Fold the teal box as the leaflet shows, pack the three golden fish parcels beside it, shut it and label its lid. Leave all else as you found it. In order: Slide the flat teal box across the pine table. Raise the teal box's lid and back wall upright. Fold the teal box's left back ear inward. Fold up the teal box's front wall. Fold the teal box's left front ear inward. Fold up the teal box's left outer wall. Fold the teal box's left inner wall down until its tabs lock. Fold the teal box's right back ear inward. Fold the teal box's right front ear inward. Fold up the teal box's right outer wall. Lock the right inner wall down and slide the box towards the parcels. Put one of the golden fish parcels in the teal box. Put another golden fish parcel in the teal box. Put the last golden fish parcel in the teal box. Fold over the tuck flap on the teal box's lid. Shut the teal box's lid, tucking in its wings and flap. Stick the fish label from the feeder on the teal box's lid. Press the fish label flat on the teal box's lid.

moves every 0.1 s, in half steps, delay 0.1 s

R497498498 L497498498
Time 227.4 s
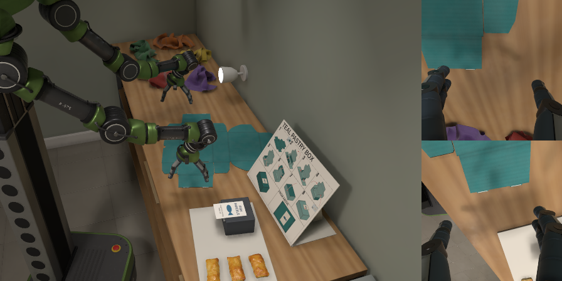C537 R478787573500600500600500492126t500425646i512574647m488574647e417705546 L459788721500600500400500508126t500575645i512426647m488426647e407714669

E490500
E466501
E432502
L498496499 E399503
E377503
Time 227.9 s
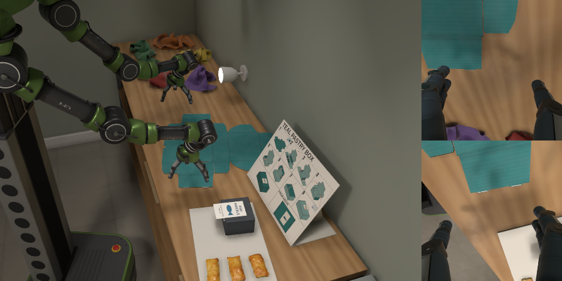C537 R478787573500600500600500492126t500425646i512574647m488574647e417705546 L458788721500600500400500508126t500575645i512426647m488426647e407714669

E369503
E378503
E404502
E440502
hold
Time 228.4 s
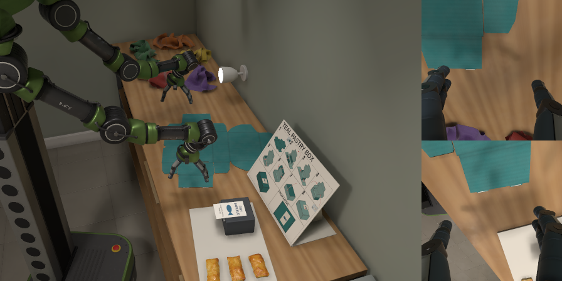C537 R478787573500600500600500492126t500425646i512574647m488574647e417705546 L459787721500600500400500508126t500575645i512426647m488426647e407714669

hold
hold
hold
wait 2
R524484480501502487500t500501500 L546482476502506489500t500499500i500501500m500501500
R551470462503502477500t500504502i500497501m500497501 L594468453501510477500t500495502i500504502m500504502
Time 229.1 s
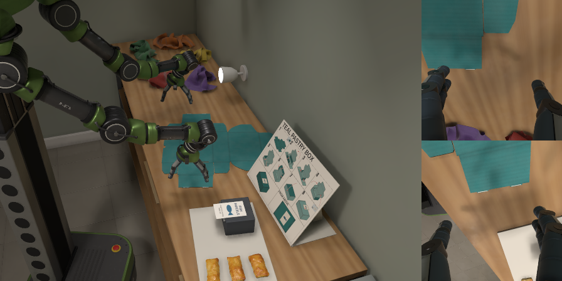C537 R479787572501600500600499492126t500425646i512574647m488574647e417705546 L459787721501600500400501508126t500575645i512426647m488426647e408714669

R572456445505504466500t500502500i500498500m500498500 L634452430501516469500t500498500i500502500m500502500
R576450436504504462500t500505502i500496502m500496502 L645446415501516465500t500495502i500504501m500504501
R575444432504504460500t500501499i500498499m500498499 L645442407500518463500t500499499i500501499m500501499
R569440432502504461500t500503501i500497501m500497501 L642440401498516464500t500496501i500502501m500502501
R565434431500504461500t500511503i500491502m500491502 L635438397496516464500t500489502i500508502m500508502
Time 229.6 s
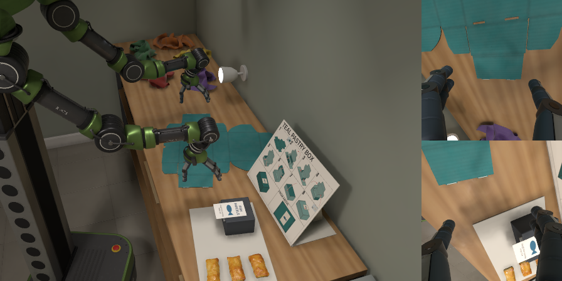C537 R493779562522597502597478490123t500430647i512569648m488569648e414710540 L485779707520598500404520518123t500570647i512430647m488430647e413713664

R558432430500506461500t500501500i500501500m500501500 L630436392497516466500t500499500i500499500m500499500
R554428427498506462500t500505501i500496501m500496501 L622434385495516466500t500496501i500504501m500504501
R547426424498506464500t500495497i500502498m500502498 L617430380493518467500t500503498i500498498m500498498
R540422422496504464500t500500499i500500499m500500499 L610428374491518467500t500500499i500500499m500500499
R534422421496506464500t500510501i500492501m500492501 L602426369489516468500t500491501i500506501m500506501
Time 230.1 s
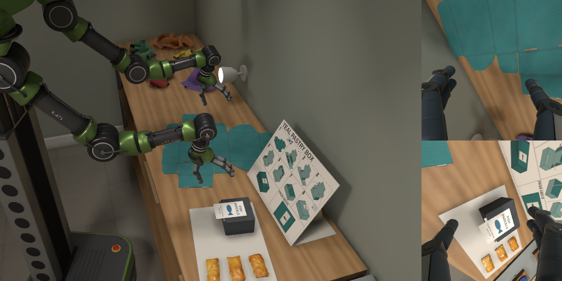C537 R505765548546589501588454487115t500434647i512566648m488566648e410714534 L511766686541591493413542527115t500565647i512434648m488434648e420710657

R528418422494506464500t500500499i500501499m500501499 L595424365489516468500t500502499i500499499m500499499
R521418420494506464500t500506501i500495501m500495501 L589422362487516468500t500494501i500505501m500505501
R513414421493506467500t500496498i500502498m500502498 L581420357487516470500t500504498i500499498m500499498
R507414421493506467500t500501500i500499500m500499500 L575418355485516470500t500499500i500501500m500501500
R501412422491508467500t500509501i500493501m500493501 L568416350484516473500t500491501i500507501m500507501
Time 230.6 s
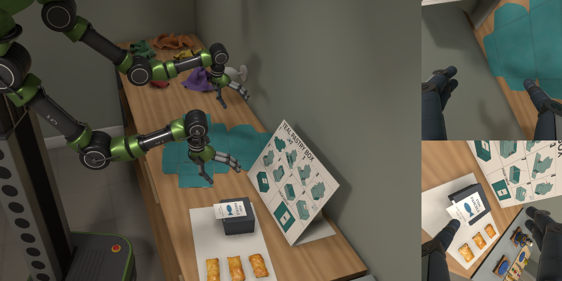C537 R511749533566575495574434486108t500438647i512563648m488563648e405718528 L530751658558579481427561532109t500562647i512437648m488437648e425707648

R497412423491508467500t500498499i500501499m500501499 L559414350484516473500t500501500i500499500m500499500
R492410424489508468500t500503500i500497500m500497500 L550414346482518475500t500497500i500504500m500504500
R486410425489508470500t500496498i500502498m500502498 L544414345482518475500t500504498i500499499m500499499
R480410427489508470500t500501500i500499500m500499500 L538412344480518476500t500499500
R479414431490508472500t500508501i500494501m500494501 L531416352481516478500t500489501i500507501m500507501
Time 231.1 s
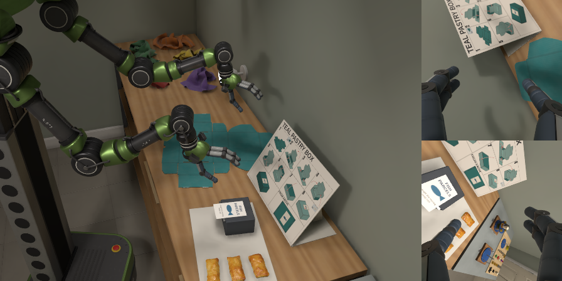C537 R511731517580559487557419487103t500440646i512560647m488560647e399722524 L542734628568565466443576532103t500560647i512440648m488440648e430704639

R483438450491506479500t500498499i500501499m500501499 L519436391486512483500t500499500i500501500m500501500
R490462472t500497499 Lt500493500i500506501m500506501
Ri500503499m500503499 Lt500508498i500497499m500497499
hold
L498498500
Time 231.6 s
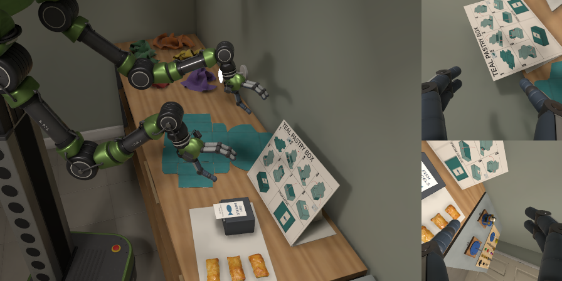C537 R509721509585549483548413489105t500439646i512560646m488560646e396724522 L546725611571556457452583529097t500557646i512442648m488442648e431702633

hold
hold
hold
R494498499 L494496499
hold
hold
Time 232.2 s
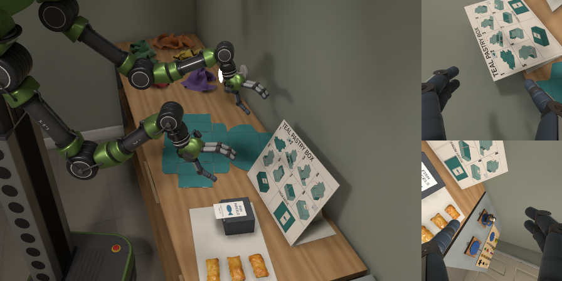C537 R509721510585549483548413489105t500439646i512561647m488561647e396724522 L546725611571556457452583529105t500562645i512440647m488440647e431703633

hold
hold
B499502504
B496507516
B491514533
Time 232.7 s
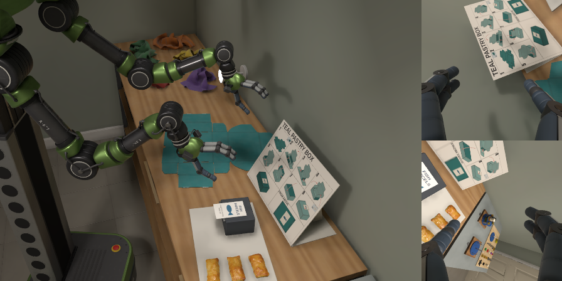C537 R509721511585549483548413489105t500439646i512561647m488561647e396724523 L545725613571556458452583529105t500562645i512440647m488440647e431703633

B487520548
B483525560
B481529568
B480530570
B482528566
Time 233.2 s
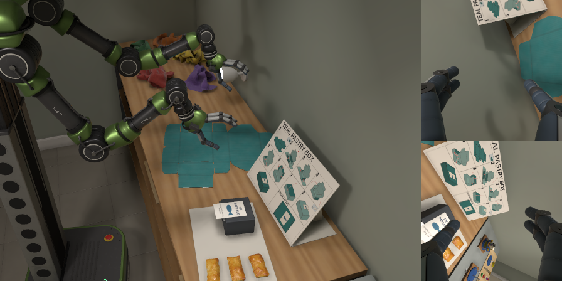C537 R512721560587549501549413499105t500439646i512561647m488561647e398724545 L527725667578556473447583518105t500562645i512440647m488440647e413703660

B484524558
B487519546
B492512531
B497505514
hold
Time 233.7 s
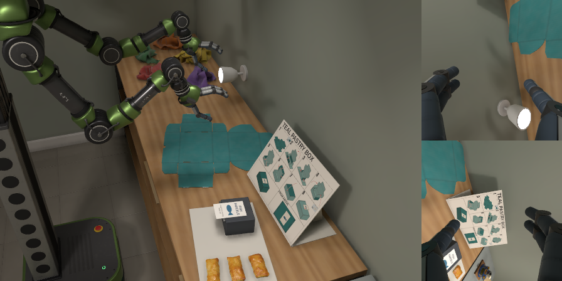C537 R506721600586549515548413508105t500439646i512561647m488561647e397724569 L503724708582556486445583509105t500562645i512440647m488440647e390703685

hold
hold
hold
hold
hold
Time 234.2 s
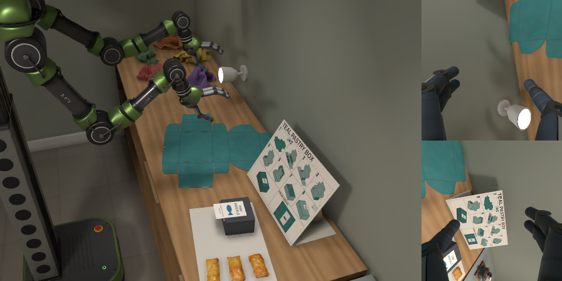C537 R507721599586549515549413508105t500439646i512561647m488561647e397724570 L504725707582556486445583509105t500562645i512440647m488440647e390703685

hold
hold
hold
R498502498 L498500498
R496508499e502508500 L496508499e502506500
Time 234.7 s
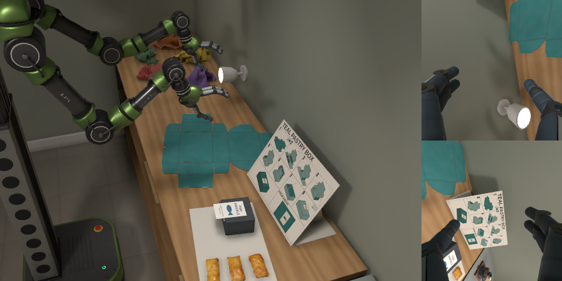C537 R507721600586549515549413508105t500439646i512561647m488561647e397724570 L504725708582556486445583509105t500562645i512440647m488440647e389703686

R496518499e502520500 L496520499e504518501
R496532499e504534501 L496534499e504532501
R498546500e504546501 L498546500e504544501
R498560500e500554500 L498558500e502552500
R498566500e500558500 L498564500e502556500
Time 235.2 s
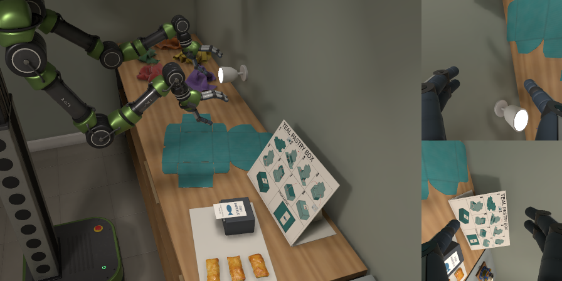C537 R507727600586549515549413508105t500439646i512561647m488561647e397728570 L504731708582556486445583509105t500562645i512440647m488440647e389707685

R498566500e500558500 L496564499e502556500
R498560500e502556500 L496560499e502556500
R498556500e502556500 L496558499e502554500
R498556498e502556500 L498556498e504552501
R498554498e504554501 L498554498e504552501
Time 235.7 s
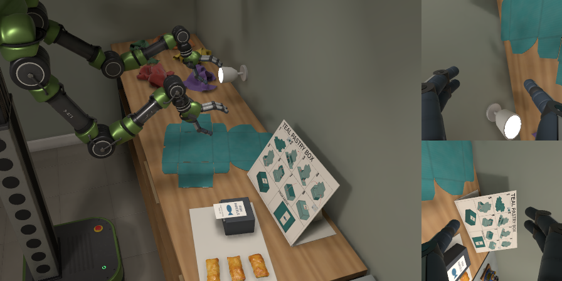C537 R507740600586549515549413508105t500439646i512561647m488561647e396740569 L504743708582556486445583509105t500562645i512440647m488440647e389719685

R498554498e504554501 L498554498e504552501
R498552500e504554501 L498552500e504552501
R498554500e504554501 L498554500e504552501
R498552500e504554501 L496552499e504552501
R498552500e504554501 L496554499e504552501
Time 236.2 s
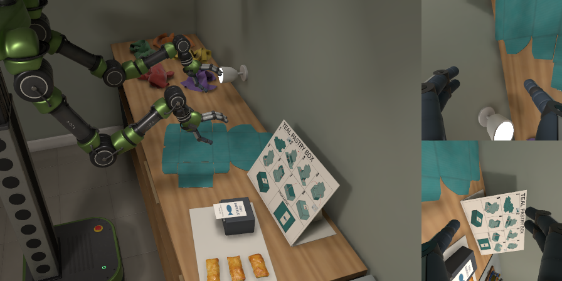C537 R507751600586549515549413508105t500439646i512561647m488561647e396751569 L504754708582556486445583509105t500562645i512440647m488440647e389730685

R498552500e504554501 L496554499e504552501
R498552500e504554501 L498554500e504552501
R498554500e502556500 L498554500e504552501
R498554500e502556500 L498552500e504552501
R496554499e502556500 L498552498e504552501
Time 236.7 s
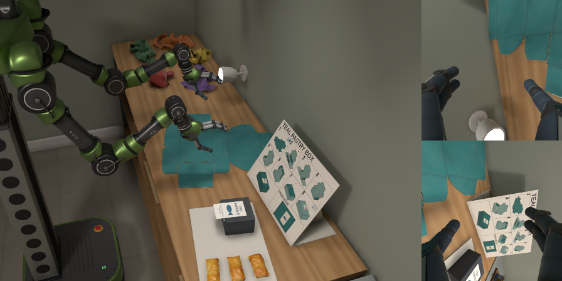C537 R507762600586549515549413508105t500439646i512561647m488561647e397762569 L504765708582556486445583509105t500562645i512440647m488440647e389741685

R496554499e502556500 L498554498e504552501
R498552500e504554501 L498550498e504552501
R498544498e508552503 L498542500e506550501
R498530498e510540504 L498530500e506538503
R498516498
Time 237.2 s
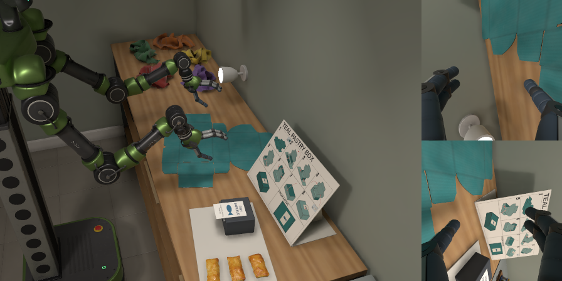C537 R507772600586549515549413508105t500439646i512561647m488561647e397773569 L504775708582556486445583509105t500562645i512440647m488440647e389752685

hold
hold
hold
R526544504499500506500 L533536499
R551584508496498512500 L565570499
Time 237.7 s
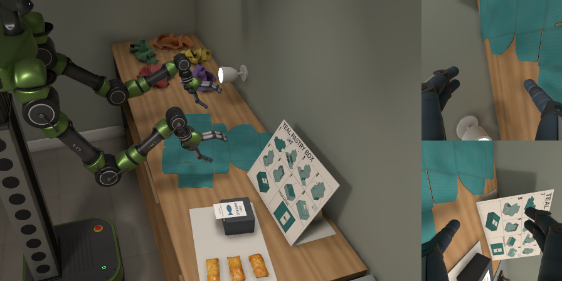C537 R507774599586549515549413508105t500439646i512561647m488561647e397776570 L504777708582556486445583509105t500562645i512440647m488440647e390755686

R561610510496498513500 L574592494
R549608508496498512500 L558592491
R525592506 L530578493
R505572505 L507562493
R490544511 L490542488
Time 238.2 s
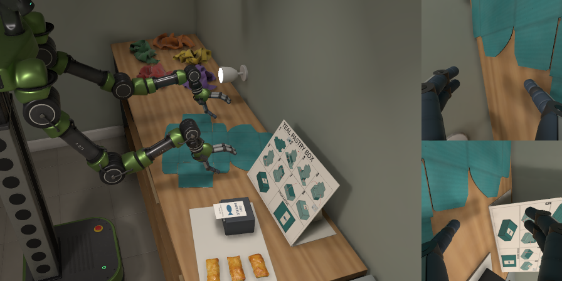C537 R516793601582556515555417510105t500439646i512561647m488561647e401774570 L516793707581556486445583509105t500562645i512440647m488440647e397747686

R479524515 L477522482
R466508513500496500500 L451510478500496500500
R452506506500492502500t500497499 L425506478500492500500
R441504500500488502500 L402504478500488500500
R436502496500488502500t500494498 L392502478500488500500t500505499
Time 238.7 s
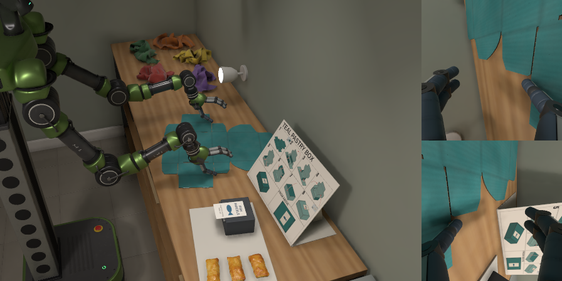C537 R511797603581556517554417512101t500443646i512561647m488561647e397776570 L508797704582556488445583508101t500558646i512440647m488440647e391754683

R434502495502486500500t500492498 L388502478498488500500t500506499
R434502493502486500500 L388504478498486500500t500506499
R436504494502486500500t500492499 L388504478498486500500t500506499
R436504494502486500500t500491498 L390506478498486502500
R436504494502486502500 L390506476496486501500t500507499
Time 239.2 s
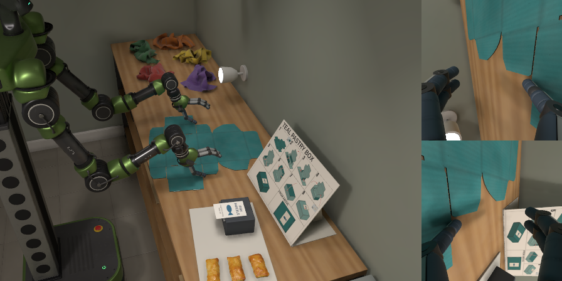C537 R499797602580556524553417517102t500441646i512561647m488561647e388780567 L487797701583555496445583504102t500560646i512440647m488440647e373771677

R434504495502486502500t500491498 L390506476496486501500t500507498
R434504495502488502500t500490498 L390506476496486499500
R434504495504488501500t500490498 L388506476496486499500t500508498
R434504495504488501500t500489498 L388506476496486499500
R434506497504486503500 L390506476496486501500t500509498
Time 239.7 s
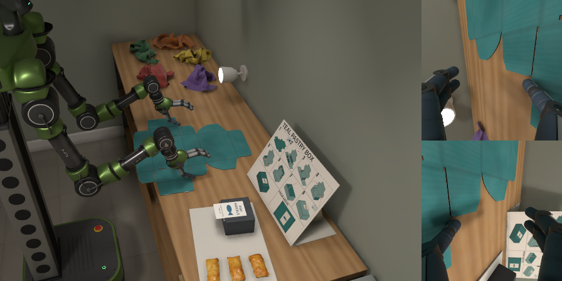C537 R487797600577556531551417522103t500440646i512561647m488561647e378784563 L466797698583555504445583499102t500559646i512440647m488440647e354781672

R434506497504486503500 L390506476496486501500
R438502498504488503500t500489497 L398502477496486501500t500510498
R462484496504492503500t500489497 L431482489
R490464496t500488497 L469464503t500510497
R509462497 L496462510
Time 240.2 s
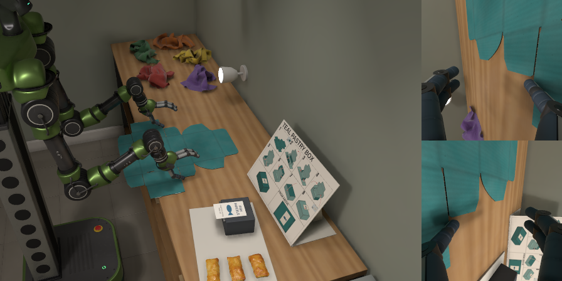C537 R477795599574556538550417526112t500432644i512561647m488561647e370786560 L447795695582556510444583494110t500567644i512440647m488440647e337785666

Rt500500499 Lt500499500
R502488498500500500500t500507502 Lt500494502
Rt500509502 Lt500493502
hold
R498498500
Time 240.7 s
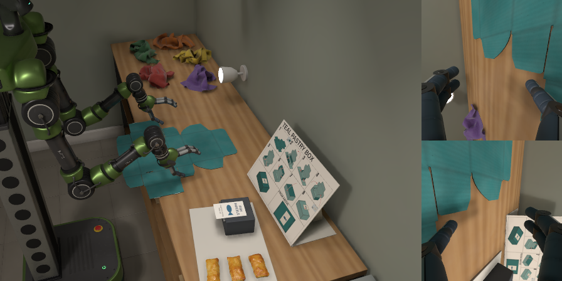C537 R478791599574556538550417526108t500436645i512561647m488561647e372785561 L448791696582556510444583493106t500564645i512440647m488440647e339785667

hold
hold
R502500500 L500500502
L500500502
hold
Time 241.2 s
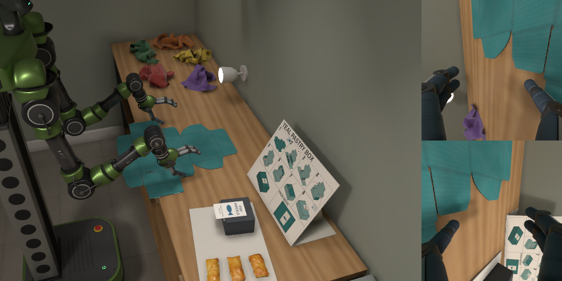C537 R479792599574556538550417526106t500438645i512561647m488561647e372785561 L448792696582556510444583493105t500562645i512440647m488440647e339785667

hold
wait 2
R502498502 B499500500
R506498503 B496500500
R512498504 B494500500
R515498505 B491500500
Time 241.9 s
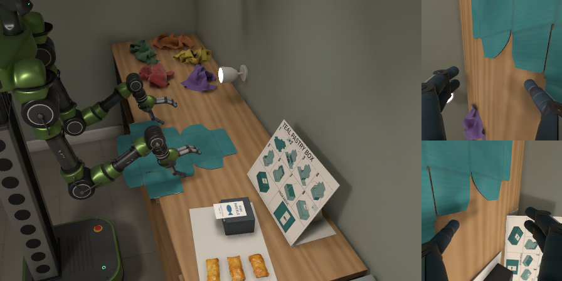C537 R479792599574556538550417526106t500438645i512561647m488561647e372785561 L448792696582556510444583493105t500562645i512440647m488440647e339785667

R521498506 B489500500
R527500508 B487500500
R531498509 B486500500
R535498512 B485500500
R537498512 B484500500
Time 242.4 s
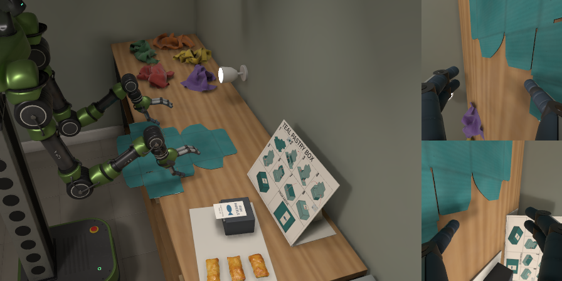C537 R478792599574556538550417526106t500438645i512561647m488561647e371784560 L442792694582556510444583493105t500562645i512440647m488440647e332785665

R539498512 B484500500
R537498512 B485500500
R537498512 B486500500
R535500510 B487500500
R531498509 B488500500
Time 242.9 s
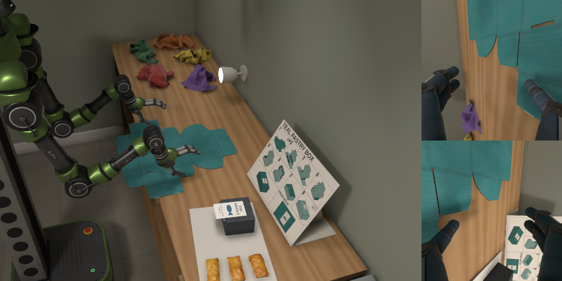C537 R478792599574556538550417526106t500438645i512561647m488561647e370782560 L435792692582556510445583493105t500562645i512440647m488440647e326785663

R525498506 B490500500
R519498505 B492500500
R513498504 B495500500
R508500503
hold
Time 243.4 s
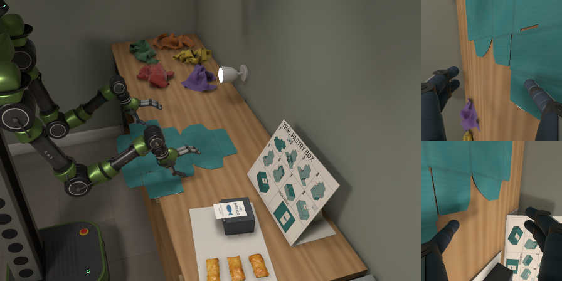C537 R478791599574556538550417526106t500438645i512561647m488561647e370780560 L430792691582556510445583493105t500562645i512440647m488440647e321785662

hold
hold
hold
hold
hold
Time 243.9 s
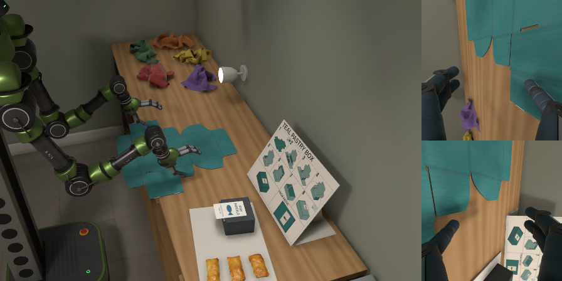C537 R479792599574556538550417526106t500438645i512561647m488561647e371780560 L430792691582556510444583493105t500562645i512440647m488440647e321785661

hold
R503500507499472494500 L489502468484490485500t500498501
R506502511496442487500 L478504438466480472500t500493501i500503500m500503500
R508504515495418483500 L466510411451472464500t500496500i500502500m500502500
R507504517495408481500 L459512402443468462500t500495500i500503500m500503500
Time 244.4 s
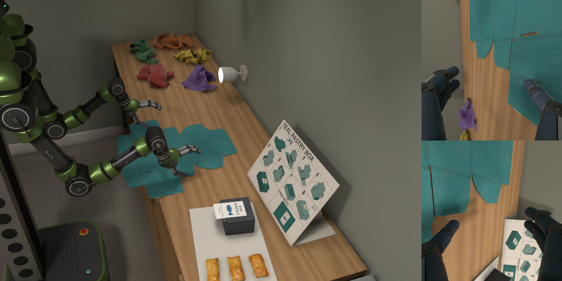C537 R480792600570555546545416532106t500438645i512561647m488561647e371780560 L429792687585552510450585485103t500560646i512440647m488440647e317786660

R509504520495406479500 L458514400439468466500t500485501i500512501m500512501
R509504520496406477500 L457516404436468469500t500496500i500504500m500504500
R509504522496406477500 L454518407433468475500i500503499m500503499
R509504522496406475500 L452522409431470478500t500499499i500501499m500501499
R509504522496406475500 L447524412430470484500t500501499
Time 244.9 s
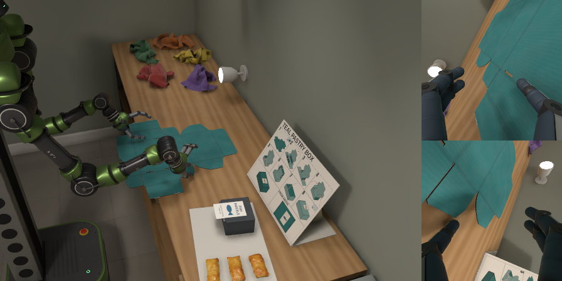C537 R481793605537549579505414551106t500438645i512561647m488561647e380776557 L422795668592536513477579443086t500551646i512448647m488448647e294786654

R507504521496406473500 L443526414429472488500t500496500i500503500m500503500
R506504523496406473500 L441528417428472492500t500489499i500509500m500509500
R504506523498410473500 L438532419428474494500t500497500i500502500m500502500
R501512529505430481500 L438536421427474498500t500491499i500508500m500508500
R495518530512452488500 L439540425431476501500t500504500i500499500m500499500
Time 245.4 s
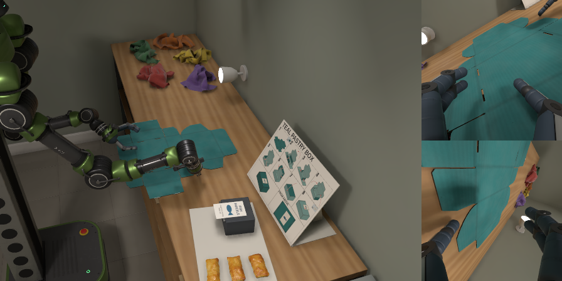C537 R482794610490548587459418541106t500438645i512561647m488561647e395767558 L411800651592535515498543410072t500544645i512454647m488454647e274781655

R494514523 L454550446449484502500
R493508515511490498500 L471556469i500498500m500498500
R493502515516498503500 L486546488488496500500
R492500521525500506500
R489500531535500512500
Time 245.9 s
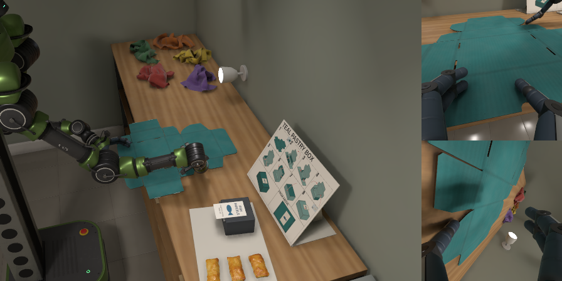C537 R481796614474543587448418525105t500438645i512561647m488561647e400762559 L403809641591540513508513401076t500547645i512454647m488454647e266778660

R485500540542500513500
R483500552542500513500
R480500558539500512500 L500496502
R484500546525500508500 L502478502
Rt500498500 L512458504
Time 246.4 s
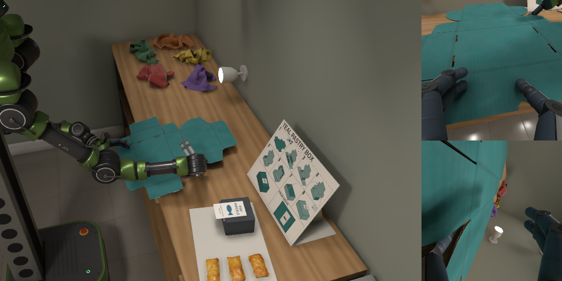C537 R478796623471517594455411502105t500439645i512561647m488561647e401762559 L403811641590541513508512401076t500547645i512454647m488453647e265778660

R494498511 L539452510
L568458519
L600474531
L619484538
L623494538
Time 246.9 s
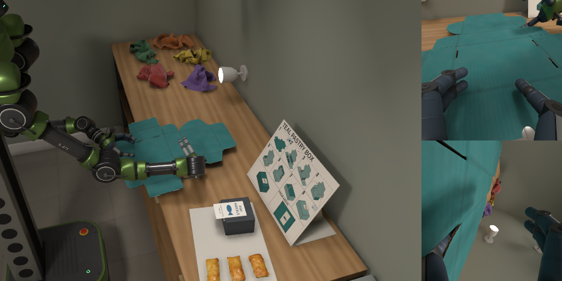C537 R477796626471511595457410497106t500438646i512561647m488561647e401762560 L412804643591540513508512401076t500547645i512454647m488454647e273781658

L612502535
L577516525
R498498500502500500500 L540530513
L513540506
Rt500498499 L502542502
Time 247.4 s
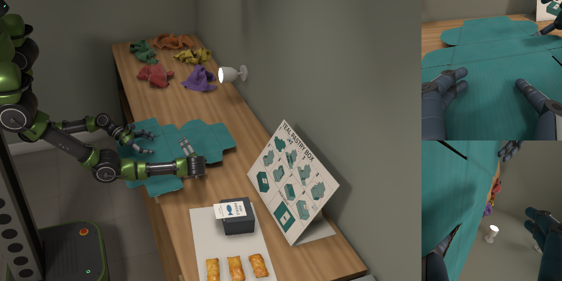C537 R477796626471511595457410497105t500439646i512561647m488561647e401762560 L432805649590541513508512401076t500547645i512454647m488454647e293786655

L498534502
hold
Rt500499500
hold
hold
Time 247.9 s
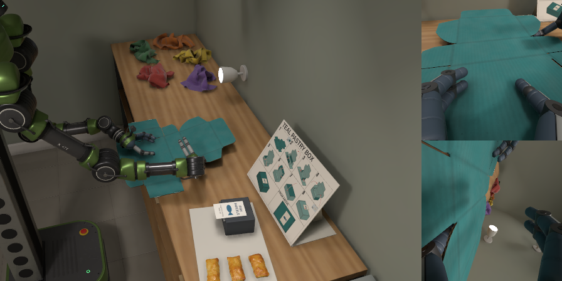C537 R477796626471510595457410496106t500438645i512561647m488561647e401761560 L432808649592538512509510401076t500547645i512454647m488454646e294786655

R486482500502504488500t500503500i500498500m500498500 Lt500501501
R470466499504506476500t500509501i500494501m500494501
R459460493506508466500t500520502i500486502m500486502
R455466491502506464500t500523502i500485502m500485502
R453478488499506459500t500528500i500481501m500481501 Lt500501501
R455490491493504454500i500487500m500487500
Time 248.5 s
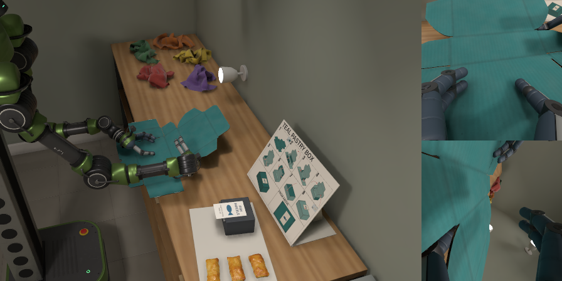C537 R472791625476512596444417496084t500449646i512550648m488550648e391770558 L432808649592538512508510401076t500547645i512454647m488454646e293786655

R453500492488504447500t500516498i500491499m500491499
R452506494485502445500t500500499i500500498m500500498
R452514494479502440500t500493499i500504498m500504498
R452520494474502439500t500494499i500502499m500502499 Lt500502501
R454524495468504438500
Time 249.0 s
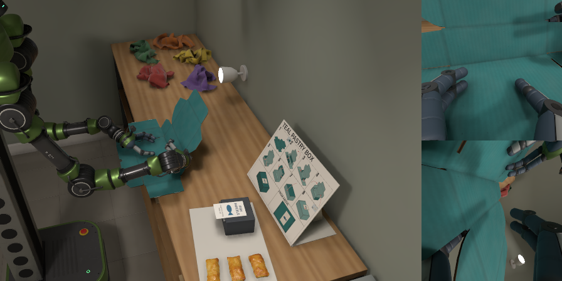C537 R464791624485526595419442504062t500459646i512538647m488538647e374779557 L432808649592538511508510401076t500547646i512454647m488454646e294786655

R454528495462504437500
R456530497455504440500t500504500 Lt500502500
R458532497451502441500t500505500 Lm500500501
R466536496451500443500t500506500
R474538496450498445500t500506500 L498526500
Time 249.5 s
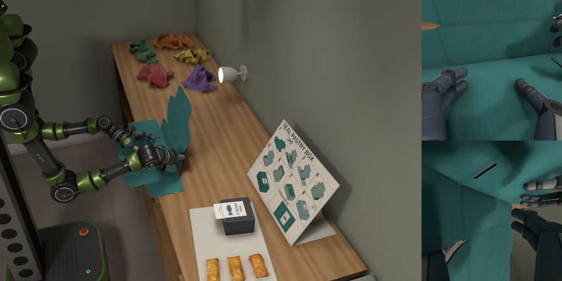C537 R456796623504553585403483515067t500455645i512539647m488539647e357784556 L432808649592538511508510401076t500547646i512454647m488454646e294786655

R485544495459496455500t500507501
R492546497467496464500
R496548497479496478500t500506501 Lt500503500
R498550500 L498522502
R498546502 L495504507
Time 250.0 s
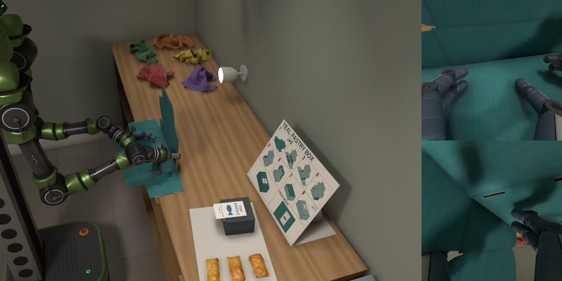C537 R454803621521569569402517513063t500459646i512539647m488539647e347786554 L432808649592538512509510401076t500547646i512454647m488454647e294786655

Rt500504500 L491480517
R498536500498500502500 L480456537510502502500m500500499
Ri500500502 L475436557519508493500t500501500m500499499
Rt500502500 L476440561540518480500t500494500i500504500m500503499
L485456556560530469500t500497500i500501500m500501500
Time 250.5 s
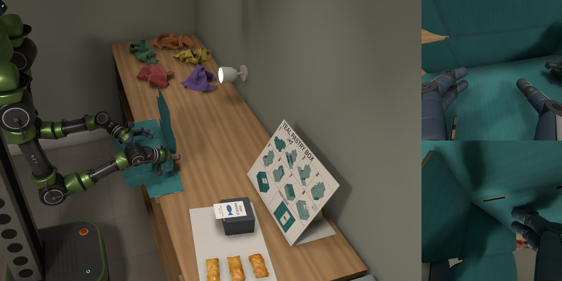C537 R454805621521570568402518512060t500462646i512539645m488539647e347786554 L429803654591538513508514401078t500550646i512454647m488454647e292786655

Ri500501503 L492472547575538462500t500497500i500503500m500503500
Rt500501500 L497480544582544459500t500495500i500505500m500505500
L497482542584548457500t500499500i500501500m500501500
R500536500i500502503 L499482542584552457500
Rt500501500 L499480542582554457500t500501500
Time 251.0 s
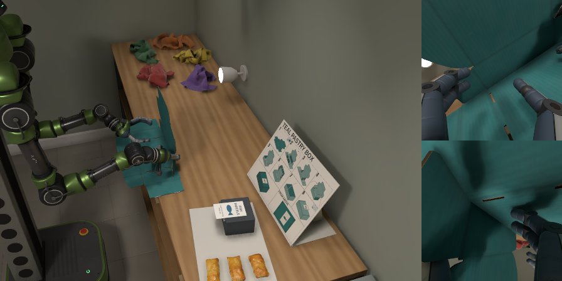C537 R454804621521570568402518512060t500461646i512538646m488539647e347786554 L427794665600508497493563422069t500544646i512458647m488458646e293786651

Ri500503503 L501480545582556459500t500499500i500499500m500500501
L501478545582558459500i500501500m500501500
Rt500501500 L503478545580558458500t500500499i500501500m500501500
Rt500500499i500504503 L503478545578560458500t500496500i500503500m500503500
L503478545577562460500t500498500i500502500m500501500
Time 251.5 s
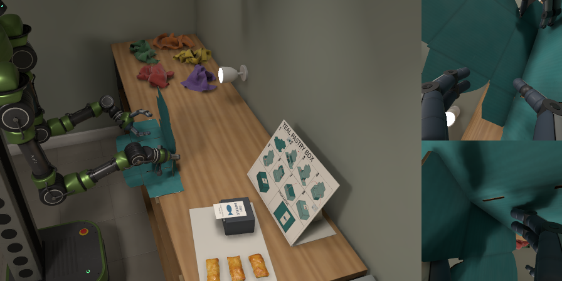C537 R454804621521570568402517512061t500461646i512538646m488539647e347786554 L426790672593493463494594465069t500544646i512458647m488458647e303786655

L504476547576566460500t500496500i500503500m500503500
Rt500500501i500505503 L505476545575568462500t500499500i500501500m500501500
L505474545573570461500
Rt500501501 L505474545571570461500t500499500
L505474543569572463500t500499500i500501500m500501500
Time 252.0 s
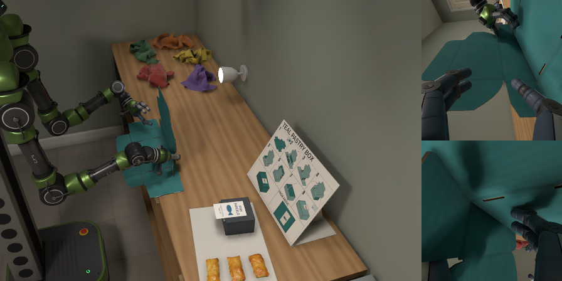C537 R454804621520570568402517512062t500459645i512538646m488539647e347786554 L426785680565500424517597514063t500541645i512460647m488460647e320785668

Ri500506503 L509474544565570464500
L529480543554560470500
L552492541538544480500
L568512531522528489500
Rt500502500 L572532518511514498500
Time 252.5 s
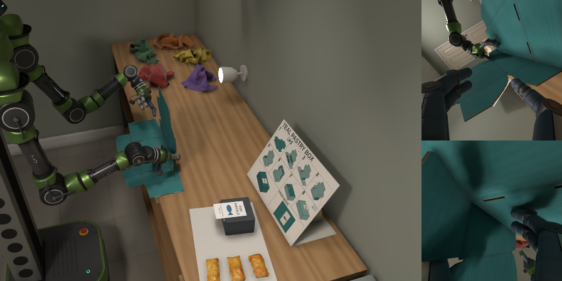C537 R454804621520570568402517512062t500460646i512538647m488539647e347786554 L428781688530524407550579536062t500540645i512461647m488461647e338777682

Ri500507502 L561556500503508505500
L545570487501506508500
L525560484
hold
L505514495500500502500
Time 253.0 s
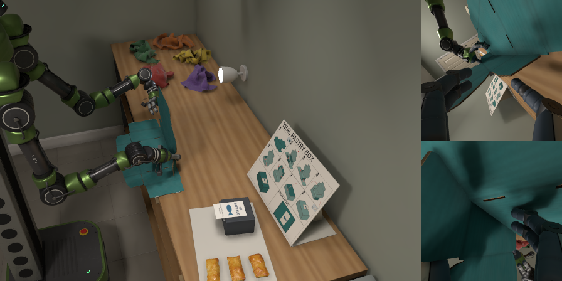C537 R454804621520570568402517512062t500460646i512539646m488539647e347786554 L439791689521527406552578534062t500540645i512461647m488461647e348771686

Rt500501500
hold
Ri500507503
L493500491499498506500
L478496474498494514500
L456494456497492518500
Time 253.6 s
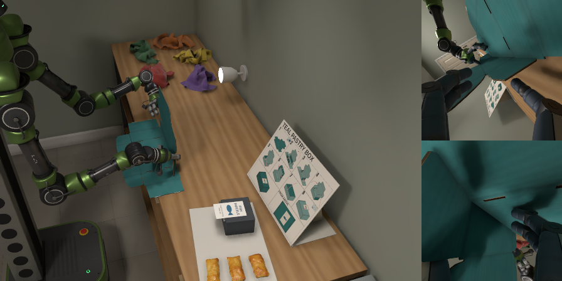C537 R454804621520570568402517512062t500460645i512539646m488539647e347786554 L439793688521527406551579534062t500540645i512461647m488461647e348771686

L441494442497490516500
L439494427498488510500t500501500
L452494411497488506500
L480496401497490504500
L511498398497490504500t500498500
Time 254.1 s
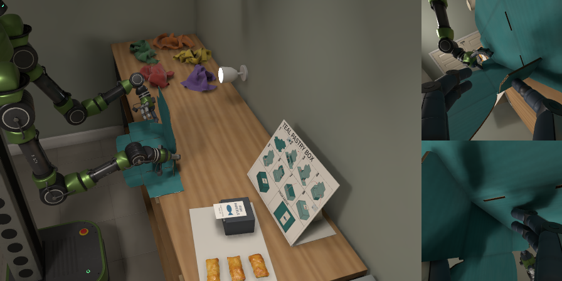C537 R454804621520570568402517512062t500460645i512539646m488539647e347786554 L429791677526528408541583537064t500542645i512461647m488461647e337778677

L542502408497490504500
Rt500500501i500508502 L569504426497490504500t500497500
L573506449
L553504472
Rt500501500
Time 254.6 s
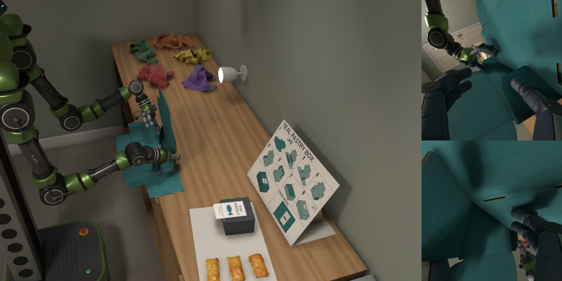C537 R454804621520570568402517512063t500459646i512539646m488539647e347786554 L436791661531528409537585538062t500540645i512461647m488461647e336780670

Ri500508503
Rt500502499 L482500501500496500500
L440498504500492500500
L400498494497482504500
L377496470497470508500
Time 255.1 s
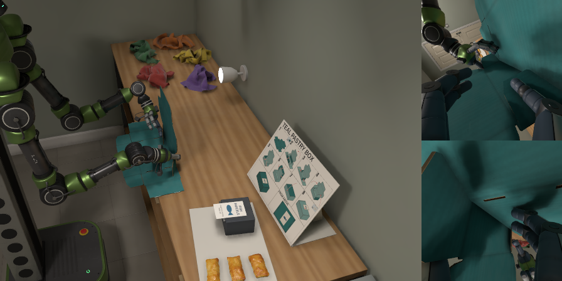C537 R454804621520570568402517511062t500460645i512539646m488539647e347786554 L437791659533528410535585539062t500539645i512461647m488461647e335780669

L370498442492460513500
L371498422489456516500t500501500
L374500413487456518500
Ri500509502 L376504413483458519500
L378512415477460518500
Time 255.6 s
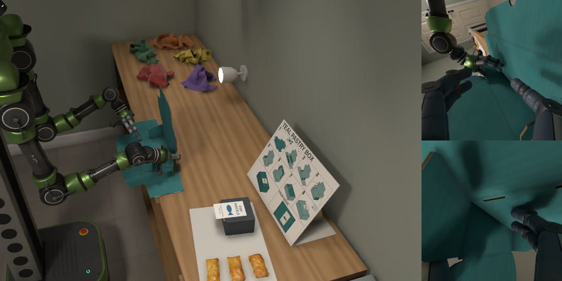C537 R454804621520570568402517511062t500460645i512538647m488539647e347786554 L412791649553527419518589542062t500540645i512461647m488461647e304787656

L379524419471464516500
L394548432466468507500
Ri500510502 L417576450464470494500
L461588477463468480500
L517578507463466466500
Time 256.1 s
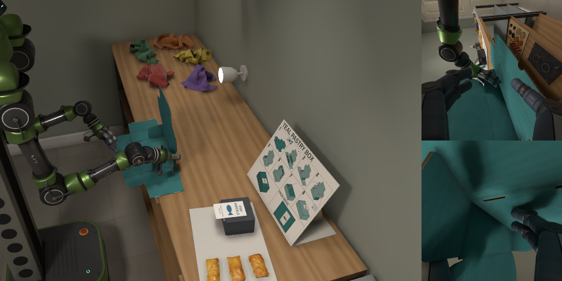C537 R454804621520570568402517512062t500460645i512538646m488539647e347786554 L390797634569518430502596527062t500540645i512461647m488461647e269779646

L547556524469468467500
Rt500501501 L545532524480478476500
L526516514490488488500
L511506506
Rt500501500i500510502
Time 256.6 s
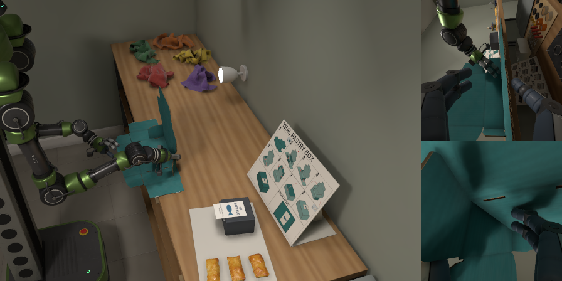C537 R454804621520570568402517512062t500460646i512539646m488539647e347786554 L394807636582491443517598509062t500540645i512461647m488461647e264777646

hold
L504498501
Ri500511502 L506472501503500505500
L512440500507500509500
L524418502510500516500
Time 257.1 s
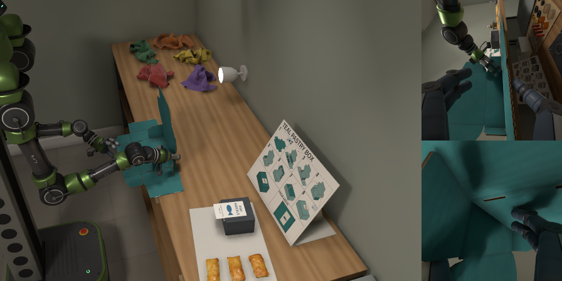C537 R454804621521570568402517512062t500460646i512539646m488539647e347786554 L395805636582492443516598510063t500540645i512461647m488461647e264777646

L541412507513500518500
L561418512513498520500
L578428517515498519500t500495500
L592448519515500519500t500494501
Ri500512502 L602468523515500519500
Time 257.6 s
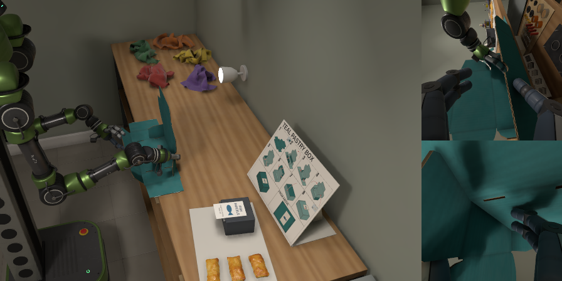C537 R454804621521570568402517512062t500460646i512538646m488539647e347786554 L403790638582508443503598518065t500543645i512461647m488461647e271780649

L606494523515500519500t500494501
L594510520514500516500t500494500
Rt500500499 L533506509505500505500
Ri500512502 L464496500499500494500
Ri500512502 L411500510509502495500
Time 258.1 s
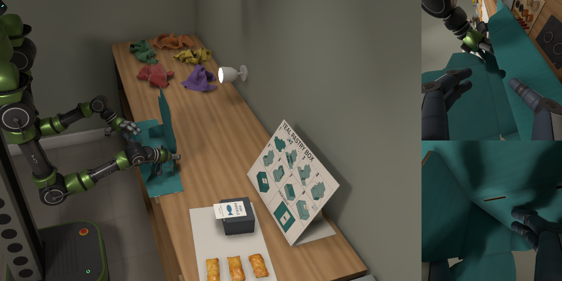C537 R454804621521570568402517512062t500460645i512539646m488539647e347786554 L417789641580521444493596526058t500536646i512461647m488461647e293786654

Rt500501500 L394512531526504504500t500502500
L406524566538508514500t500503500
Rt500501501 L426534595543512521500t500504500
L444538619543514523500
L461536627541514523500
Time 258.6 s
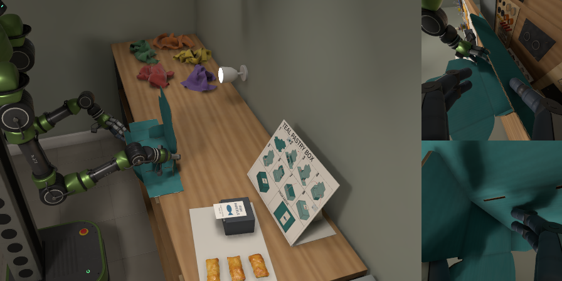C537 R454804621521570568402517512063t500459645i512539646m488539647e347786554 L399792651577535446490590543061t500539646i512461647m488461647e280783649

Ri500513502 L502516612530512517500
Rt500502500 L545494586516510513500t500501500
L583478550
L602476519501506504500
L606486483499506504500
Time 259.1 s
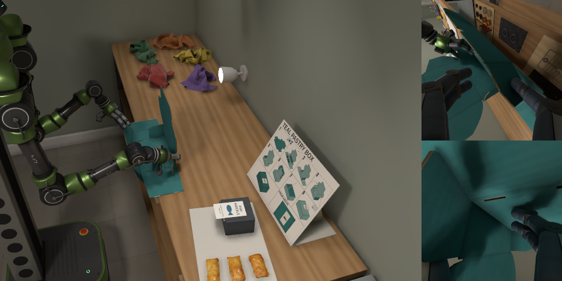C537 R454804621521570568402517512062t500460645i512539646m488539647e347786554 L402793669569550447486581557062t500540646i512461647m488461647e295786651

L597496453498506502500
L573506423498512502500
L546514404498520500500
L511520398496532499500
L481522404496538499500
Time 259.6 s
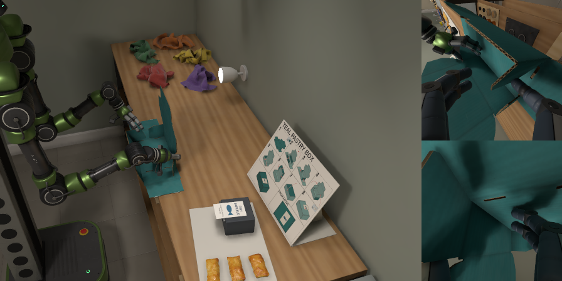C537 R454804621521570568402517512062t500460645i512539646m488539647e347786554 L418793658564550441489581557063t500541646i512461647m488461647e309786657

L475518431496532499500
hold
Ri500513502
L502500500500502500500
L516496525500488500500
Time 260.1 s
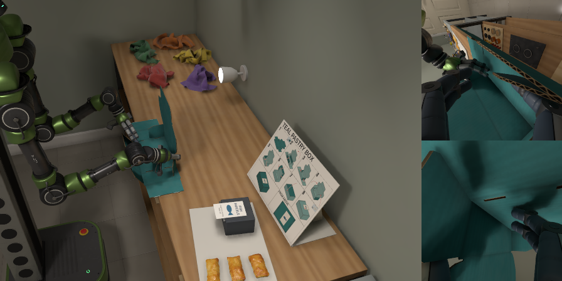C537 R454804621521570568402517512062t500460645i512539646m488539647e347786554 L414795647553549431499582557063t500541646i512461647m488461647e307786657

L528488551502474500500
L526484575502466502500
L514484587504466503500
L489486591502474500500
L466488584503480496500
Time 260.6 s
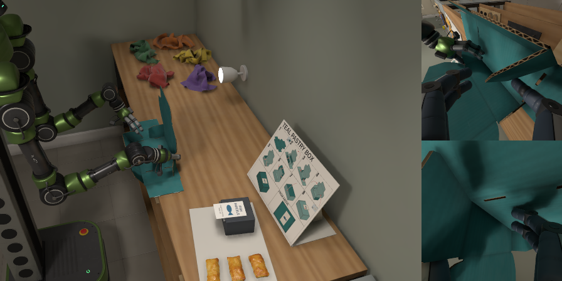C537 R454804621521570568402517512062t500460645i512539646m488539647e347786554 L418793658564550441489581557063t500540646i512461647m488461647e309786657

L445496562502474478500
L433504538501464458500
L426510518500454441500
L422512507497446435500
L420518503492438438500
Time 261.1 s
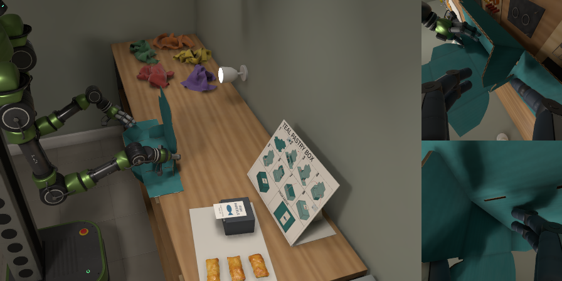C537 R454804621521570568402517512062t500460645i512539646m488539647e347786554 L407793669584533457495583555063t500540646i512461647m488461647e291785649

L423526502487434445500
L438532498485444455500
L456534497488456464500
L470534497489466470500
Ri500514502 L478534496490470474500
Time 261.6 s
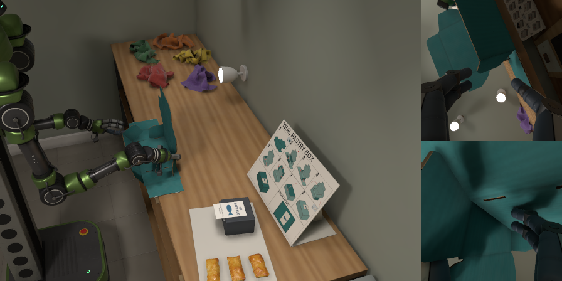C537 R454804621521570568402517512062t500460645i512539646m488539647e347786554 L394798670600499495503588548063t500540646i512461647m488461647e255771643

L486536500488472474500
L496542501486474471500
L505548507487474467500
L521546509487476467500
L548530516489480470500
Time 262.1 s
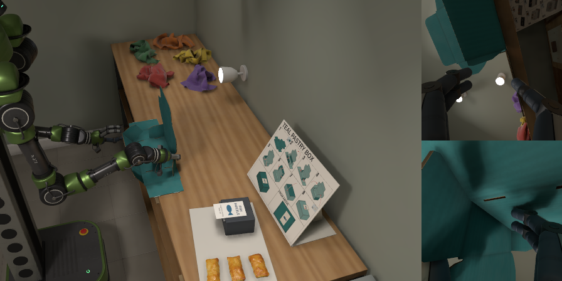C537 R454804621521570568402517512062t500460645i512539646m488539647e347786554 L392805671598483512511590543063t500540646i512461647m488461647e254771654

Rt500501501 L567514521490486476500
L560504518
L537502512497496493500
Rt500502500i500514502
hold
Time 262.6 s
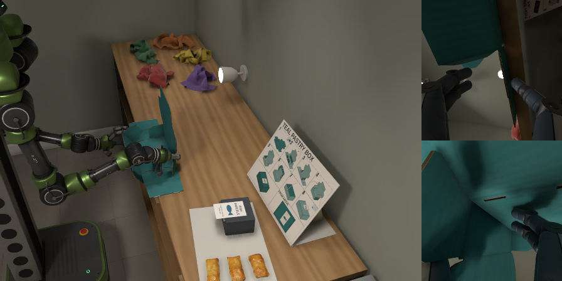C537 R454804621521570568402517512063t500460646i512539646m488539647e347786554 L401808674594471520520590539063t500540646i512461647m488461647e265777657

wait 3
L504502499
L506504499
hold
Rt500501499
Rt500500499
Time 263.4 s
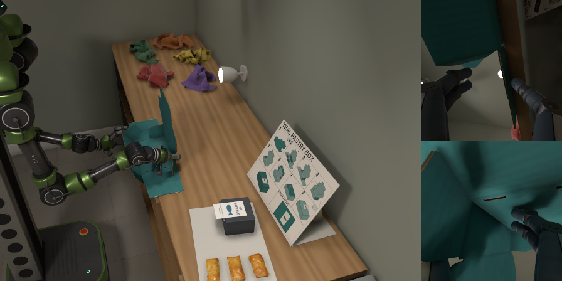C537 R454804621521570568402517512062t500460646i512539646m488539647e347786554 L401808674593471520520590540063t500540646i512461647m488461647e266778657

hold
hold
Ri500515502 L505480507485502493500
L506458513470506485500
L504444513455510478500
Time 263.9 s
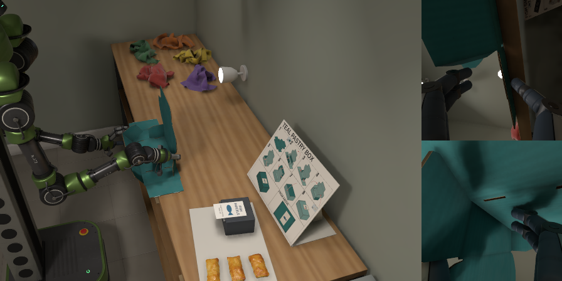C537 R454804621521570568402517512062t500460645i512539647m488539647e347786554 L402806674593470521521591536063t500540646i512461647m488461647e265778656

L503444507447512475500
Rt500501501 L504452501451512478500
L505462497457512481500t500498500
L505474495464512484500t500497500
L505478495466510486500
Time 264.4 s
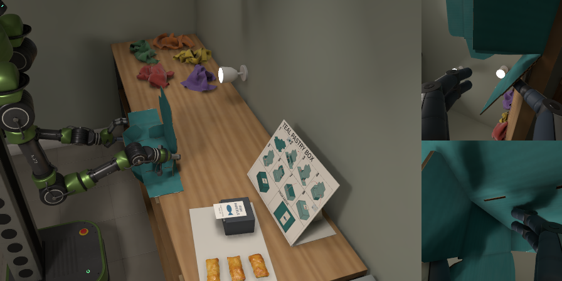C537 R454804621521570568402517512063t500460645i512539647m488539647e347786554 L402798675590465524534594507065t500543646i512461647m488461647e263777652

Ri500515501 L507484495467510489500t500496500
L507486493467510489500
L507488493467512489500t500495500
L508490489465512490500
L511492484457516491500
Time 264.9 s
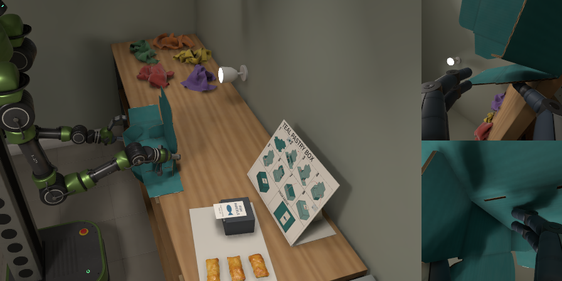C537 R454804621521570568402517512063t500460646i512539646m488539647e347786554 L402794674589464527541590484064t500542646i512461647m488461647e263776650

L516490478452518496500
L517488483460514508500
L518488489472510522500
L517494497482504534500
L521494497497500542500
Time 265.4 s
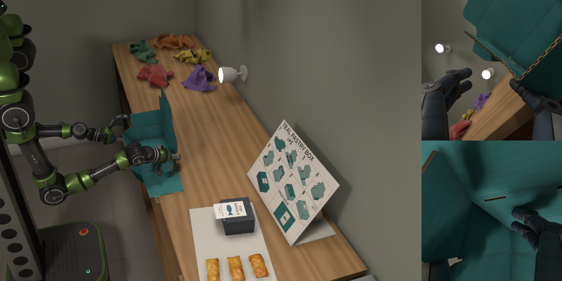C537 R454804621521570568402517512063t500460646i512539646m488539647e347786554 L404793672592471527538582458059t500537645i512461647m488461647e264776648

Ri500515502 L523492498512496551500t500502500
Rt500502499 L521490495523496555500t500503500
R498536502 L515490494529498557500t500504500
Ri500515503 L505494495531500560500t500504500
Rt500501500 L493500493528502561500t500504500
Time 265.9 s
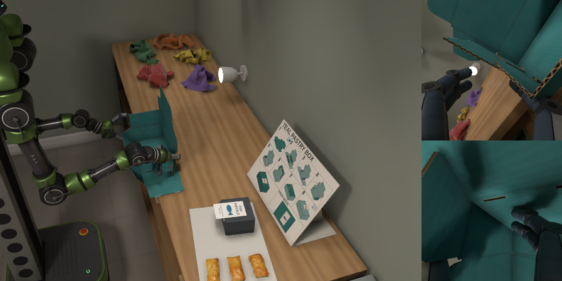C537 R454804621521570568402517511062t500460645i512539646m488539647e347786554 L407792670597501525509593465060t500538645i512461647m488461647e267778651

L483502493528504563500
L481504491526506565500t500503500
L481506493513506559500t500501500
Rt500500501 L481508491494508550500t500499500
L483512491472508538500
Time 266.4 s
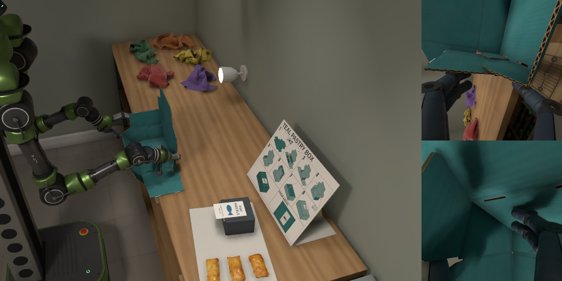C537 R454804621520570568402517511062t500460645i512539647m488539647e347786554 L404793668589538524465592482064t500542645i512460647m488461647e281783655

L486512490453508529500
L492512487442500519500
L498510486440492510500
L507508485458486499500
L516502486482484489500i500502500
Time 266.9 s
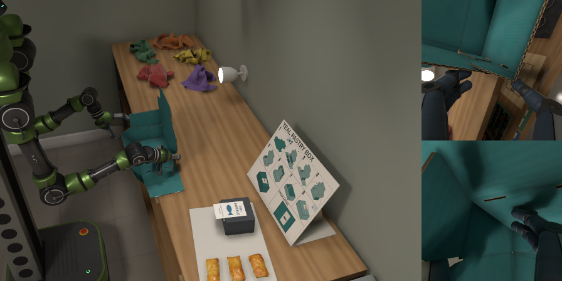C537 R454804621520570568402517511063t500460646i512539647m488539647e347786554 L401795665582556508452577459063t500541645i512460647m488461647e287785652

L524494488512484478500
L530488489535486473500
L530484489549494474500
Ri500515501 L531484487556504479500
Rt500502499 L525490484558516491500
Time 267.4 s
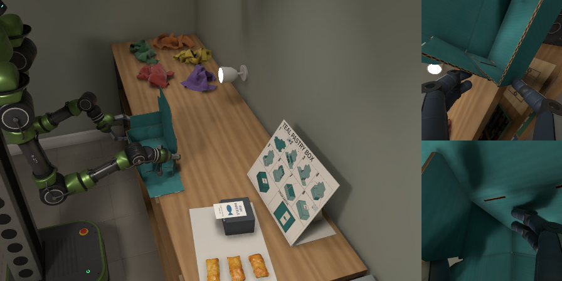C537 R454804621520570568402517511063t500460646i512539647m488539647e347786554 L405794663587545519465584459063t500541645i512462647m488461647e282784654

L521494481558524503500t500498501i500499500
L520498479557530513500
Rt500501500 L518502477558534518500t500498501
L516508476560534520500t500495500i500504500m500503500
L516514476559532522500t500490499i500508499m500506499
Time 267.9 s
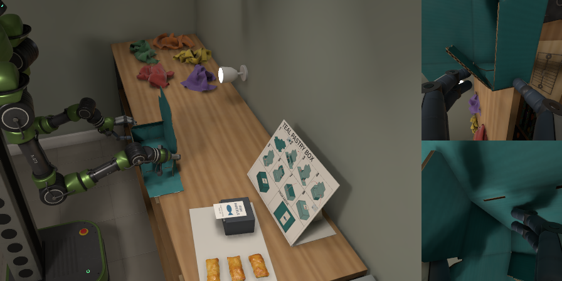C537 R454804621521570568402517512061t500460645i512539646m488539647e347786554 L408792660590538521461592498066t500544646i512460647m488461647e285784659

L514522478559528524500t500485498i500512499m500510499
L513524480558524528500t500490499i500507499m500505499
L505518495549518532500i500505500
Rt500500501 L493508515539512535500t500494500i500505500m500502500
Ri500516502 L494502536530510527500
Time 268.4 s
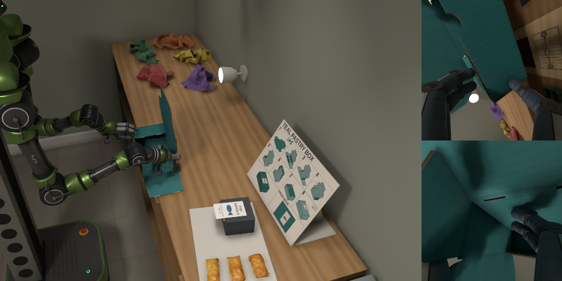C537 R454804621521570568402517512062t500460645i512539646m488539647e347786554 L409795656586546520450577540052t500536645i512466646m488468646e292786660

L502498547526510512500t500497500
L518500539529516495500
L533504524536524480500
Ri500516501 L551510510535530483500t500500501
Rt500502500 L567514501529534495500i500504500
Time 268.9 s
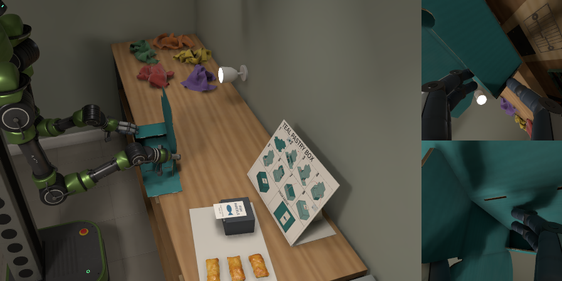C537 R454804621521570569402517512063t500459646i512539647m488539647e347786554 L410795662585547523449563558048t500533645i512466647m488470646e293786659

L579520501524534516500t500499501m500499501
L585526504522534536500t500497500
L572530504524530551500i500502500
Rt500504500 L557536501529526557500t500495500
Rt500503500i500505501m500498500 L541540499533524556500t500497500i500502500
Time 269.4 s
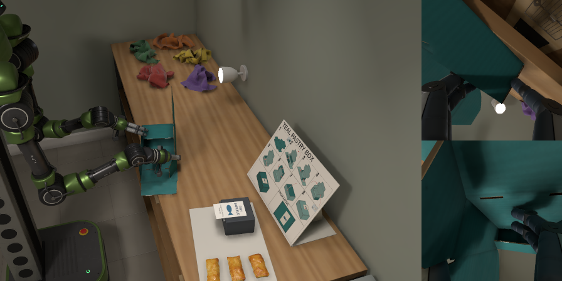C537 R454804620522569569402517514065t500457646i512539647m488539647e347786554 L421797663584553514458546578056t500540645i512466647m488469647e302786657

Rt500507500i500497500m500495500 L531542499534522552500t500498500i500502499m500501499
Rt500512499i500492499m500492499 L525538508531524544500t500488500i500509499m500507499
Rt500515498i500490499m500492499 L517536517527526535500t500486500m500508499
Rt500513499i500491500m500495499 L508530524524530528500t500485500i500510500m500505500
Rt500509500i500493500m500501500 L500530526522528524500t500487499i500510500m500504499
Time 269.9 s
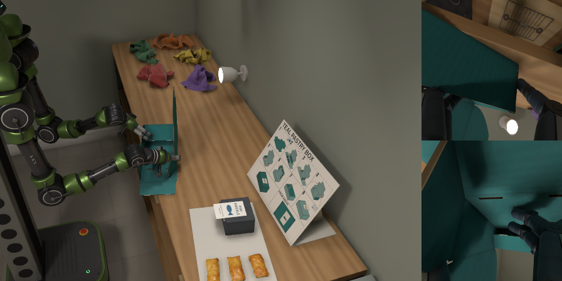C537 R454804620522569569403517514062t500457645i512539646m488532646e346786554 L426800664564575517458516589061t500545645i512462646m488472646e319785654

Rt500506500i500495500m500503500 L496530526521524518500t500488499i500511500
Rt500504501i500496501m500505501 L492530523518520513500t500490499i500513500m500504499
Rt500503500i500497501m500504501 L491532521515514507500t500490499i500515500m500505499
Rm500504500 Lt500490498i500516500m500507499
Rm500502500 L488532514t500491498i500517499m500508498
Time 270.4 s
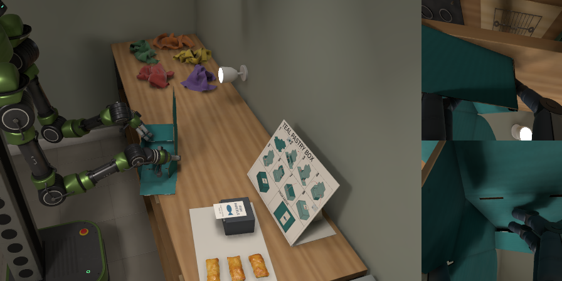C537 R454805620522569569402517514063t500457645i512539645m488535646e346786554 L427801666555582515467505594050t500534645i512461645m488474646e322785654

Rt500505500i500496501m500500499 Lt500490498i500518499m500509498
Rt500507500i500495501m500498500 Lt500490498i500518499m500509498
Rt500508500 Lt500489498i500518499m500509498
L488530510t500488497i500518499m500510498
Rt500507500 Lt500487497i500518499m500510498
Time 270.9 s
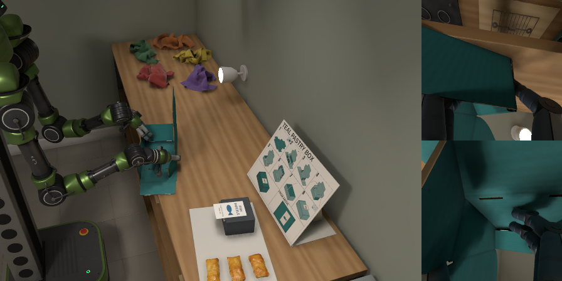C537 R454805620522569569402517514063t500457645i512539645m488535646e346786554 L427801667554583516467504594043t500531644i512465644m488477645e323785654

Rt500506500i500496501 Lt500486497i500518499m500510498
Rt500505500m500501500 Lt500485497i500518499m500510498
Rt500504500 Lt500484496i500519498m500510497
Ri500497501m500502500 Lt500483496i500519498m500510497
Lt500482495i500519498m500511496
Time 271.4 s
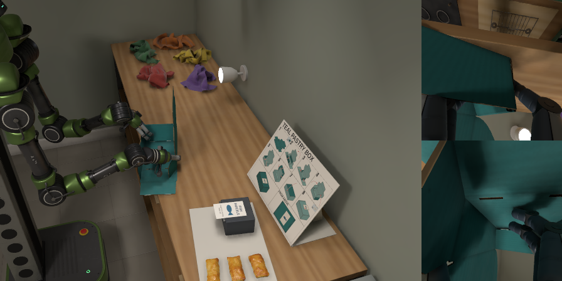C537 R454805621522569569402517514063t500457645i512539645m488535646e346786554 L427802667553583516466503594036t500529644i512470644m488482645e323785653

Rt500505500i500496501m500501500
Rt500506500m500499500 Lt500480494i500518497m500511496
Rt500507500i500495501
Lt500478493i500518497m500511496
hold
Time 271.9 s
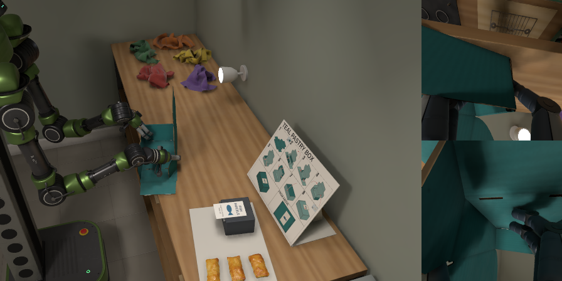C537 R454805621522569569402517514064t500457645i512539645m488535646e346786554 L427802667553583517465503594029t500528644i512476643m488487644e324785653

Rt500506500 Lt500477492i500518497m500511496
Ri500496501 Lt500476492i500518497m500511496
Rt500505500 Lt500475491i500518496m500511495
Lt500474491i500518496m500511495
Rm500501500 Lt500474490i500517496
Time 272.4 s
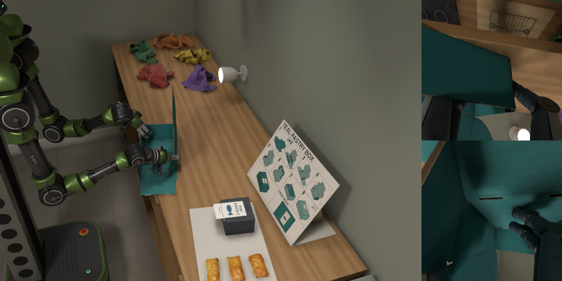C537 R454805621522569569402517514064t500457645i512539645m488535646e346786554 L427802668552583517465502594022t500526644i512482643m488493643e324785653

hold
hold
hold
L496516501505510495500t500481494i500510498m500506497
L502504500501508496500t500494498i500503499m500502499
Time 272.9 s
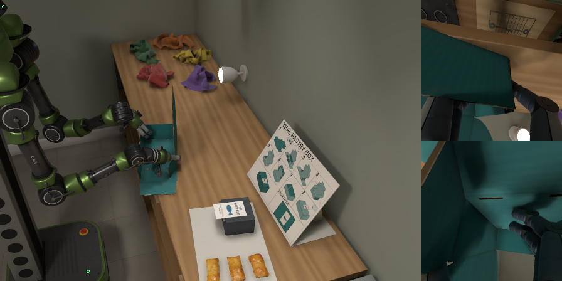C537 R454805621522569569402517514064t500457645i512539645m488536646e346786554 L427802668552584518465502594019t500525643i512485642m488494642e324785653

L512498504501512496500t500501500i500498500m500499500
Rm500499500 L521496509501522492500t500502500i500497500m500498500
Rt500506500 L530498517504532490500
L535504522506540491500
L539510525505540493500t500499500
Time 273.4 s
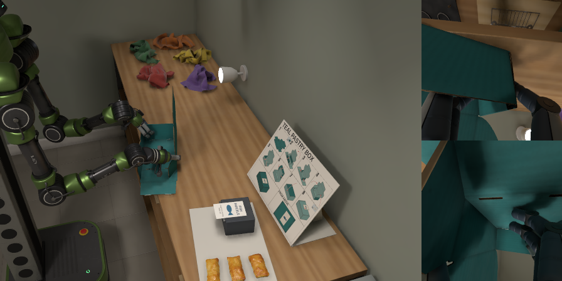C537 R454805621522569569402517513064t500456645i512539645m488535646e346786554 L429801669554583512475502597024t500528644i512483642m488490643e324785654

L541514523505538495500t500499502i500493505m500493504
L547518520503526496500m500493504
L549520512t500498502i500498504
L539518506t500496501i500502501
L524514502t500495500i500506500
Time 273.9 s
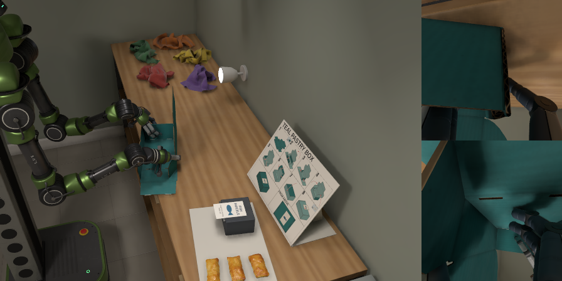C537 R454805621522569569402517513064t500457645i512539645m488535646e346786554 L438803672558581503494500600030t500526646i512477647m488481647e324785655

L510510500t500494500i500501500
Rt500505501 Lt500494500
Rm500501500 L502506500t500498499i500503499m500503499
Lt500494497i500509497m500508497
Rt500506500m500500501 Lt500489495i500513496m500512496
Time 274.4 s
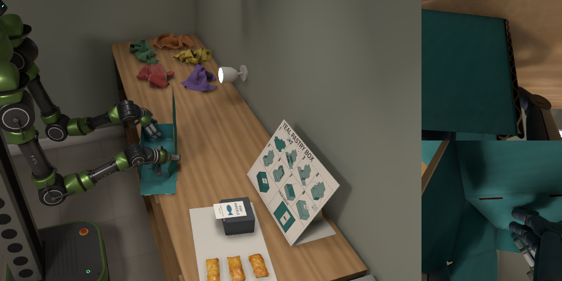C537 R454805621522569569402517514064t500456645i512539645m488535646e346786554 L440805672559581503495500600022t500519645i512479647m488482647e326784655

Rt500507500i500495501m500499500 Lt500482491i500518493m500517493
Lt500478488i500520491m500520491
hold
Rt500506500 Lt500480490i500517493m500518492
Ri500496502m500501500 Li500513495
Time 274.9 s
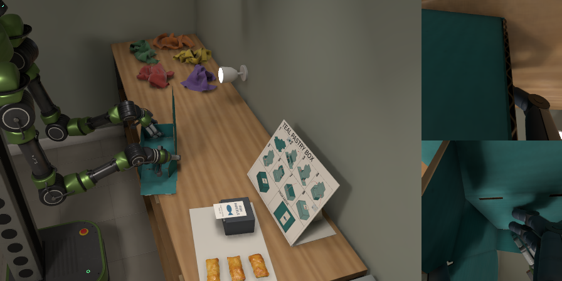C537 R454805621521569569402517513063t500457645i512539645m488535646e346786554 L440805672558581503495500600004t500511641i512490643m488490644e326784655

Rt500505500
Lt500481491m500516493
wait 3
R497522504
R497510504 L500500498
R497508504 L487500494500494498500
R498508502 L473498490500486498500
L458498483500480500500
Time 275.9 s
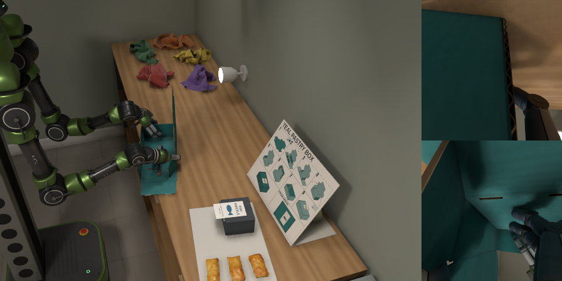C537 R454804621521570568402516513063t500457645i512539646m488535646e347786554 L440805672558581503494500600003t500511642i512490644m488491644e325784655

R498508500 L451498480500478500500
R498506498t500502500i500498500m500501500 L449500477500476500500
R499506496m500502500 L451500478500476500500
Rt500499500 L451500478500476500500
R499504496i500500501m500502500 L453500478500478500500t500480490m500517492
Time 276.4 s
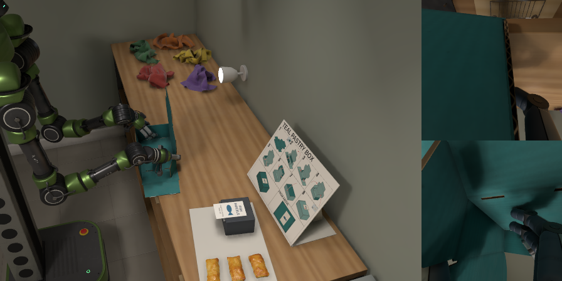C537 R454804621520571568402517512060t500460645i512538646m488536646e347786554 L431805669558581512480500598003t500511642i512490644m488490644e321785654

L464498484500484500500
hold
hold
Rt500499500 Li500514494m500518491
hold
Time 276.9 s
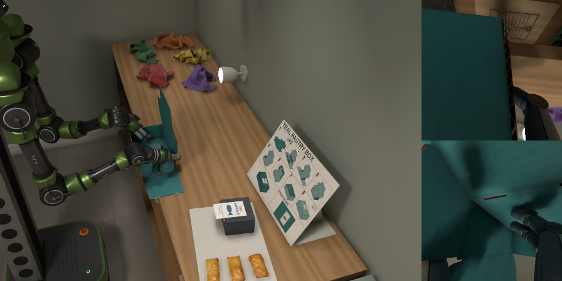C537 R454804620521571567402518512062t500459645i512539646m488538646e347786554 L425805667556581517470500595003t500511642i512490644m488490645e318786654

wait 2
Rt500502500i500499500
Ri500498500m500499500 L496498499
Rt500503500i500497500m500498500
hold
Rt500501500m500499500 L496498499
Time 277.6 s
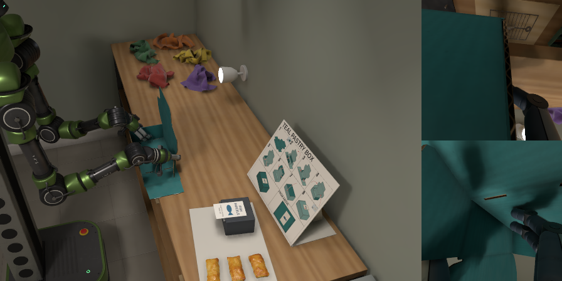C537 R454804620521571568402518512061t500460645i512538646m488537646e346786554 L425805667556581517470500595003t500511642i512490644m488490645e318786654

Ri500498500
Rm500501500
hold
Rt500499500 L498500500
Ri500499500 L498506500
L500514500
L500518500
R501500496503500505500i500500501 L500522500
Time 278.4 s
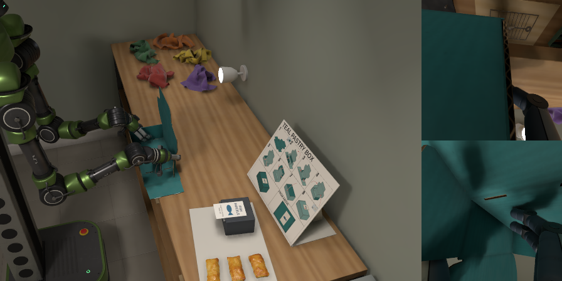C537 R454804620521571567402518512061t500459645i512537646m488537646e346786554 L425805666557580518470500595003t500511642i512490644m488490645e317786654

R504486490510502514500t500499501i500502501m500502501
R511472482519502530500t500498501i500504501m500504501
R516464476534504550500i500504500m500505500 Li500516493m500518492
R524458465544504568500t500499500
R532456451545500582500
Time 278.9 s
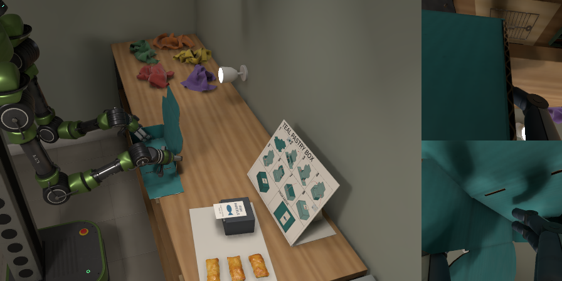C537 R455801618510565575401499514067t500457646i512541647m488541647e351786555 L425806666557580518470500595003t500510642i512490644m488490644e317786654

R541448438540496588500
R547442427534492589500
R549434421528492586500t500501500i500499500m500499500
R548426417522494579500t500507500i500495500m500495500
R524424425516496565500t500501500i500499500m500499500
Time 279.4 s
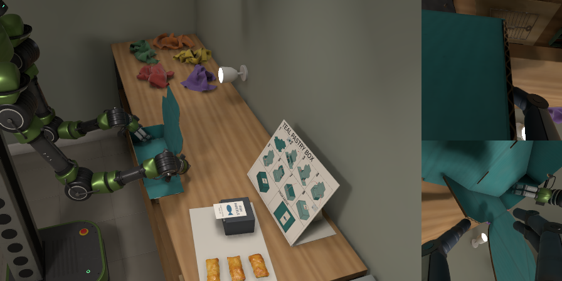C537 R464788604475536590422438503066t500458646i512541647m488541647e380776552 L425806666557580518470500595003t500510642i512490644m488490644e317786654

R466438448509498544500t500509499i500493500m500493500
R413452486503504529500t500499500i500499500m500499500
R388464540498512524500t500499500i500501500
R390466587498518526500i500502500m500502500
R405468622497522530500
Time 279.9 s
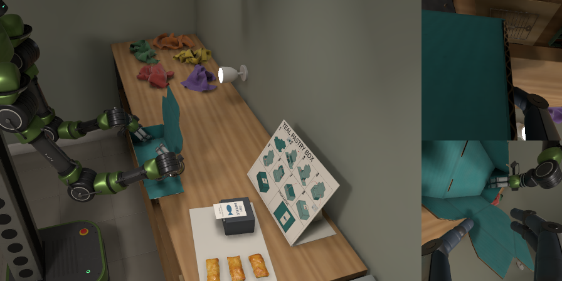C537 R451778603471526592440420504061t500460646i512539647m488538647e376779551 L425806666557580518470500595003t500510642i512490644m488490644e317786654

R420472641497520528500
R434482653499514520500
R447492662498508512500
R457500665
R462502668
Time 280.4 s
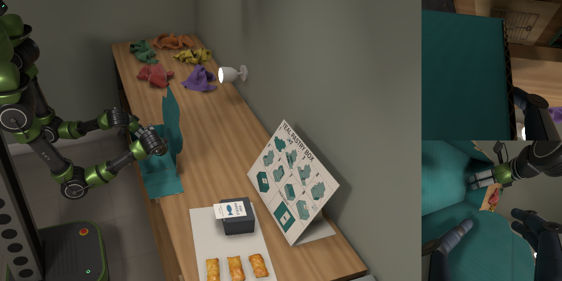C537 R439774629477525594452413511062t500460646i512539647m488539647e368781558 L425806666557580518470500595003t500510642i512490644m488490644e317786654

R466506669
R468508669
R470512669
R473516650
R481530602
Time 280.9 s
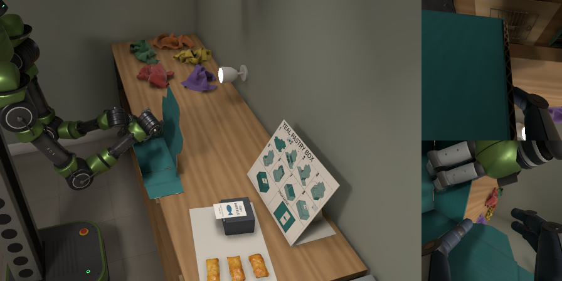C537 R433776662477525594452413511062t500460646i512539647m488539647e369779569 L425806666557580518470500595003t500510642i512490644m488490644e317786654

R491540553
R497544518
R499540504
R500540500
R498542500t500495500
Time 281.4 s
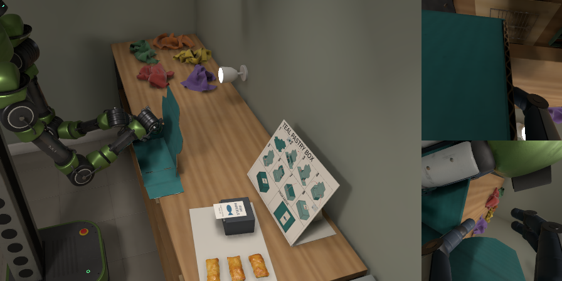C537 R431781672478524594451413511056t500466645i512539647m488539647e369778573 L425806666557580518470500595003t500510642i512490644m488490644e317786654

Rt500490501
Rt500485502
R492528501499500506500t500481502
Rt500477502
Rt500474502
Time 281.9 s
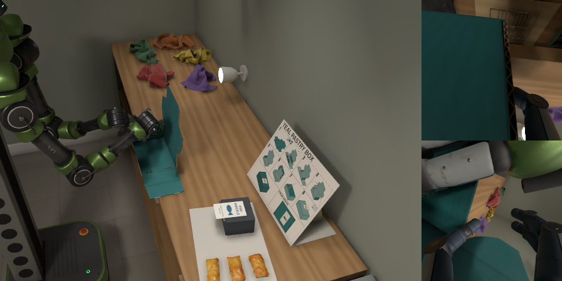C537 R432783672479525595450414511048t500473643i512539647m488539647e368779573 L425806667557580518470500595003t500510642i512490644m488490645e317786654

Rt500472502
Rt500470501
Rt500468500 L500518500
Rt500467499
Rt500466499
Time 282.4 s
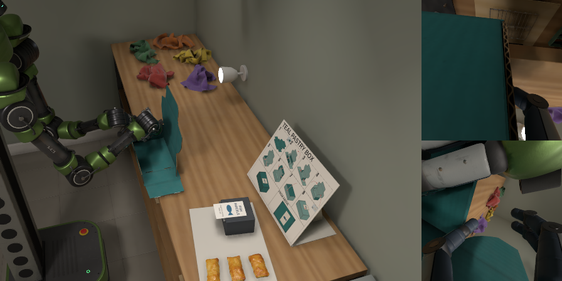C537 R431783672479524595449414511052t500469645i512539647m488539647e368779573 L425806667557580518470500595003t500510641i512490644m488490645e317786654

Rt500465498
Rt500464498
Rt500463497
Rt500462497
Rt500462496
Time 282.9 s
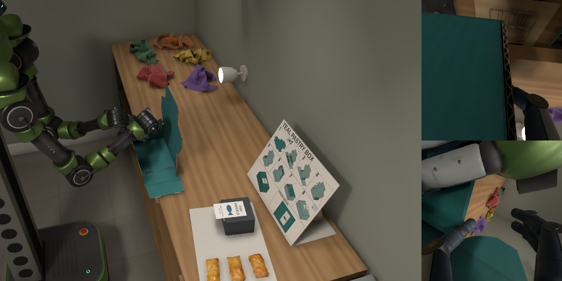C537 R431782672479525595449415511056t500465645i512539647m488539647e368779573 L425806667557580518470500595003t500510641i512490644m488490645e317786654

R498528502t500462496
R498510502
R498488502
R498468500499498508500
R502458488 L500514500t500484493i500514494m500516493
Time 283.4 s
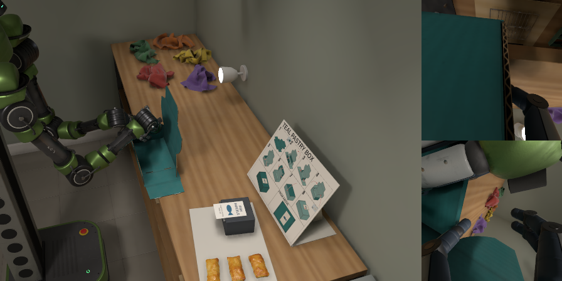C537 R430779672478525594451414511072t500450646i512539647m488539647e368779573 L425806667557580518470500595003t500510641i512490644m488490645e317786654

R506464448t500479495 L498508500t500489496i500510496m500512495
R511476407t500490497 L498500500t500494498i500506498m500507497
R513482370t500500499 L494492501t500499499i500503499m500504499
R512486354498500500500t500509501 L494486501t500501499i500499500m500503499
R511488358t500521503 Lt500502499i500497500m500500499
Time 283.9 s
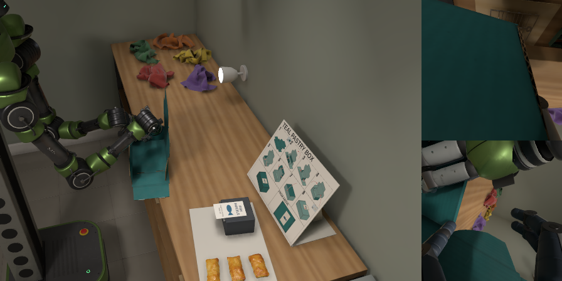C537 R432774659477524594452413511088t500434643i512539647m488539647e368780569 L425806666556581517470500596006t500511642i512489645m488487646e317786654

R515494361t500522503 L498490500500498500500t500502500i500497500m500498500
R516498363t500517501 L498496500t500503500i500497500m500498500
R518500367500498498500t500509500 L498498498502498502500t500506501i500493500m500492500
R519504382501496494500 L500498490505500507500t500513502i500487501m500487500
R521506396502492490500 L503496484508500511500t500510503i500491502m500491501
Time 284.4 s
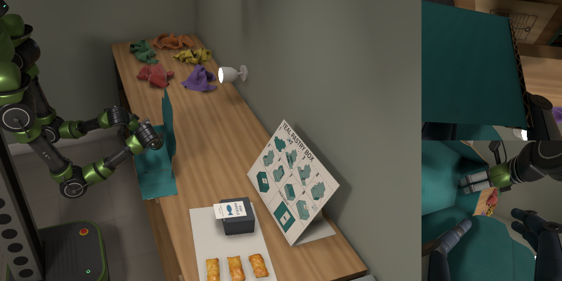C537 R435773632477524594452413511063t500459645i512539647m488539647e365782560 L425804666555581518469500595017t500517642i512483645m488482645e318786654

R525508409502490488500 L503496480510500516500t500515502i500486501m500487501
R526510413502488486500 L504494476511500518500t500508502i500493501m500494501
R526510415500488486500 L504496476511500518500t500514501i500487500m500487500
R524510415501488484500 L504498478512500516500t500505500i500495500m500495500
R524510415501488484500 L501508482510500514500t500512500i500488500m500488500
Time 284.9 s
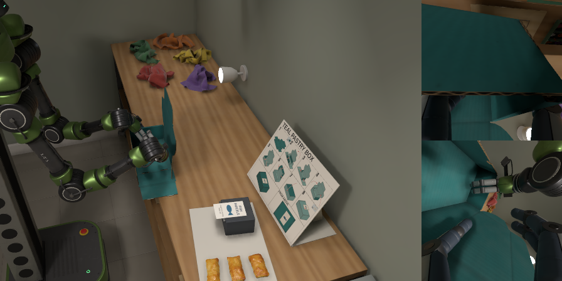C537 R441775612472526593443418506063t500459645i512539647m488539647e368782554 L425803662546586525470489595054t500536646i512466646m488466646e325784651

R524510415503488484500 L500518488507500509500t500510500i500489500m500489500
R524510415502488486500 L499530494m500491500
R523508423502490486500 L498534498
R515506448 L498532500i500494501
R508504473 Li500491502
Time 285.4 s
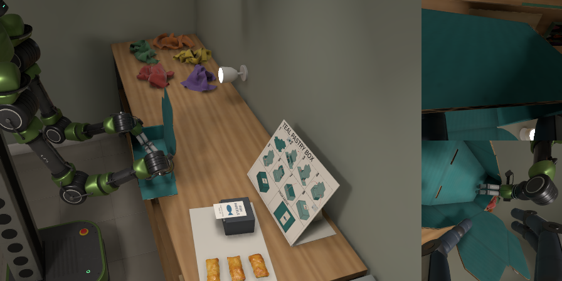C537 R445777597468527591436423500063t500459645i512539647m488539647e371780550 L426805660543586526470486594070t500546646i512462644m488456647e327784650

R503502492498498498500 Li500489503
Li500486504
Li500485504
Li500483504
R523508496500506500500 Li500481504
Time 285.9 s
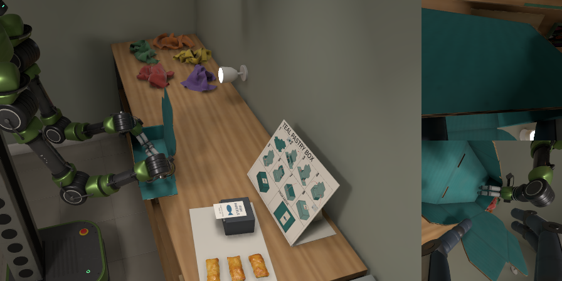C537 R446777595467528590435424500063t500459645i512539647m488539647e372780549 L426805660544586525470488595070t500546645i512463644m488456646e327784650

R555520487500514500500 Li500480503
R581526487500516500500 L495528503i500478503
R592526497 Li500477503
R579530511500504502500 Li500476502
R555542523497500504500 Li500474502
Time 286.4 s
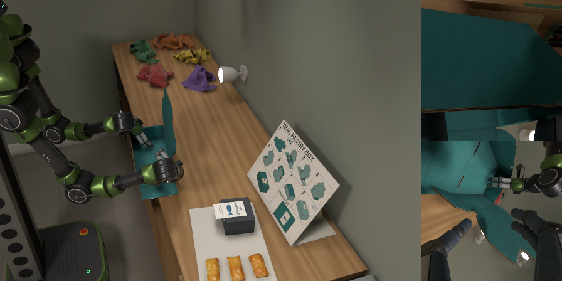C537 R458781593473527593435424504063t500459645i512539647m488539647e377778548 L426805660544586525470488595070t500546645i512462646m488456646e327784650

R528556527497496506500 Li500473501
R510564528497496508500
R488552526496498513500 Li500472500
R464530524492504521500 Li500471500
R435508524493510519500
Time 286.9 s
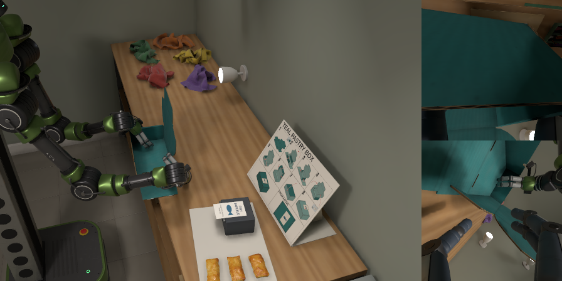C537 R462791598470527591439421504063t500459645i512539647m488539647e383775549 L426805660544586525470488595071t500546645i512461646m488456646e327784650

R415496525493512515500 Li500470499
R409494536497512508500 Li500469499
R414494553499510506500 Li500468499
R437498577499510504500t500501500 Li500468498
R462500593501510504500 Li500467498
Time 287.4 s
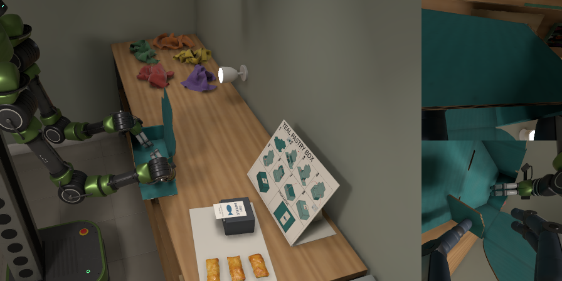C537 R446791605475528593447416511063t500459645i512539647m488539647e369781551 L426805660544586525470488595071t500546645i512461646m488456646e327784651

R496502599499510504500t500502500
R527504596502510502500 Li500467497
R536502575 Li500466497
hold
R515500519500502500500 Li500466497
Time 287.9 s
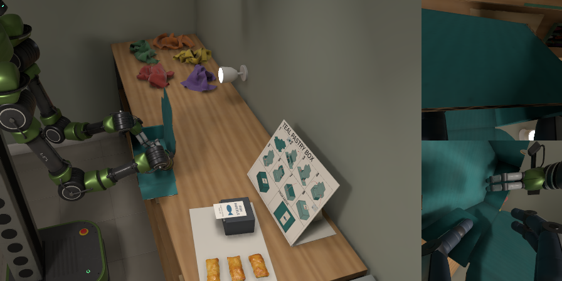C537 R447791622480527594449415514061t500461645i512539647m488539647e366782556 L426805661544586525470488595072t500546645i512459645m488456646e327784651

R505500505t500500501 Li500466497
R486486486500502502500
R459464463502502502500
R438438443501508506500t500499500 Li500465497
R428418433502518512500
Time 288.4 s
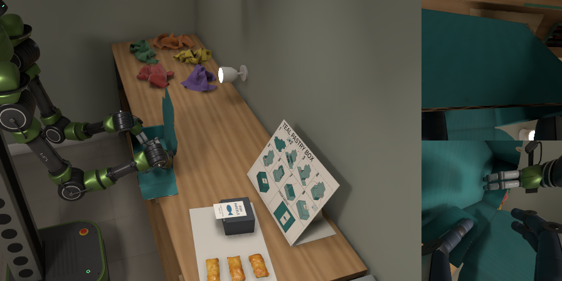C537 R445788621482527594450415515061t500461646i512539647m488539647e366782556 L426805661544586525470488595072t500546645i512459645m488456646e327784651

R420420418501528516500
R411436398501536520500
R399460384501540518500 Li500465496
R390480379501540518500
R392508395500536514500
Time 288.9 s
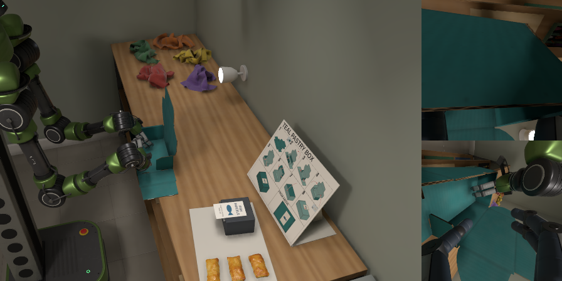C537 R428776602499526597463410524062t500460646i512539647m488539647e349786551 L426805661544586525470488595072t500546645i512459645m488456646e327784651

R401536421498528510500
R427566453497518506500
R457588479497510504500 Li500465496
R498584500
R534564514
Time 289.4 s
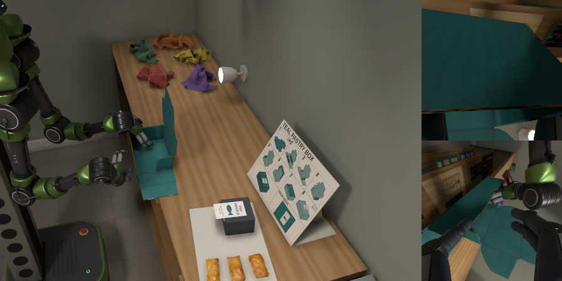C537 R413785590514527595473409530062t500460646i512539647m488539647e323785553 L426805661544586525470488595072t500546645i512458645m488456646e327784651

R561536524500496502500
R578514529502492502500
R578500541503488505500 Li500465497
R570496554503484505500
R551496569503484505500 Li500466497
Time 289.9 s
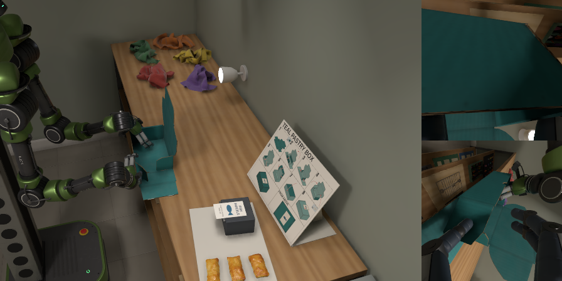C537 R426791597508526596473408527062t500460646i512539647m488539647e335786551 L426805661544586525470488595072t500546645i512458645m488456646e327784651

R531498580501482504500
R504498584501484504500t500500499
R480500582501484504500
R456502570503484505500
R438504555503486505500
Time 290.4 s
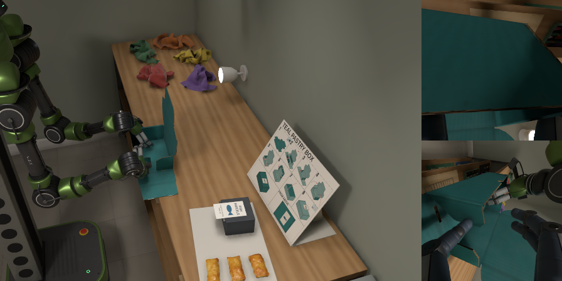C537 R427790611497526597473407524062t500460645i512539647m488539647e343786551 L426805661544586525470488595072t500546645i512458645m488456646e327784651

R444504533503490505500
R463502518502494502500
Rt500500501
R498500502
R525500484500504500500 Li500467498
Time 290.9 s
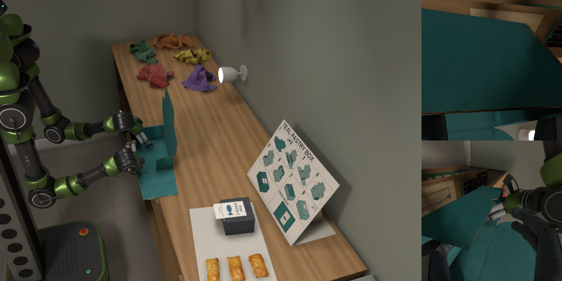C537 R419790617491524597473406521062t500459645i512539647m488539647e339786551 L426805661544586525470488595072t500546645i512458645m488456646e327784651

R559498461498510498500
R569498428497518495500
R555500400497522493500
R522504404496536487500
R491506430497550479500
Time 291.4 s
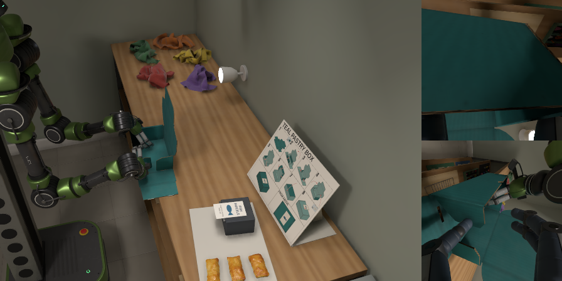C537 R428790603503526597473407526062t500460646i512539647m488539647e340786551 L426805661544586525470488595072t500546645i512459645m488456646e327784651

R470508459498562473500
R462508473499568467500
R459508479499570467500
R459510477499570467500
R456514474507568471500
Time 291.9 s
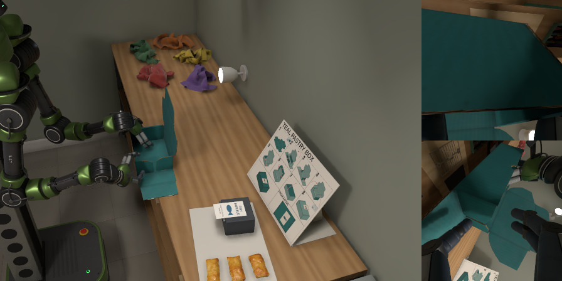C537 R424792597545523587470413539062t500460646i512539647m488539647e314783549 L426805661544586525470488595072t500546645i512458645m488456646e327784651

R454518472514564474500
R457516477520552479500
R470510485
R487504494510516491500
R498502498
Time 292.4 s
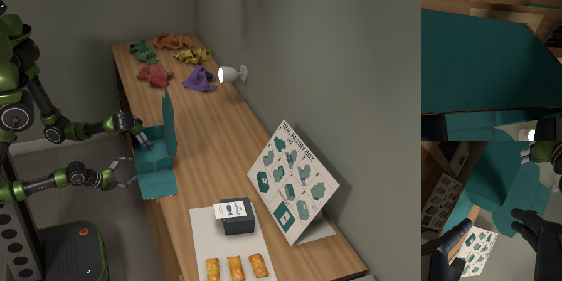C537 R416794592575508566472414542062t500460646i512539647m488539647e290772533 L426805661544586525470488595072t500546645i512459645m488456646e327784651

hold
hold
hold
R495514495507510497500
R485524491513520492500
R475534490518528487500
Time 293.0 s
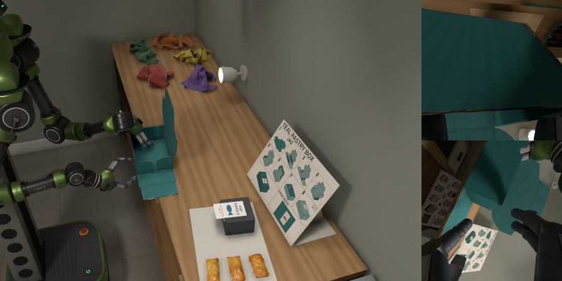C537 R416795592577506564472414542062t500460646i512539647m488539647e290770530 L426805661544586525470488595072t500546645i512458645m488456646e327784650

R473534490523530485500
R481540491528532480500
R493550491532534477500
R507556493535534473500
R538544504533528473500
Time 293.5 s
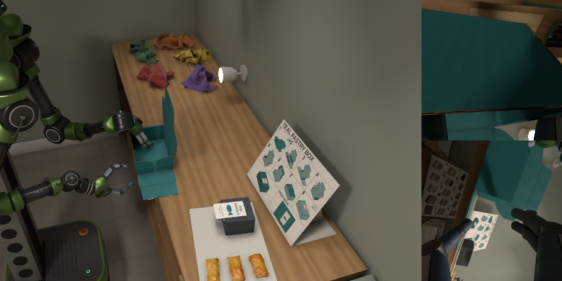C537 R412802590588490547471411535062t500460646i512539647m488539647e298769513 L426805661544586525470488594072t500546645i512459645m488456646e327784651

R567522513530520479500
R567488511536512488500 Li500466497
R546458502545502497500
R519442495556494503500
R505440497564488506500
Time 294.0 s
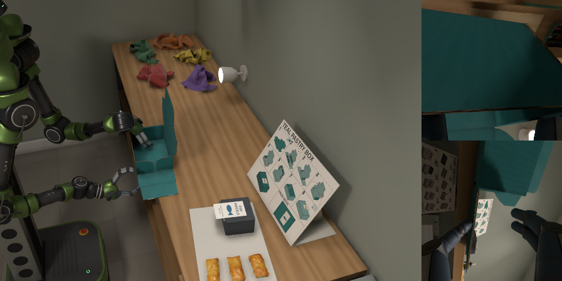C537 R421805590590469530463409517062t500459646i512539647m488539647e307776520 L426805661544586525470488595072t500546645i512458645m488456646e327784651

R502446502569484509500
R501456508571482512500t500503500
R502468514568480515500
R501476520566478517500t500504499
R503482519552482519500t500504499
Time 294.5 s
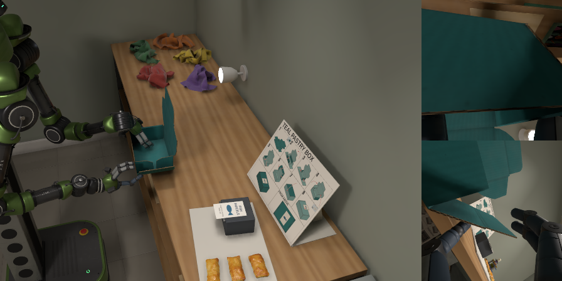C537 R421795591590464523471409472064t500457646i512539647m488539647e301774521 L426805661544586525470488595072t500546645i512458645m488456646e327784651

R504486513538488518500t500504499
R506490511523492520500
R506496511517494521500
R508498513508494524500t500501501
R512496516493496533500
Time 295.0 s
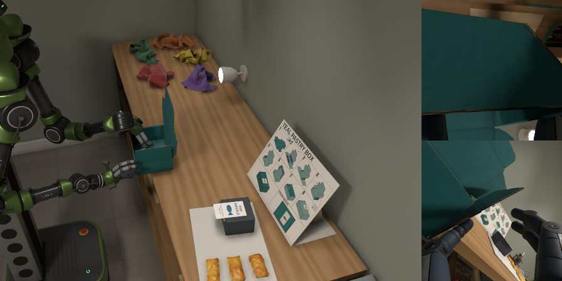C537 R422792593593470521485417447060t500462645i512539647m488539647e299774523 L426805661544586525470488595072t500546645i512459645m488456646e327784651

R515492517475498541500
R517490521457500540500t500499501
R517490521442500533500t500498500
R518492525434502518500
R518496527429502502500t500497500
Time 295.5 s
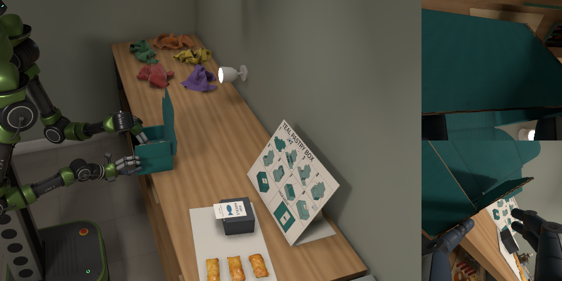C537 R424791596597496526506408462059t500463646i512539647m488539647e302775524 L426805661544586525470488594072t500546645i512459645m488456646e327784651

R518500529427502490500t500497500
R518502529425500486500t500497500 Li500466497
R519504530427496486500t500497500
R522506528427490488500
R524508526426484492500t500499500
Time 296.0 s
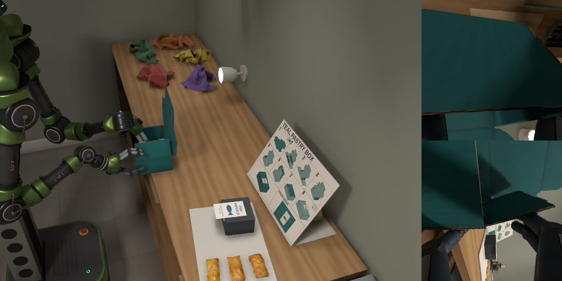C537 R427791602596505526502400510063t500459645i512539647m488539647e316781527 L426805661544586525470488595072t500546645i512458645m488456646e327784651

R524512526426480496500t500501500
R524514524427478502500
R524518524428478508500
R525520522427478512500
R523520520431480513500
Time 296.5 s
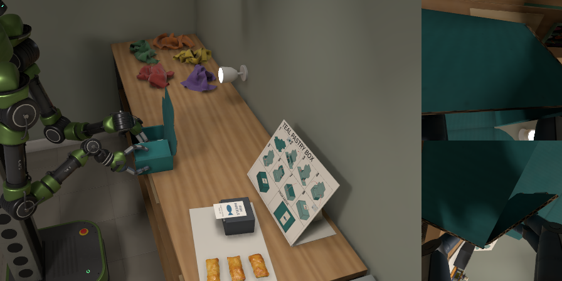C537 R431793608592519535495419558063t500459646i512540647m488539647e325784536 L426805661544586525470488595072t500546645i512458645m488456646e327784651

R516516513450486510500i500498500
hold
hold
R504504501496500501500 Li500466497
hold
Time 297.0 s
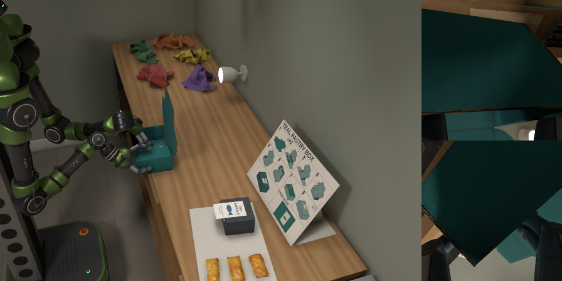C537 R433795610587533536493436577063t500460646i512539646m488539647e329785540 L426805661544586525470488595072t500546645i512458645m488456646e327784651

hold
L499526496
L499506496507508505500
L497480495507514505500
L498440498507514505500
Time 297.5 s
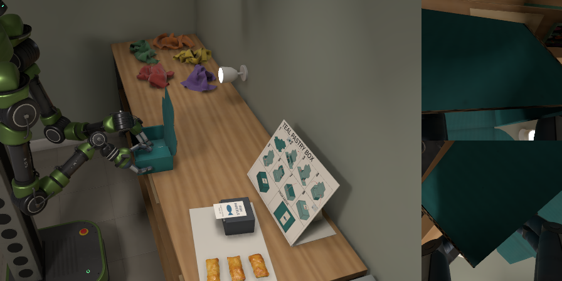C537 R433795610587533535493437577063t500460646i512539646m488539647e329786540 L426805661544586525470488595074t500546645i512455645m488456646e327784651

L500402500504512501500t500499500i500493499m500501500
L500376500495514495500i500514502
Ri500498500 L501378496484518487500t500496500i500519503m500503500
L504404488465530476500t500497500i500517502
L511430482451540466500t500495500i500515501m500505500
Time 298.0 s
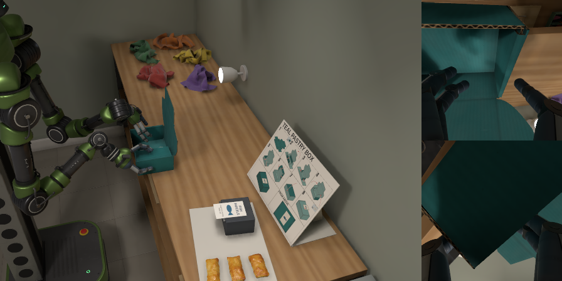C537 R434795610587533535493437577063t500460646i512539647m488539647e329786540 L426788660546587519480489597079t500545645i512441646m488456646e330783650

L516450476438550457500i500513500
R498502502496498501500 L516458474434552457500t500499500i500501500m500501500
R503508505482492513500 L514464476433546467500t500492499i500503500m500506499
R509516508464486524500 L512472478434540481500t500499500i500504500m500501500
R514522510450482534500 L511480482436536494500
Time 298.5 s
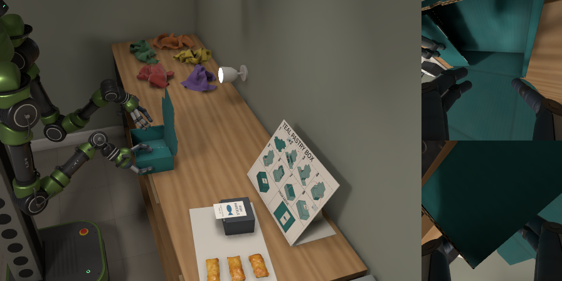C537 R434796610586535536493438579062t500460646i512539647m488539647e330786541 L429777655564571471512528595065t500540645i512454646m488461646e323785656

R514526512441480537500 L513484484439534502500i500505500
R513524510437482536500 L513486484440534504500
R509524508438482532500t500504500m500496500 L511486484440534504500m500499500
R508520499445482527500t500506500i500495500m500495500 L509488479442532505500
R508516489454480521500 L512488474446530505500i500501500
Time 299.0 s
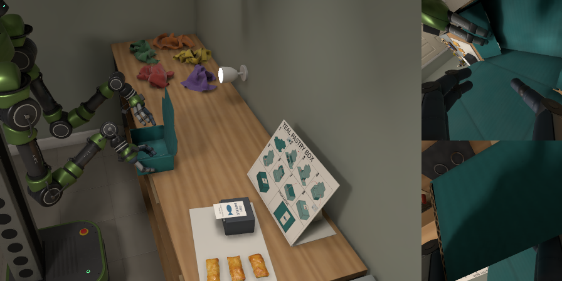C537 R436801612571566526493470595061t500460646i512539646m488539647e341786554 L432774650553549431532563570062t500540645i512460646m488462646e327784661

R509510481461478516500t500505499i500493499m500496499 L517492456458524507500
R510508475468478511500t500505499i500493499m500495499 L524496439470520507500
R508506477474480510500t500505499 L527502423480514509500
R508506479481484507500t500504500i500495500m500496500 L530504416486512510500
R504504487487490504500t500504500i500495500m500497500 L530504414488510510500
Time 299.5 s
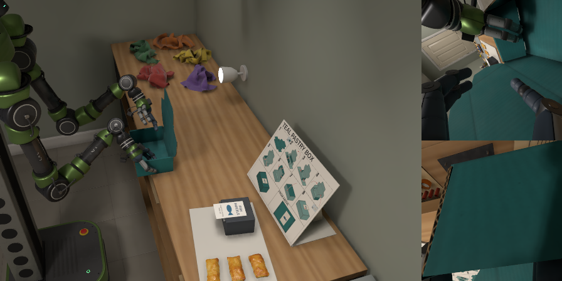C537 R438804609559579516481495598047t500468645i512533646m488531646e345786558 L436772641538529412538581544062t500540645i512461646m488461646e334782663

R501504492t500504500i500494500m500497500 L532504414489510508500
R498504498t500505499i500494500m500496500 L530504416490508509500
R498504500t500505499i500493500m500495500 L528508415493506507500
Rt500506499i500492499m500495500 L526510413
Rt500507499i500492499m500495500 L522514412498502502500
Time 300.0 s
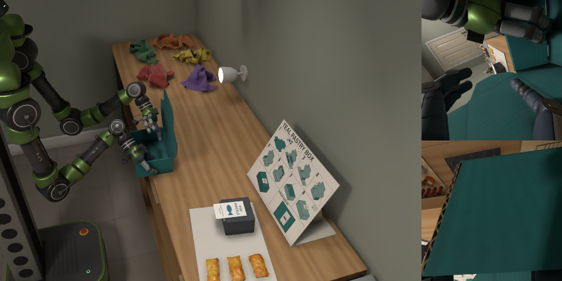C537 R438805608557581514477500597038t500473644i512529646m488526646e345786558 L442773624531525408535587535062t500540645i512461646m488461646e341779660

Rt500509498i500492498m500495499 L522514412
Rt500509498i500491498m500495499 L520514418
Rt500509498i500490498m500494499 L514510439
Rt500508498i500490498m500494499
Rt500508498i500490498m500493499
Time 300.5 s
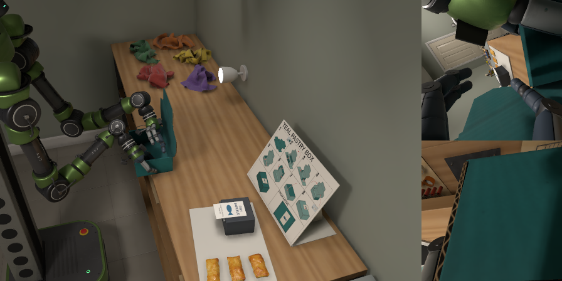C537 R438805608557581514477500597025t500479643i512523646m488520645e345786558 L447776608529524407535587534062t500540645i512461646m488461646e344778655

Rt500509497i500489497m500493498
Rt500510497i500488497m500493498
Rt500512497i500488497m500492498
Ri500488497
Rt500513496i500487496m500491497
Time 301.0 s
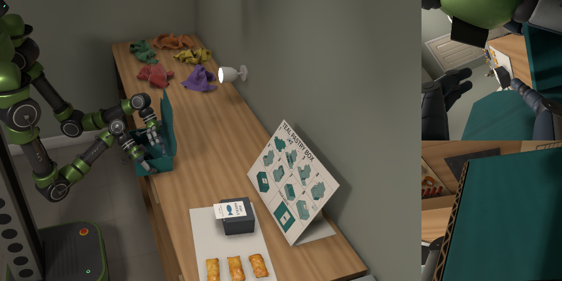C537 R438805608557581514477500597022t500481644i512521646m488518645e345786558 L447776606530524408535587534062t500540645i512461646m488461646e344778655

Rt500514495i500485495m500489496
Rt500515494i500484495
hold
Rt500517494i500483495m500488496
Rt500517493i500483494m500487495
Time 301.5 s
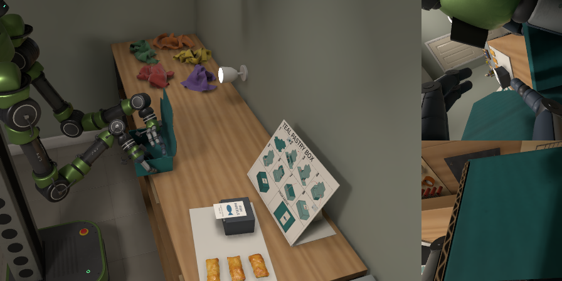C537 R438805608557581514477500597021t500481644i512521646m488517645e345786558 L447776606530524408535587534062t500540645i512461646m488461646e344778655

Rt500518493i500482494
Rt500519493m500486495
R496498499t500516494i500484495m500488496
Ri500486495
Rt500514495i500486495m500487496
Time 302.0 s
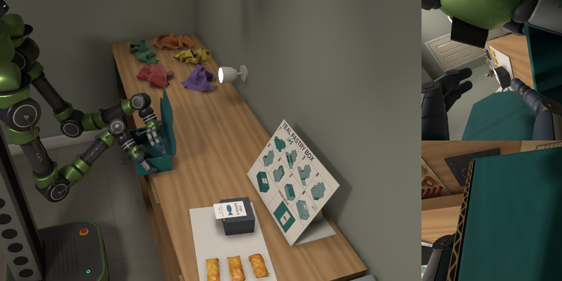C537 R438805608557581514477500597013t500485643i512516645m488514645e345786558 L447776606530524408535587534062t500540645i512461646m488461646e344778655

Ri500486495
hold
hold
Rt500514494i500487495m500488495
hold
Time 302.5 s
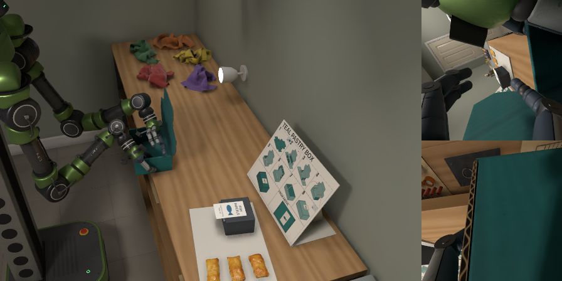C537 R438805608557581514477500597007t500488643i512512645m488512644e345786558 L447776606530524408535587534062t500540645i512461646m488461646e344778655

Rt500512495m500488495
Rm500488495
L498506498
L501522496500498500500
Rm500488495 L501538494500496500500
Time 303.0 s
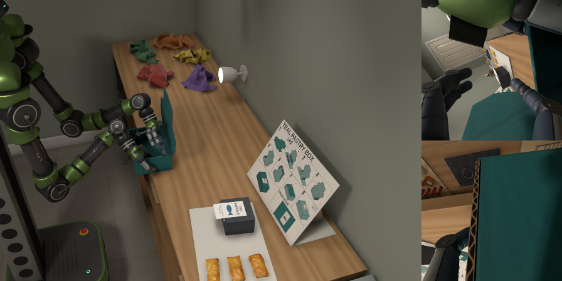C537 R438805608557581514477500597004t500489642i512511644m488511644e345786558 L447777606530524408535587534062t500540645i512461646m488461646e344778655

L501544496
L498542498
L496540499
L496540497t500507500
R500496500 L496536497t500512501
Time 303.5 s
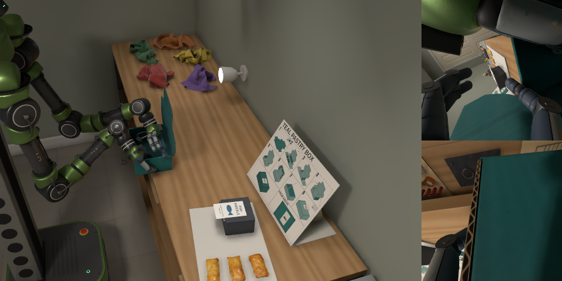C537 R438805608557581514477500597005t500489642i512511645m488510644e345786558 L448782606532524408536587535051t500529644i512461646m488461646e341779654

Lt500518502
Rt500515494i500487495m500486494 Lt500523502
Rt500517492i500484493m500483492 Lt500527502
Rt500520490i500482492m500481491 Lt500530502
Lt500533501
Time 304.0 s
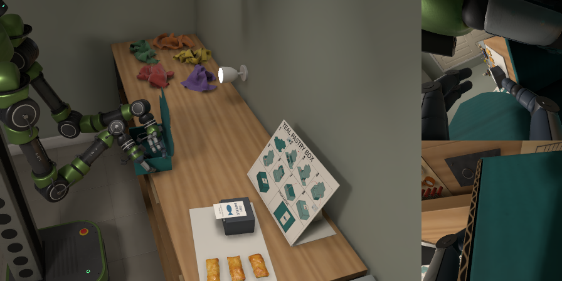C537 R438805608557581514477500597004t500489643i512511645m488510645e345786558 L448783606532524409537586536047t500525643i512461646m488461646e341779654

Ri500482491m500481490 Lt500536501
Lt500538500
Lt500539499
Lt500540497
Lt500541496
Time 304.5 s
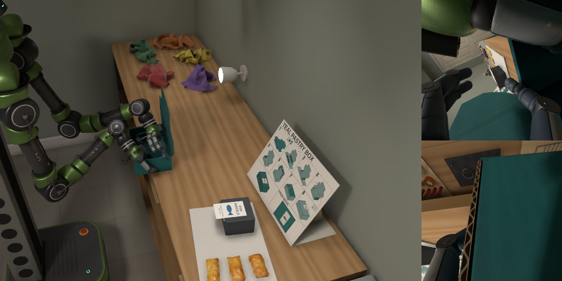C537 R438805608557581514477500597004t500489643i512510645m488510645e345786558 L448783606532525409537586536052t500530645i512461646m488461646e341779654

Lt500541496
Lt500540496
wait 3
L498532498t500539496
Re498492498 L498526498e496494501
R500498498e497484495 L498520498t500539496e496486501
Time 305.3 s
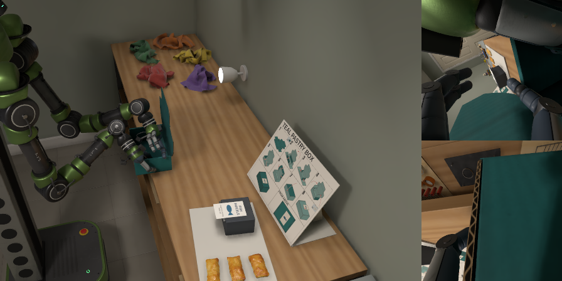C537 R438805608557581514477500597004t500489643i512510645m488510645e345786558 L447782606532525409537586536056t500534645i512461646m488461646e341779654

Re495476495 L500510498e496478501
Rt500519491m500480489e493470493 L500502498e496472501
Re493464493 L500492500e496464501
Re491458492 L500482500e496458501
Re491452492 L498472500t500524495e496452501
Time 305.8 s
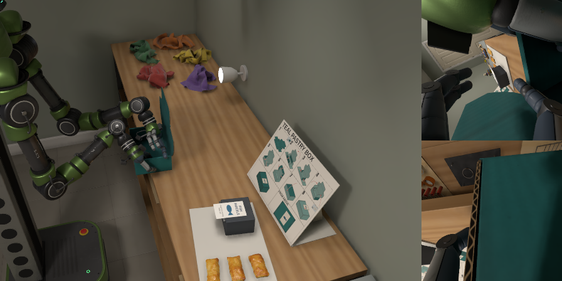C537 R438805608557581514477500597004t500490643i512510645m488510645e344782557 L447780605532525409536586536069t500547646i512461646m488461646e341775654

Re491448492 L498462502t500518496e498448502
Re493444493 L498452502t500509498e498444502
Re493442493 L497444504t500499500e500442502
R496500499e495442495 L496438501t500484503e502440500
Rt500516493i500483492e496442497 L496438499t500477503e502442500
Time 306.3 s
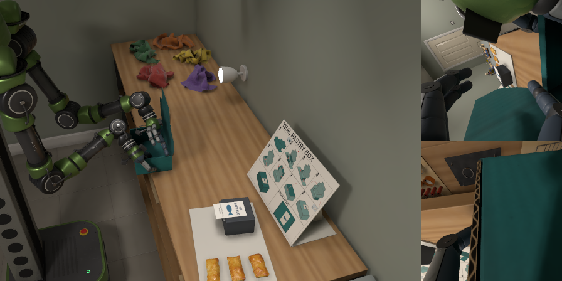C537 R439805608557581514477500597004t500490643i512510645m488510645e343772556 L448772606531524408534587535088t500566643i512461646m488461646e340765654

Rt500517492i500482491e498444498 L498440500t500479502e502442500
Rt500512496i500486494m500483492e498444498 L498444500e502442500
Rt500510496i500488494m500485492e500444500 L498446500t500494500e502444500
Rt500511496e500448500 L498452500e500448500
Re502454500 L498456500e500454500
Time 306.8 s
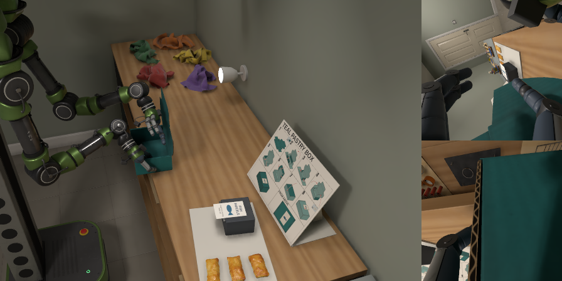C537 R438805608557581514477500597004t500489643i512510645m488510645e342760555 L447760606531524408534587535063t500541646i512461646m488461646e340754654

R498498500e502462502 L498462500e502460500
Re502468502 L498468500e502468500
R498496500 L498476500e502476500
L498482500e502484500
hold
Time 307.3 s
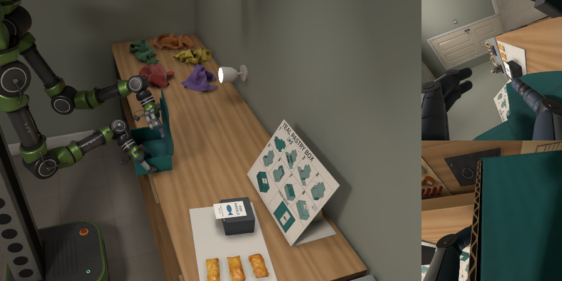C537 R438805608557581514477500597004t500489643i512510645m488510645e342753555 L447753606531524408534587535063t500541646i512461646m488461646e340746654

hold
hold
hold
B501499500
B507494500
Ri500487494m500484492 B516486500
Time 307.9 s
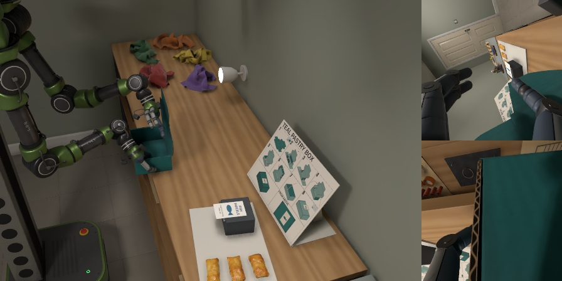C537 R438805608557581514477500597004t500489643i512510645m488510645e342752555 L447752606531524408534587535063t500541646i512461646m488461646e340745654

Rt500515494i500485492m500482490 B526477500
Rt500517492i500483491m500480488 B535469500
Rt500519491i500482490m500478488 B543463500
B547459500
Rt500519491i500481490 B548457501
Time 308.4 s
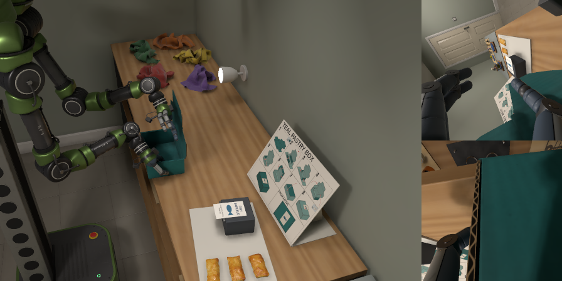C537 R456805600557581514477500597004t500489643i512510645m488510645e360752548 L465752598531524408534587535063t500541646i512461646m488461646e358745647

B548458501
Rt500517492i500482491m500479488 B545460500
Rt500515494i500484492m500480489 B540465500
Rt500517492i500482491m500479488 B532471500
Rt500519491i500481490m500478487 B524479500
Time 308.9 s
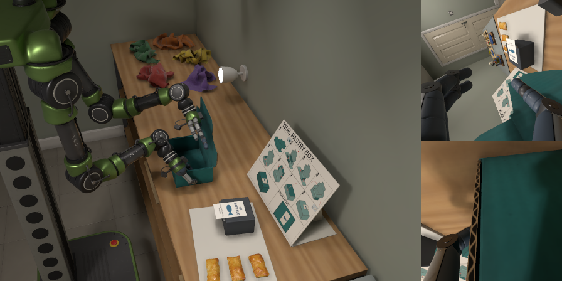C537 R486805587557581514476500597004t500489643i512510645m488510645e389752534 L495752584531524408534587535063t500541646i512461646m488461646e387745634

B514487500
hold
hold
hold
Rt500515494i500484492m500480489
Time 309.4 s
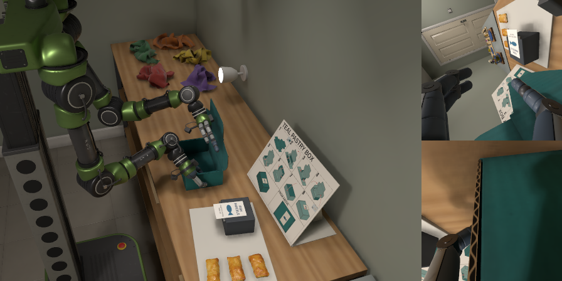C537 R493805583557581514476500597003t500489643i512510645m488510645e397752530 L503752581531524408534587535063t500541646i512461646m488461646e395745630

Rt500511496i500487494m500483491
hold
Rt500514494i500485493m500481490
Rt500517493i500483492m500479489
Rt500520490i500481490m500478487
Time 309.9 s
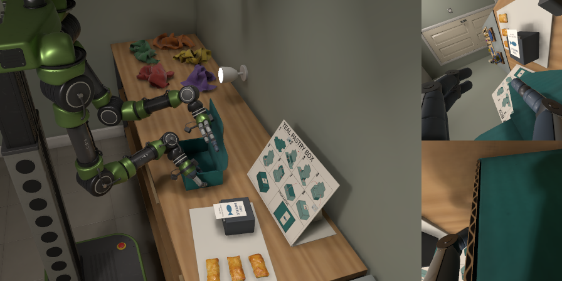C537 R494805583557581514476500597004t500489644i512510645m488510645e398752531 L503752581531524408534587535063t500541646i512461646m488461646e395745630

Rt500520491
Rm500477487
Rt500515494i500484492m500480489
Rt500511496i500487494m500483491
Rt500511496i500488494m500484492 L497498504
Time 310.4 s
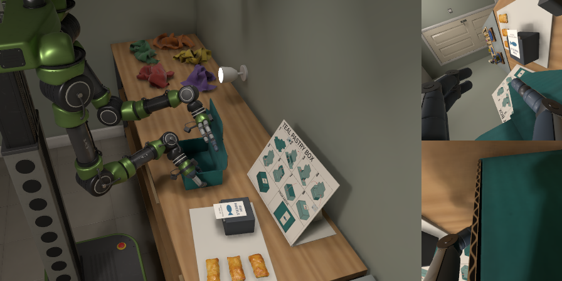C537 R493805583557581514476500597004t500489644i512510645m488510645e398752531 L503752581531524408534587535063t500541646i512461646m488461646e395745630

Rt500505498i500495498m500493497 L481504539
Rt500500499i500501500m500501500 L465512589
Rt500499500i500502500m500502500 L449518634
R498496500t500501500i500499500m500499500 L442520655t500497500i500502500m500502500
R492470499t500499500i500500499m500500499 L430530653520488501500
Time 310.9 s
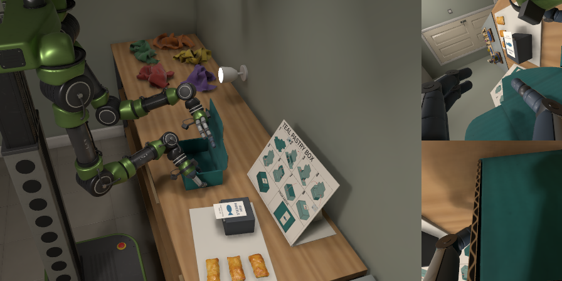C537 R493805583557581514476500597007t500488644i512512646m488512645e398752531 L499754592532524408534587535063t500541646i512461646m488461646e392747633

R485434495t500498500i500501500m500501500 L422540641546472504500t500498500
R477402490t500487500i500513500m500513500 L414546628568458505500t500495500i500505500m500505500
R474386488t500492501i500505501m500507501 L409548621580450507500t500495500i500505500m500505500
R475388482504504499500t500488501i500511501m500512501 L407548620584448506500t500495500i500505500m500505500
R478398474509512495500t500496501i500504501m500504501 L409548623584448506500t500495500i500505500m500505500
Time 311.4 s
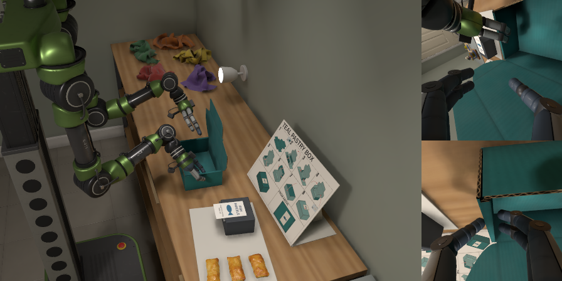C537 R491793582557581514476500597024t500479644i512519646m488520646e396752529 L485762620545549426523574563053t500535646i512465646m488465646e375751634

R486428459520530489500t500493500i500509500m500508500 L411548623584448508500t500495500i500505500m500505500
R495458442533552483500t500498500i500504500m500503500 L411546623584448508500t500495500i500507500m500505500
R504488428544570479500t500495500i500506500m500505500 L409546621584450508500t500495500i500505500m500505500
R510502416553580474500i500503500 L410544617582454506500t500495500i500505500m500505500
R512510413555586473500i500503500m500503500 L431532588564466505500t500495500i500505500m500505500
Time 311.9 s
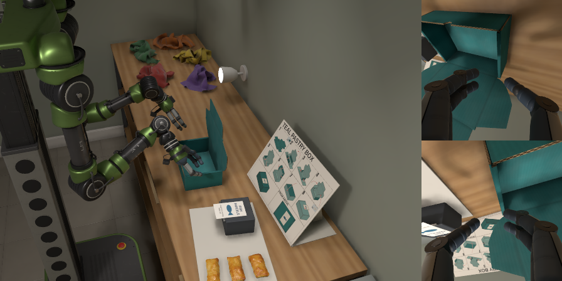C537 R489779572568573511503482598040t500471645i512528647m488528646e391752524 L465774648558580488488523597037t500528646i512473646m488473647e351752631

R513512411555588473500t500498500i500502500m500503500 L459518554540480503500t500497499i500502500m500502500
R512512413555590473500i500502500 Lt500498500i500501500m500501500
R512512413555590475500t500498500i500502500 L495500507508496499500t500497500i500501500m500501500
R512510413555590475500 Lt500500501
R512508415555592475500t500498500i500502500m500502500
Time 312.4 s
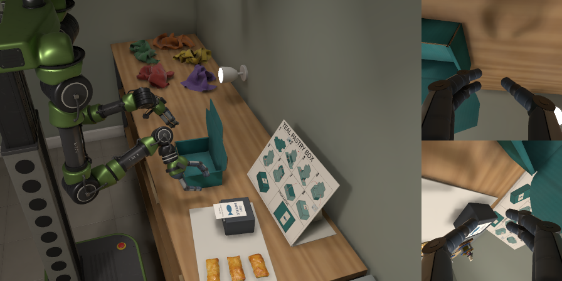C537 R492781557580559493545447572045t500468645i512531647m488531646e387752521 L459778658557581513477500597030t500523645i512476646m488476646e347751631

R510508415553592474500 Lt500501500m500501500
R510510416553592476500
R510510416551592476500t500499500i500501500
R512510417550594478500t500498500i500502500m500501500
R509508418550594478500
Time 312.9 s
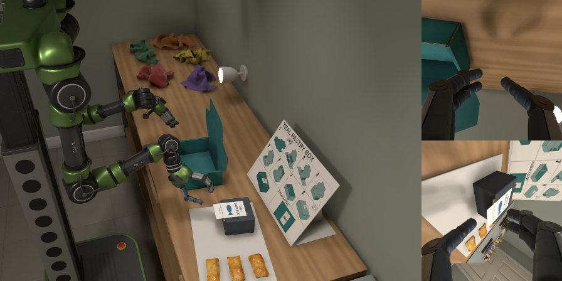C537 R495783539576554464561422512049t500467645i512532647m488532646e387752523 L458777658557581514476500597029t500524646i512477646m488477646e346751631

R509508418550594478500m500502500
R507508420550594478500
R509506420548594478500t500499500i500501500
R509506420548596478500
R509506420548596478500t500498500i500502500m500502500 L498500500
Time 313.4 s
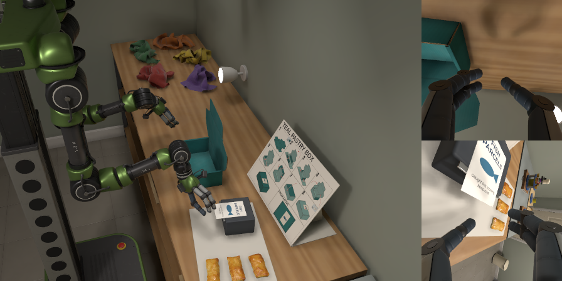C537 R497785523553561441536421451052t500465645i512534647m488534646e391752525 L458777658557581514476500597029t500524646i512477646m488477646e346751631

R511506421548596478500
R509504422546594479500i500502500
R509502422546594479500
R509502420546594479500t500498500i500502500m500502500
R509502420548596478500
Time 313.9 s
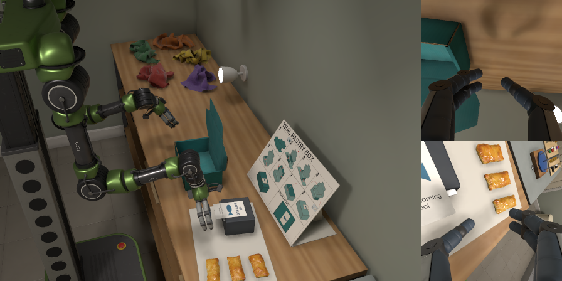C537 R498787507522576438482441421055t500463645i512536646m488536646e398752526 L458778658557581514476500597029t500524646i512477646m488477646e346751631

R509502418548596478500
R509500418548594478500i500501500
R508502418548594480500t500499500i500502500m500501500
R508502418548594480500
R506502418550594480500t500498500m500502500
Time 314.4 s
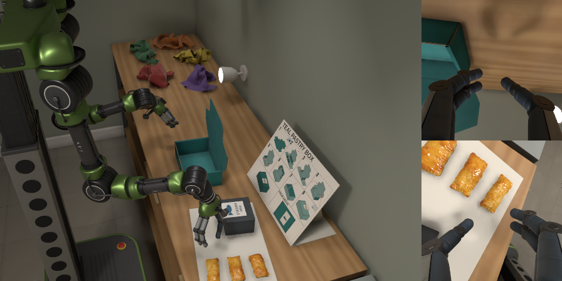C537 R500788491499592460427473438059t500462645i512537646m488537646e405751523 L458777658557581514476500597029t500524646i512477646m488477646e346751631

R506502416552592480500
R504502417552590480500
R502502438539568484500
R500500464524542490500
hold
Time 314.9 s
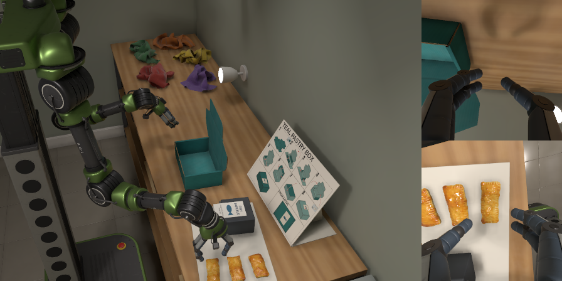C537 R501789476498600496401497488062t500460645i512539646m488539646e410750517 L459777658557581514476500597029t500524646i512477646m488477646e346751631

hold
R498498500
hold
hold
R498528502
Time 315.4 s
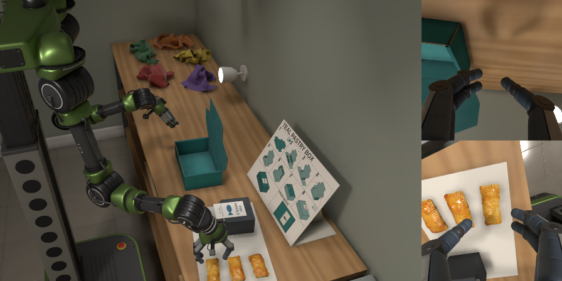C537 R501789474500600501400500496062t500460645i512539646m488539646e410750516 L459777658557581514476500597029t500524646i512477646m488477646e346751631

R500558502t500501500i500499500m500499500
R499582504
R500584502
R498570502
R496552501
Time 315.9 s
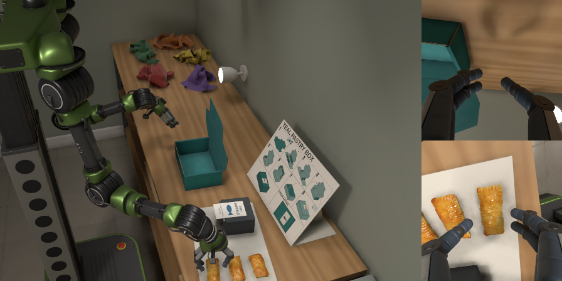C537 R502802475500600501400500496061t500461645i512538646m488538646e409750517 L459777658557581514476500597029t500524646i512477646m488477646e346751631

R496530501
hold
R498504500
Rt500504500i500496500m500496500
Rt500512500i500488500m500488500
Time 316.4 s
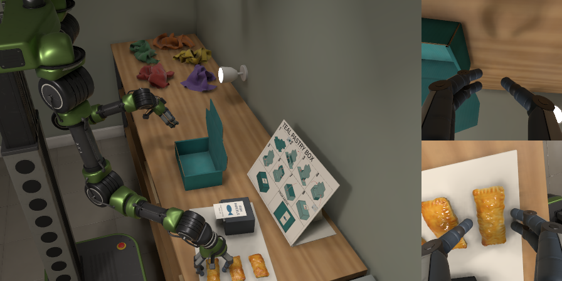C537 R501806475500600500400500496060t500461645i512538646m488538646e409750517 L458777658557581514476500597029t500524646i512477646m488477646e346751631

hold
Rt500512500i500488500m500488500
Rt500504500i500496500m500497500
Rt500504500i500498500m500497500
R498498502t500506499i500496499m500495499
R498484502
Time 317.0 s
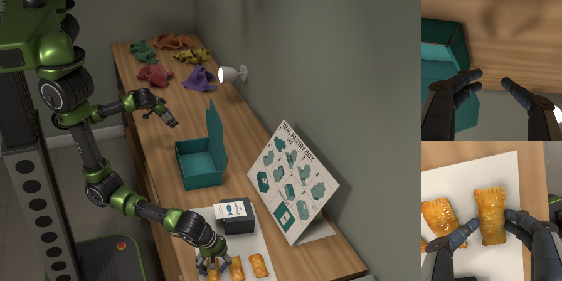C537 R502806475500600500400500496038t500472646i512527647m488527647e409750517 L458777658557581514476500597029t500524646i512477646m488477646e346751631

R498466502
R498440500t500506498i500496499
R498424502m500495499
R496414510
R495418517
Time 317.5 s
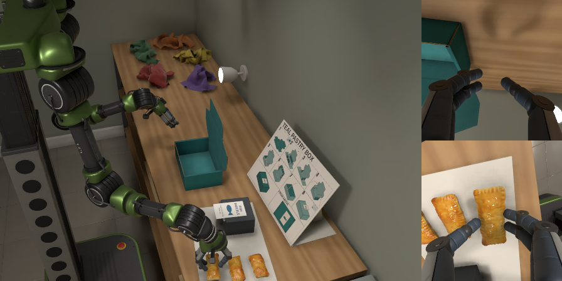C537 R502798475500600500400500496035t500474645i512527646m488527647e409750517 L459777658557581514476500597029t500524646i512477646m488477646e346751631

R495440517
hold
R495486505t500504499
hold
hold
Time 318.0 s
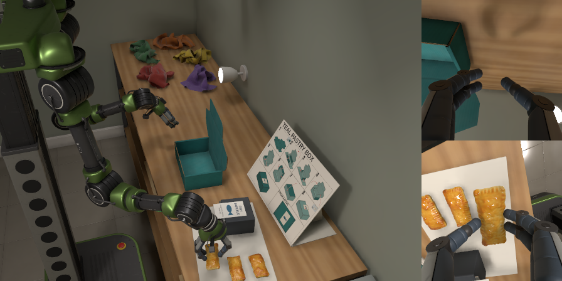C537 R501789477500600500400500496035t500474645i512526646m488527647e409750517 L459777658557581514476500597029t500524646i512477646m488477646e346751631

hold
R491492553500480500500
R484488607500462498500
R479484653501446496500
R476484670501440496500
R473484672503436496500
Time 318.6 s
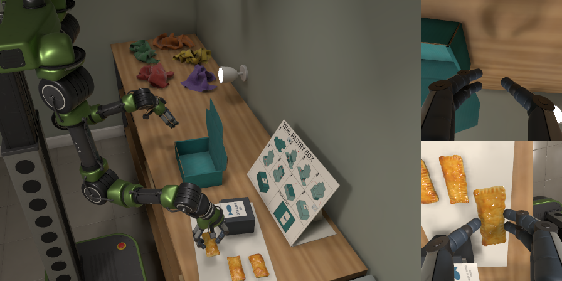C537 R499787493501600500403501477035t500474645i512526646m488527647e405751521 L459777658557581514476500597029t500524646i512477646m488477646e346751631

R473486674503436496500
R473484672503436496500
R471484672503436496500
R471482674505434495500
R469480673505434495500
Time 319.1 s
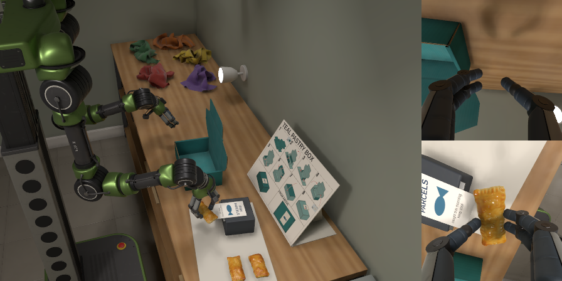C537 R494784527503600501422503438035t500474645i512526646m488526647e397752525 L459777658557581514476500597029t500524646i512477646m488477646e346751631

R469480673505434495500
R470478671505436495500
R470478671505436493500
R470480671505436493500
R469482673505436493500
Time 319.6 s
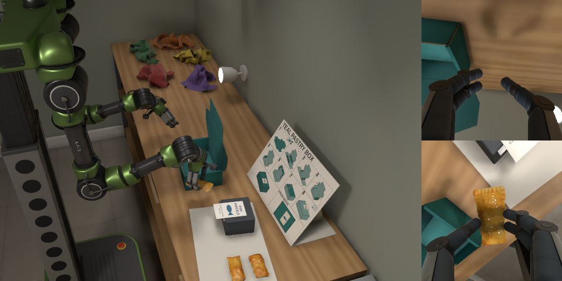C537 R489781561505600505456507410035t500474645i512526646m488526647e397752527 L458777658557581514476500597029t500524646i512477646m488477646e346751631

R471484674505436493500
R473488676505436493500
R477494675505436495500
R479506673507440495500
R485520666509444495500
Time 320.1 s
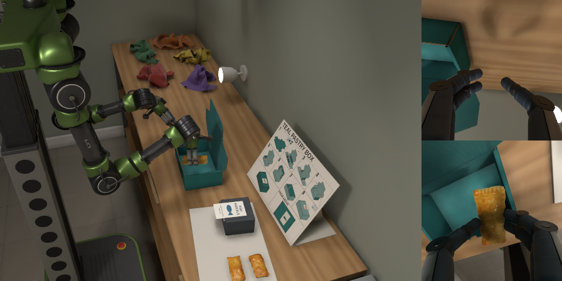C537 R484779595507599510498510400035t500474645i512526646m488526647e405751532 L458777658557581514476500597029t500524646i512477646m488477646e346751631

R492552649516456499500
R499582628526468500500
R502612600528482503500
R504624576526492504500
R502610547518498503500
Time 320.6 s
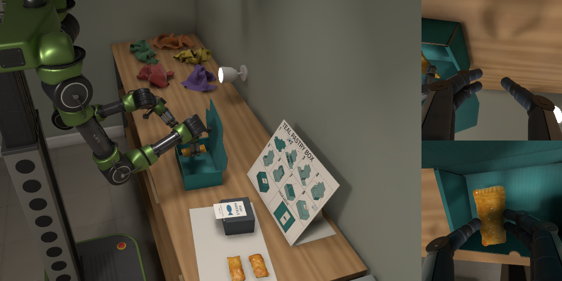C537 R482792622503597523524522405035t500474645i512526646m488526647e414748541 L458778658557581514476500597029t500524646i512477646m488477646e346751631

R502586527
R500552510t500503500i500497500m500496500
Rt500497500i500502500m500501500
Rt500493501i500505500m500505500
Rt500493500i500506500m500506500
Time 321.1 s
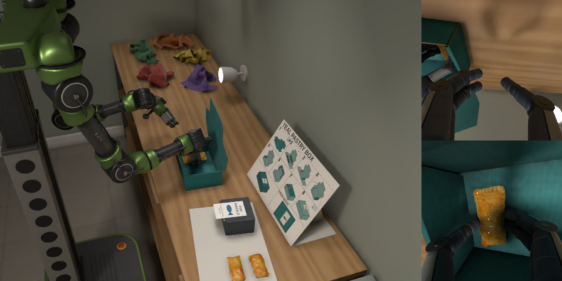C537 R483806627502596529524527407039t500471645i512528646m488527646e417747543 L458777658557581514476500597029t500524646i512477646m488477646e346751631

Rm500507500
Rt500498500i500502500m500508500
Rm500508501
R498496498
R502470490496500499500m500507501
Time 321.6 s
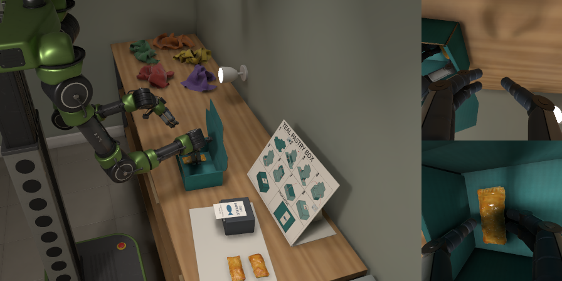C537 R483805627502596529524527407047t500467645i512532646m488530646e417747543 L458778658557581514476500597029t500524646i512477646m488477646e346751631

R502436478492500499500t500499500i500501500m500508501
R503398460483502495500m500504501
R500378439475504494500t500497500i500503500m500501500
R497386410473512493500m500498500
R497408382475522494500m500498500
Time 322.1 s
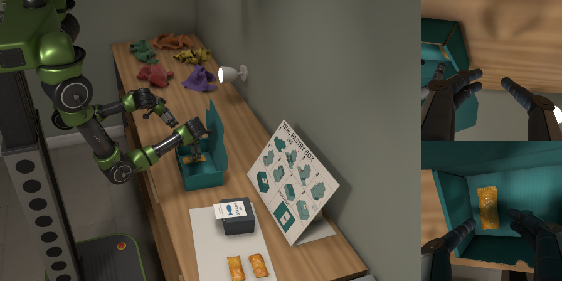C537 R483791620505598520523518404053t500465645i512533646m488537647e415748542 L458778658557581514476500597029t500524646i512477646m488477646e346751631

R506444357483536495500
R516470342492548497500t500499500i500502500m500500499
R526488334498554498500m500501500
R534494331500558500500t500498500
R542496333500558502500
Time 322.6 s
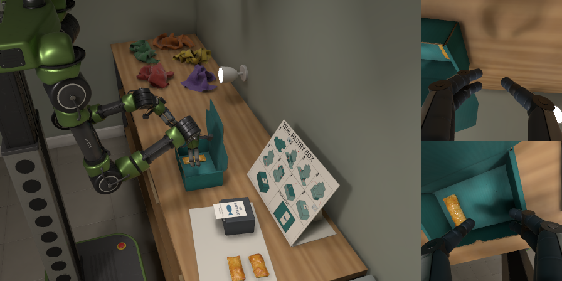C537 R486781592511599510497510401055t500464645i512536646m488536646e406751533 L458777658557581514476500597029t500524646i512477646m488477646e346751631

R548496336499560504500i500501500m500501500
R550498336499560506500
R552500336499560506500t500499500i500502500m500501500
R554500335499560506500m500501500
R554502335499558506500t500498500m500501500
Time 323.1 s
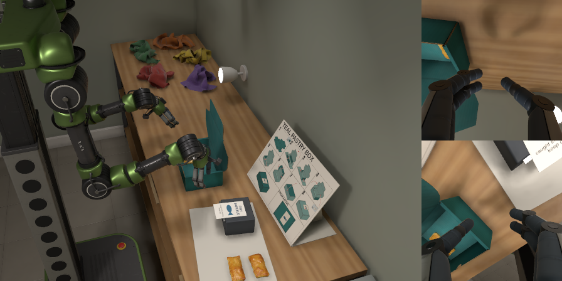C537 R496781559510599506458510410058t500462645i512537646m488537647e401752527 L458778658557581514476500597029t500524646i512477646m488477646e346751631

R554502335499558506500
R552504334499558506500i500502500m500502500
R552506334499558504500t500499500
R550508334499558504500t500499500m500502500
R550510334499558504500
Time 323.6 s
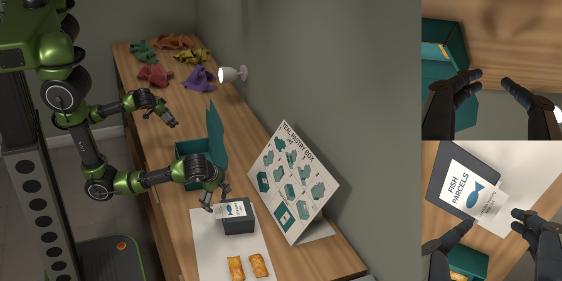C537 R507782524508600503424508436062t500460645i512539646m488539647e407751524 L458777658557581514476500597029t500524646i512477646m488477646e346751631

R550514334499556504500t500498500i500501500
R550518336499556506500m500501500
R548524336499554508500i500502500m500502500
R548528336498554510500
R546530345498550510500m500501500
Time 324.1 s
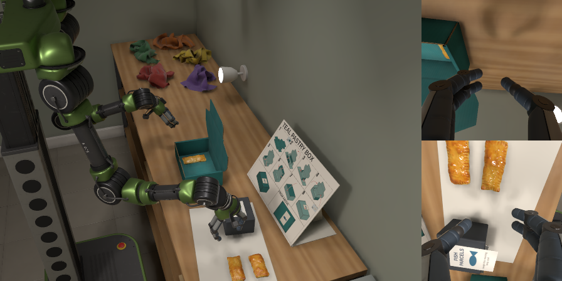C537 R516785495504600501406504465065t500459645i512540646m488540647e417749518 L458777658557581514476500597029t500524646i512477646m488477646e346751631

R533524388499538508500
R519512436
R506504475
hold
hold
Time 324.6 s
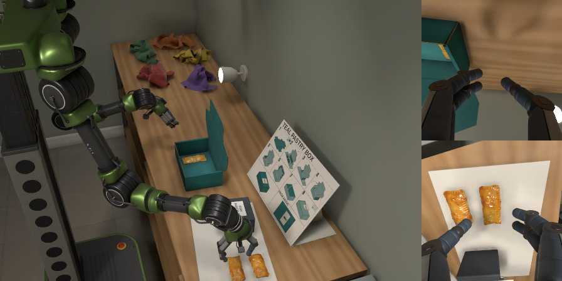C537 R521789477499600501401500485065t500459645i512541646m488541647e426745510 L459777658557581514476500597029t500524646i512477646m488477646e346751631

hold
R500528502t500501500i500499500m500499500
R500558502
R500580502
R498584502
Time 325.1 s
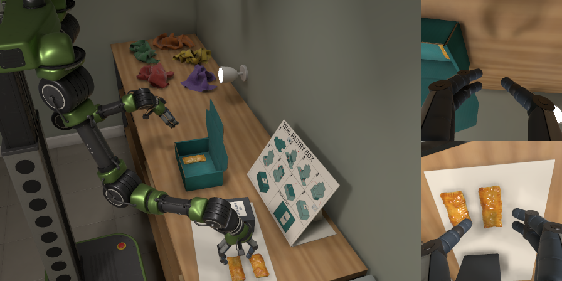C537 R521794477499600500401500485064t500459645i512540646m488540647e426745511 L459777658557581514476500597029t500524646i512477646m488477646e346751631

R498570502
R498552502
R498530502
hold
hold
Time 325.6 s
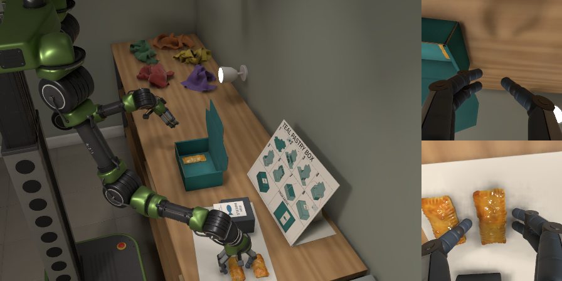C537 R522806477500600500401500485064t500459645i512540646m488540647e426745511 L459777658557581514476500597029t500524646i512477646m488477646e346751631

Rt500504500i500496500m500496500
Rt500512500i500488500m500488500
Rt500512500
Rt500512500i500488500m500488500
Rt500504500i500497500m500496500
Rt500504499i500497499m500497499
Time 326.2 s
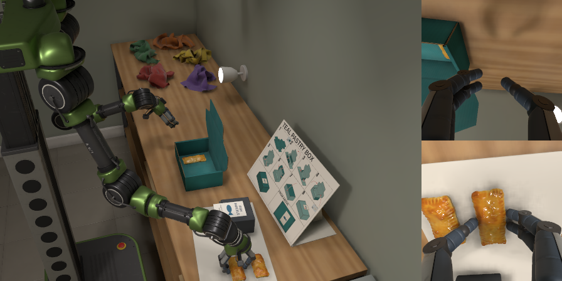C537 R522806477500600500401500485043t500470645i512530646m488530647e426745511 L458777658557581514476500597029t500524646i512477646m488477646e346751631

R498498502t500507498i500495499m500496499
R498484502
R498466500t500506499
R498440500
R498422502
R494414511
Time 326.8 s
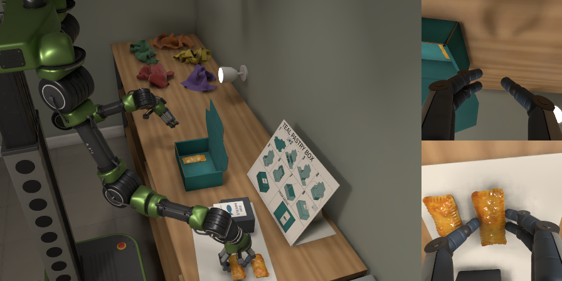C537 R522803477500600500401500485039t500472645i512528646m488528646e426745511 L459777658557581514476500597029t500524646i512477646m488477646e346751631

R493418519
R493440519
hold
hold
hold
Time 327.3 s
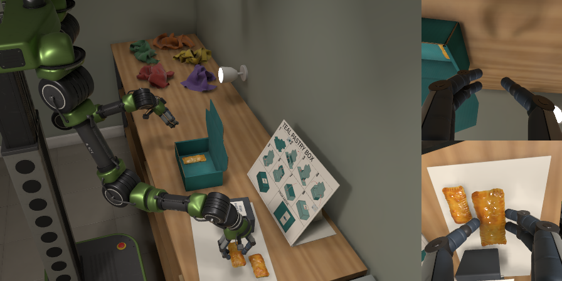C537 R521789480500600500401500485039t500473645i512528646m488528646e425745512 L458777658557581514476500597029t500524646i512477646m488477646e346751631

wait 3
R498496502
hold
hold
R478482547496484499500
R456468592492470499500
R440460632492456501500
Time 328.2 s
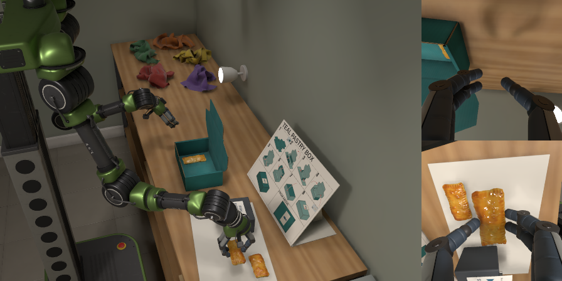C537 R520788482500600500402500482039t500473645i512528646m488528646e425745512 L459777658557581514476500597029t500524646i512477646m488477646e346751631

R433458647491452503500
R434462653493448503500
R438468656495446503500
R442474657495446503500
R441478659495444503500
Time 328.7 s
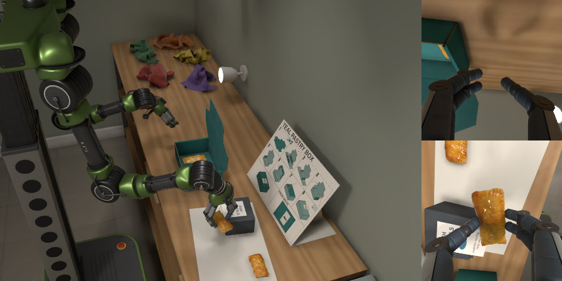C537 R508780511500600494413497450038t500473645i512528646m488528646e413750522 L458777658557581514476500597029t500524646i512477646m488477646e346751631

R443480659496444501500
R443482661494444499500
R443482661494444499500
R443484661494442497500
R445486661495442495500
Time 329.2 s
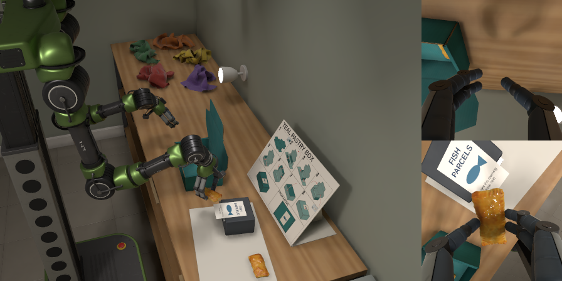C537 R497777543503599489438494422038t500473645i512528646m488528646e405751527 L458777658557581514476500597029t500524646i512477646m488477646e346751631

R447488661495440495500
R450492664495438495500
R454498665495436495500
R460506666494434497500
R469514663496432501500m500496499
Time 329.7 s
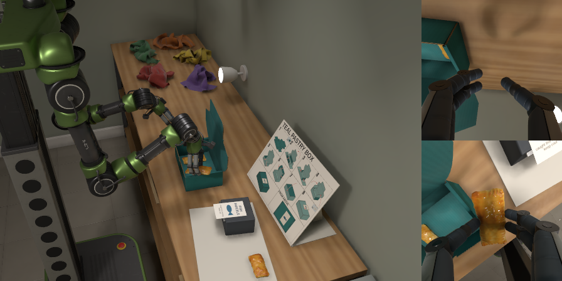C537 R488775574512598487475491404038t500473645i512528646m488528646e404751530 L458777658557581514476500597029t500524646i512477646m488477646e346751631

R480526657495432507500
R493540641492436511500
R509568593482452509500i500496499
R521596542475468504500
R525616496474484500500
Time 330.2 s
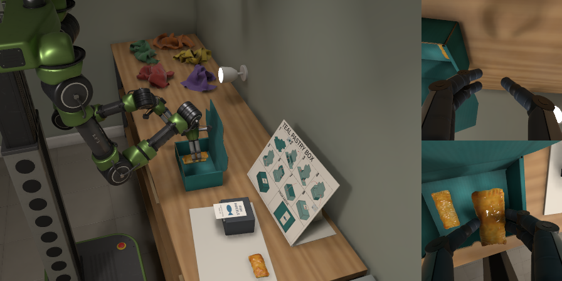C537 R486783601513598485516483403038t500473645i512528646m488528646e414748541 L459778658557581514476500597029t500524646i512477646m488477646e346751631

R522622475478494496500
R515606472
R508580479
R502548488t500503500i500497500m500497500
Rt500497500i500502500m500502500
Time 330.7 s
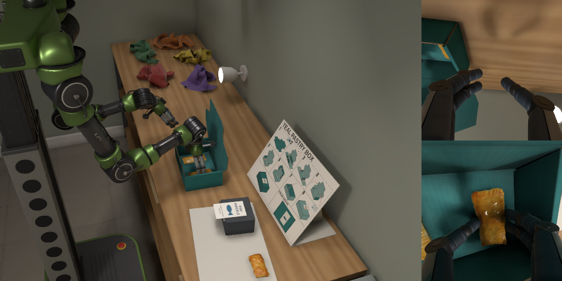C537 R489804598515595474520471406038t500473645i512528646m488528646e416747543 L458777658557581514476500597029t500524646i512477646m488477646e346751631

Rt500493500i500506500m500506500
Rt500492500i500506500m500506500
Rt500491501
Rt500492501
R500502500498500500500t500492501
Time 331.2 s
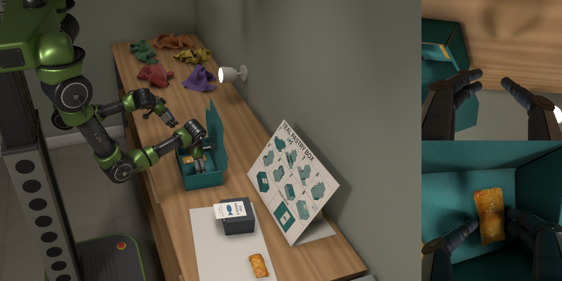C537 R490805597515595474520472406048t500469645i512534646m488534646e416748543 L458777658557581514476500597029t500524646i512477646m488477646e346751631

R498496502t500492501
R497470508502500500500t500492501
R493436515508500501500t500492501
R485398530519498505500t500498500
R475376538527498507500t500501500i500499500
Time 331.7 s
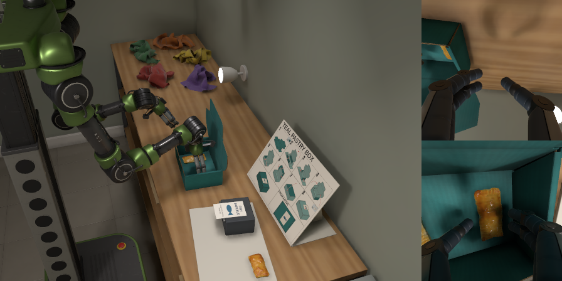C537 R489800599515596476520473406057t500460646i512534646m488534646e416748543 L459778658557581514476500597029t500524646i512477646m488477646e346751631

R471382517528506503500t500506500i500497500m500497500
R474400484523514496500t500503500i500501500m500501500
R490430427512528492500i500502500
R509454384504540488500t500499500i500503500m500503500
R531472353499548492500
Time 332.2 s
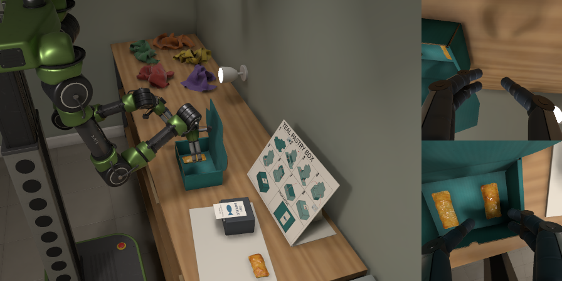C537 R486780597515598490512488401053t500464646i512534646m488534646e413749540 L458778658557581514476500597029t500524646i512477646m488477646e346751631

R544484343501552496500t500499500i500502500m500502500
R555492341502554500500t500499500
R563498342505556505500t500499500i500502500m500502500
R568502345507556505500t500499500
R574506346509556506500t500498500
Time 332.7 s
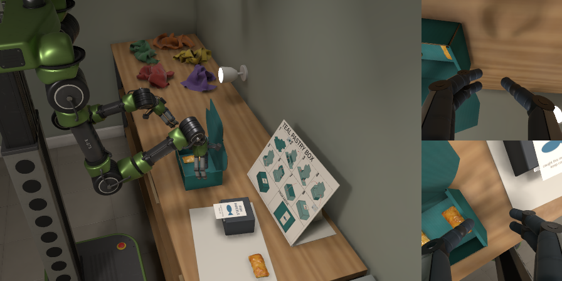C537 R495778567511599487476490403057t500463646i512536646m488536646e408751531 L458777658557581514476500597029t500524646i512477646m488477646e346751631

R576508348511554506500
R578508349512554504500i500501500m500501500
R576510348512554502500
R576510348510554500500t500499500i500502500m500502500
R576510348509556497500
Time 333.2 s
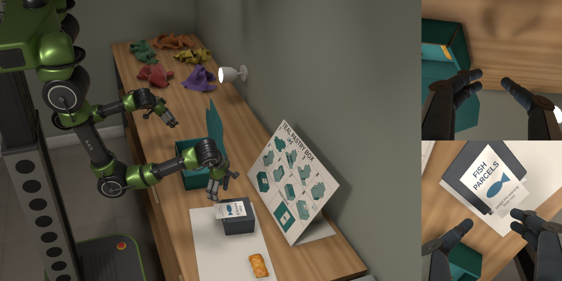C537 R511780537503600493443496418059t500461646i512537646m488537646e415749527 L459777658557581514476500597029t500524646i512477646m488477646e346751631

R576510348505556495500t500498500i500502500
R576512348503556494500
R578516351501554494500m500501500
R578522351503554496500i500501500
R579526353502554498500t500499500i500502500m500502500
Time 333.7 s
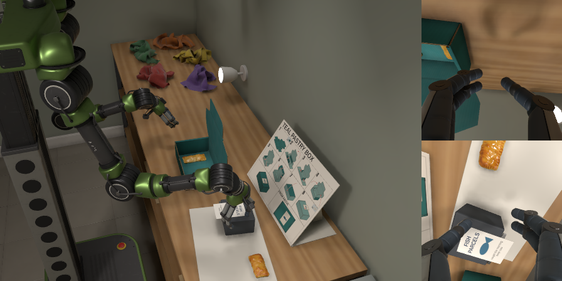C537 R526783507503600496416501445063t500459646i512539646m488539646e426746519 L458777658557581514476500597029t500524646i512477646m488477646e346751631

R579530355506554503500
R574532362507550505500i500501500
R553524399506536503500
hold
R510504479500508500500
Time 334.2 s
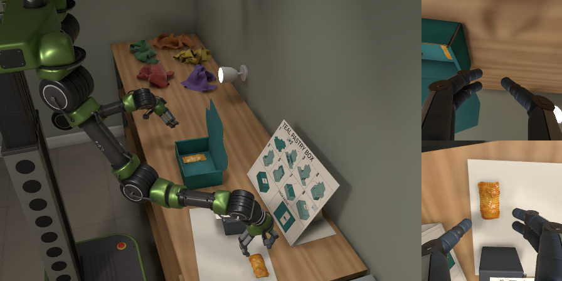C537 R540789481500600500403500475065t500459646i512541646m488540646e441737508 L459777658557581514476500597029t500524646i512477646m488477646e346751631

hold
hold
hold
R500498502
R499514504t500501500i500499500m500499500
R499542504
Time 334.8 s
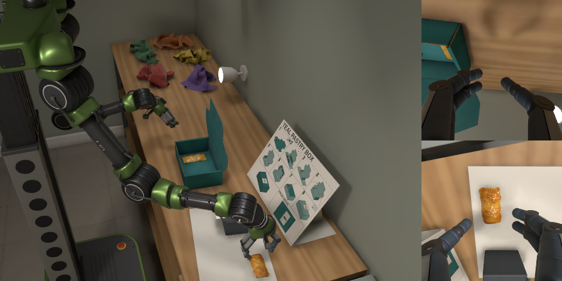C537 R541789480500600500403500477065t500459646i512541646m488540646e443735507 L458777658557581514476500597029t500524646i512477646m488477646e346751631

R499568504
R499582504
R498578502
R498562502
R498540502
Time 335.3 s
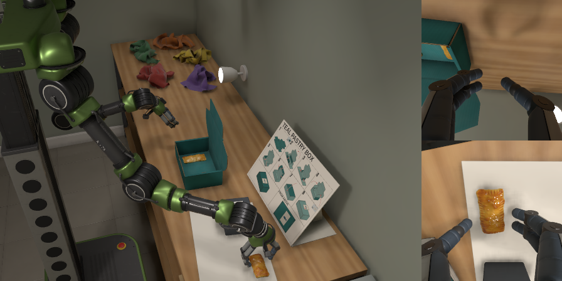C537 R541801480499600500403500477063t500459646i512540646m488540646e444735507 L459777658557581514476500597029t500524646i512477646m488477646e346751631

hold
hold
hold
Rt500508500i500492500m500492500
Rt500512500i500488500m500488500
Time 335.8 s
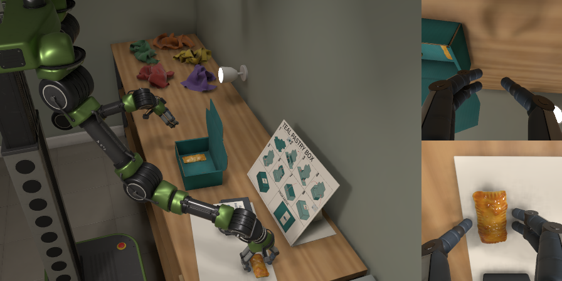C537 R541806480500600500403500477061t500461646i512539646m488539646e445734506 L458777658557581514476500597029t500524646i512477646m488477646e346751631

Rt500512500i500488500m500488500
Rt500512500i500488500m500488500
Rt500503499i500498500m500499500
Rt500507498i500495499m500496499
R496492499t500508498i500495499m500495499
R498474500
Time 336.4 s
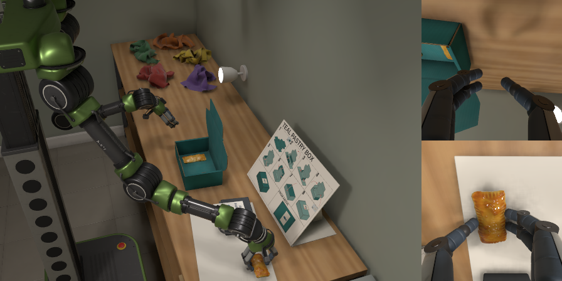C537 R541806480500600500403500477041t500470645i512528647m488529647e444734506 L458777658557581514476500597029t500524646i512477646m488477646e346751631

R498452500
R498430502
R497416508
R495412515
R493428519
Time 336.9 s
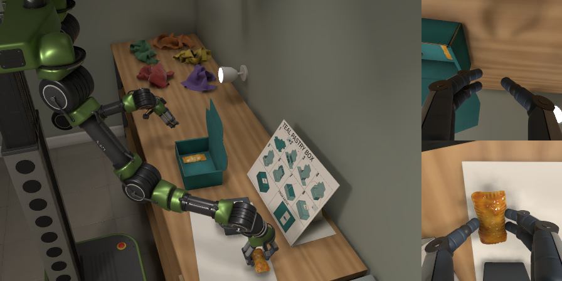C537 R541798480500600500403500477039t500472645i512528647m488528647e443735507 L459777658557581514476500597029t500524646i512477646m488477646e346751631

R493454515
hold
R497490504
hold
hold
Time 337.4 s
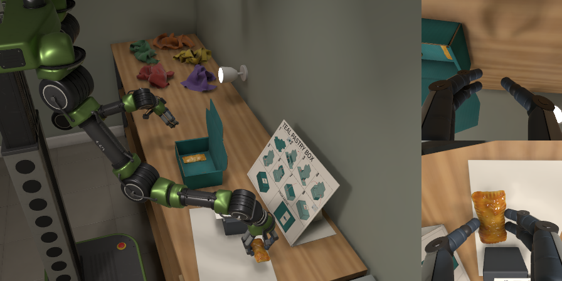C537 R541789483500600500403500477039t500473645i512528647m488528647e442736508 L459777658557581514476500597029t500524646i512477646m488477646e346751631

R477476541502486498500
R454456582502470498500
R434446619503456496500
R425446634502450498500
R422456641502448498500
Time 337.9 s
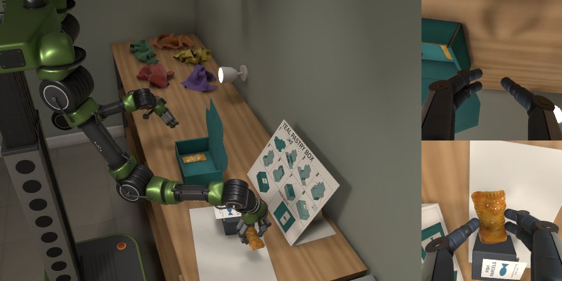C537 R534783495501600501407501462038t500473645i512528647m488528647e437740512 L459777658557581514476500597029t500524646i512477646m488477646e346751631

R423464643500446500500
R423474645500446498500
R423480647498448498500
R420486649499448496500
R421488649497450495500
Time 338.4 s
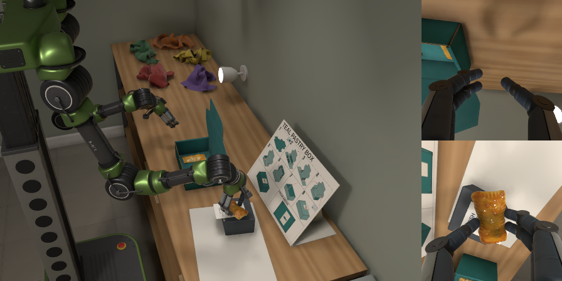C537 R520777523502600501426502432038t500473645i512528647m488528647e425746521 L459777658557581514476500597029t500524646i512477646m488477646e346751631

R421490647497450493500
R421492647497450493500
R421494645499450492500
R421496645499450492500
R421498645499450492500
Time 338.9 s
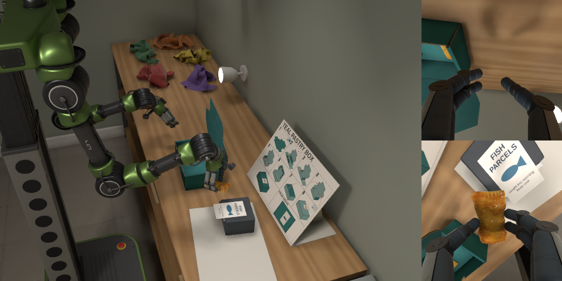C537 R505775552507600500454503411038t500473645i512528647m488528647e413750528 L458777658557581514476500597029t500524646i512477646m488477646e346751631

R421498645499450492500
R425502648499448492500
R431506649501448494500
R439512650501446496500
R448516652498448500500
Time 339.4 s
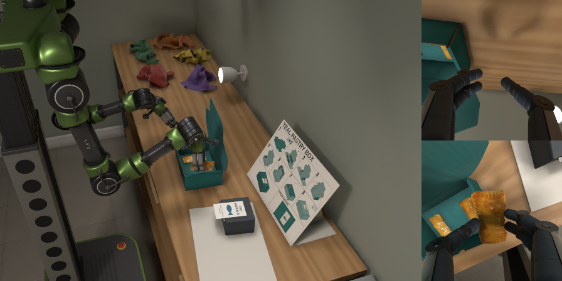C537 R490776581513599502487503401038t500473645i512528647m488528647e406751531 L458777658557581514476500597029t500524646i512477646m488477646e346751631

R461526650495448503500
R472538643495452507500
R489568614495464507500
R503596580497476506500
R509620544
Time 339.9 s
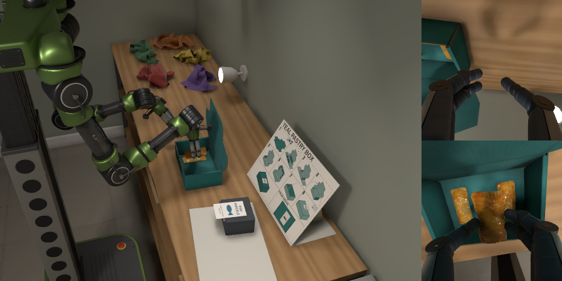C537 R484784609509600502519500402038t500473645i512528647m488528647e414749540 L459778658557581514476500597029t500524646i512477646m488477646e346751631

R511626520
R507608507
R504580501
R500548498t500504499i500496499m500497499
Rt500498500i500501500m500501500
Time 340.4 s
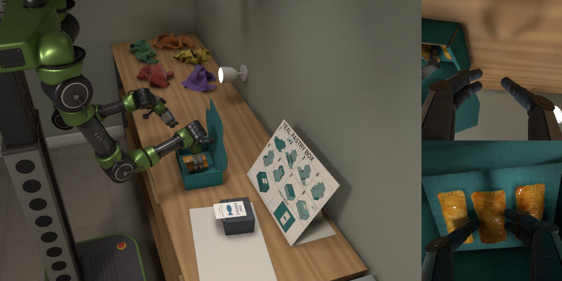C537 R486805613508600502523500403038t500473645i512528647m488528647e416747543 L458777658557581514476500597029t500524646i512477646m488477646e346751631

Rt500493500i500505500m500506500
Rt500493500i500506500m500506500
Rt500494500m500505500
Rt500497500m500502500
Rt500499500i500501500
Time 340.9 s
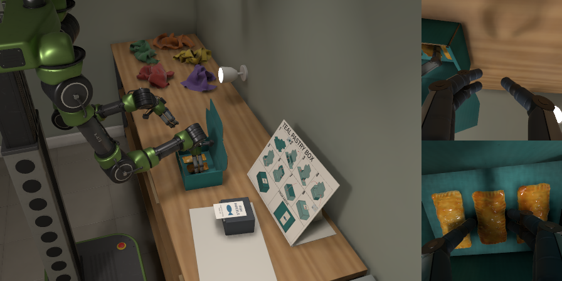C537 R486807613508600502522500403052t500465645i512534647m488534647e416748543 L458778658557581514476500597029t500524646i512477646m488477646e346751631

R498492500 L501500496
R498464500 L510504479
R498430498 L521510459
R493392495500498498500 L530516442
R488370488501496496500 L533516435500502500500
R484366473501482484500 L534516433
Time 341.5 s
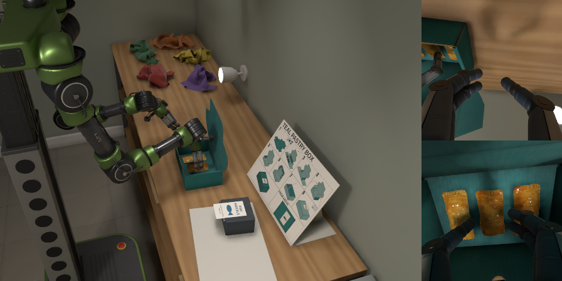C537 R486799613509600502523500403052t500465645i512534647m488534647e416748543 L461779653557581514476500597029t500524646i512477646m488478646e349751632

R487376457503466470500 L531516434
R492392438504446450500 L526518441
R501404423507432436500 L522520451
R506412414506424426500 L518522464
R512418413507420422500 L514526478
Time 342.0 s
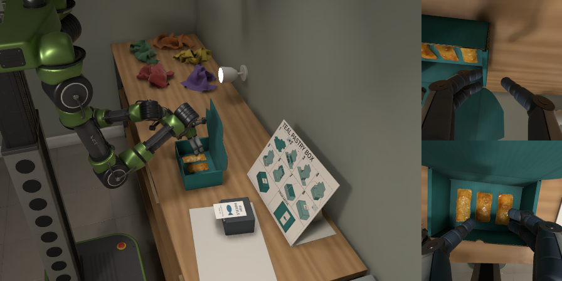C537 R485775604530595509545495411052t500465645i512534647m488534647e409750537 L467783641557581514477500597029t500524646i512477646m488478646e356752632

R520424418509420420500 L512526488
R529432426513420421500t500501500 L509530495
R539444438519420422500 L508530499
R548452445523420421500 L508532501
R555460452530422420500 L508532503
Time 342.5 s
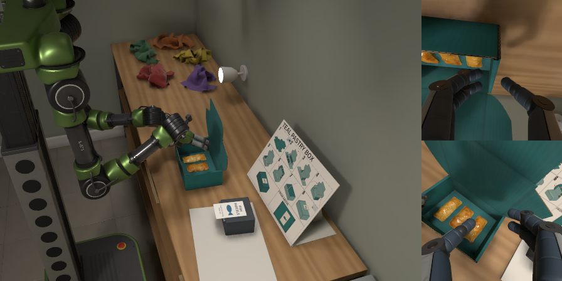C537 R490760589561567542576467444051t500465645i512534647m488534647e397752527 L470788638557581514477500597029t500524646i512477646m488478646e358752632

R560464455534424420500i500499500m500499500 L508532503
R565466462535426423500 L508532503
R569468473533430426500 L508530501
R576472505526444441500 L508530501
R579478535519460459500 L508528501
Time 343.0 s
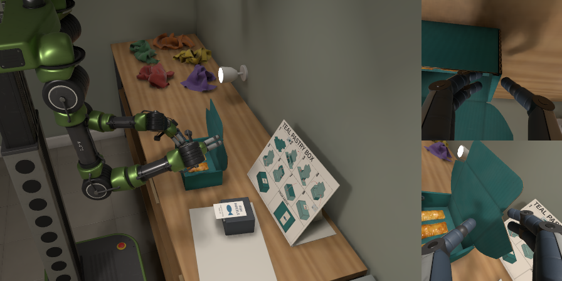C537 R503752582551522583572436473051t500466645i512533647m488533647e404751527 L472795639557581514477500597029t500524646i512477646m488478646e359752632

R560486542510478477500 L506520503
hold
R510496514 L498504502
R499496504500500498500
hold
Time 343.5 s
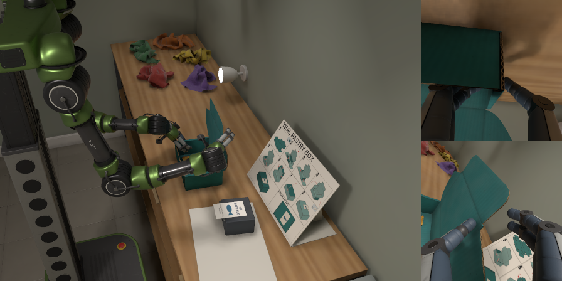C537 R513749588538507592563425479050t500466645i512533647m488533647e418749527 L473799639557581514477500597029t500524646i512477646m488478646e360752631

hold
hold
hold
R497500506 Lt500497500i500504500m500503500
R496498510 L500498502500502500500t500495498i500503499m500503499
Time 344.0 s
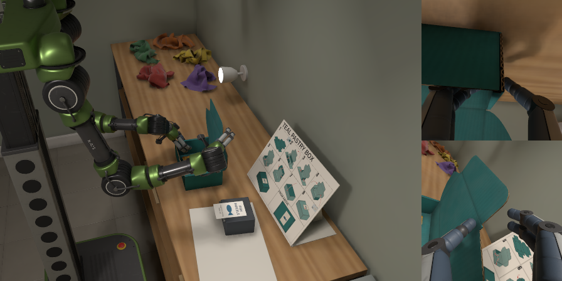C537 R513749588538506592563425479050t500466645i512533647m488533647e418749527 L473799639557581514477500597029t500524646i512477646m488478646e360752631

R495498515 Lt500496500i500503500m500503500
R497498518 Lt500495500i500504500m500504500
R497498520
R496500522 Lt500496500i500504500m500504500
R496498522 Lt500495500i500504500m500504500
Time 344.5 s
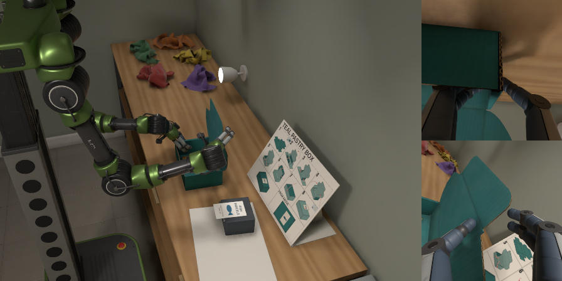C537 R513749591538506592563425479050t500466645i512533647m488533647e418749528 L473799639557581513478500598017t500517645i512483646m488483646e360752631

R497498520 Li500504500m500504500
R495498519499502496500 L498504500t500495500i500504500m500504500
R495500519499502492500 L498512500t500501500i500504500m500504500
R493502519500504488500 L498518500i500504500m500504500
R493502517500504486500 L498520500t500494498i500503499m500503499
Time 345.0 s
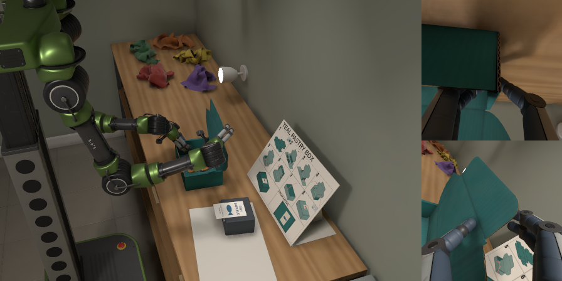C537 R513749594539506592562424479050t500466645i512533647m488533647e418749529 L473799640557581513478500598008t500513646i512487646m488487646e360752631

R492504513498506473500 L498516500t500486494i500508496m500508496
R489504506497508459500 Lt500480491i500513494m500512494
R486504502494508448500 Lt500483492i500511495
R484506499493508442500 Lt500483492i500512495m500512495
R484508497494506440500 Lt500482492
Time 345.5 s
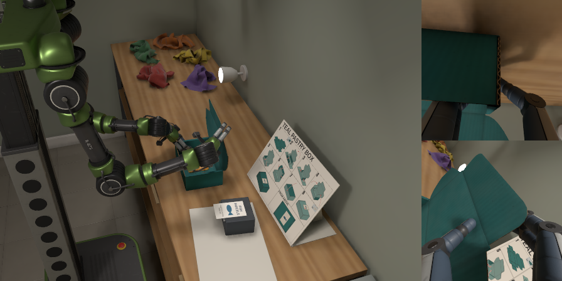C537 R511750596543499590545413478051t500466645i512534647m488533647e411750529 L474802640557581513478500597004t500511644i512490645m488490645e361752631

R484510497494504438500 Li500513495
R484514497492502438500i500497500
R484518497492502436500i500498500m500499500
R484522499490502436500t500504499i500495499m500496499
R484528499490502438500t500506499i500493499m500495499
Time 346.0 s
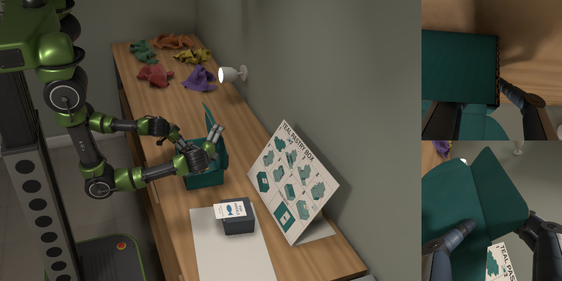C537 R508751596541485590508402480052t500466645i512537647m488533647e402752528 L474802639557581513477500597004t500511644i512490646m488490645e361752631

R484532499488502437500i500493499
R484540499487504441500t500501500i500494500m500499500
R486548502487508457500t500497501i500496500m500501500 Lt500484492i500512495
R487554504488510474500t500496501 L496502499
R489544504t500496501i500497500m500502500 L496494499
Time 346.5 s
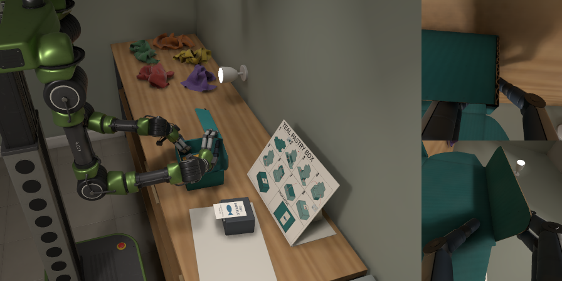C537 R506757595534476591469406487044t500472644i512537646m488529646e396752527 L474802639557581513477500597004t500511644i512490646m488490645e361752631

Rt500496501 L496486499t500488494i500509496m500509496
Rm500499500 Lt500496498i500503499m500503499
Lt500501500i500499500m500499500
Rt500499500i500493500m500495500 L498490500t500502500i500498500m500498500
Rt500501500 Lt500502500i500498500m500497500
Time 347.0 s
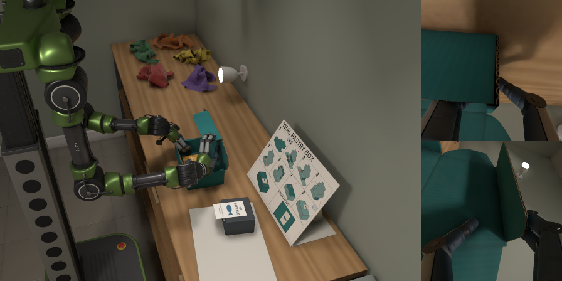C537 R505762595536477591464407491051t500469645i512539647m488535647e394752526 L473801639557581513478500597006t500512645i512489646m488489646e361752631

Ri500492499m500494499
Lt500503500i500497500m500496500
Lt500508500i500492500m500492500
Rt500499500i500494500m500496500 Li500492501m500492501
Rt500498500i500495500 Lt500506501i500493501
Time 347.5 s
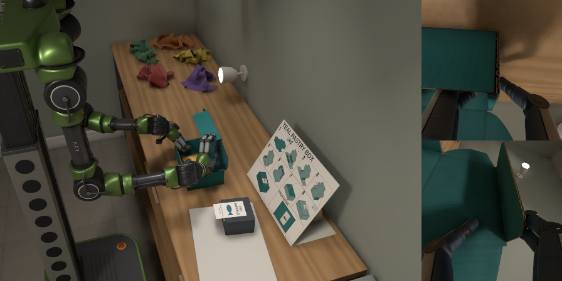C537 R504762595536477590463407491049t500470645i512538646m488534647e394752526 L473800639557581513478500598016t500517645i512485646m488484646e361752631

Rt500497500m500497500
Ri500496500 Li500498500m500498500
L496492501t500501500
Ri500495499 L484452501m500499500
Rt500501500i500494499m500495499 L471408505496504497500t500504500i500496500m500496500
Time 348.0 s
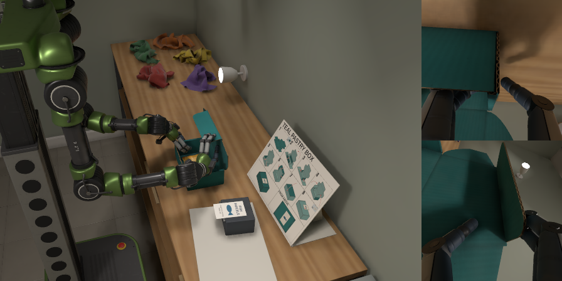C537 R505762595536477590463407491051t500469645i512539647m488534647e394752526 L473799639557581513478500598028t500523646i512478647m488478646e361752631

Ri500493499 L469378527488514490500t500506500i500494500m500494500
Ri500493500m500494499 L475370555479524482500t500504500i500496500m500496500
L486372583470536473500t500510500i500490500m500490500
Ri500494500m500495499 L498374599465542466500t500503500i500496500m500496500
Rt500496501m500499500 L515380602464546462500t500510500i500490500m500489500
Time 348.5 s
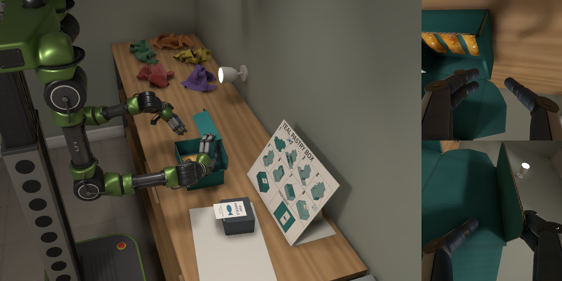C537 R504762595536477590463407491049t500470645i512538647m488534647e394752526 L469777647565576495492514599044t500531646i512470647m488470646e351752632

Ri500493500 L537386593464548460500t500503500i500497500m500497500
Ri500492500 L573398571464548460500t500511500i500489500m500489500
Rt500497500m500498500 L604410548464548462500t500503500i500497500m500497500
Rt500496500i500491499 L620424520465544464500t500510500i500490500m500490500
Ri500490499m500497500 L621436492469538468500
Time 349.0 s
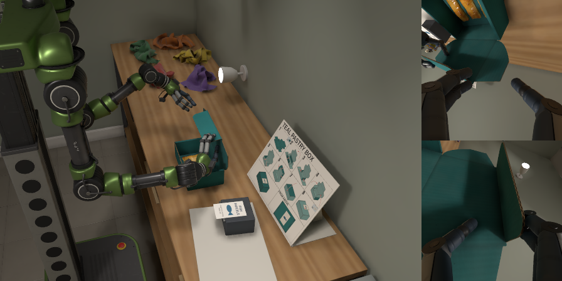C537 R504762595536477591464407491051t500468645i512537647m488534647e394752526 L481756661573552455530535589062t500540646i512461647m488461647e361752632

Ri500489499 L598454447477528478500
Ri500489499 L572472411484518485500
Rt500497500m500497499 L541486414
Ri500490498
Rt500497501i500490498 L506498475
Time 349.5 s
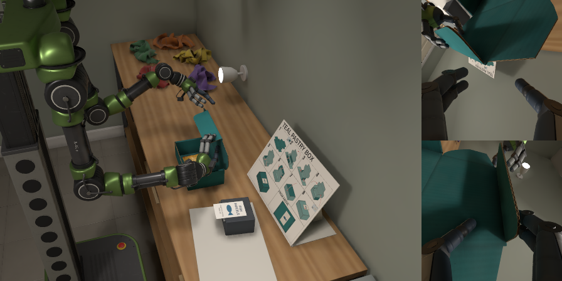C537 R504762595536477591464407491051t500465645i512534647m488533647e394752526 L498748649570535438548541577075t500547646i512454647m488454647e376750638

Rt500498501
hold
Rm500499500
Rt500499500i500491498
L496502499
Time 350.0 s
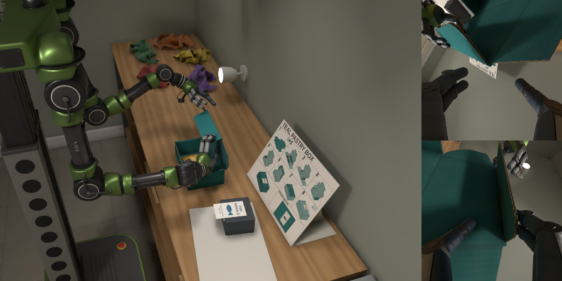C537 R504762595536478591464407491051t500465646i512533647m488532646e393752526 L498748648570535438548541577076t500547646i512454647m488454647e376750638

Rm500499500 L488518500502498498500
L478536500504494499500
L473546502507494497500
L474548500
L480544499
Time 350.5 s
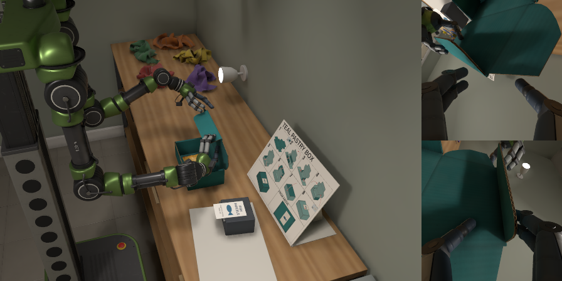C537 R504762595536478591464407491050t500465645i512533646m488532646e393752526 L496754649572536440547539579076t500547646i512454647m488454647e372751636

R499502492m500499500 L486538498502498498500
R503496458t500499500i500492499m500501500 L490528498
R508486416m500501500
R513478383i500498500 L496508497
R515472371498500500500i500506501m500502500 Li500504500
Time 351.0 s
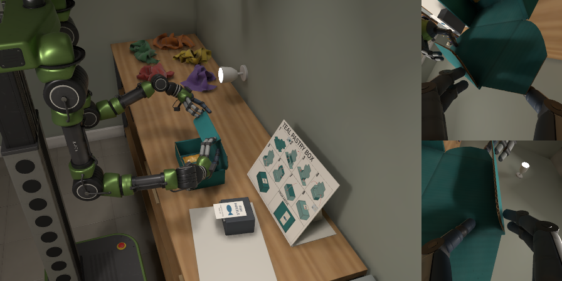C537 R505762588536478591464407492047t500465645i512525645m488533646e393752526 L493759649573535441546538580078t500547646i512451646m488454647e367752634

R520470380493500495500i500508501 Li500505500
R523468398482498487500t500498500i500510501m500504500 Li500506500
R525468435466496474500t500497500i500508500
R528468468449496463500t500497500m500504500 Li500506500
R528468492437494455500t500495500i500506500m500505500 Li500507501
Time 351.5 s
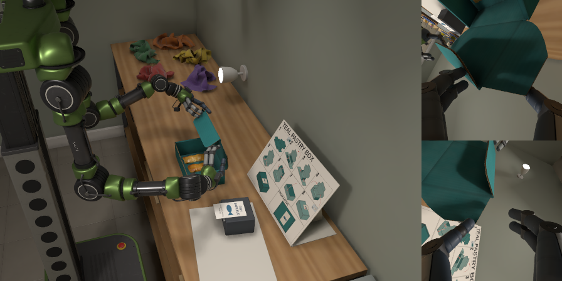C537 R509756568534485593456410502056t500463645i512536646m488536646e397752526 L493759648573535441546538580077t500547646i512452646m488454647e367752634

R528466503431494450500
R529466507429494450500t500494500i500506500m500506500 Li500507501
R529466509429494450500t500496500i500504500m500504500
R523468518433494452500t500495500i500506500m500506500 Li500507500
R517474531440494456500i500504500m500504500 Li500507500
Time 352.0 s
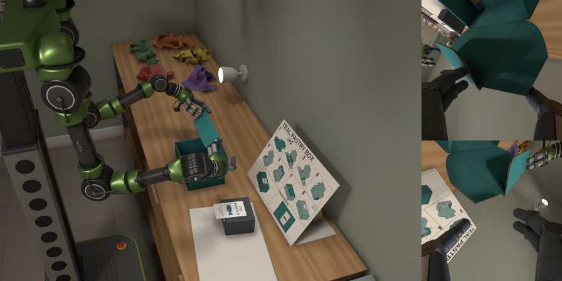C537 R516750569530523593427443538071t500456646i512543646m488543646e403751526 L493759648573535441546538580076t500547646i512453647m488454647e367752634

R500484559459496469500 Li500507500
R484498585475498482500 Li500507500
R471524586t500499500
R466546573 Li500507500
R470558544
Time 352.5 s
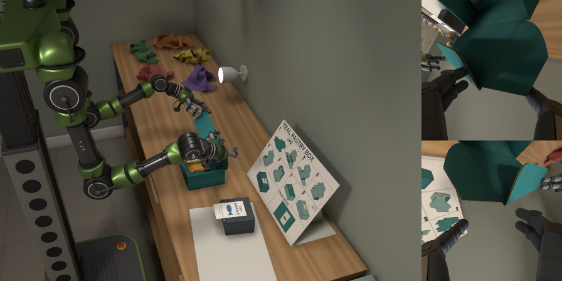C537 R514752582533536587420462546076t500453646i512546646m488546646e400752527 L493759648573535441546538580076t500547646i512453647m488454647e367752634

R476556520
R485540504 Li500508500
hold
R496508499
hold
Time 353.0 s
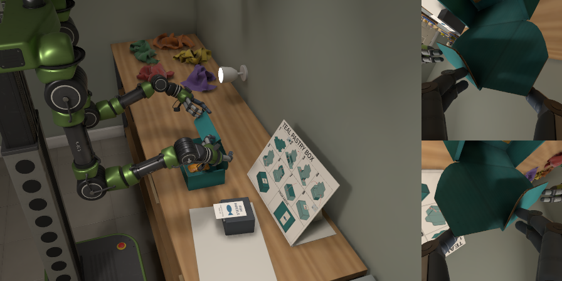C537 R511759585533536587420462546076t500453646i512546646m488546646e396752527 L493759648573535441546538580076t500547646i512454647m488454647e367752634

hold
hold
hold
R490500500494514499500 L493502495505488505500
R484502501488526500500 L486504488510478512500
R477502504485536504500 L481502483513468516500i500506500
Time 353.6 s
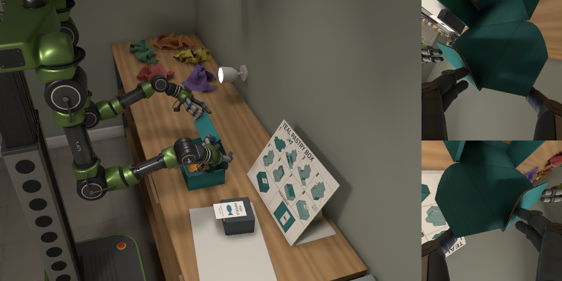C537 R511760585534537587421462547076t500453646i512546646m488546646e396752527 L493760648573536442545538581075t500547646i512455647m488454647e367752634

R475500506487540508500 L479502480513464518500
R476500508489540514500 L483500479511462520500i500503500
R478498511495540519500t500501500 L487500480508462524500i500502500
R478500513498538524500t500502500 L491496478506464525500t500499499i500501500
R477500516504536527500 L494494477504464527500i500500501
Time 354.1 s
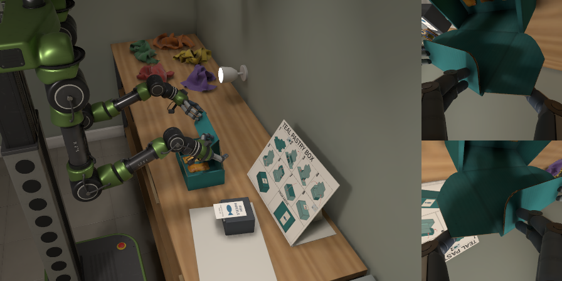C537 R507761586552547571440461570078t500451645i512546646m488546646e391752525 L490761645578551464518536591075t500549646i512458646m488454647e363752632

R474500520511532530500t500503500 L492494472499466530500t500498500i500499501
R476500524519526532500 L493492468497468532500t500497500i500498501
R479502527527518531500 L496490461490474535500i500498501
R481504527534510528500t500503500 L499488455486482534500
R486504526539504521500t500503501 L504486450483492530500t500497500i500498500
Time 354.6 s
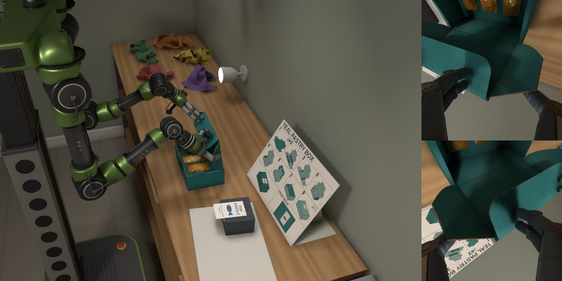C537 R503761589556551565462446575077t500452645i512546646m488546646e394752526 L489760641573565477494539592076t500548645i512456647m488454647e370751632

R488504524540500515500 L509484449480500523500
R493502519533498510500 L509486459t500495501
L506490475490502509500t500494501i500499500
Lt500493501
Rt500502500 Lt500495500i500502500m500502500
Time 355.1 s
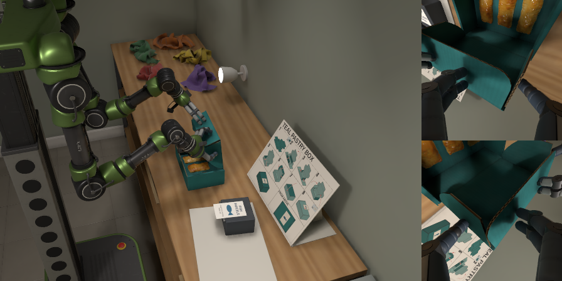C537 R501761593552541575469427562076t500453646i512546646m488546646e393752526 L490758633563572472485547587079t500550646i512453647m488454647e381750632

Lt500493500i500505500m500505500
hold
Li500505500m500504500
Lt500493500i500505500m500503500
L498498498
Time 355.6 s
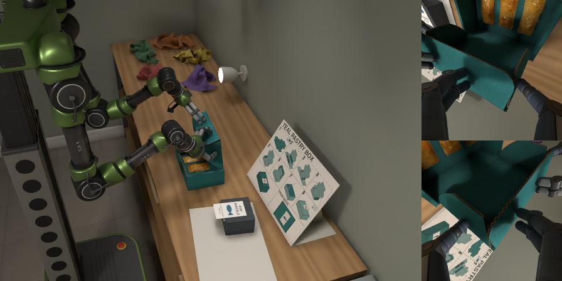C537 R501761594552541575470427561075t500454646i512546646m488546646e393752526 L490758632563572471485547587074t500548646i512455647m488459647e381750632

Rt500501500 Lt500495500i500504500m500501500
Lt500496500i500503500m500499500
R498498502504502501500 Lt500497500
R502492498513518504500 Li500502500m500498500
R507484497525534510500 Lt500498500
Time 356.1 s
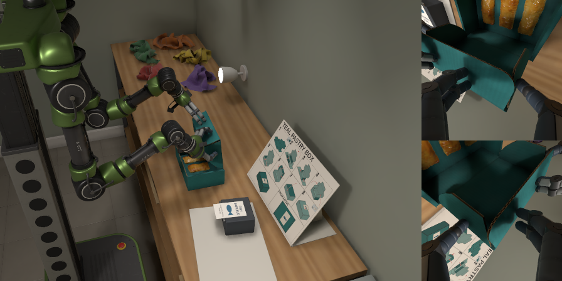C537 R501761593554540574471426560076t500453646i512546646m488546646e393752526 L490758632563572471485547587073t500547646i512455647m488459647e381750632

R513476496527546519500 Li500501500
R516472499524550526500 Lt500498500m500499500
R522474500516548539500 Lt500498500m500499500
R524480500512544549500t500503499
R529488499511538557500
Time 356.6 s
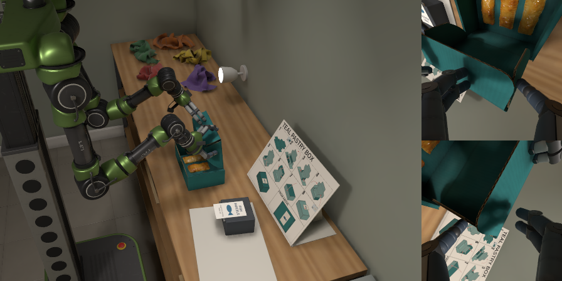C537 R505757593567540562501416554077t500452646i512546646m488546646e396752527 L490758632563572471485547587075t500548645i512455647m488458647e381750632

R526498500507534556500 Lt500498500m500499500
R521514506489522543500t500503500
R512528514469508525500
R499530520455492503500
R486524522454480486500t500501501 L494502497502502498500
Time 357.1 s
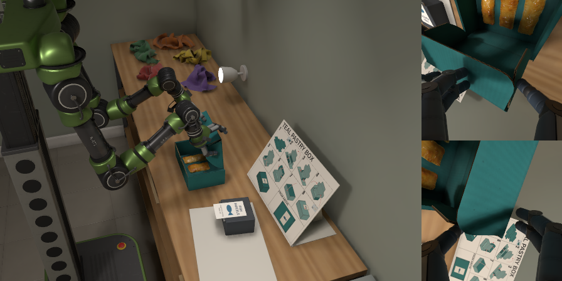C537 R509760593563562547534424555075t500454645i512546646m488546646e412750537 L490758632563572471485547587075t500549645i512455646m488457647e381750632

R471516513467472480500 L477512492510510491500
R461514502485464483500 L460522485516518487500
R455516492496462487500 L444534481523522484500
R453520490502460490500t500501500 L440540480527524482500
R451526490500460488500t500501500 L442546480530522481500
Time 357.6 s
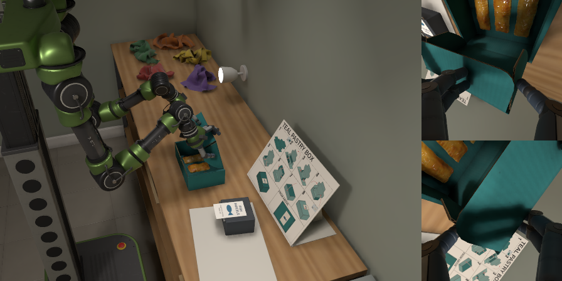C537 R503763594560564548514432572076t500453646i512547646m488546646e408750536 L484761630565571472496540591076t500549645i512454646m488457647e372751631

R451530490499460484500 L444552483530520481500
R449534490497462481500 L448556483532516481500
R451538490497464479500 L452562484535512484500
R453542488497464479500i500499500 L458566483537508484500
R459540489497466481500 L464564484537506484500
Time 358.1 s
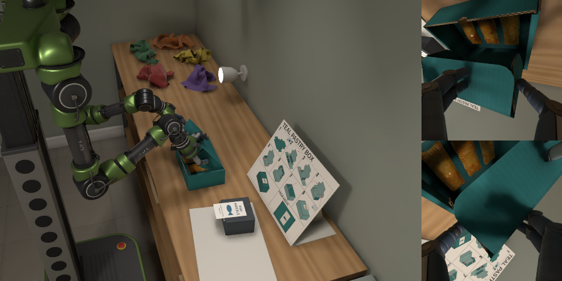C537 R494770592552559562488433574077t500452645i512546646m488546646e395752527 L474771628571567479510520597076t500549645i512456647m488454646e351752632

R471530493498474488500 L476546488526504488500
R482516497
L496510497507500497500
Rt500504500
hold
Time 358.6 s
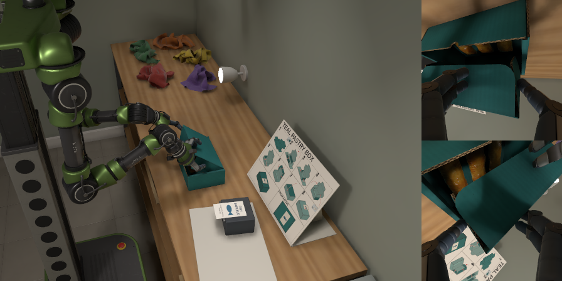C537 R490774591548556568474435572078t500451645i512546646m488546646e387752522 L470778626574565486513506599077t500549645i512456647m488454646e343750635

hold
R494502499500496498500t500505500 L499504496502498500500
R490510496499490496500i500499500 L495512493504496499500
R488516496497484493500 L491520492
R485522495497480493500i500499501 L489526492504496499500
R485524495497480491500t500506501 L491528494
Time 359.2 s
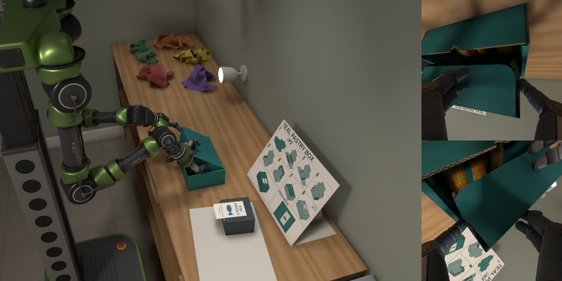C537 R489776591545556570468437571078t500452645i512547647m488546646e385751521 L469781626575565488512504599077t500549645i512456647m488455646e341750636

R483526495497482491500 L491528494502500498500
R485524491488484488500i500498500 L486520502
R486520486476486484500t500503500i500500499m500499500 L474510510
R489518482464488482500t500504499i500497499m500496500 L462500520
R489516480457492479500t500505499i500494500m500495500 L457490525
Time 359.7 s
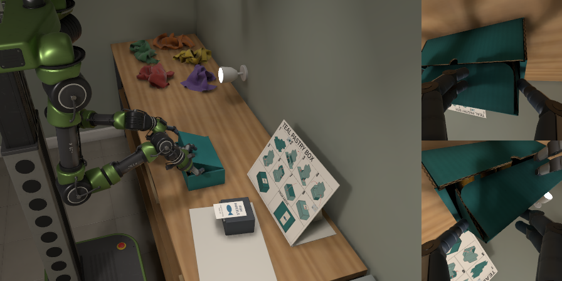C537 R487780589543558570458445572078t500453646i512551647m488545646e382751519 L466785626575565488513503599077t500549645i512456647m488454646e339749637

R488516486453496480500 L457482527t500497500i500499500m500501500
R487516494451500480500t500504500i500491500 L463476528t500500501i500498500m500498500
R488516500453502480500t500495500i500496500m500504500 L469470527t500501500
R492510501466502484500 L478478521t500501500
Rt500495500i500498500
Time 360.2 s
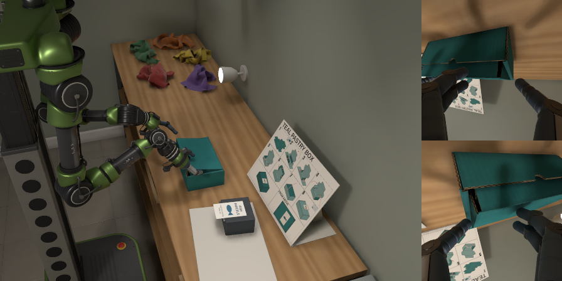C537 R484784587550571550451475584072t500456645i512547647m488543647e383751518 L459781631575565488512503599075t500547646i512455647m488454647e331747638

R498502500i500497500
L498498500
hold
hold
R496504499491502494500i500496500 L493490505
R494510499480504489500 L488482512
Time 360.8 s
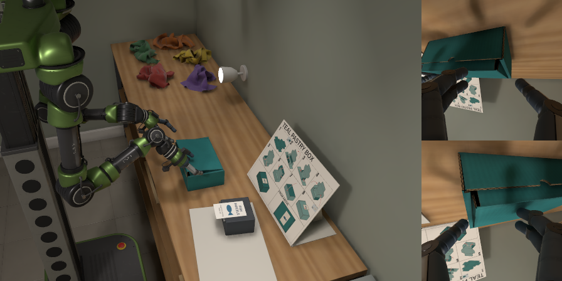C537 R484784587552572547451481585076t500453645i512547647m488545646e384751517 L458780632575565489512503599076t500547646i512454647m488454647e329746637

R494514501469506481500 L480474521
R491516503465506478500i500496500 L478470525
R493510503473504481500 L480476521
R496506501
hold
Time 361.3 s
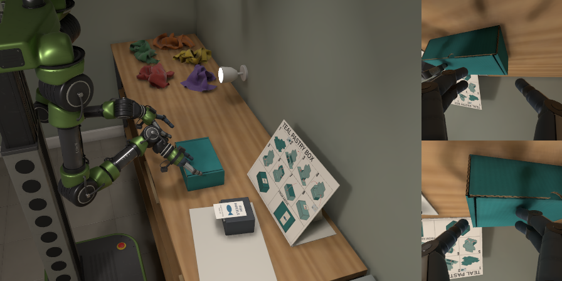C537 R483787587561572532453501588075t500453645i512545646m488545646e387751518 L454776636575565489512503599076t500547646i512454647m488454647e325745636

hold
hold
hold
R501472480500502502500 L517494495485498508500t500502500i500497500m500497500
R506448463503504505500t500501500m500499500 L536488492469496515500t500504500i500495500m500496500
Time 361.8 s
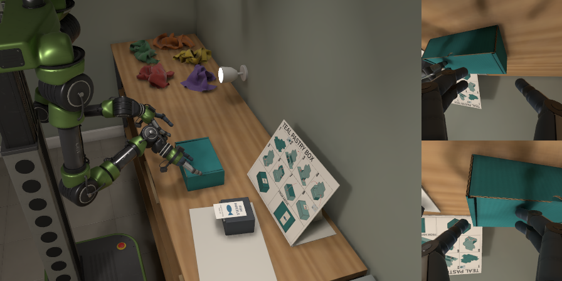C537 R483787587562572530453504588075t500453645i512545646m488545646e387751518 L454775637575565489512503599076t500547646i512454647m488454647e324745636

R516438442514508512500t500505500i500497500m500496500 L551482488454496523500t500504500m500496500
R527452425525512522500t500509500i500495500m500493500 L555480485449498526500t500504500i500496500m500496500
R537476409539520535500t500501500i500499500m500499500 L555480485449500526500t500504500i500496500m500496500
R545496398550524543500t500506500i500494500m500495500 L555480487449502526500t500504500i500496500m500496500
R549512389559528546500t500503500i500497500 L553480488449502526500t500504500i500496500m500496500
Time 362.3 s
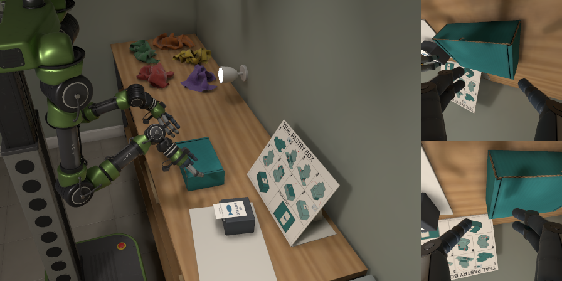C537 R487779574555576536461485591066t500458645i512541646m488541646e384751518 L464772634566569470507534594088t500553646i512448647m488448647e340750631

R548520382565528545500t500504500m500497500 L552478490447502526500t500504500i500496500m500496500
R543526375570528540500t500509499i500493500m500493500 L550478490449504526500t500504500i500496500m500496500
R536526370574528533500t500505500i500495500m500495500 L550478490449504526500t500504500i500496500m500496500
R526528368577530525500t500505500i500495500m500495500 L548478492449506526500t500504500i500496500m500496500
R516528367578530519500t500504500i500495500m500495500 L548478492449506526500t500504500i500496500m500496500
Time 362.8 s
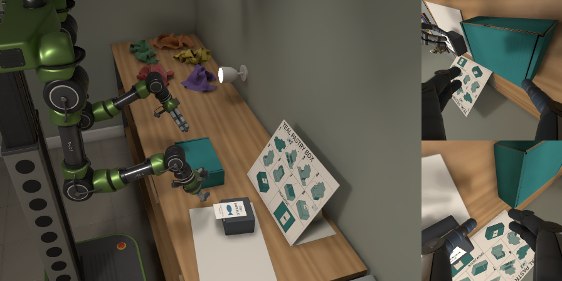C537 R496783551542567561488438577050t500467645i512534647m488534647e386752525 L474769631553564445500565576099t500559646i512442647m488443647e363752632

R510530368581532515500t500505500i500495500m500495500 L548478494449506526500t500504500i500496500m500496500
R504530367581534511500i500495500m500495500 L548480494449506526500t500504500i500496500m500495500
R502532368580536507500t500504500i500495500m500495500 L545478495449508526500t500504500i500496500
R501530374576534505500t500504500i500495500m500495500 L543480495451508524500
R499520409557524501500t500504500i500495500m500495500 L531484497464506518500
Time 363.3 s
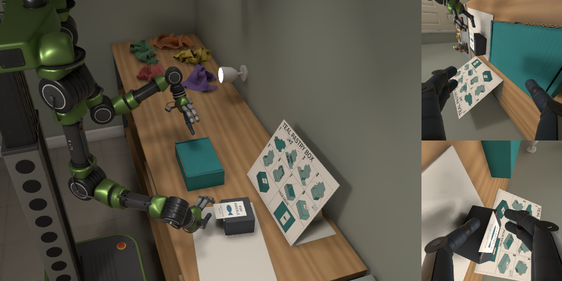C537 R499789526553532579508406533038t500473645i512527647m488528647e392752526 L483764629540549422489587549111t500565646i512437647m488437647e383749638

R497510447t500502500i500498500m500498500
R497502479512506500500t500507499i500494499m500494499
Rt500502500i500498500m500498500 L498496502
Rt500506499i500495499m500494499
Rt500497501i500502501m500501501
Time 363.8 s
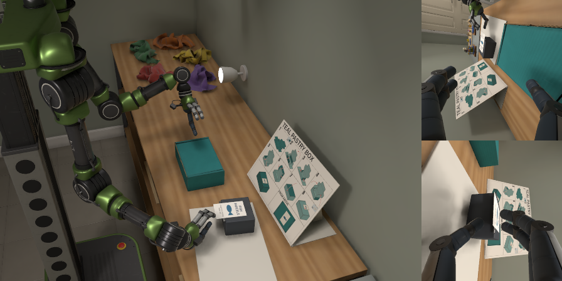C537 R499791517559517579510401513026t500479645i512521646m488522646e397752523 L486763629535542416484591538113t500566646i512436647m488436647e391746642

R507500509t500498501i500501501m500500501
R518502523
R528502537t500502500i500498500m500498500
R531502544t500507498i500495498m500495498
R529500543t500502499i500497499m500497499
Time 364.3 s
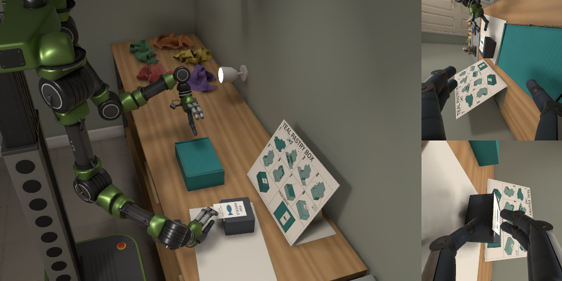C537 R502791520559517579511401513026t500478645i512521647m488521647e397752523 L487763629535542416484591538113t500566646i512436647m488436647e391746642

R526498537t500506498i500494498m500494498
R520498528t500500501i500499500m500499500
R512498516t500505499i500496499m500496499
Rt500497501i500503501m500502501
Rt500498501i500501501
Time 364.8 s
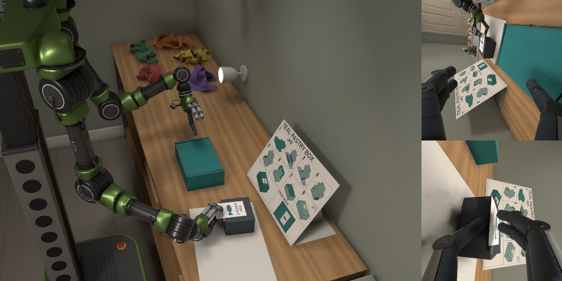C537 R506791526559517579510401514015t500484644i512516645m488516645e399752523 L486763629535542416484591538113t500566646i512436647m488436647e391746642

Rt500502501i500498501m500498501
Rt500503501
Rt500504500i500496500m500496500
Rt500505500i500496500m500495500
Rt500505500i500496500
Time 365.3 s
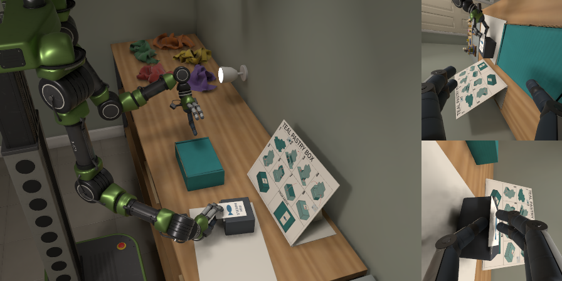C537 R506791526559517579510401514012t500485645i512514646m488514646e399752523 L486763629535542416484591538113t500566646i512436647m488436647e391746642

Rt500505500i500496500m500496500
Rt500505500i500496500m500495500
Rt500505500i500496500
Rt500504500i500496500m500495500
Ri500495500m500499500
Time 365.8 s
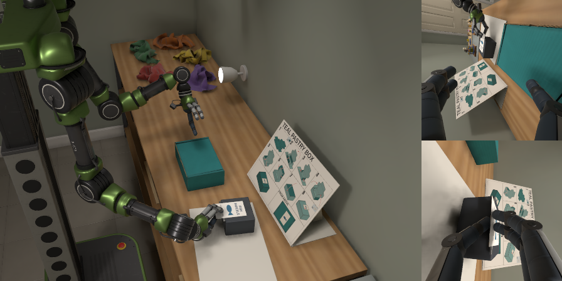C537 R506791526559517579511401514000t500492646i512509647m488509647e399752523 L486763629535542416484591538113t500566646i512436647m488436647e391746642

R498498502t500504498i500497499m500497499
Rt500510495i500494497m500492497
Rt500515491i500490494m500488494
Rt500515491i500488494m500488494
R502486500499502504500t500515492m500487494
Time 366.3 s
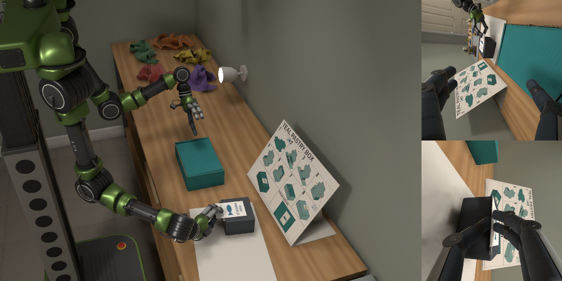C537 R506791527559517579510401513000t500494645i512508646m488507646e399752523 L487763629535542416484591538113t500566646i512436647m488436647e391746642

R508466501498502510500i500488495
R516446501497500516500m500488495
R524430502497500520500m500490495
R528420505497500518500i500491496m500492496
R524418504497500516500t500518491i500493497m500494497
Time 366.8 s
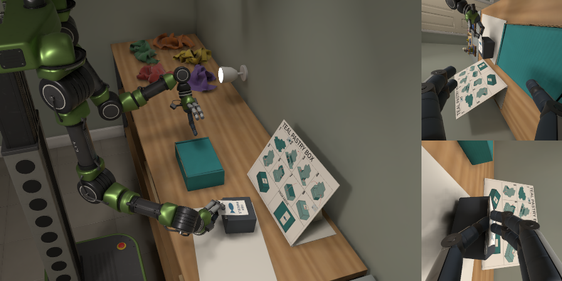C537 R509784527558523578519403515000t500492646i512505645m488504645e401752522 L487763629535542416484591538113t500566646i512436647m488436647e391746642

R516414503498500514500t500518491
R516412503498500510500i500492496m500492496
R510422502t500516492i500491496m500491496
R506448501
hold
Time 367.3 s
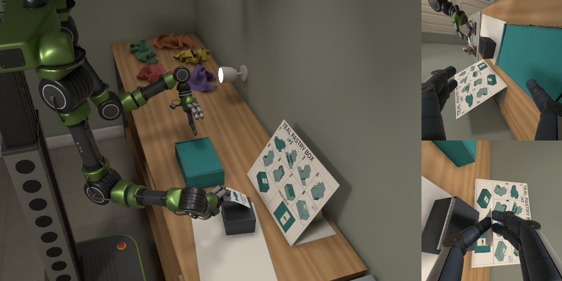C537 R513768527556529577527405516000t500494645i512507646m488506646e407751520 L486763629535542416484591538113t500566646i512436647m488436647e391746642

hold
hold
hold
R483488552501496496500
R468478604501494494500
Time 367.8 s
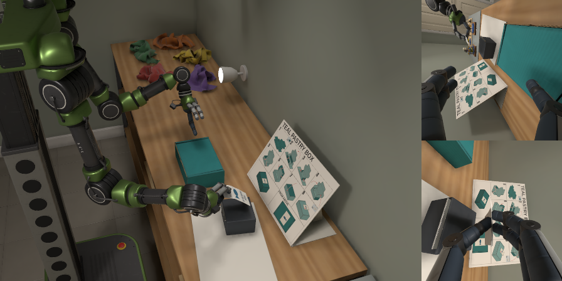C537 R513766527556529578527405516000t500494645i512507646m488506646e408751520 L486763629535542416484591538113t500566646i512436647m488436647e391746642

R455474649499492492500
R446474665497492491500
R444482669497492491500
R442490669499492492500
R438500666499492492500
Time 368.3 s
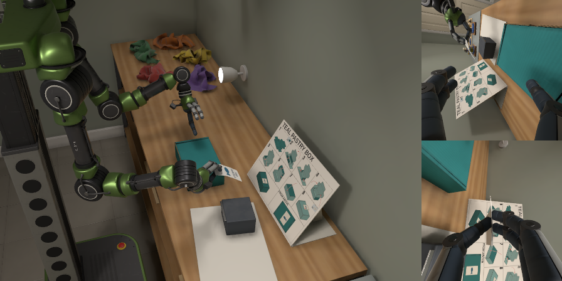C537 R503762560553527580521404519000t500494645i512507646m488506646e394752526 L486763629535542416484591538113t500566646i512436647m488436647e391746642

R436510664501492492500
R430520663503490492500
R427532658505490493500
R422548653507492495500
R422556639507494495500
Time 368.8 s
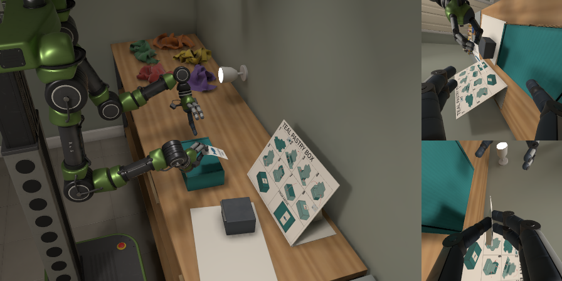C537 R492765589550524583516403518000t500494645i512507646m488506646e385752524 L486763629535542416484591538113t500566646i512436647m488436647e391746642

R441546600
R465528555
hold
hold
hold
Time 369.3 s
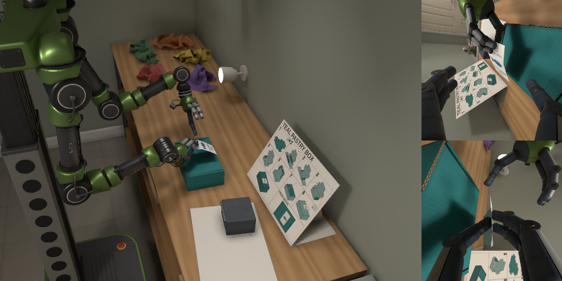C537 R483772604549521585514402516000t500494645i512507646m488506646e382751520 L486763629535542416484591538113t500566646i512436647m488436647e391746642

hold
hold
hold
hold
hold
R498506500 L505498483
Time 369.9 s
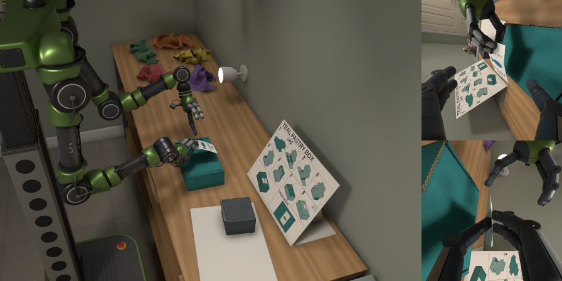C537 R483772604549521585514402516000t500494645i512507646m488506646e382751520 L486763629535542416484591538113t500566646i512436647m488436647e391746642

R498514500 L511498467
R498520500 L516496454
R498522500 L518496450
R498522500 L519496448498500500500
R496520499500500502500 L519496448
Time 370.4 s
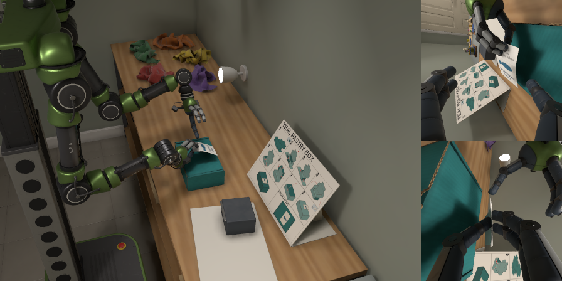C537 R483775605549521585514402516000t500494645i512507646m488506646e382751520 L489762622535542416484591538113t500566646i512436647m488436647e392746640

R494520497499500506500 L518496450
R490520496498500510500 L518496450
R490518496496500512500 L516498452
R490518498496500513500 L514502450
R490516498495500515500 L508510451502500498500
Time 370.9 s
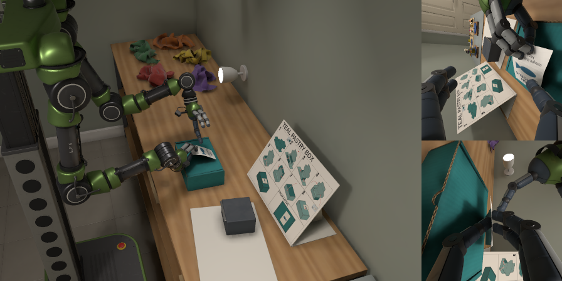C537 R482780604548524584519403517000t500494645i512507646m488506646e382751520 L493762613535541416484591538112t500566646i512436647m488436647e394745638

R490514498495500517500 L502516452504500501500
R490514496495500517500 L498522453506500501500
R492512497495500517500 L497526455508500503500
Rt500516491m500491497 L496538465510500504500
R496504499 L496548477512500504500
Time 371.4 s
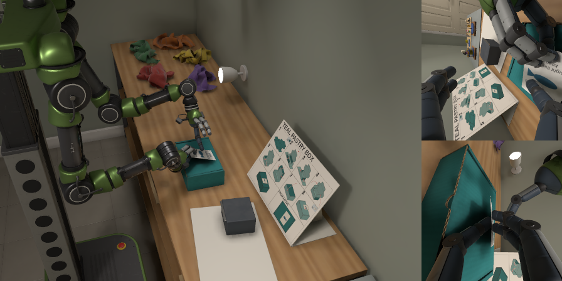C537 R481783604545532583530407520000t500494645i512507646m488506646e384751521 L494766603535544417483590541113t500566646i512436647m488436647e394746635

L496550487512500504500
L497544491510500504500
L497538495508500503500
Rt500512494i500491497m500494498 L497532495506500503500t500502499
R502494500t500504498i500496499m500499500 L497524495t500505498
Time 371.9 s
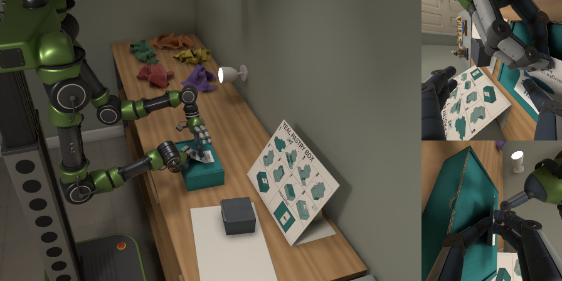C537 R480784604544534583532407521000t500494645i512509646m488504646e384751521 L494774601534550420481586547106t500560647i512436647m488436647e394746633

R502492502t500499500i500499500m500503501 L497518495t500509498
R504490503t500499499i500500499m500505500 Lt500512497
R504490503t500502499i500498498m500503500 Lt500514497
R502488502500500500500t500503499i500499499m500503500 Lt500515496
Rt500498499i500504499m500507501 Lt500517496
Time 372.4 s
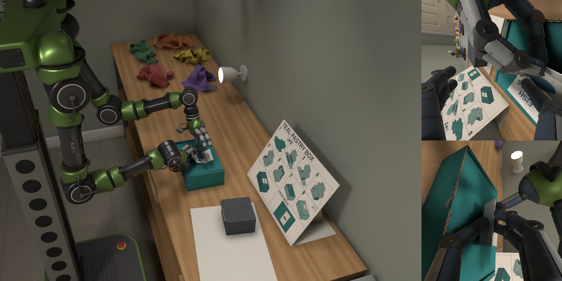C537 R481783604544534583532407521005t500487646i512512647m488507646e385752522 L494776601533552421481586548104t500557647i512436647m488436647e394746633

R494492501t500496498i500506499m500509501 Lt500518496
R488494498t500497498i500507499 Lt500519495
R485496495t500500498i500503500 Lt500518495
R483498495t500502498i500499500 Lt500519494
R481498495t500504498 Lt500520494
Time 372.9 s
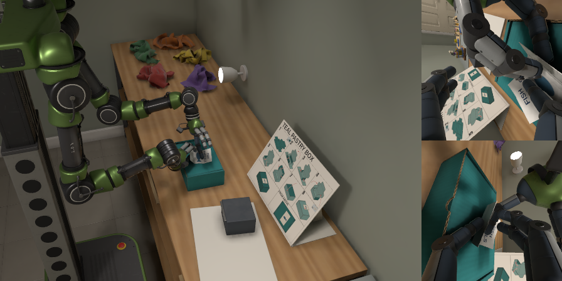C537 R480782604544534583532407521021t500479646i512518646m488515647e384751521 L494776600533552421481586548107t500560647i512436647m488436647e394746633

R480498497t500505498 Lt500521493
R478496496t500507498
R479496494 Lt500522492
R477496494t500508498 Lt500522492
R479498494t500508498 Lt500522492
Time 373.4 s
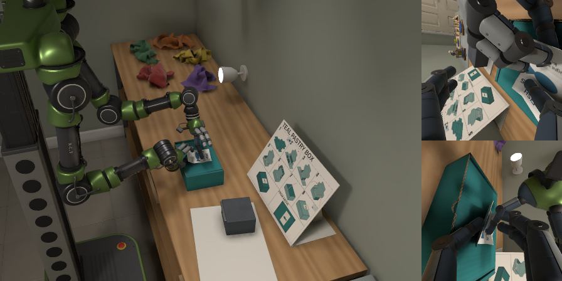C537 R477782603544533583531407521019t500480645i512516646m488516647e382751520 L494776600533552421480586548110t500563646i512436647m488436647e394746633

R479498494
R479500494t500506498 Lt500521492
R481498495 Lt500521492
R484498497t500506498
Lt500521492
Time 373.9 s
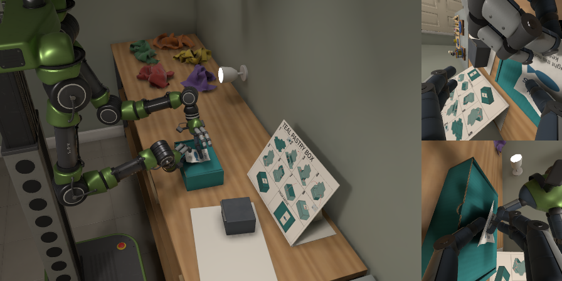C537 R474782602544533583531407520016t500483646i512516646m488516647e379751518 L494775600533552421480585548111t500565645i512436647m488436647e394746633

Lt500521492
Lt500521492
hold
R492500497
R488500496
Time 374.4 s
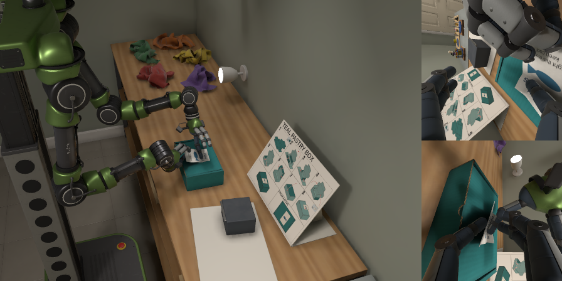C537 R474781602544533583531407520014t500484645i512516646m488516647e379751518 L494775600533552421480585548112t500565645i512436647m488436647e394746633

R487498496t500503498
R483498495
R481496495 Lt500522492
R479496494t500504498
R481496495
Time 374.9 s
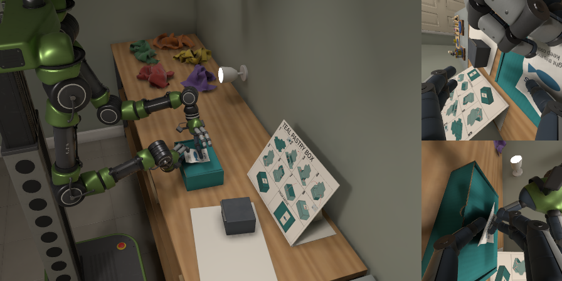C537 R472781602544533583531407520016t500482645i512516646m488516647e378750517 L494775600533552421479585548112t500565645i512436647m488436647e394746633

Rt500501500
Rt500497502
hold
hold
Lt500519493
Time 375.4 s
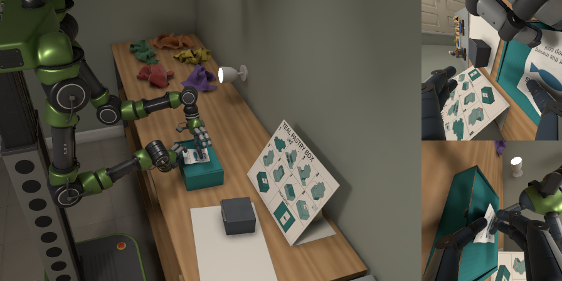C537 R470781601544534583532407521015t500484645i512516646m488516647e376750516 L494775600533552421480585548113t500566645i512436647m488436647e394746633

Rt500499500
R502502502
hold
hold
hold
L504514501
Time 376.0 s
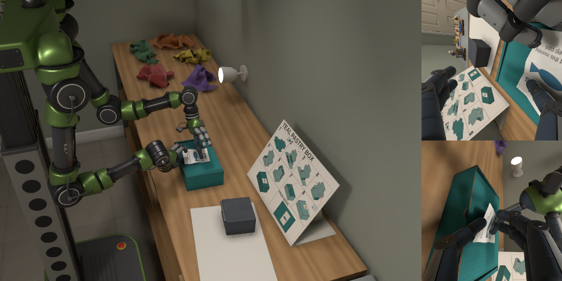C537 R470781601544534583532407521016t500483646i512516646m488516647e376750517 L494775600533552421480585548113t500566646i512436647m488436647e394746633

L508514501
L512514500t500519493
L514514498t500518493
hold
L510516500
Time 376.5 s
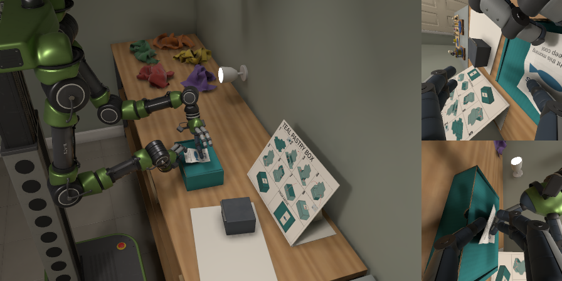C537 R470781601544534583531407521016t500483646i512516646m488516647e376750517 L495775600533553422479585548114t500567645i512436647m488436647e396745633

hold
Lt500516493
hold
Lt500516493
Lt500516494
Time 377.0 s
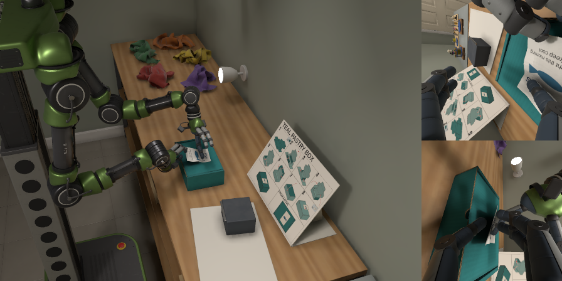C537 R470781601544534583531407521016t500483646i512516646m488516647e376750517 L495775600533553422479585549113t500567645i512436647m488436647e396745633

Lt500516494
hold
Lt500515495
hold
R500502502498508502500t500499500i500501501m500502500 L502512500
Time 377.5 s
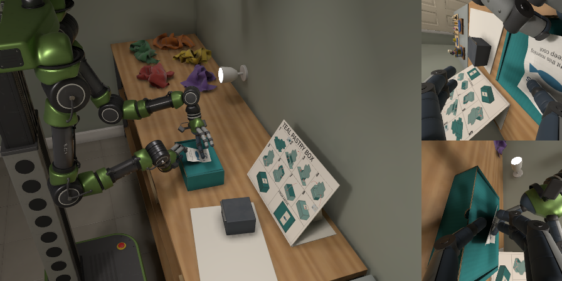C537 R470781602544534583532407521016t500483646i512516646m488516647e376750517 L496775600533553422479585549113t500566645i512436647m488436647e396745633

R497502504489526502500 L500506500
R493502505483542503500t500497500i500502500m500503500 L498502500t500515495
R493502507481554505500t500498500i500502500 L496496501
R491500507479560505500t500497500i500503500m500503500 L493492505t500513496
R490498509479562505500m500502500 L488488510496500497500t500511496
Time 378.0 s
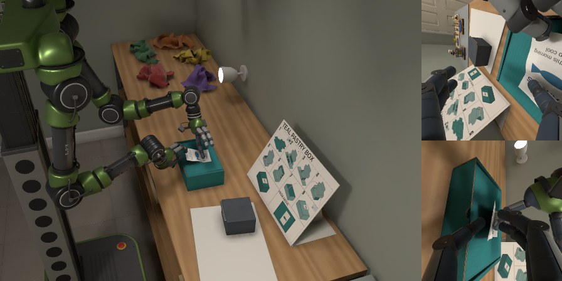C537 R470782602557540572537410521020t500481646i512518647m488518647e377750513 L496775600533552421480585548116t500569644i512436647m488436647e396745633

R490498509479562505500t500497500i500503500m500503500 L484486513494500497500t500508497
R490500509479562505500t500498500m500502500 L478486513492500497500t500505498
R490500509479556505500t500495500i500506500m500505500 L476486510t500501500
R493500507483548507500 L473488504t500494502
R493502503487534508500t500494500i500506500m500506500 L472494499t500490504
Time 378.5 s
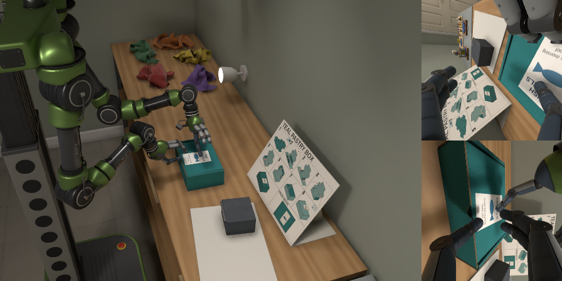C537 R469782603579551533549414516030t500476646i512523647m488523647e387751517 L493772602534549420481587545124t500577642i512436647m488436647e392746633

R496506501490520511500t500491500i500508500m500509500 L470498495t500490503
R496506499494508509500t500493500i500507500 L473504493t500493502
L481514493502500500500
L491522494504500501500
L497528495506500503500
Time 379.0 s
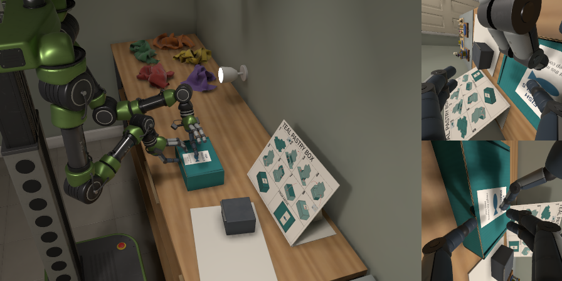C537 R468783603579557521555418515048t500467646i512532647m488532647e390752521 L488772602534549420481587545113t500566645i512436647m488436647e388748633

L499526496
hold
L498510498502500500500
hold
Lt500504499
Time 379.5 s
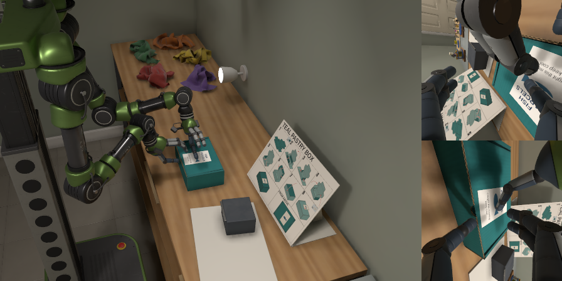C537 R468783603579557521555418515049t500467646i512532647m488533647e390752521 L488776601533552421480586548109t500562646i512436647m488436647e388748633

Lt500505499
Lt500506499
Lt500507499
Lt500508498
R498498498
Lt500509498
Lt500509498
R498500498 Lt500510497
hold
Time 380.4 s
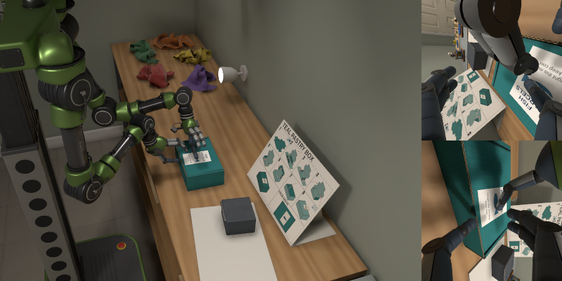C537 R468783603579557521555418515049t500467646i512532647m488533647e390752521 L488776601533552422480585548109t500563646i512436647m488436647e388748633

Lt500510497
R498502500t500497500i500503500m500502500 Lt500511497
R502516500499500504500
R504536501499500508500m500502500 Lt500512497
R508552501496500512500t500497500i500503500m500504500 Lt500512496
R508560501496500513500m500503500
R506546501 L503508496t500512496
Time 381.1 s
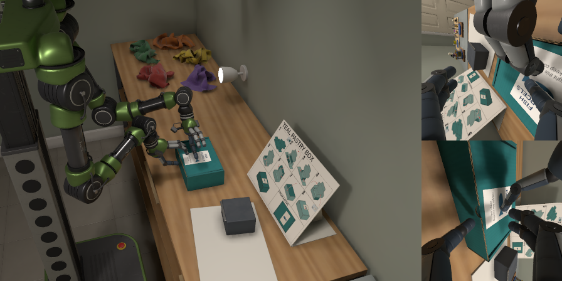C537 R469788603577560521558420515054t500464646i512535647m488535647e390752522 L488776601533552421480585548110t500563646i512436647m488436647e389748633

L505508493
L508508491t500513496
L510508488
L512510488
L512512486
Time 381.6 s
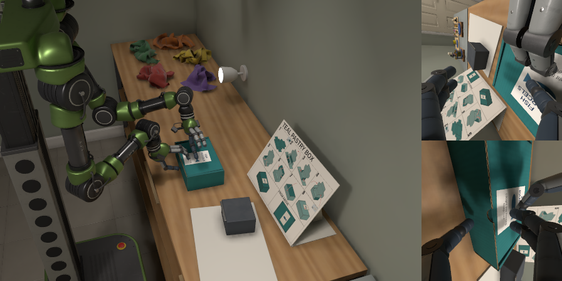C537 R469794603575563520561423516057t500462646i512537647m488537647e391752523 L489775600533553422479585549112t500565645i512436647m488436647e390747632

L512512486
L513512484
hold
hold
hold
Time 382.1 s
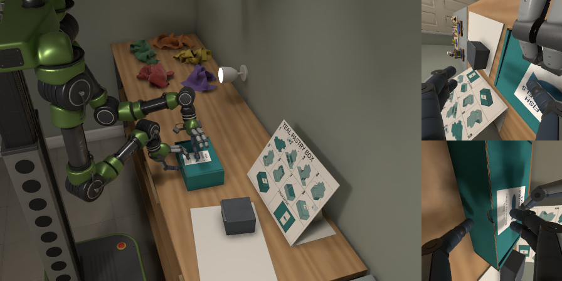C537 R469794603575563520561423516057t500462646i512537647m488537647e391752523 L491775599533554422479584549113t500566645i512436647m488436647e392747632

Lt500510498
Lt500509498
hold
hold
hold
R502502498 Lt500508498
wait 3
R502500500 L500498498
R502502502500500502500 L501486506
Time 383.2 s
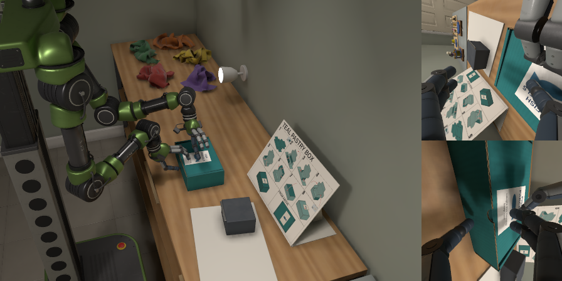C537 R469794603575563520561423516057t500462646i512537647m488537647e391752523 L491775598533554423479584550113t500566646i512436647m488436647e392746632

R499504504 L513482518492500497500
R499504504 L529482533492500497500t500506498
R497502506 L539490537t500502499
R497502504 L539500535t500495501
R497508504500500502500 L529510523t500493502
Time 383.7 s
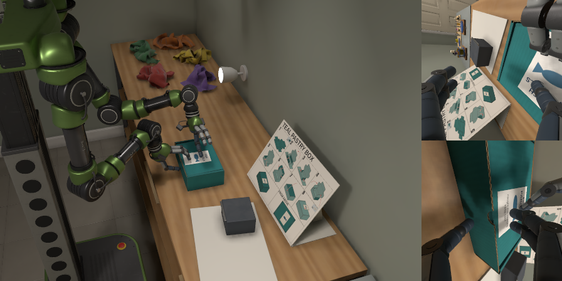C537 R470795604574564520562423516057t500462646i512537647m488537647e392752524 L495773602533551421480586547120t500573644i512436647m488436647e395745633

R498516500499500504500 L516516513t500493502
R498522500499500506500 L506518503502500500500t500496501
R498524500499500506500 L500518500504500501500
R500518500 L498516498
R500512500499500504500i500499500m500499500
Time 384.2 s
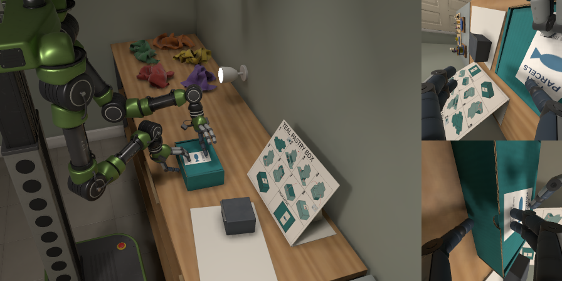C537 R470797604573566519564425517059t500462646i512538647m488538647e392752525 L499775605533551421480586547110t500563646i512436647m488436647e398744634

Ri500497500m500497500 Lt500504499
Ri500496500m500496500 Lt500505499
Ri500495500m500495500 Lt500507499
Ri500494500m500494500 Lt500508498
R501496496m500493500 L497490506494498499500t500509498
R497476493498500502500i500493500 L492460525487496496500
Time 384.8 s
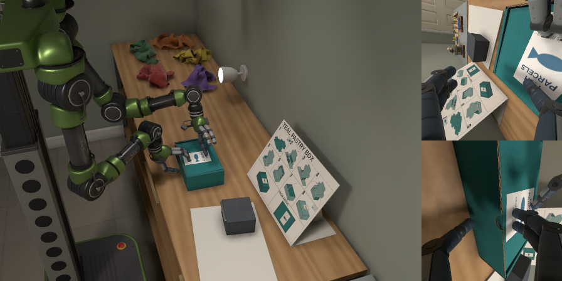C537 R469798604572566519564425516060t500462646i512539646m488540647e392752525 L499776605534552422480585548108t500562646i512436647m488436647e398744634

R492454476501500496500t500497500i500496500m500496500 L484442560483492493500t500510498
R485436455502500488500 L476438597483486491500t500504499
R479426430505500481500t500495500i500505500m500505500 L468450622487482492500t500498500
R479424409507500473500i500506500m500506500 L463460636489478492500t500496501
R479426397507500469500t500495500i500509500m500509500 L465468640489478494500t500496501
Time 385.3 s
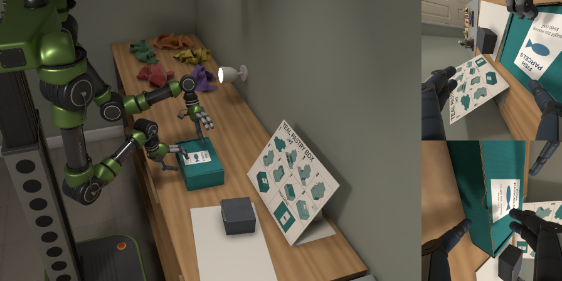C537 R468788597576562520560421516062t500459646i512537647m488537647e389752519 L496767621542543420480590539115t500568645i512436647m488436647e394745638

R482428392508500467500m500506500 L466470644491476494500
R482428392508500467500t500494500i500507500m500507500 L468472645491476494500
R482426392510500467500 L468472645491476494500
R483436410507502473500 L472476621491480494500
R487458441 L479482578
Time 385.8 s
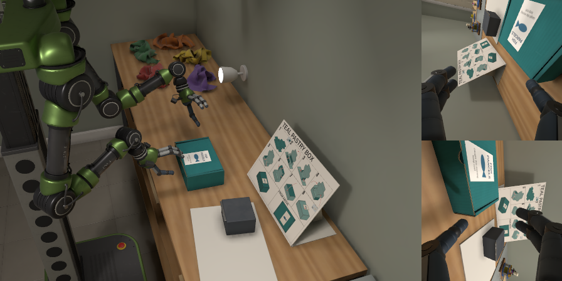C537 R464772574588541524540409510079t500452646i512547647m488547647e369744495 L489760652557535426478594528112t500565646i512436647m488436647e388746647

R492480472502500490500
hold
R499498496500500498500 L500500502
hold
hold
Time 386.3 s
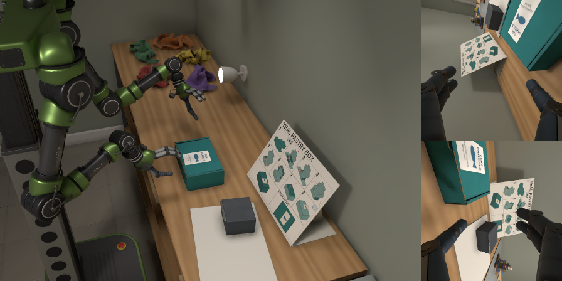C537 R464770571590537524536407510079t500451646i512547647m488547647e366741492 L488759656559534427478594526112t500565646i512436647m488436647e388746649

R498500500
hold
hold
hold
hold
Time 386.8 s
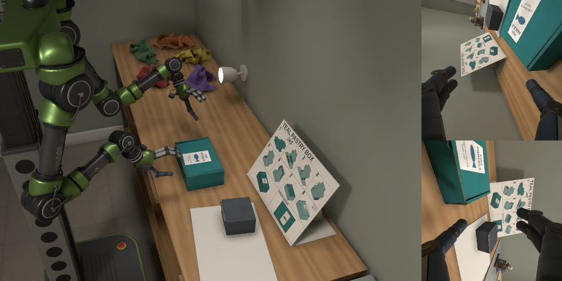C537 R464770571590537524536407510079t500451646i512547647m488547647e366742492 L488759656559534427478594526112t500565646i512436647m488436647e388746649

hold
hold
hold
hold
hold
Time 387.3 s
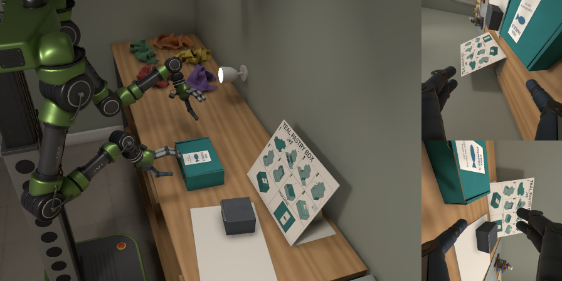C537 R464770571590537524536407510079t500451646i512547647m488547647e366742492 L488759656559534427478594526112t500565646i512436647m488436647e388746649

done
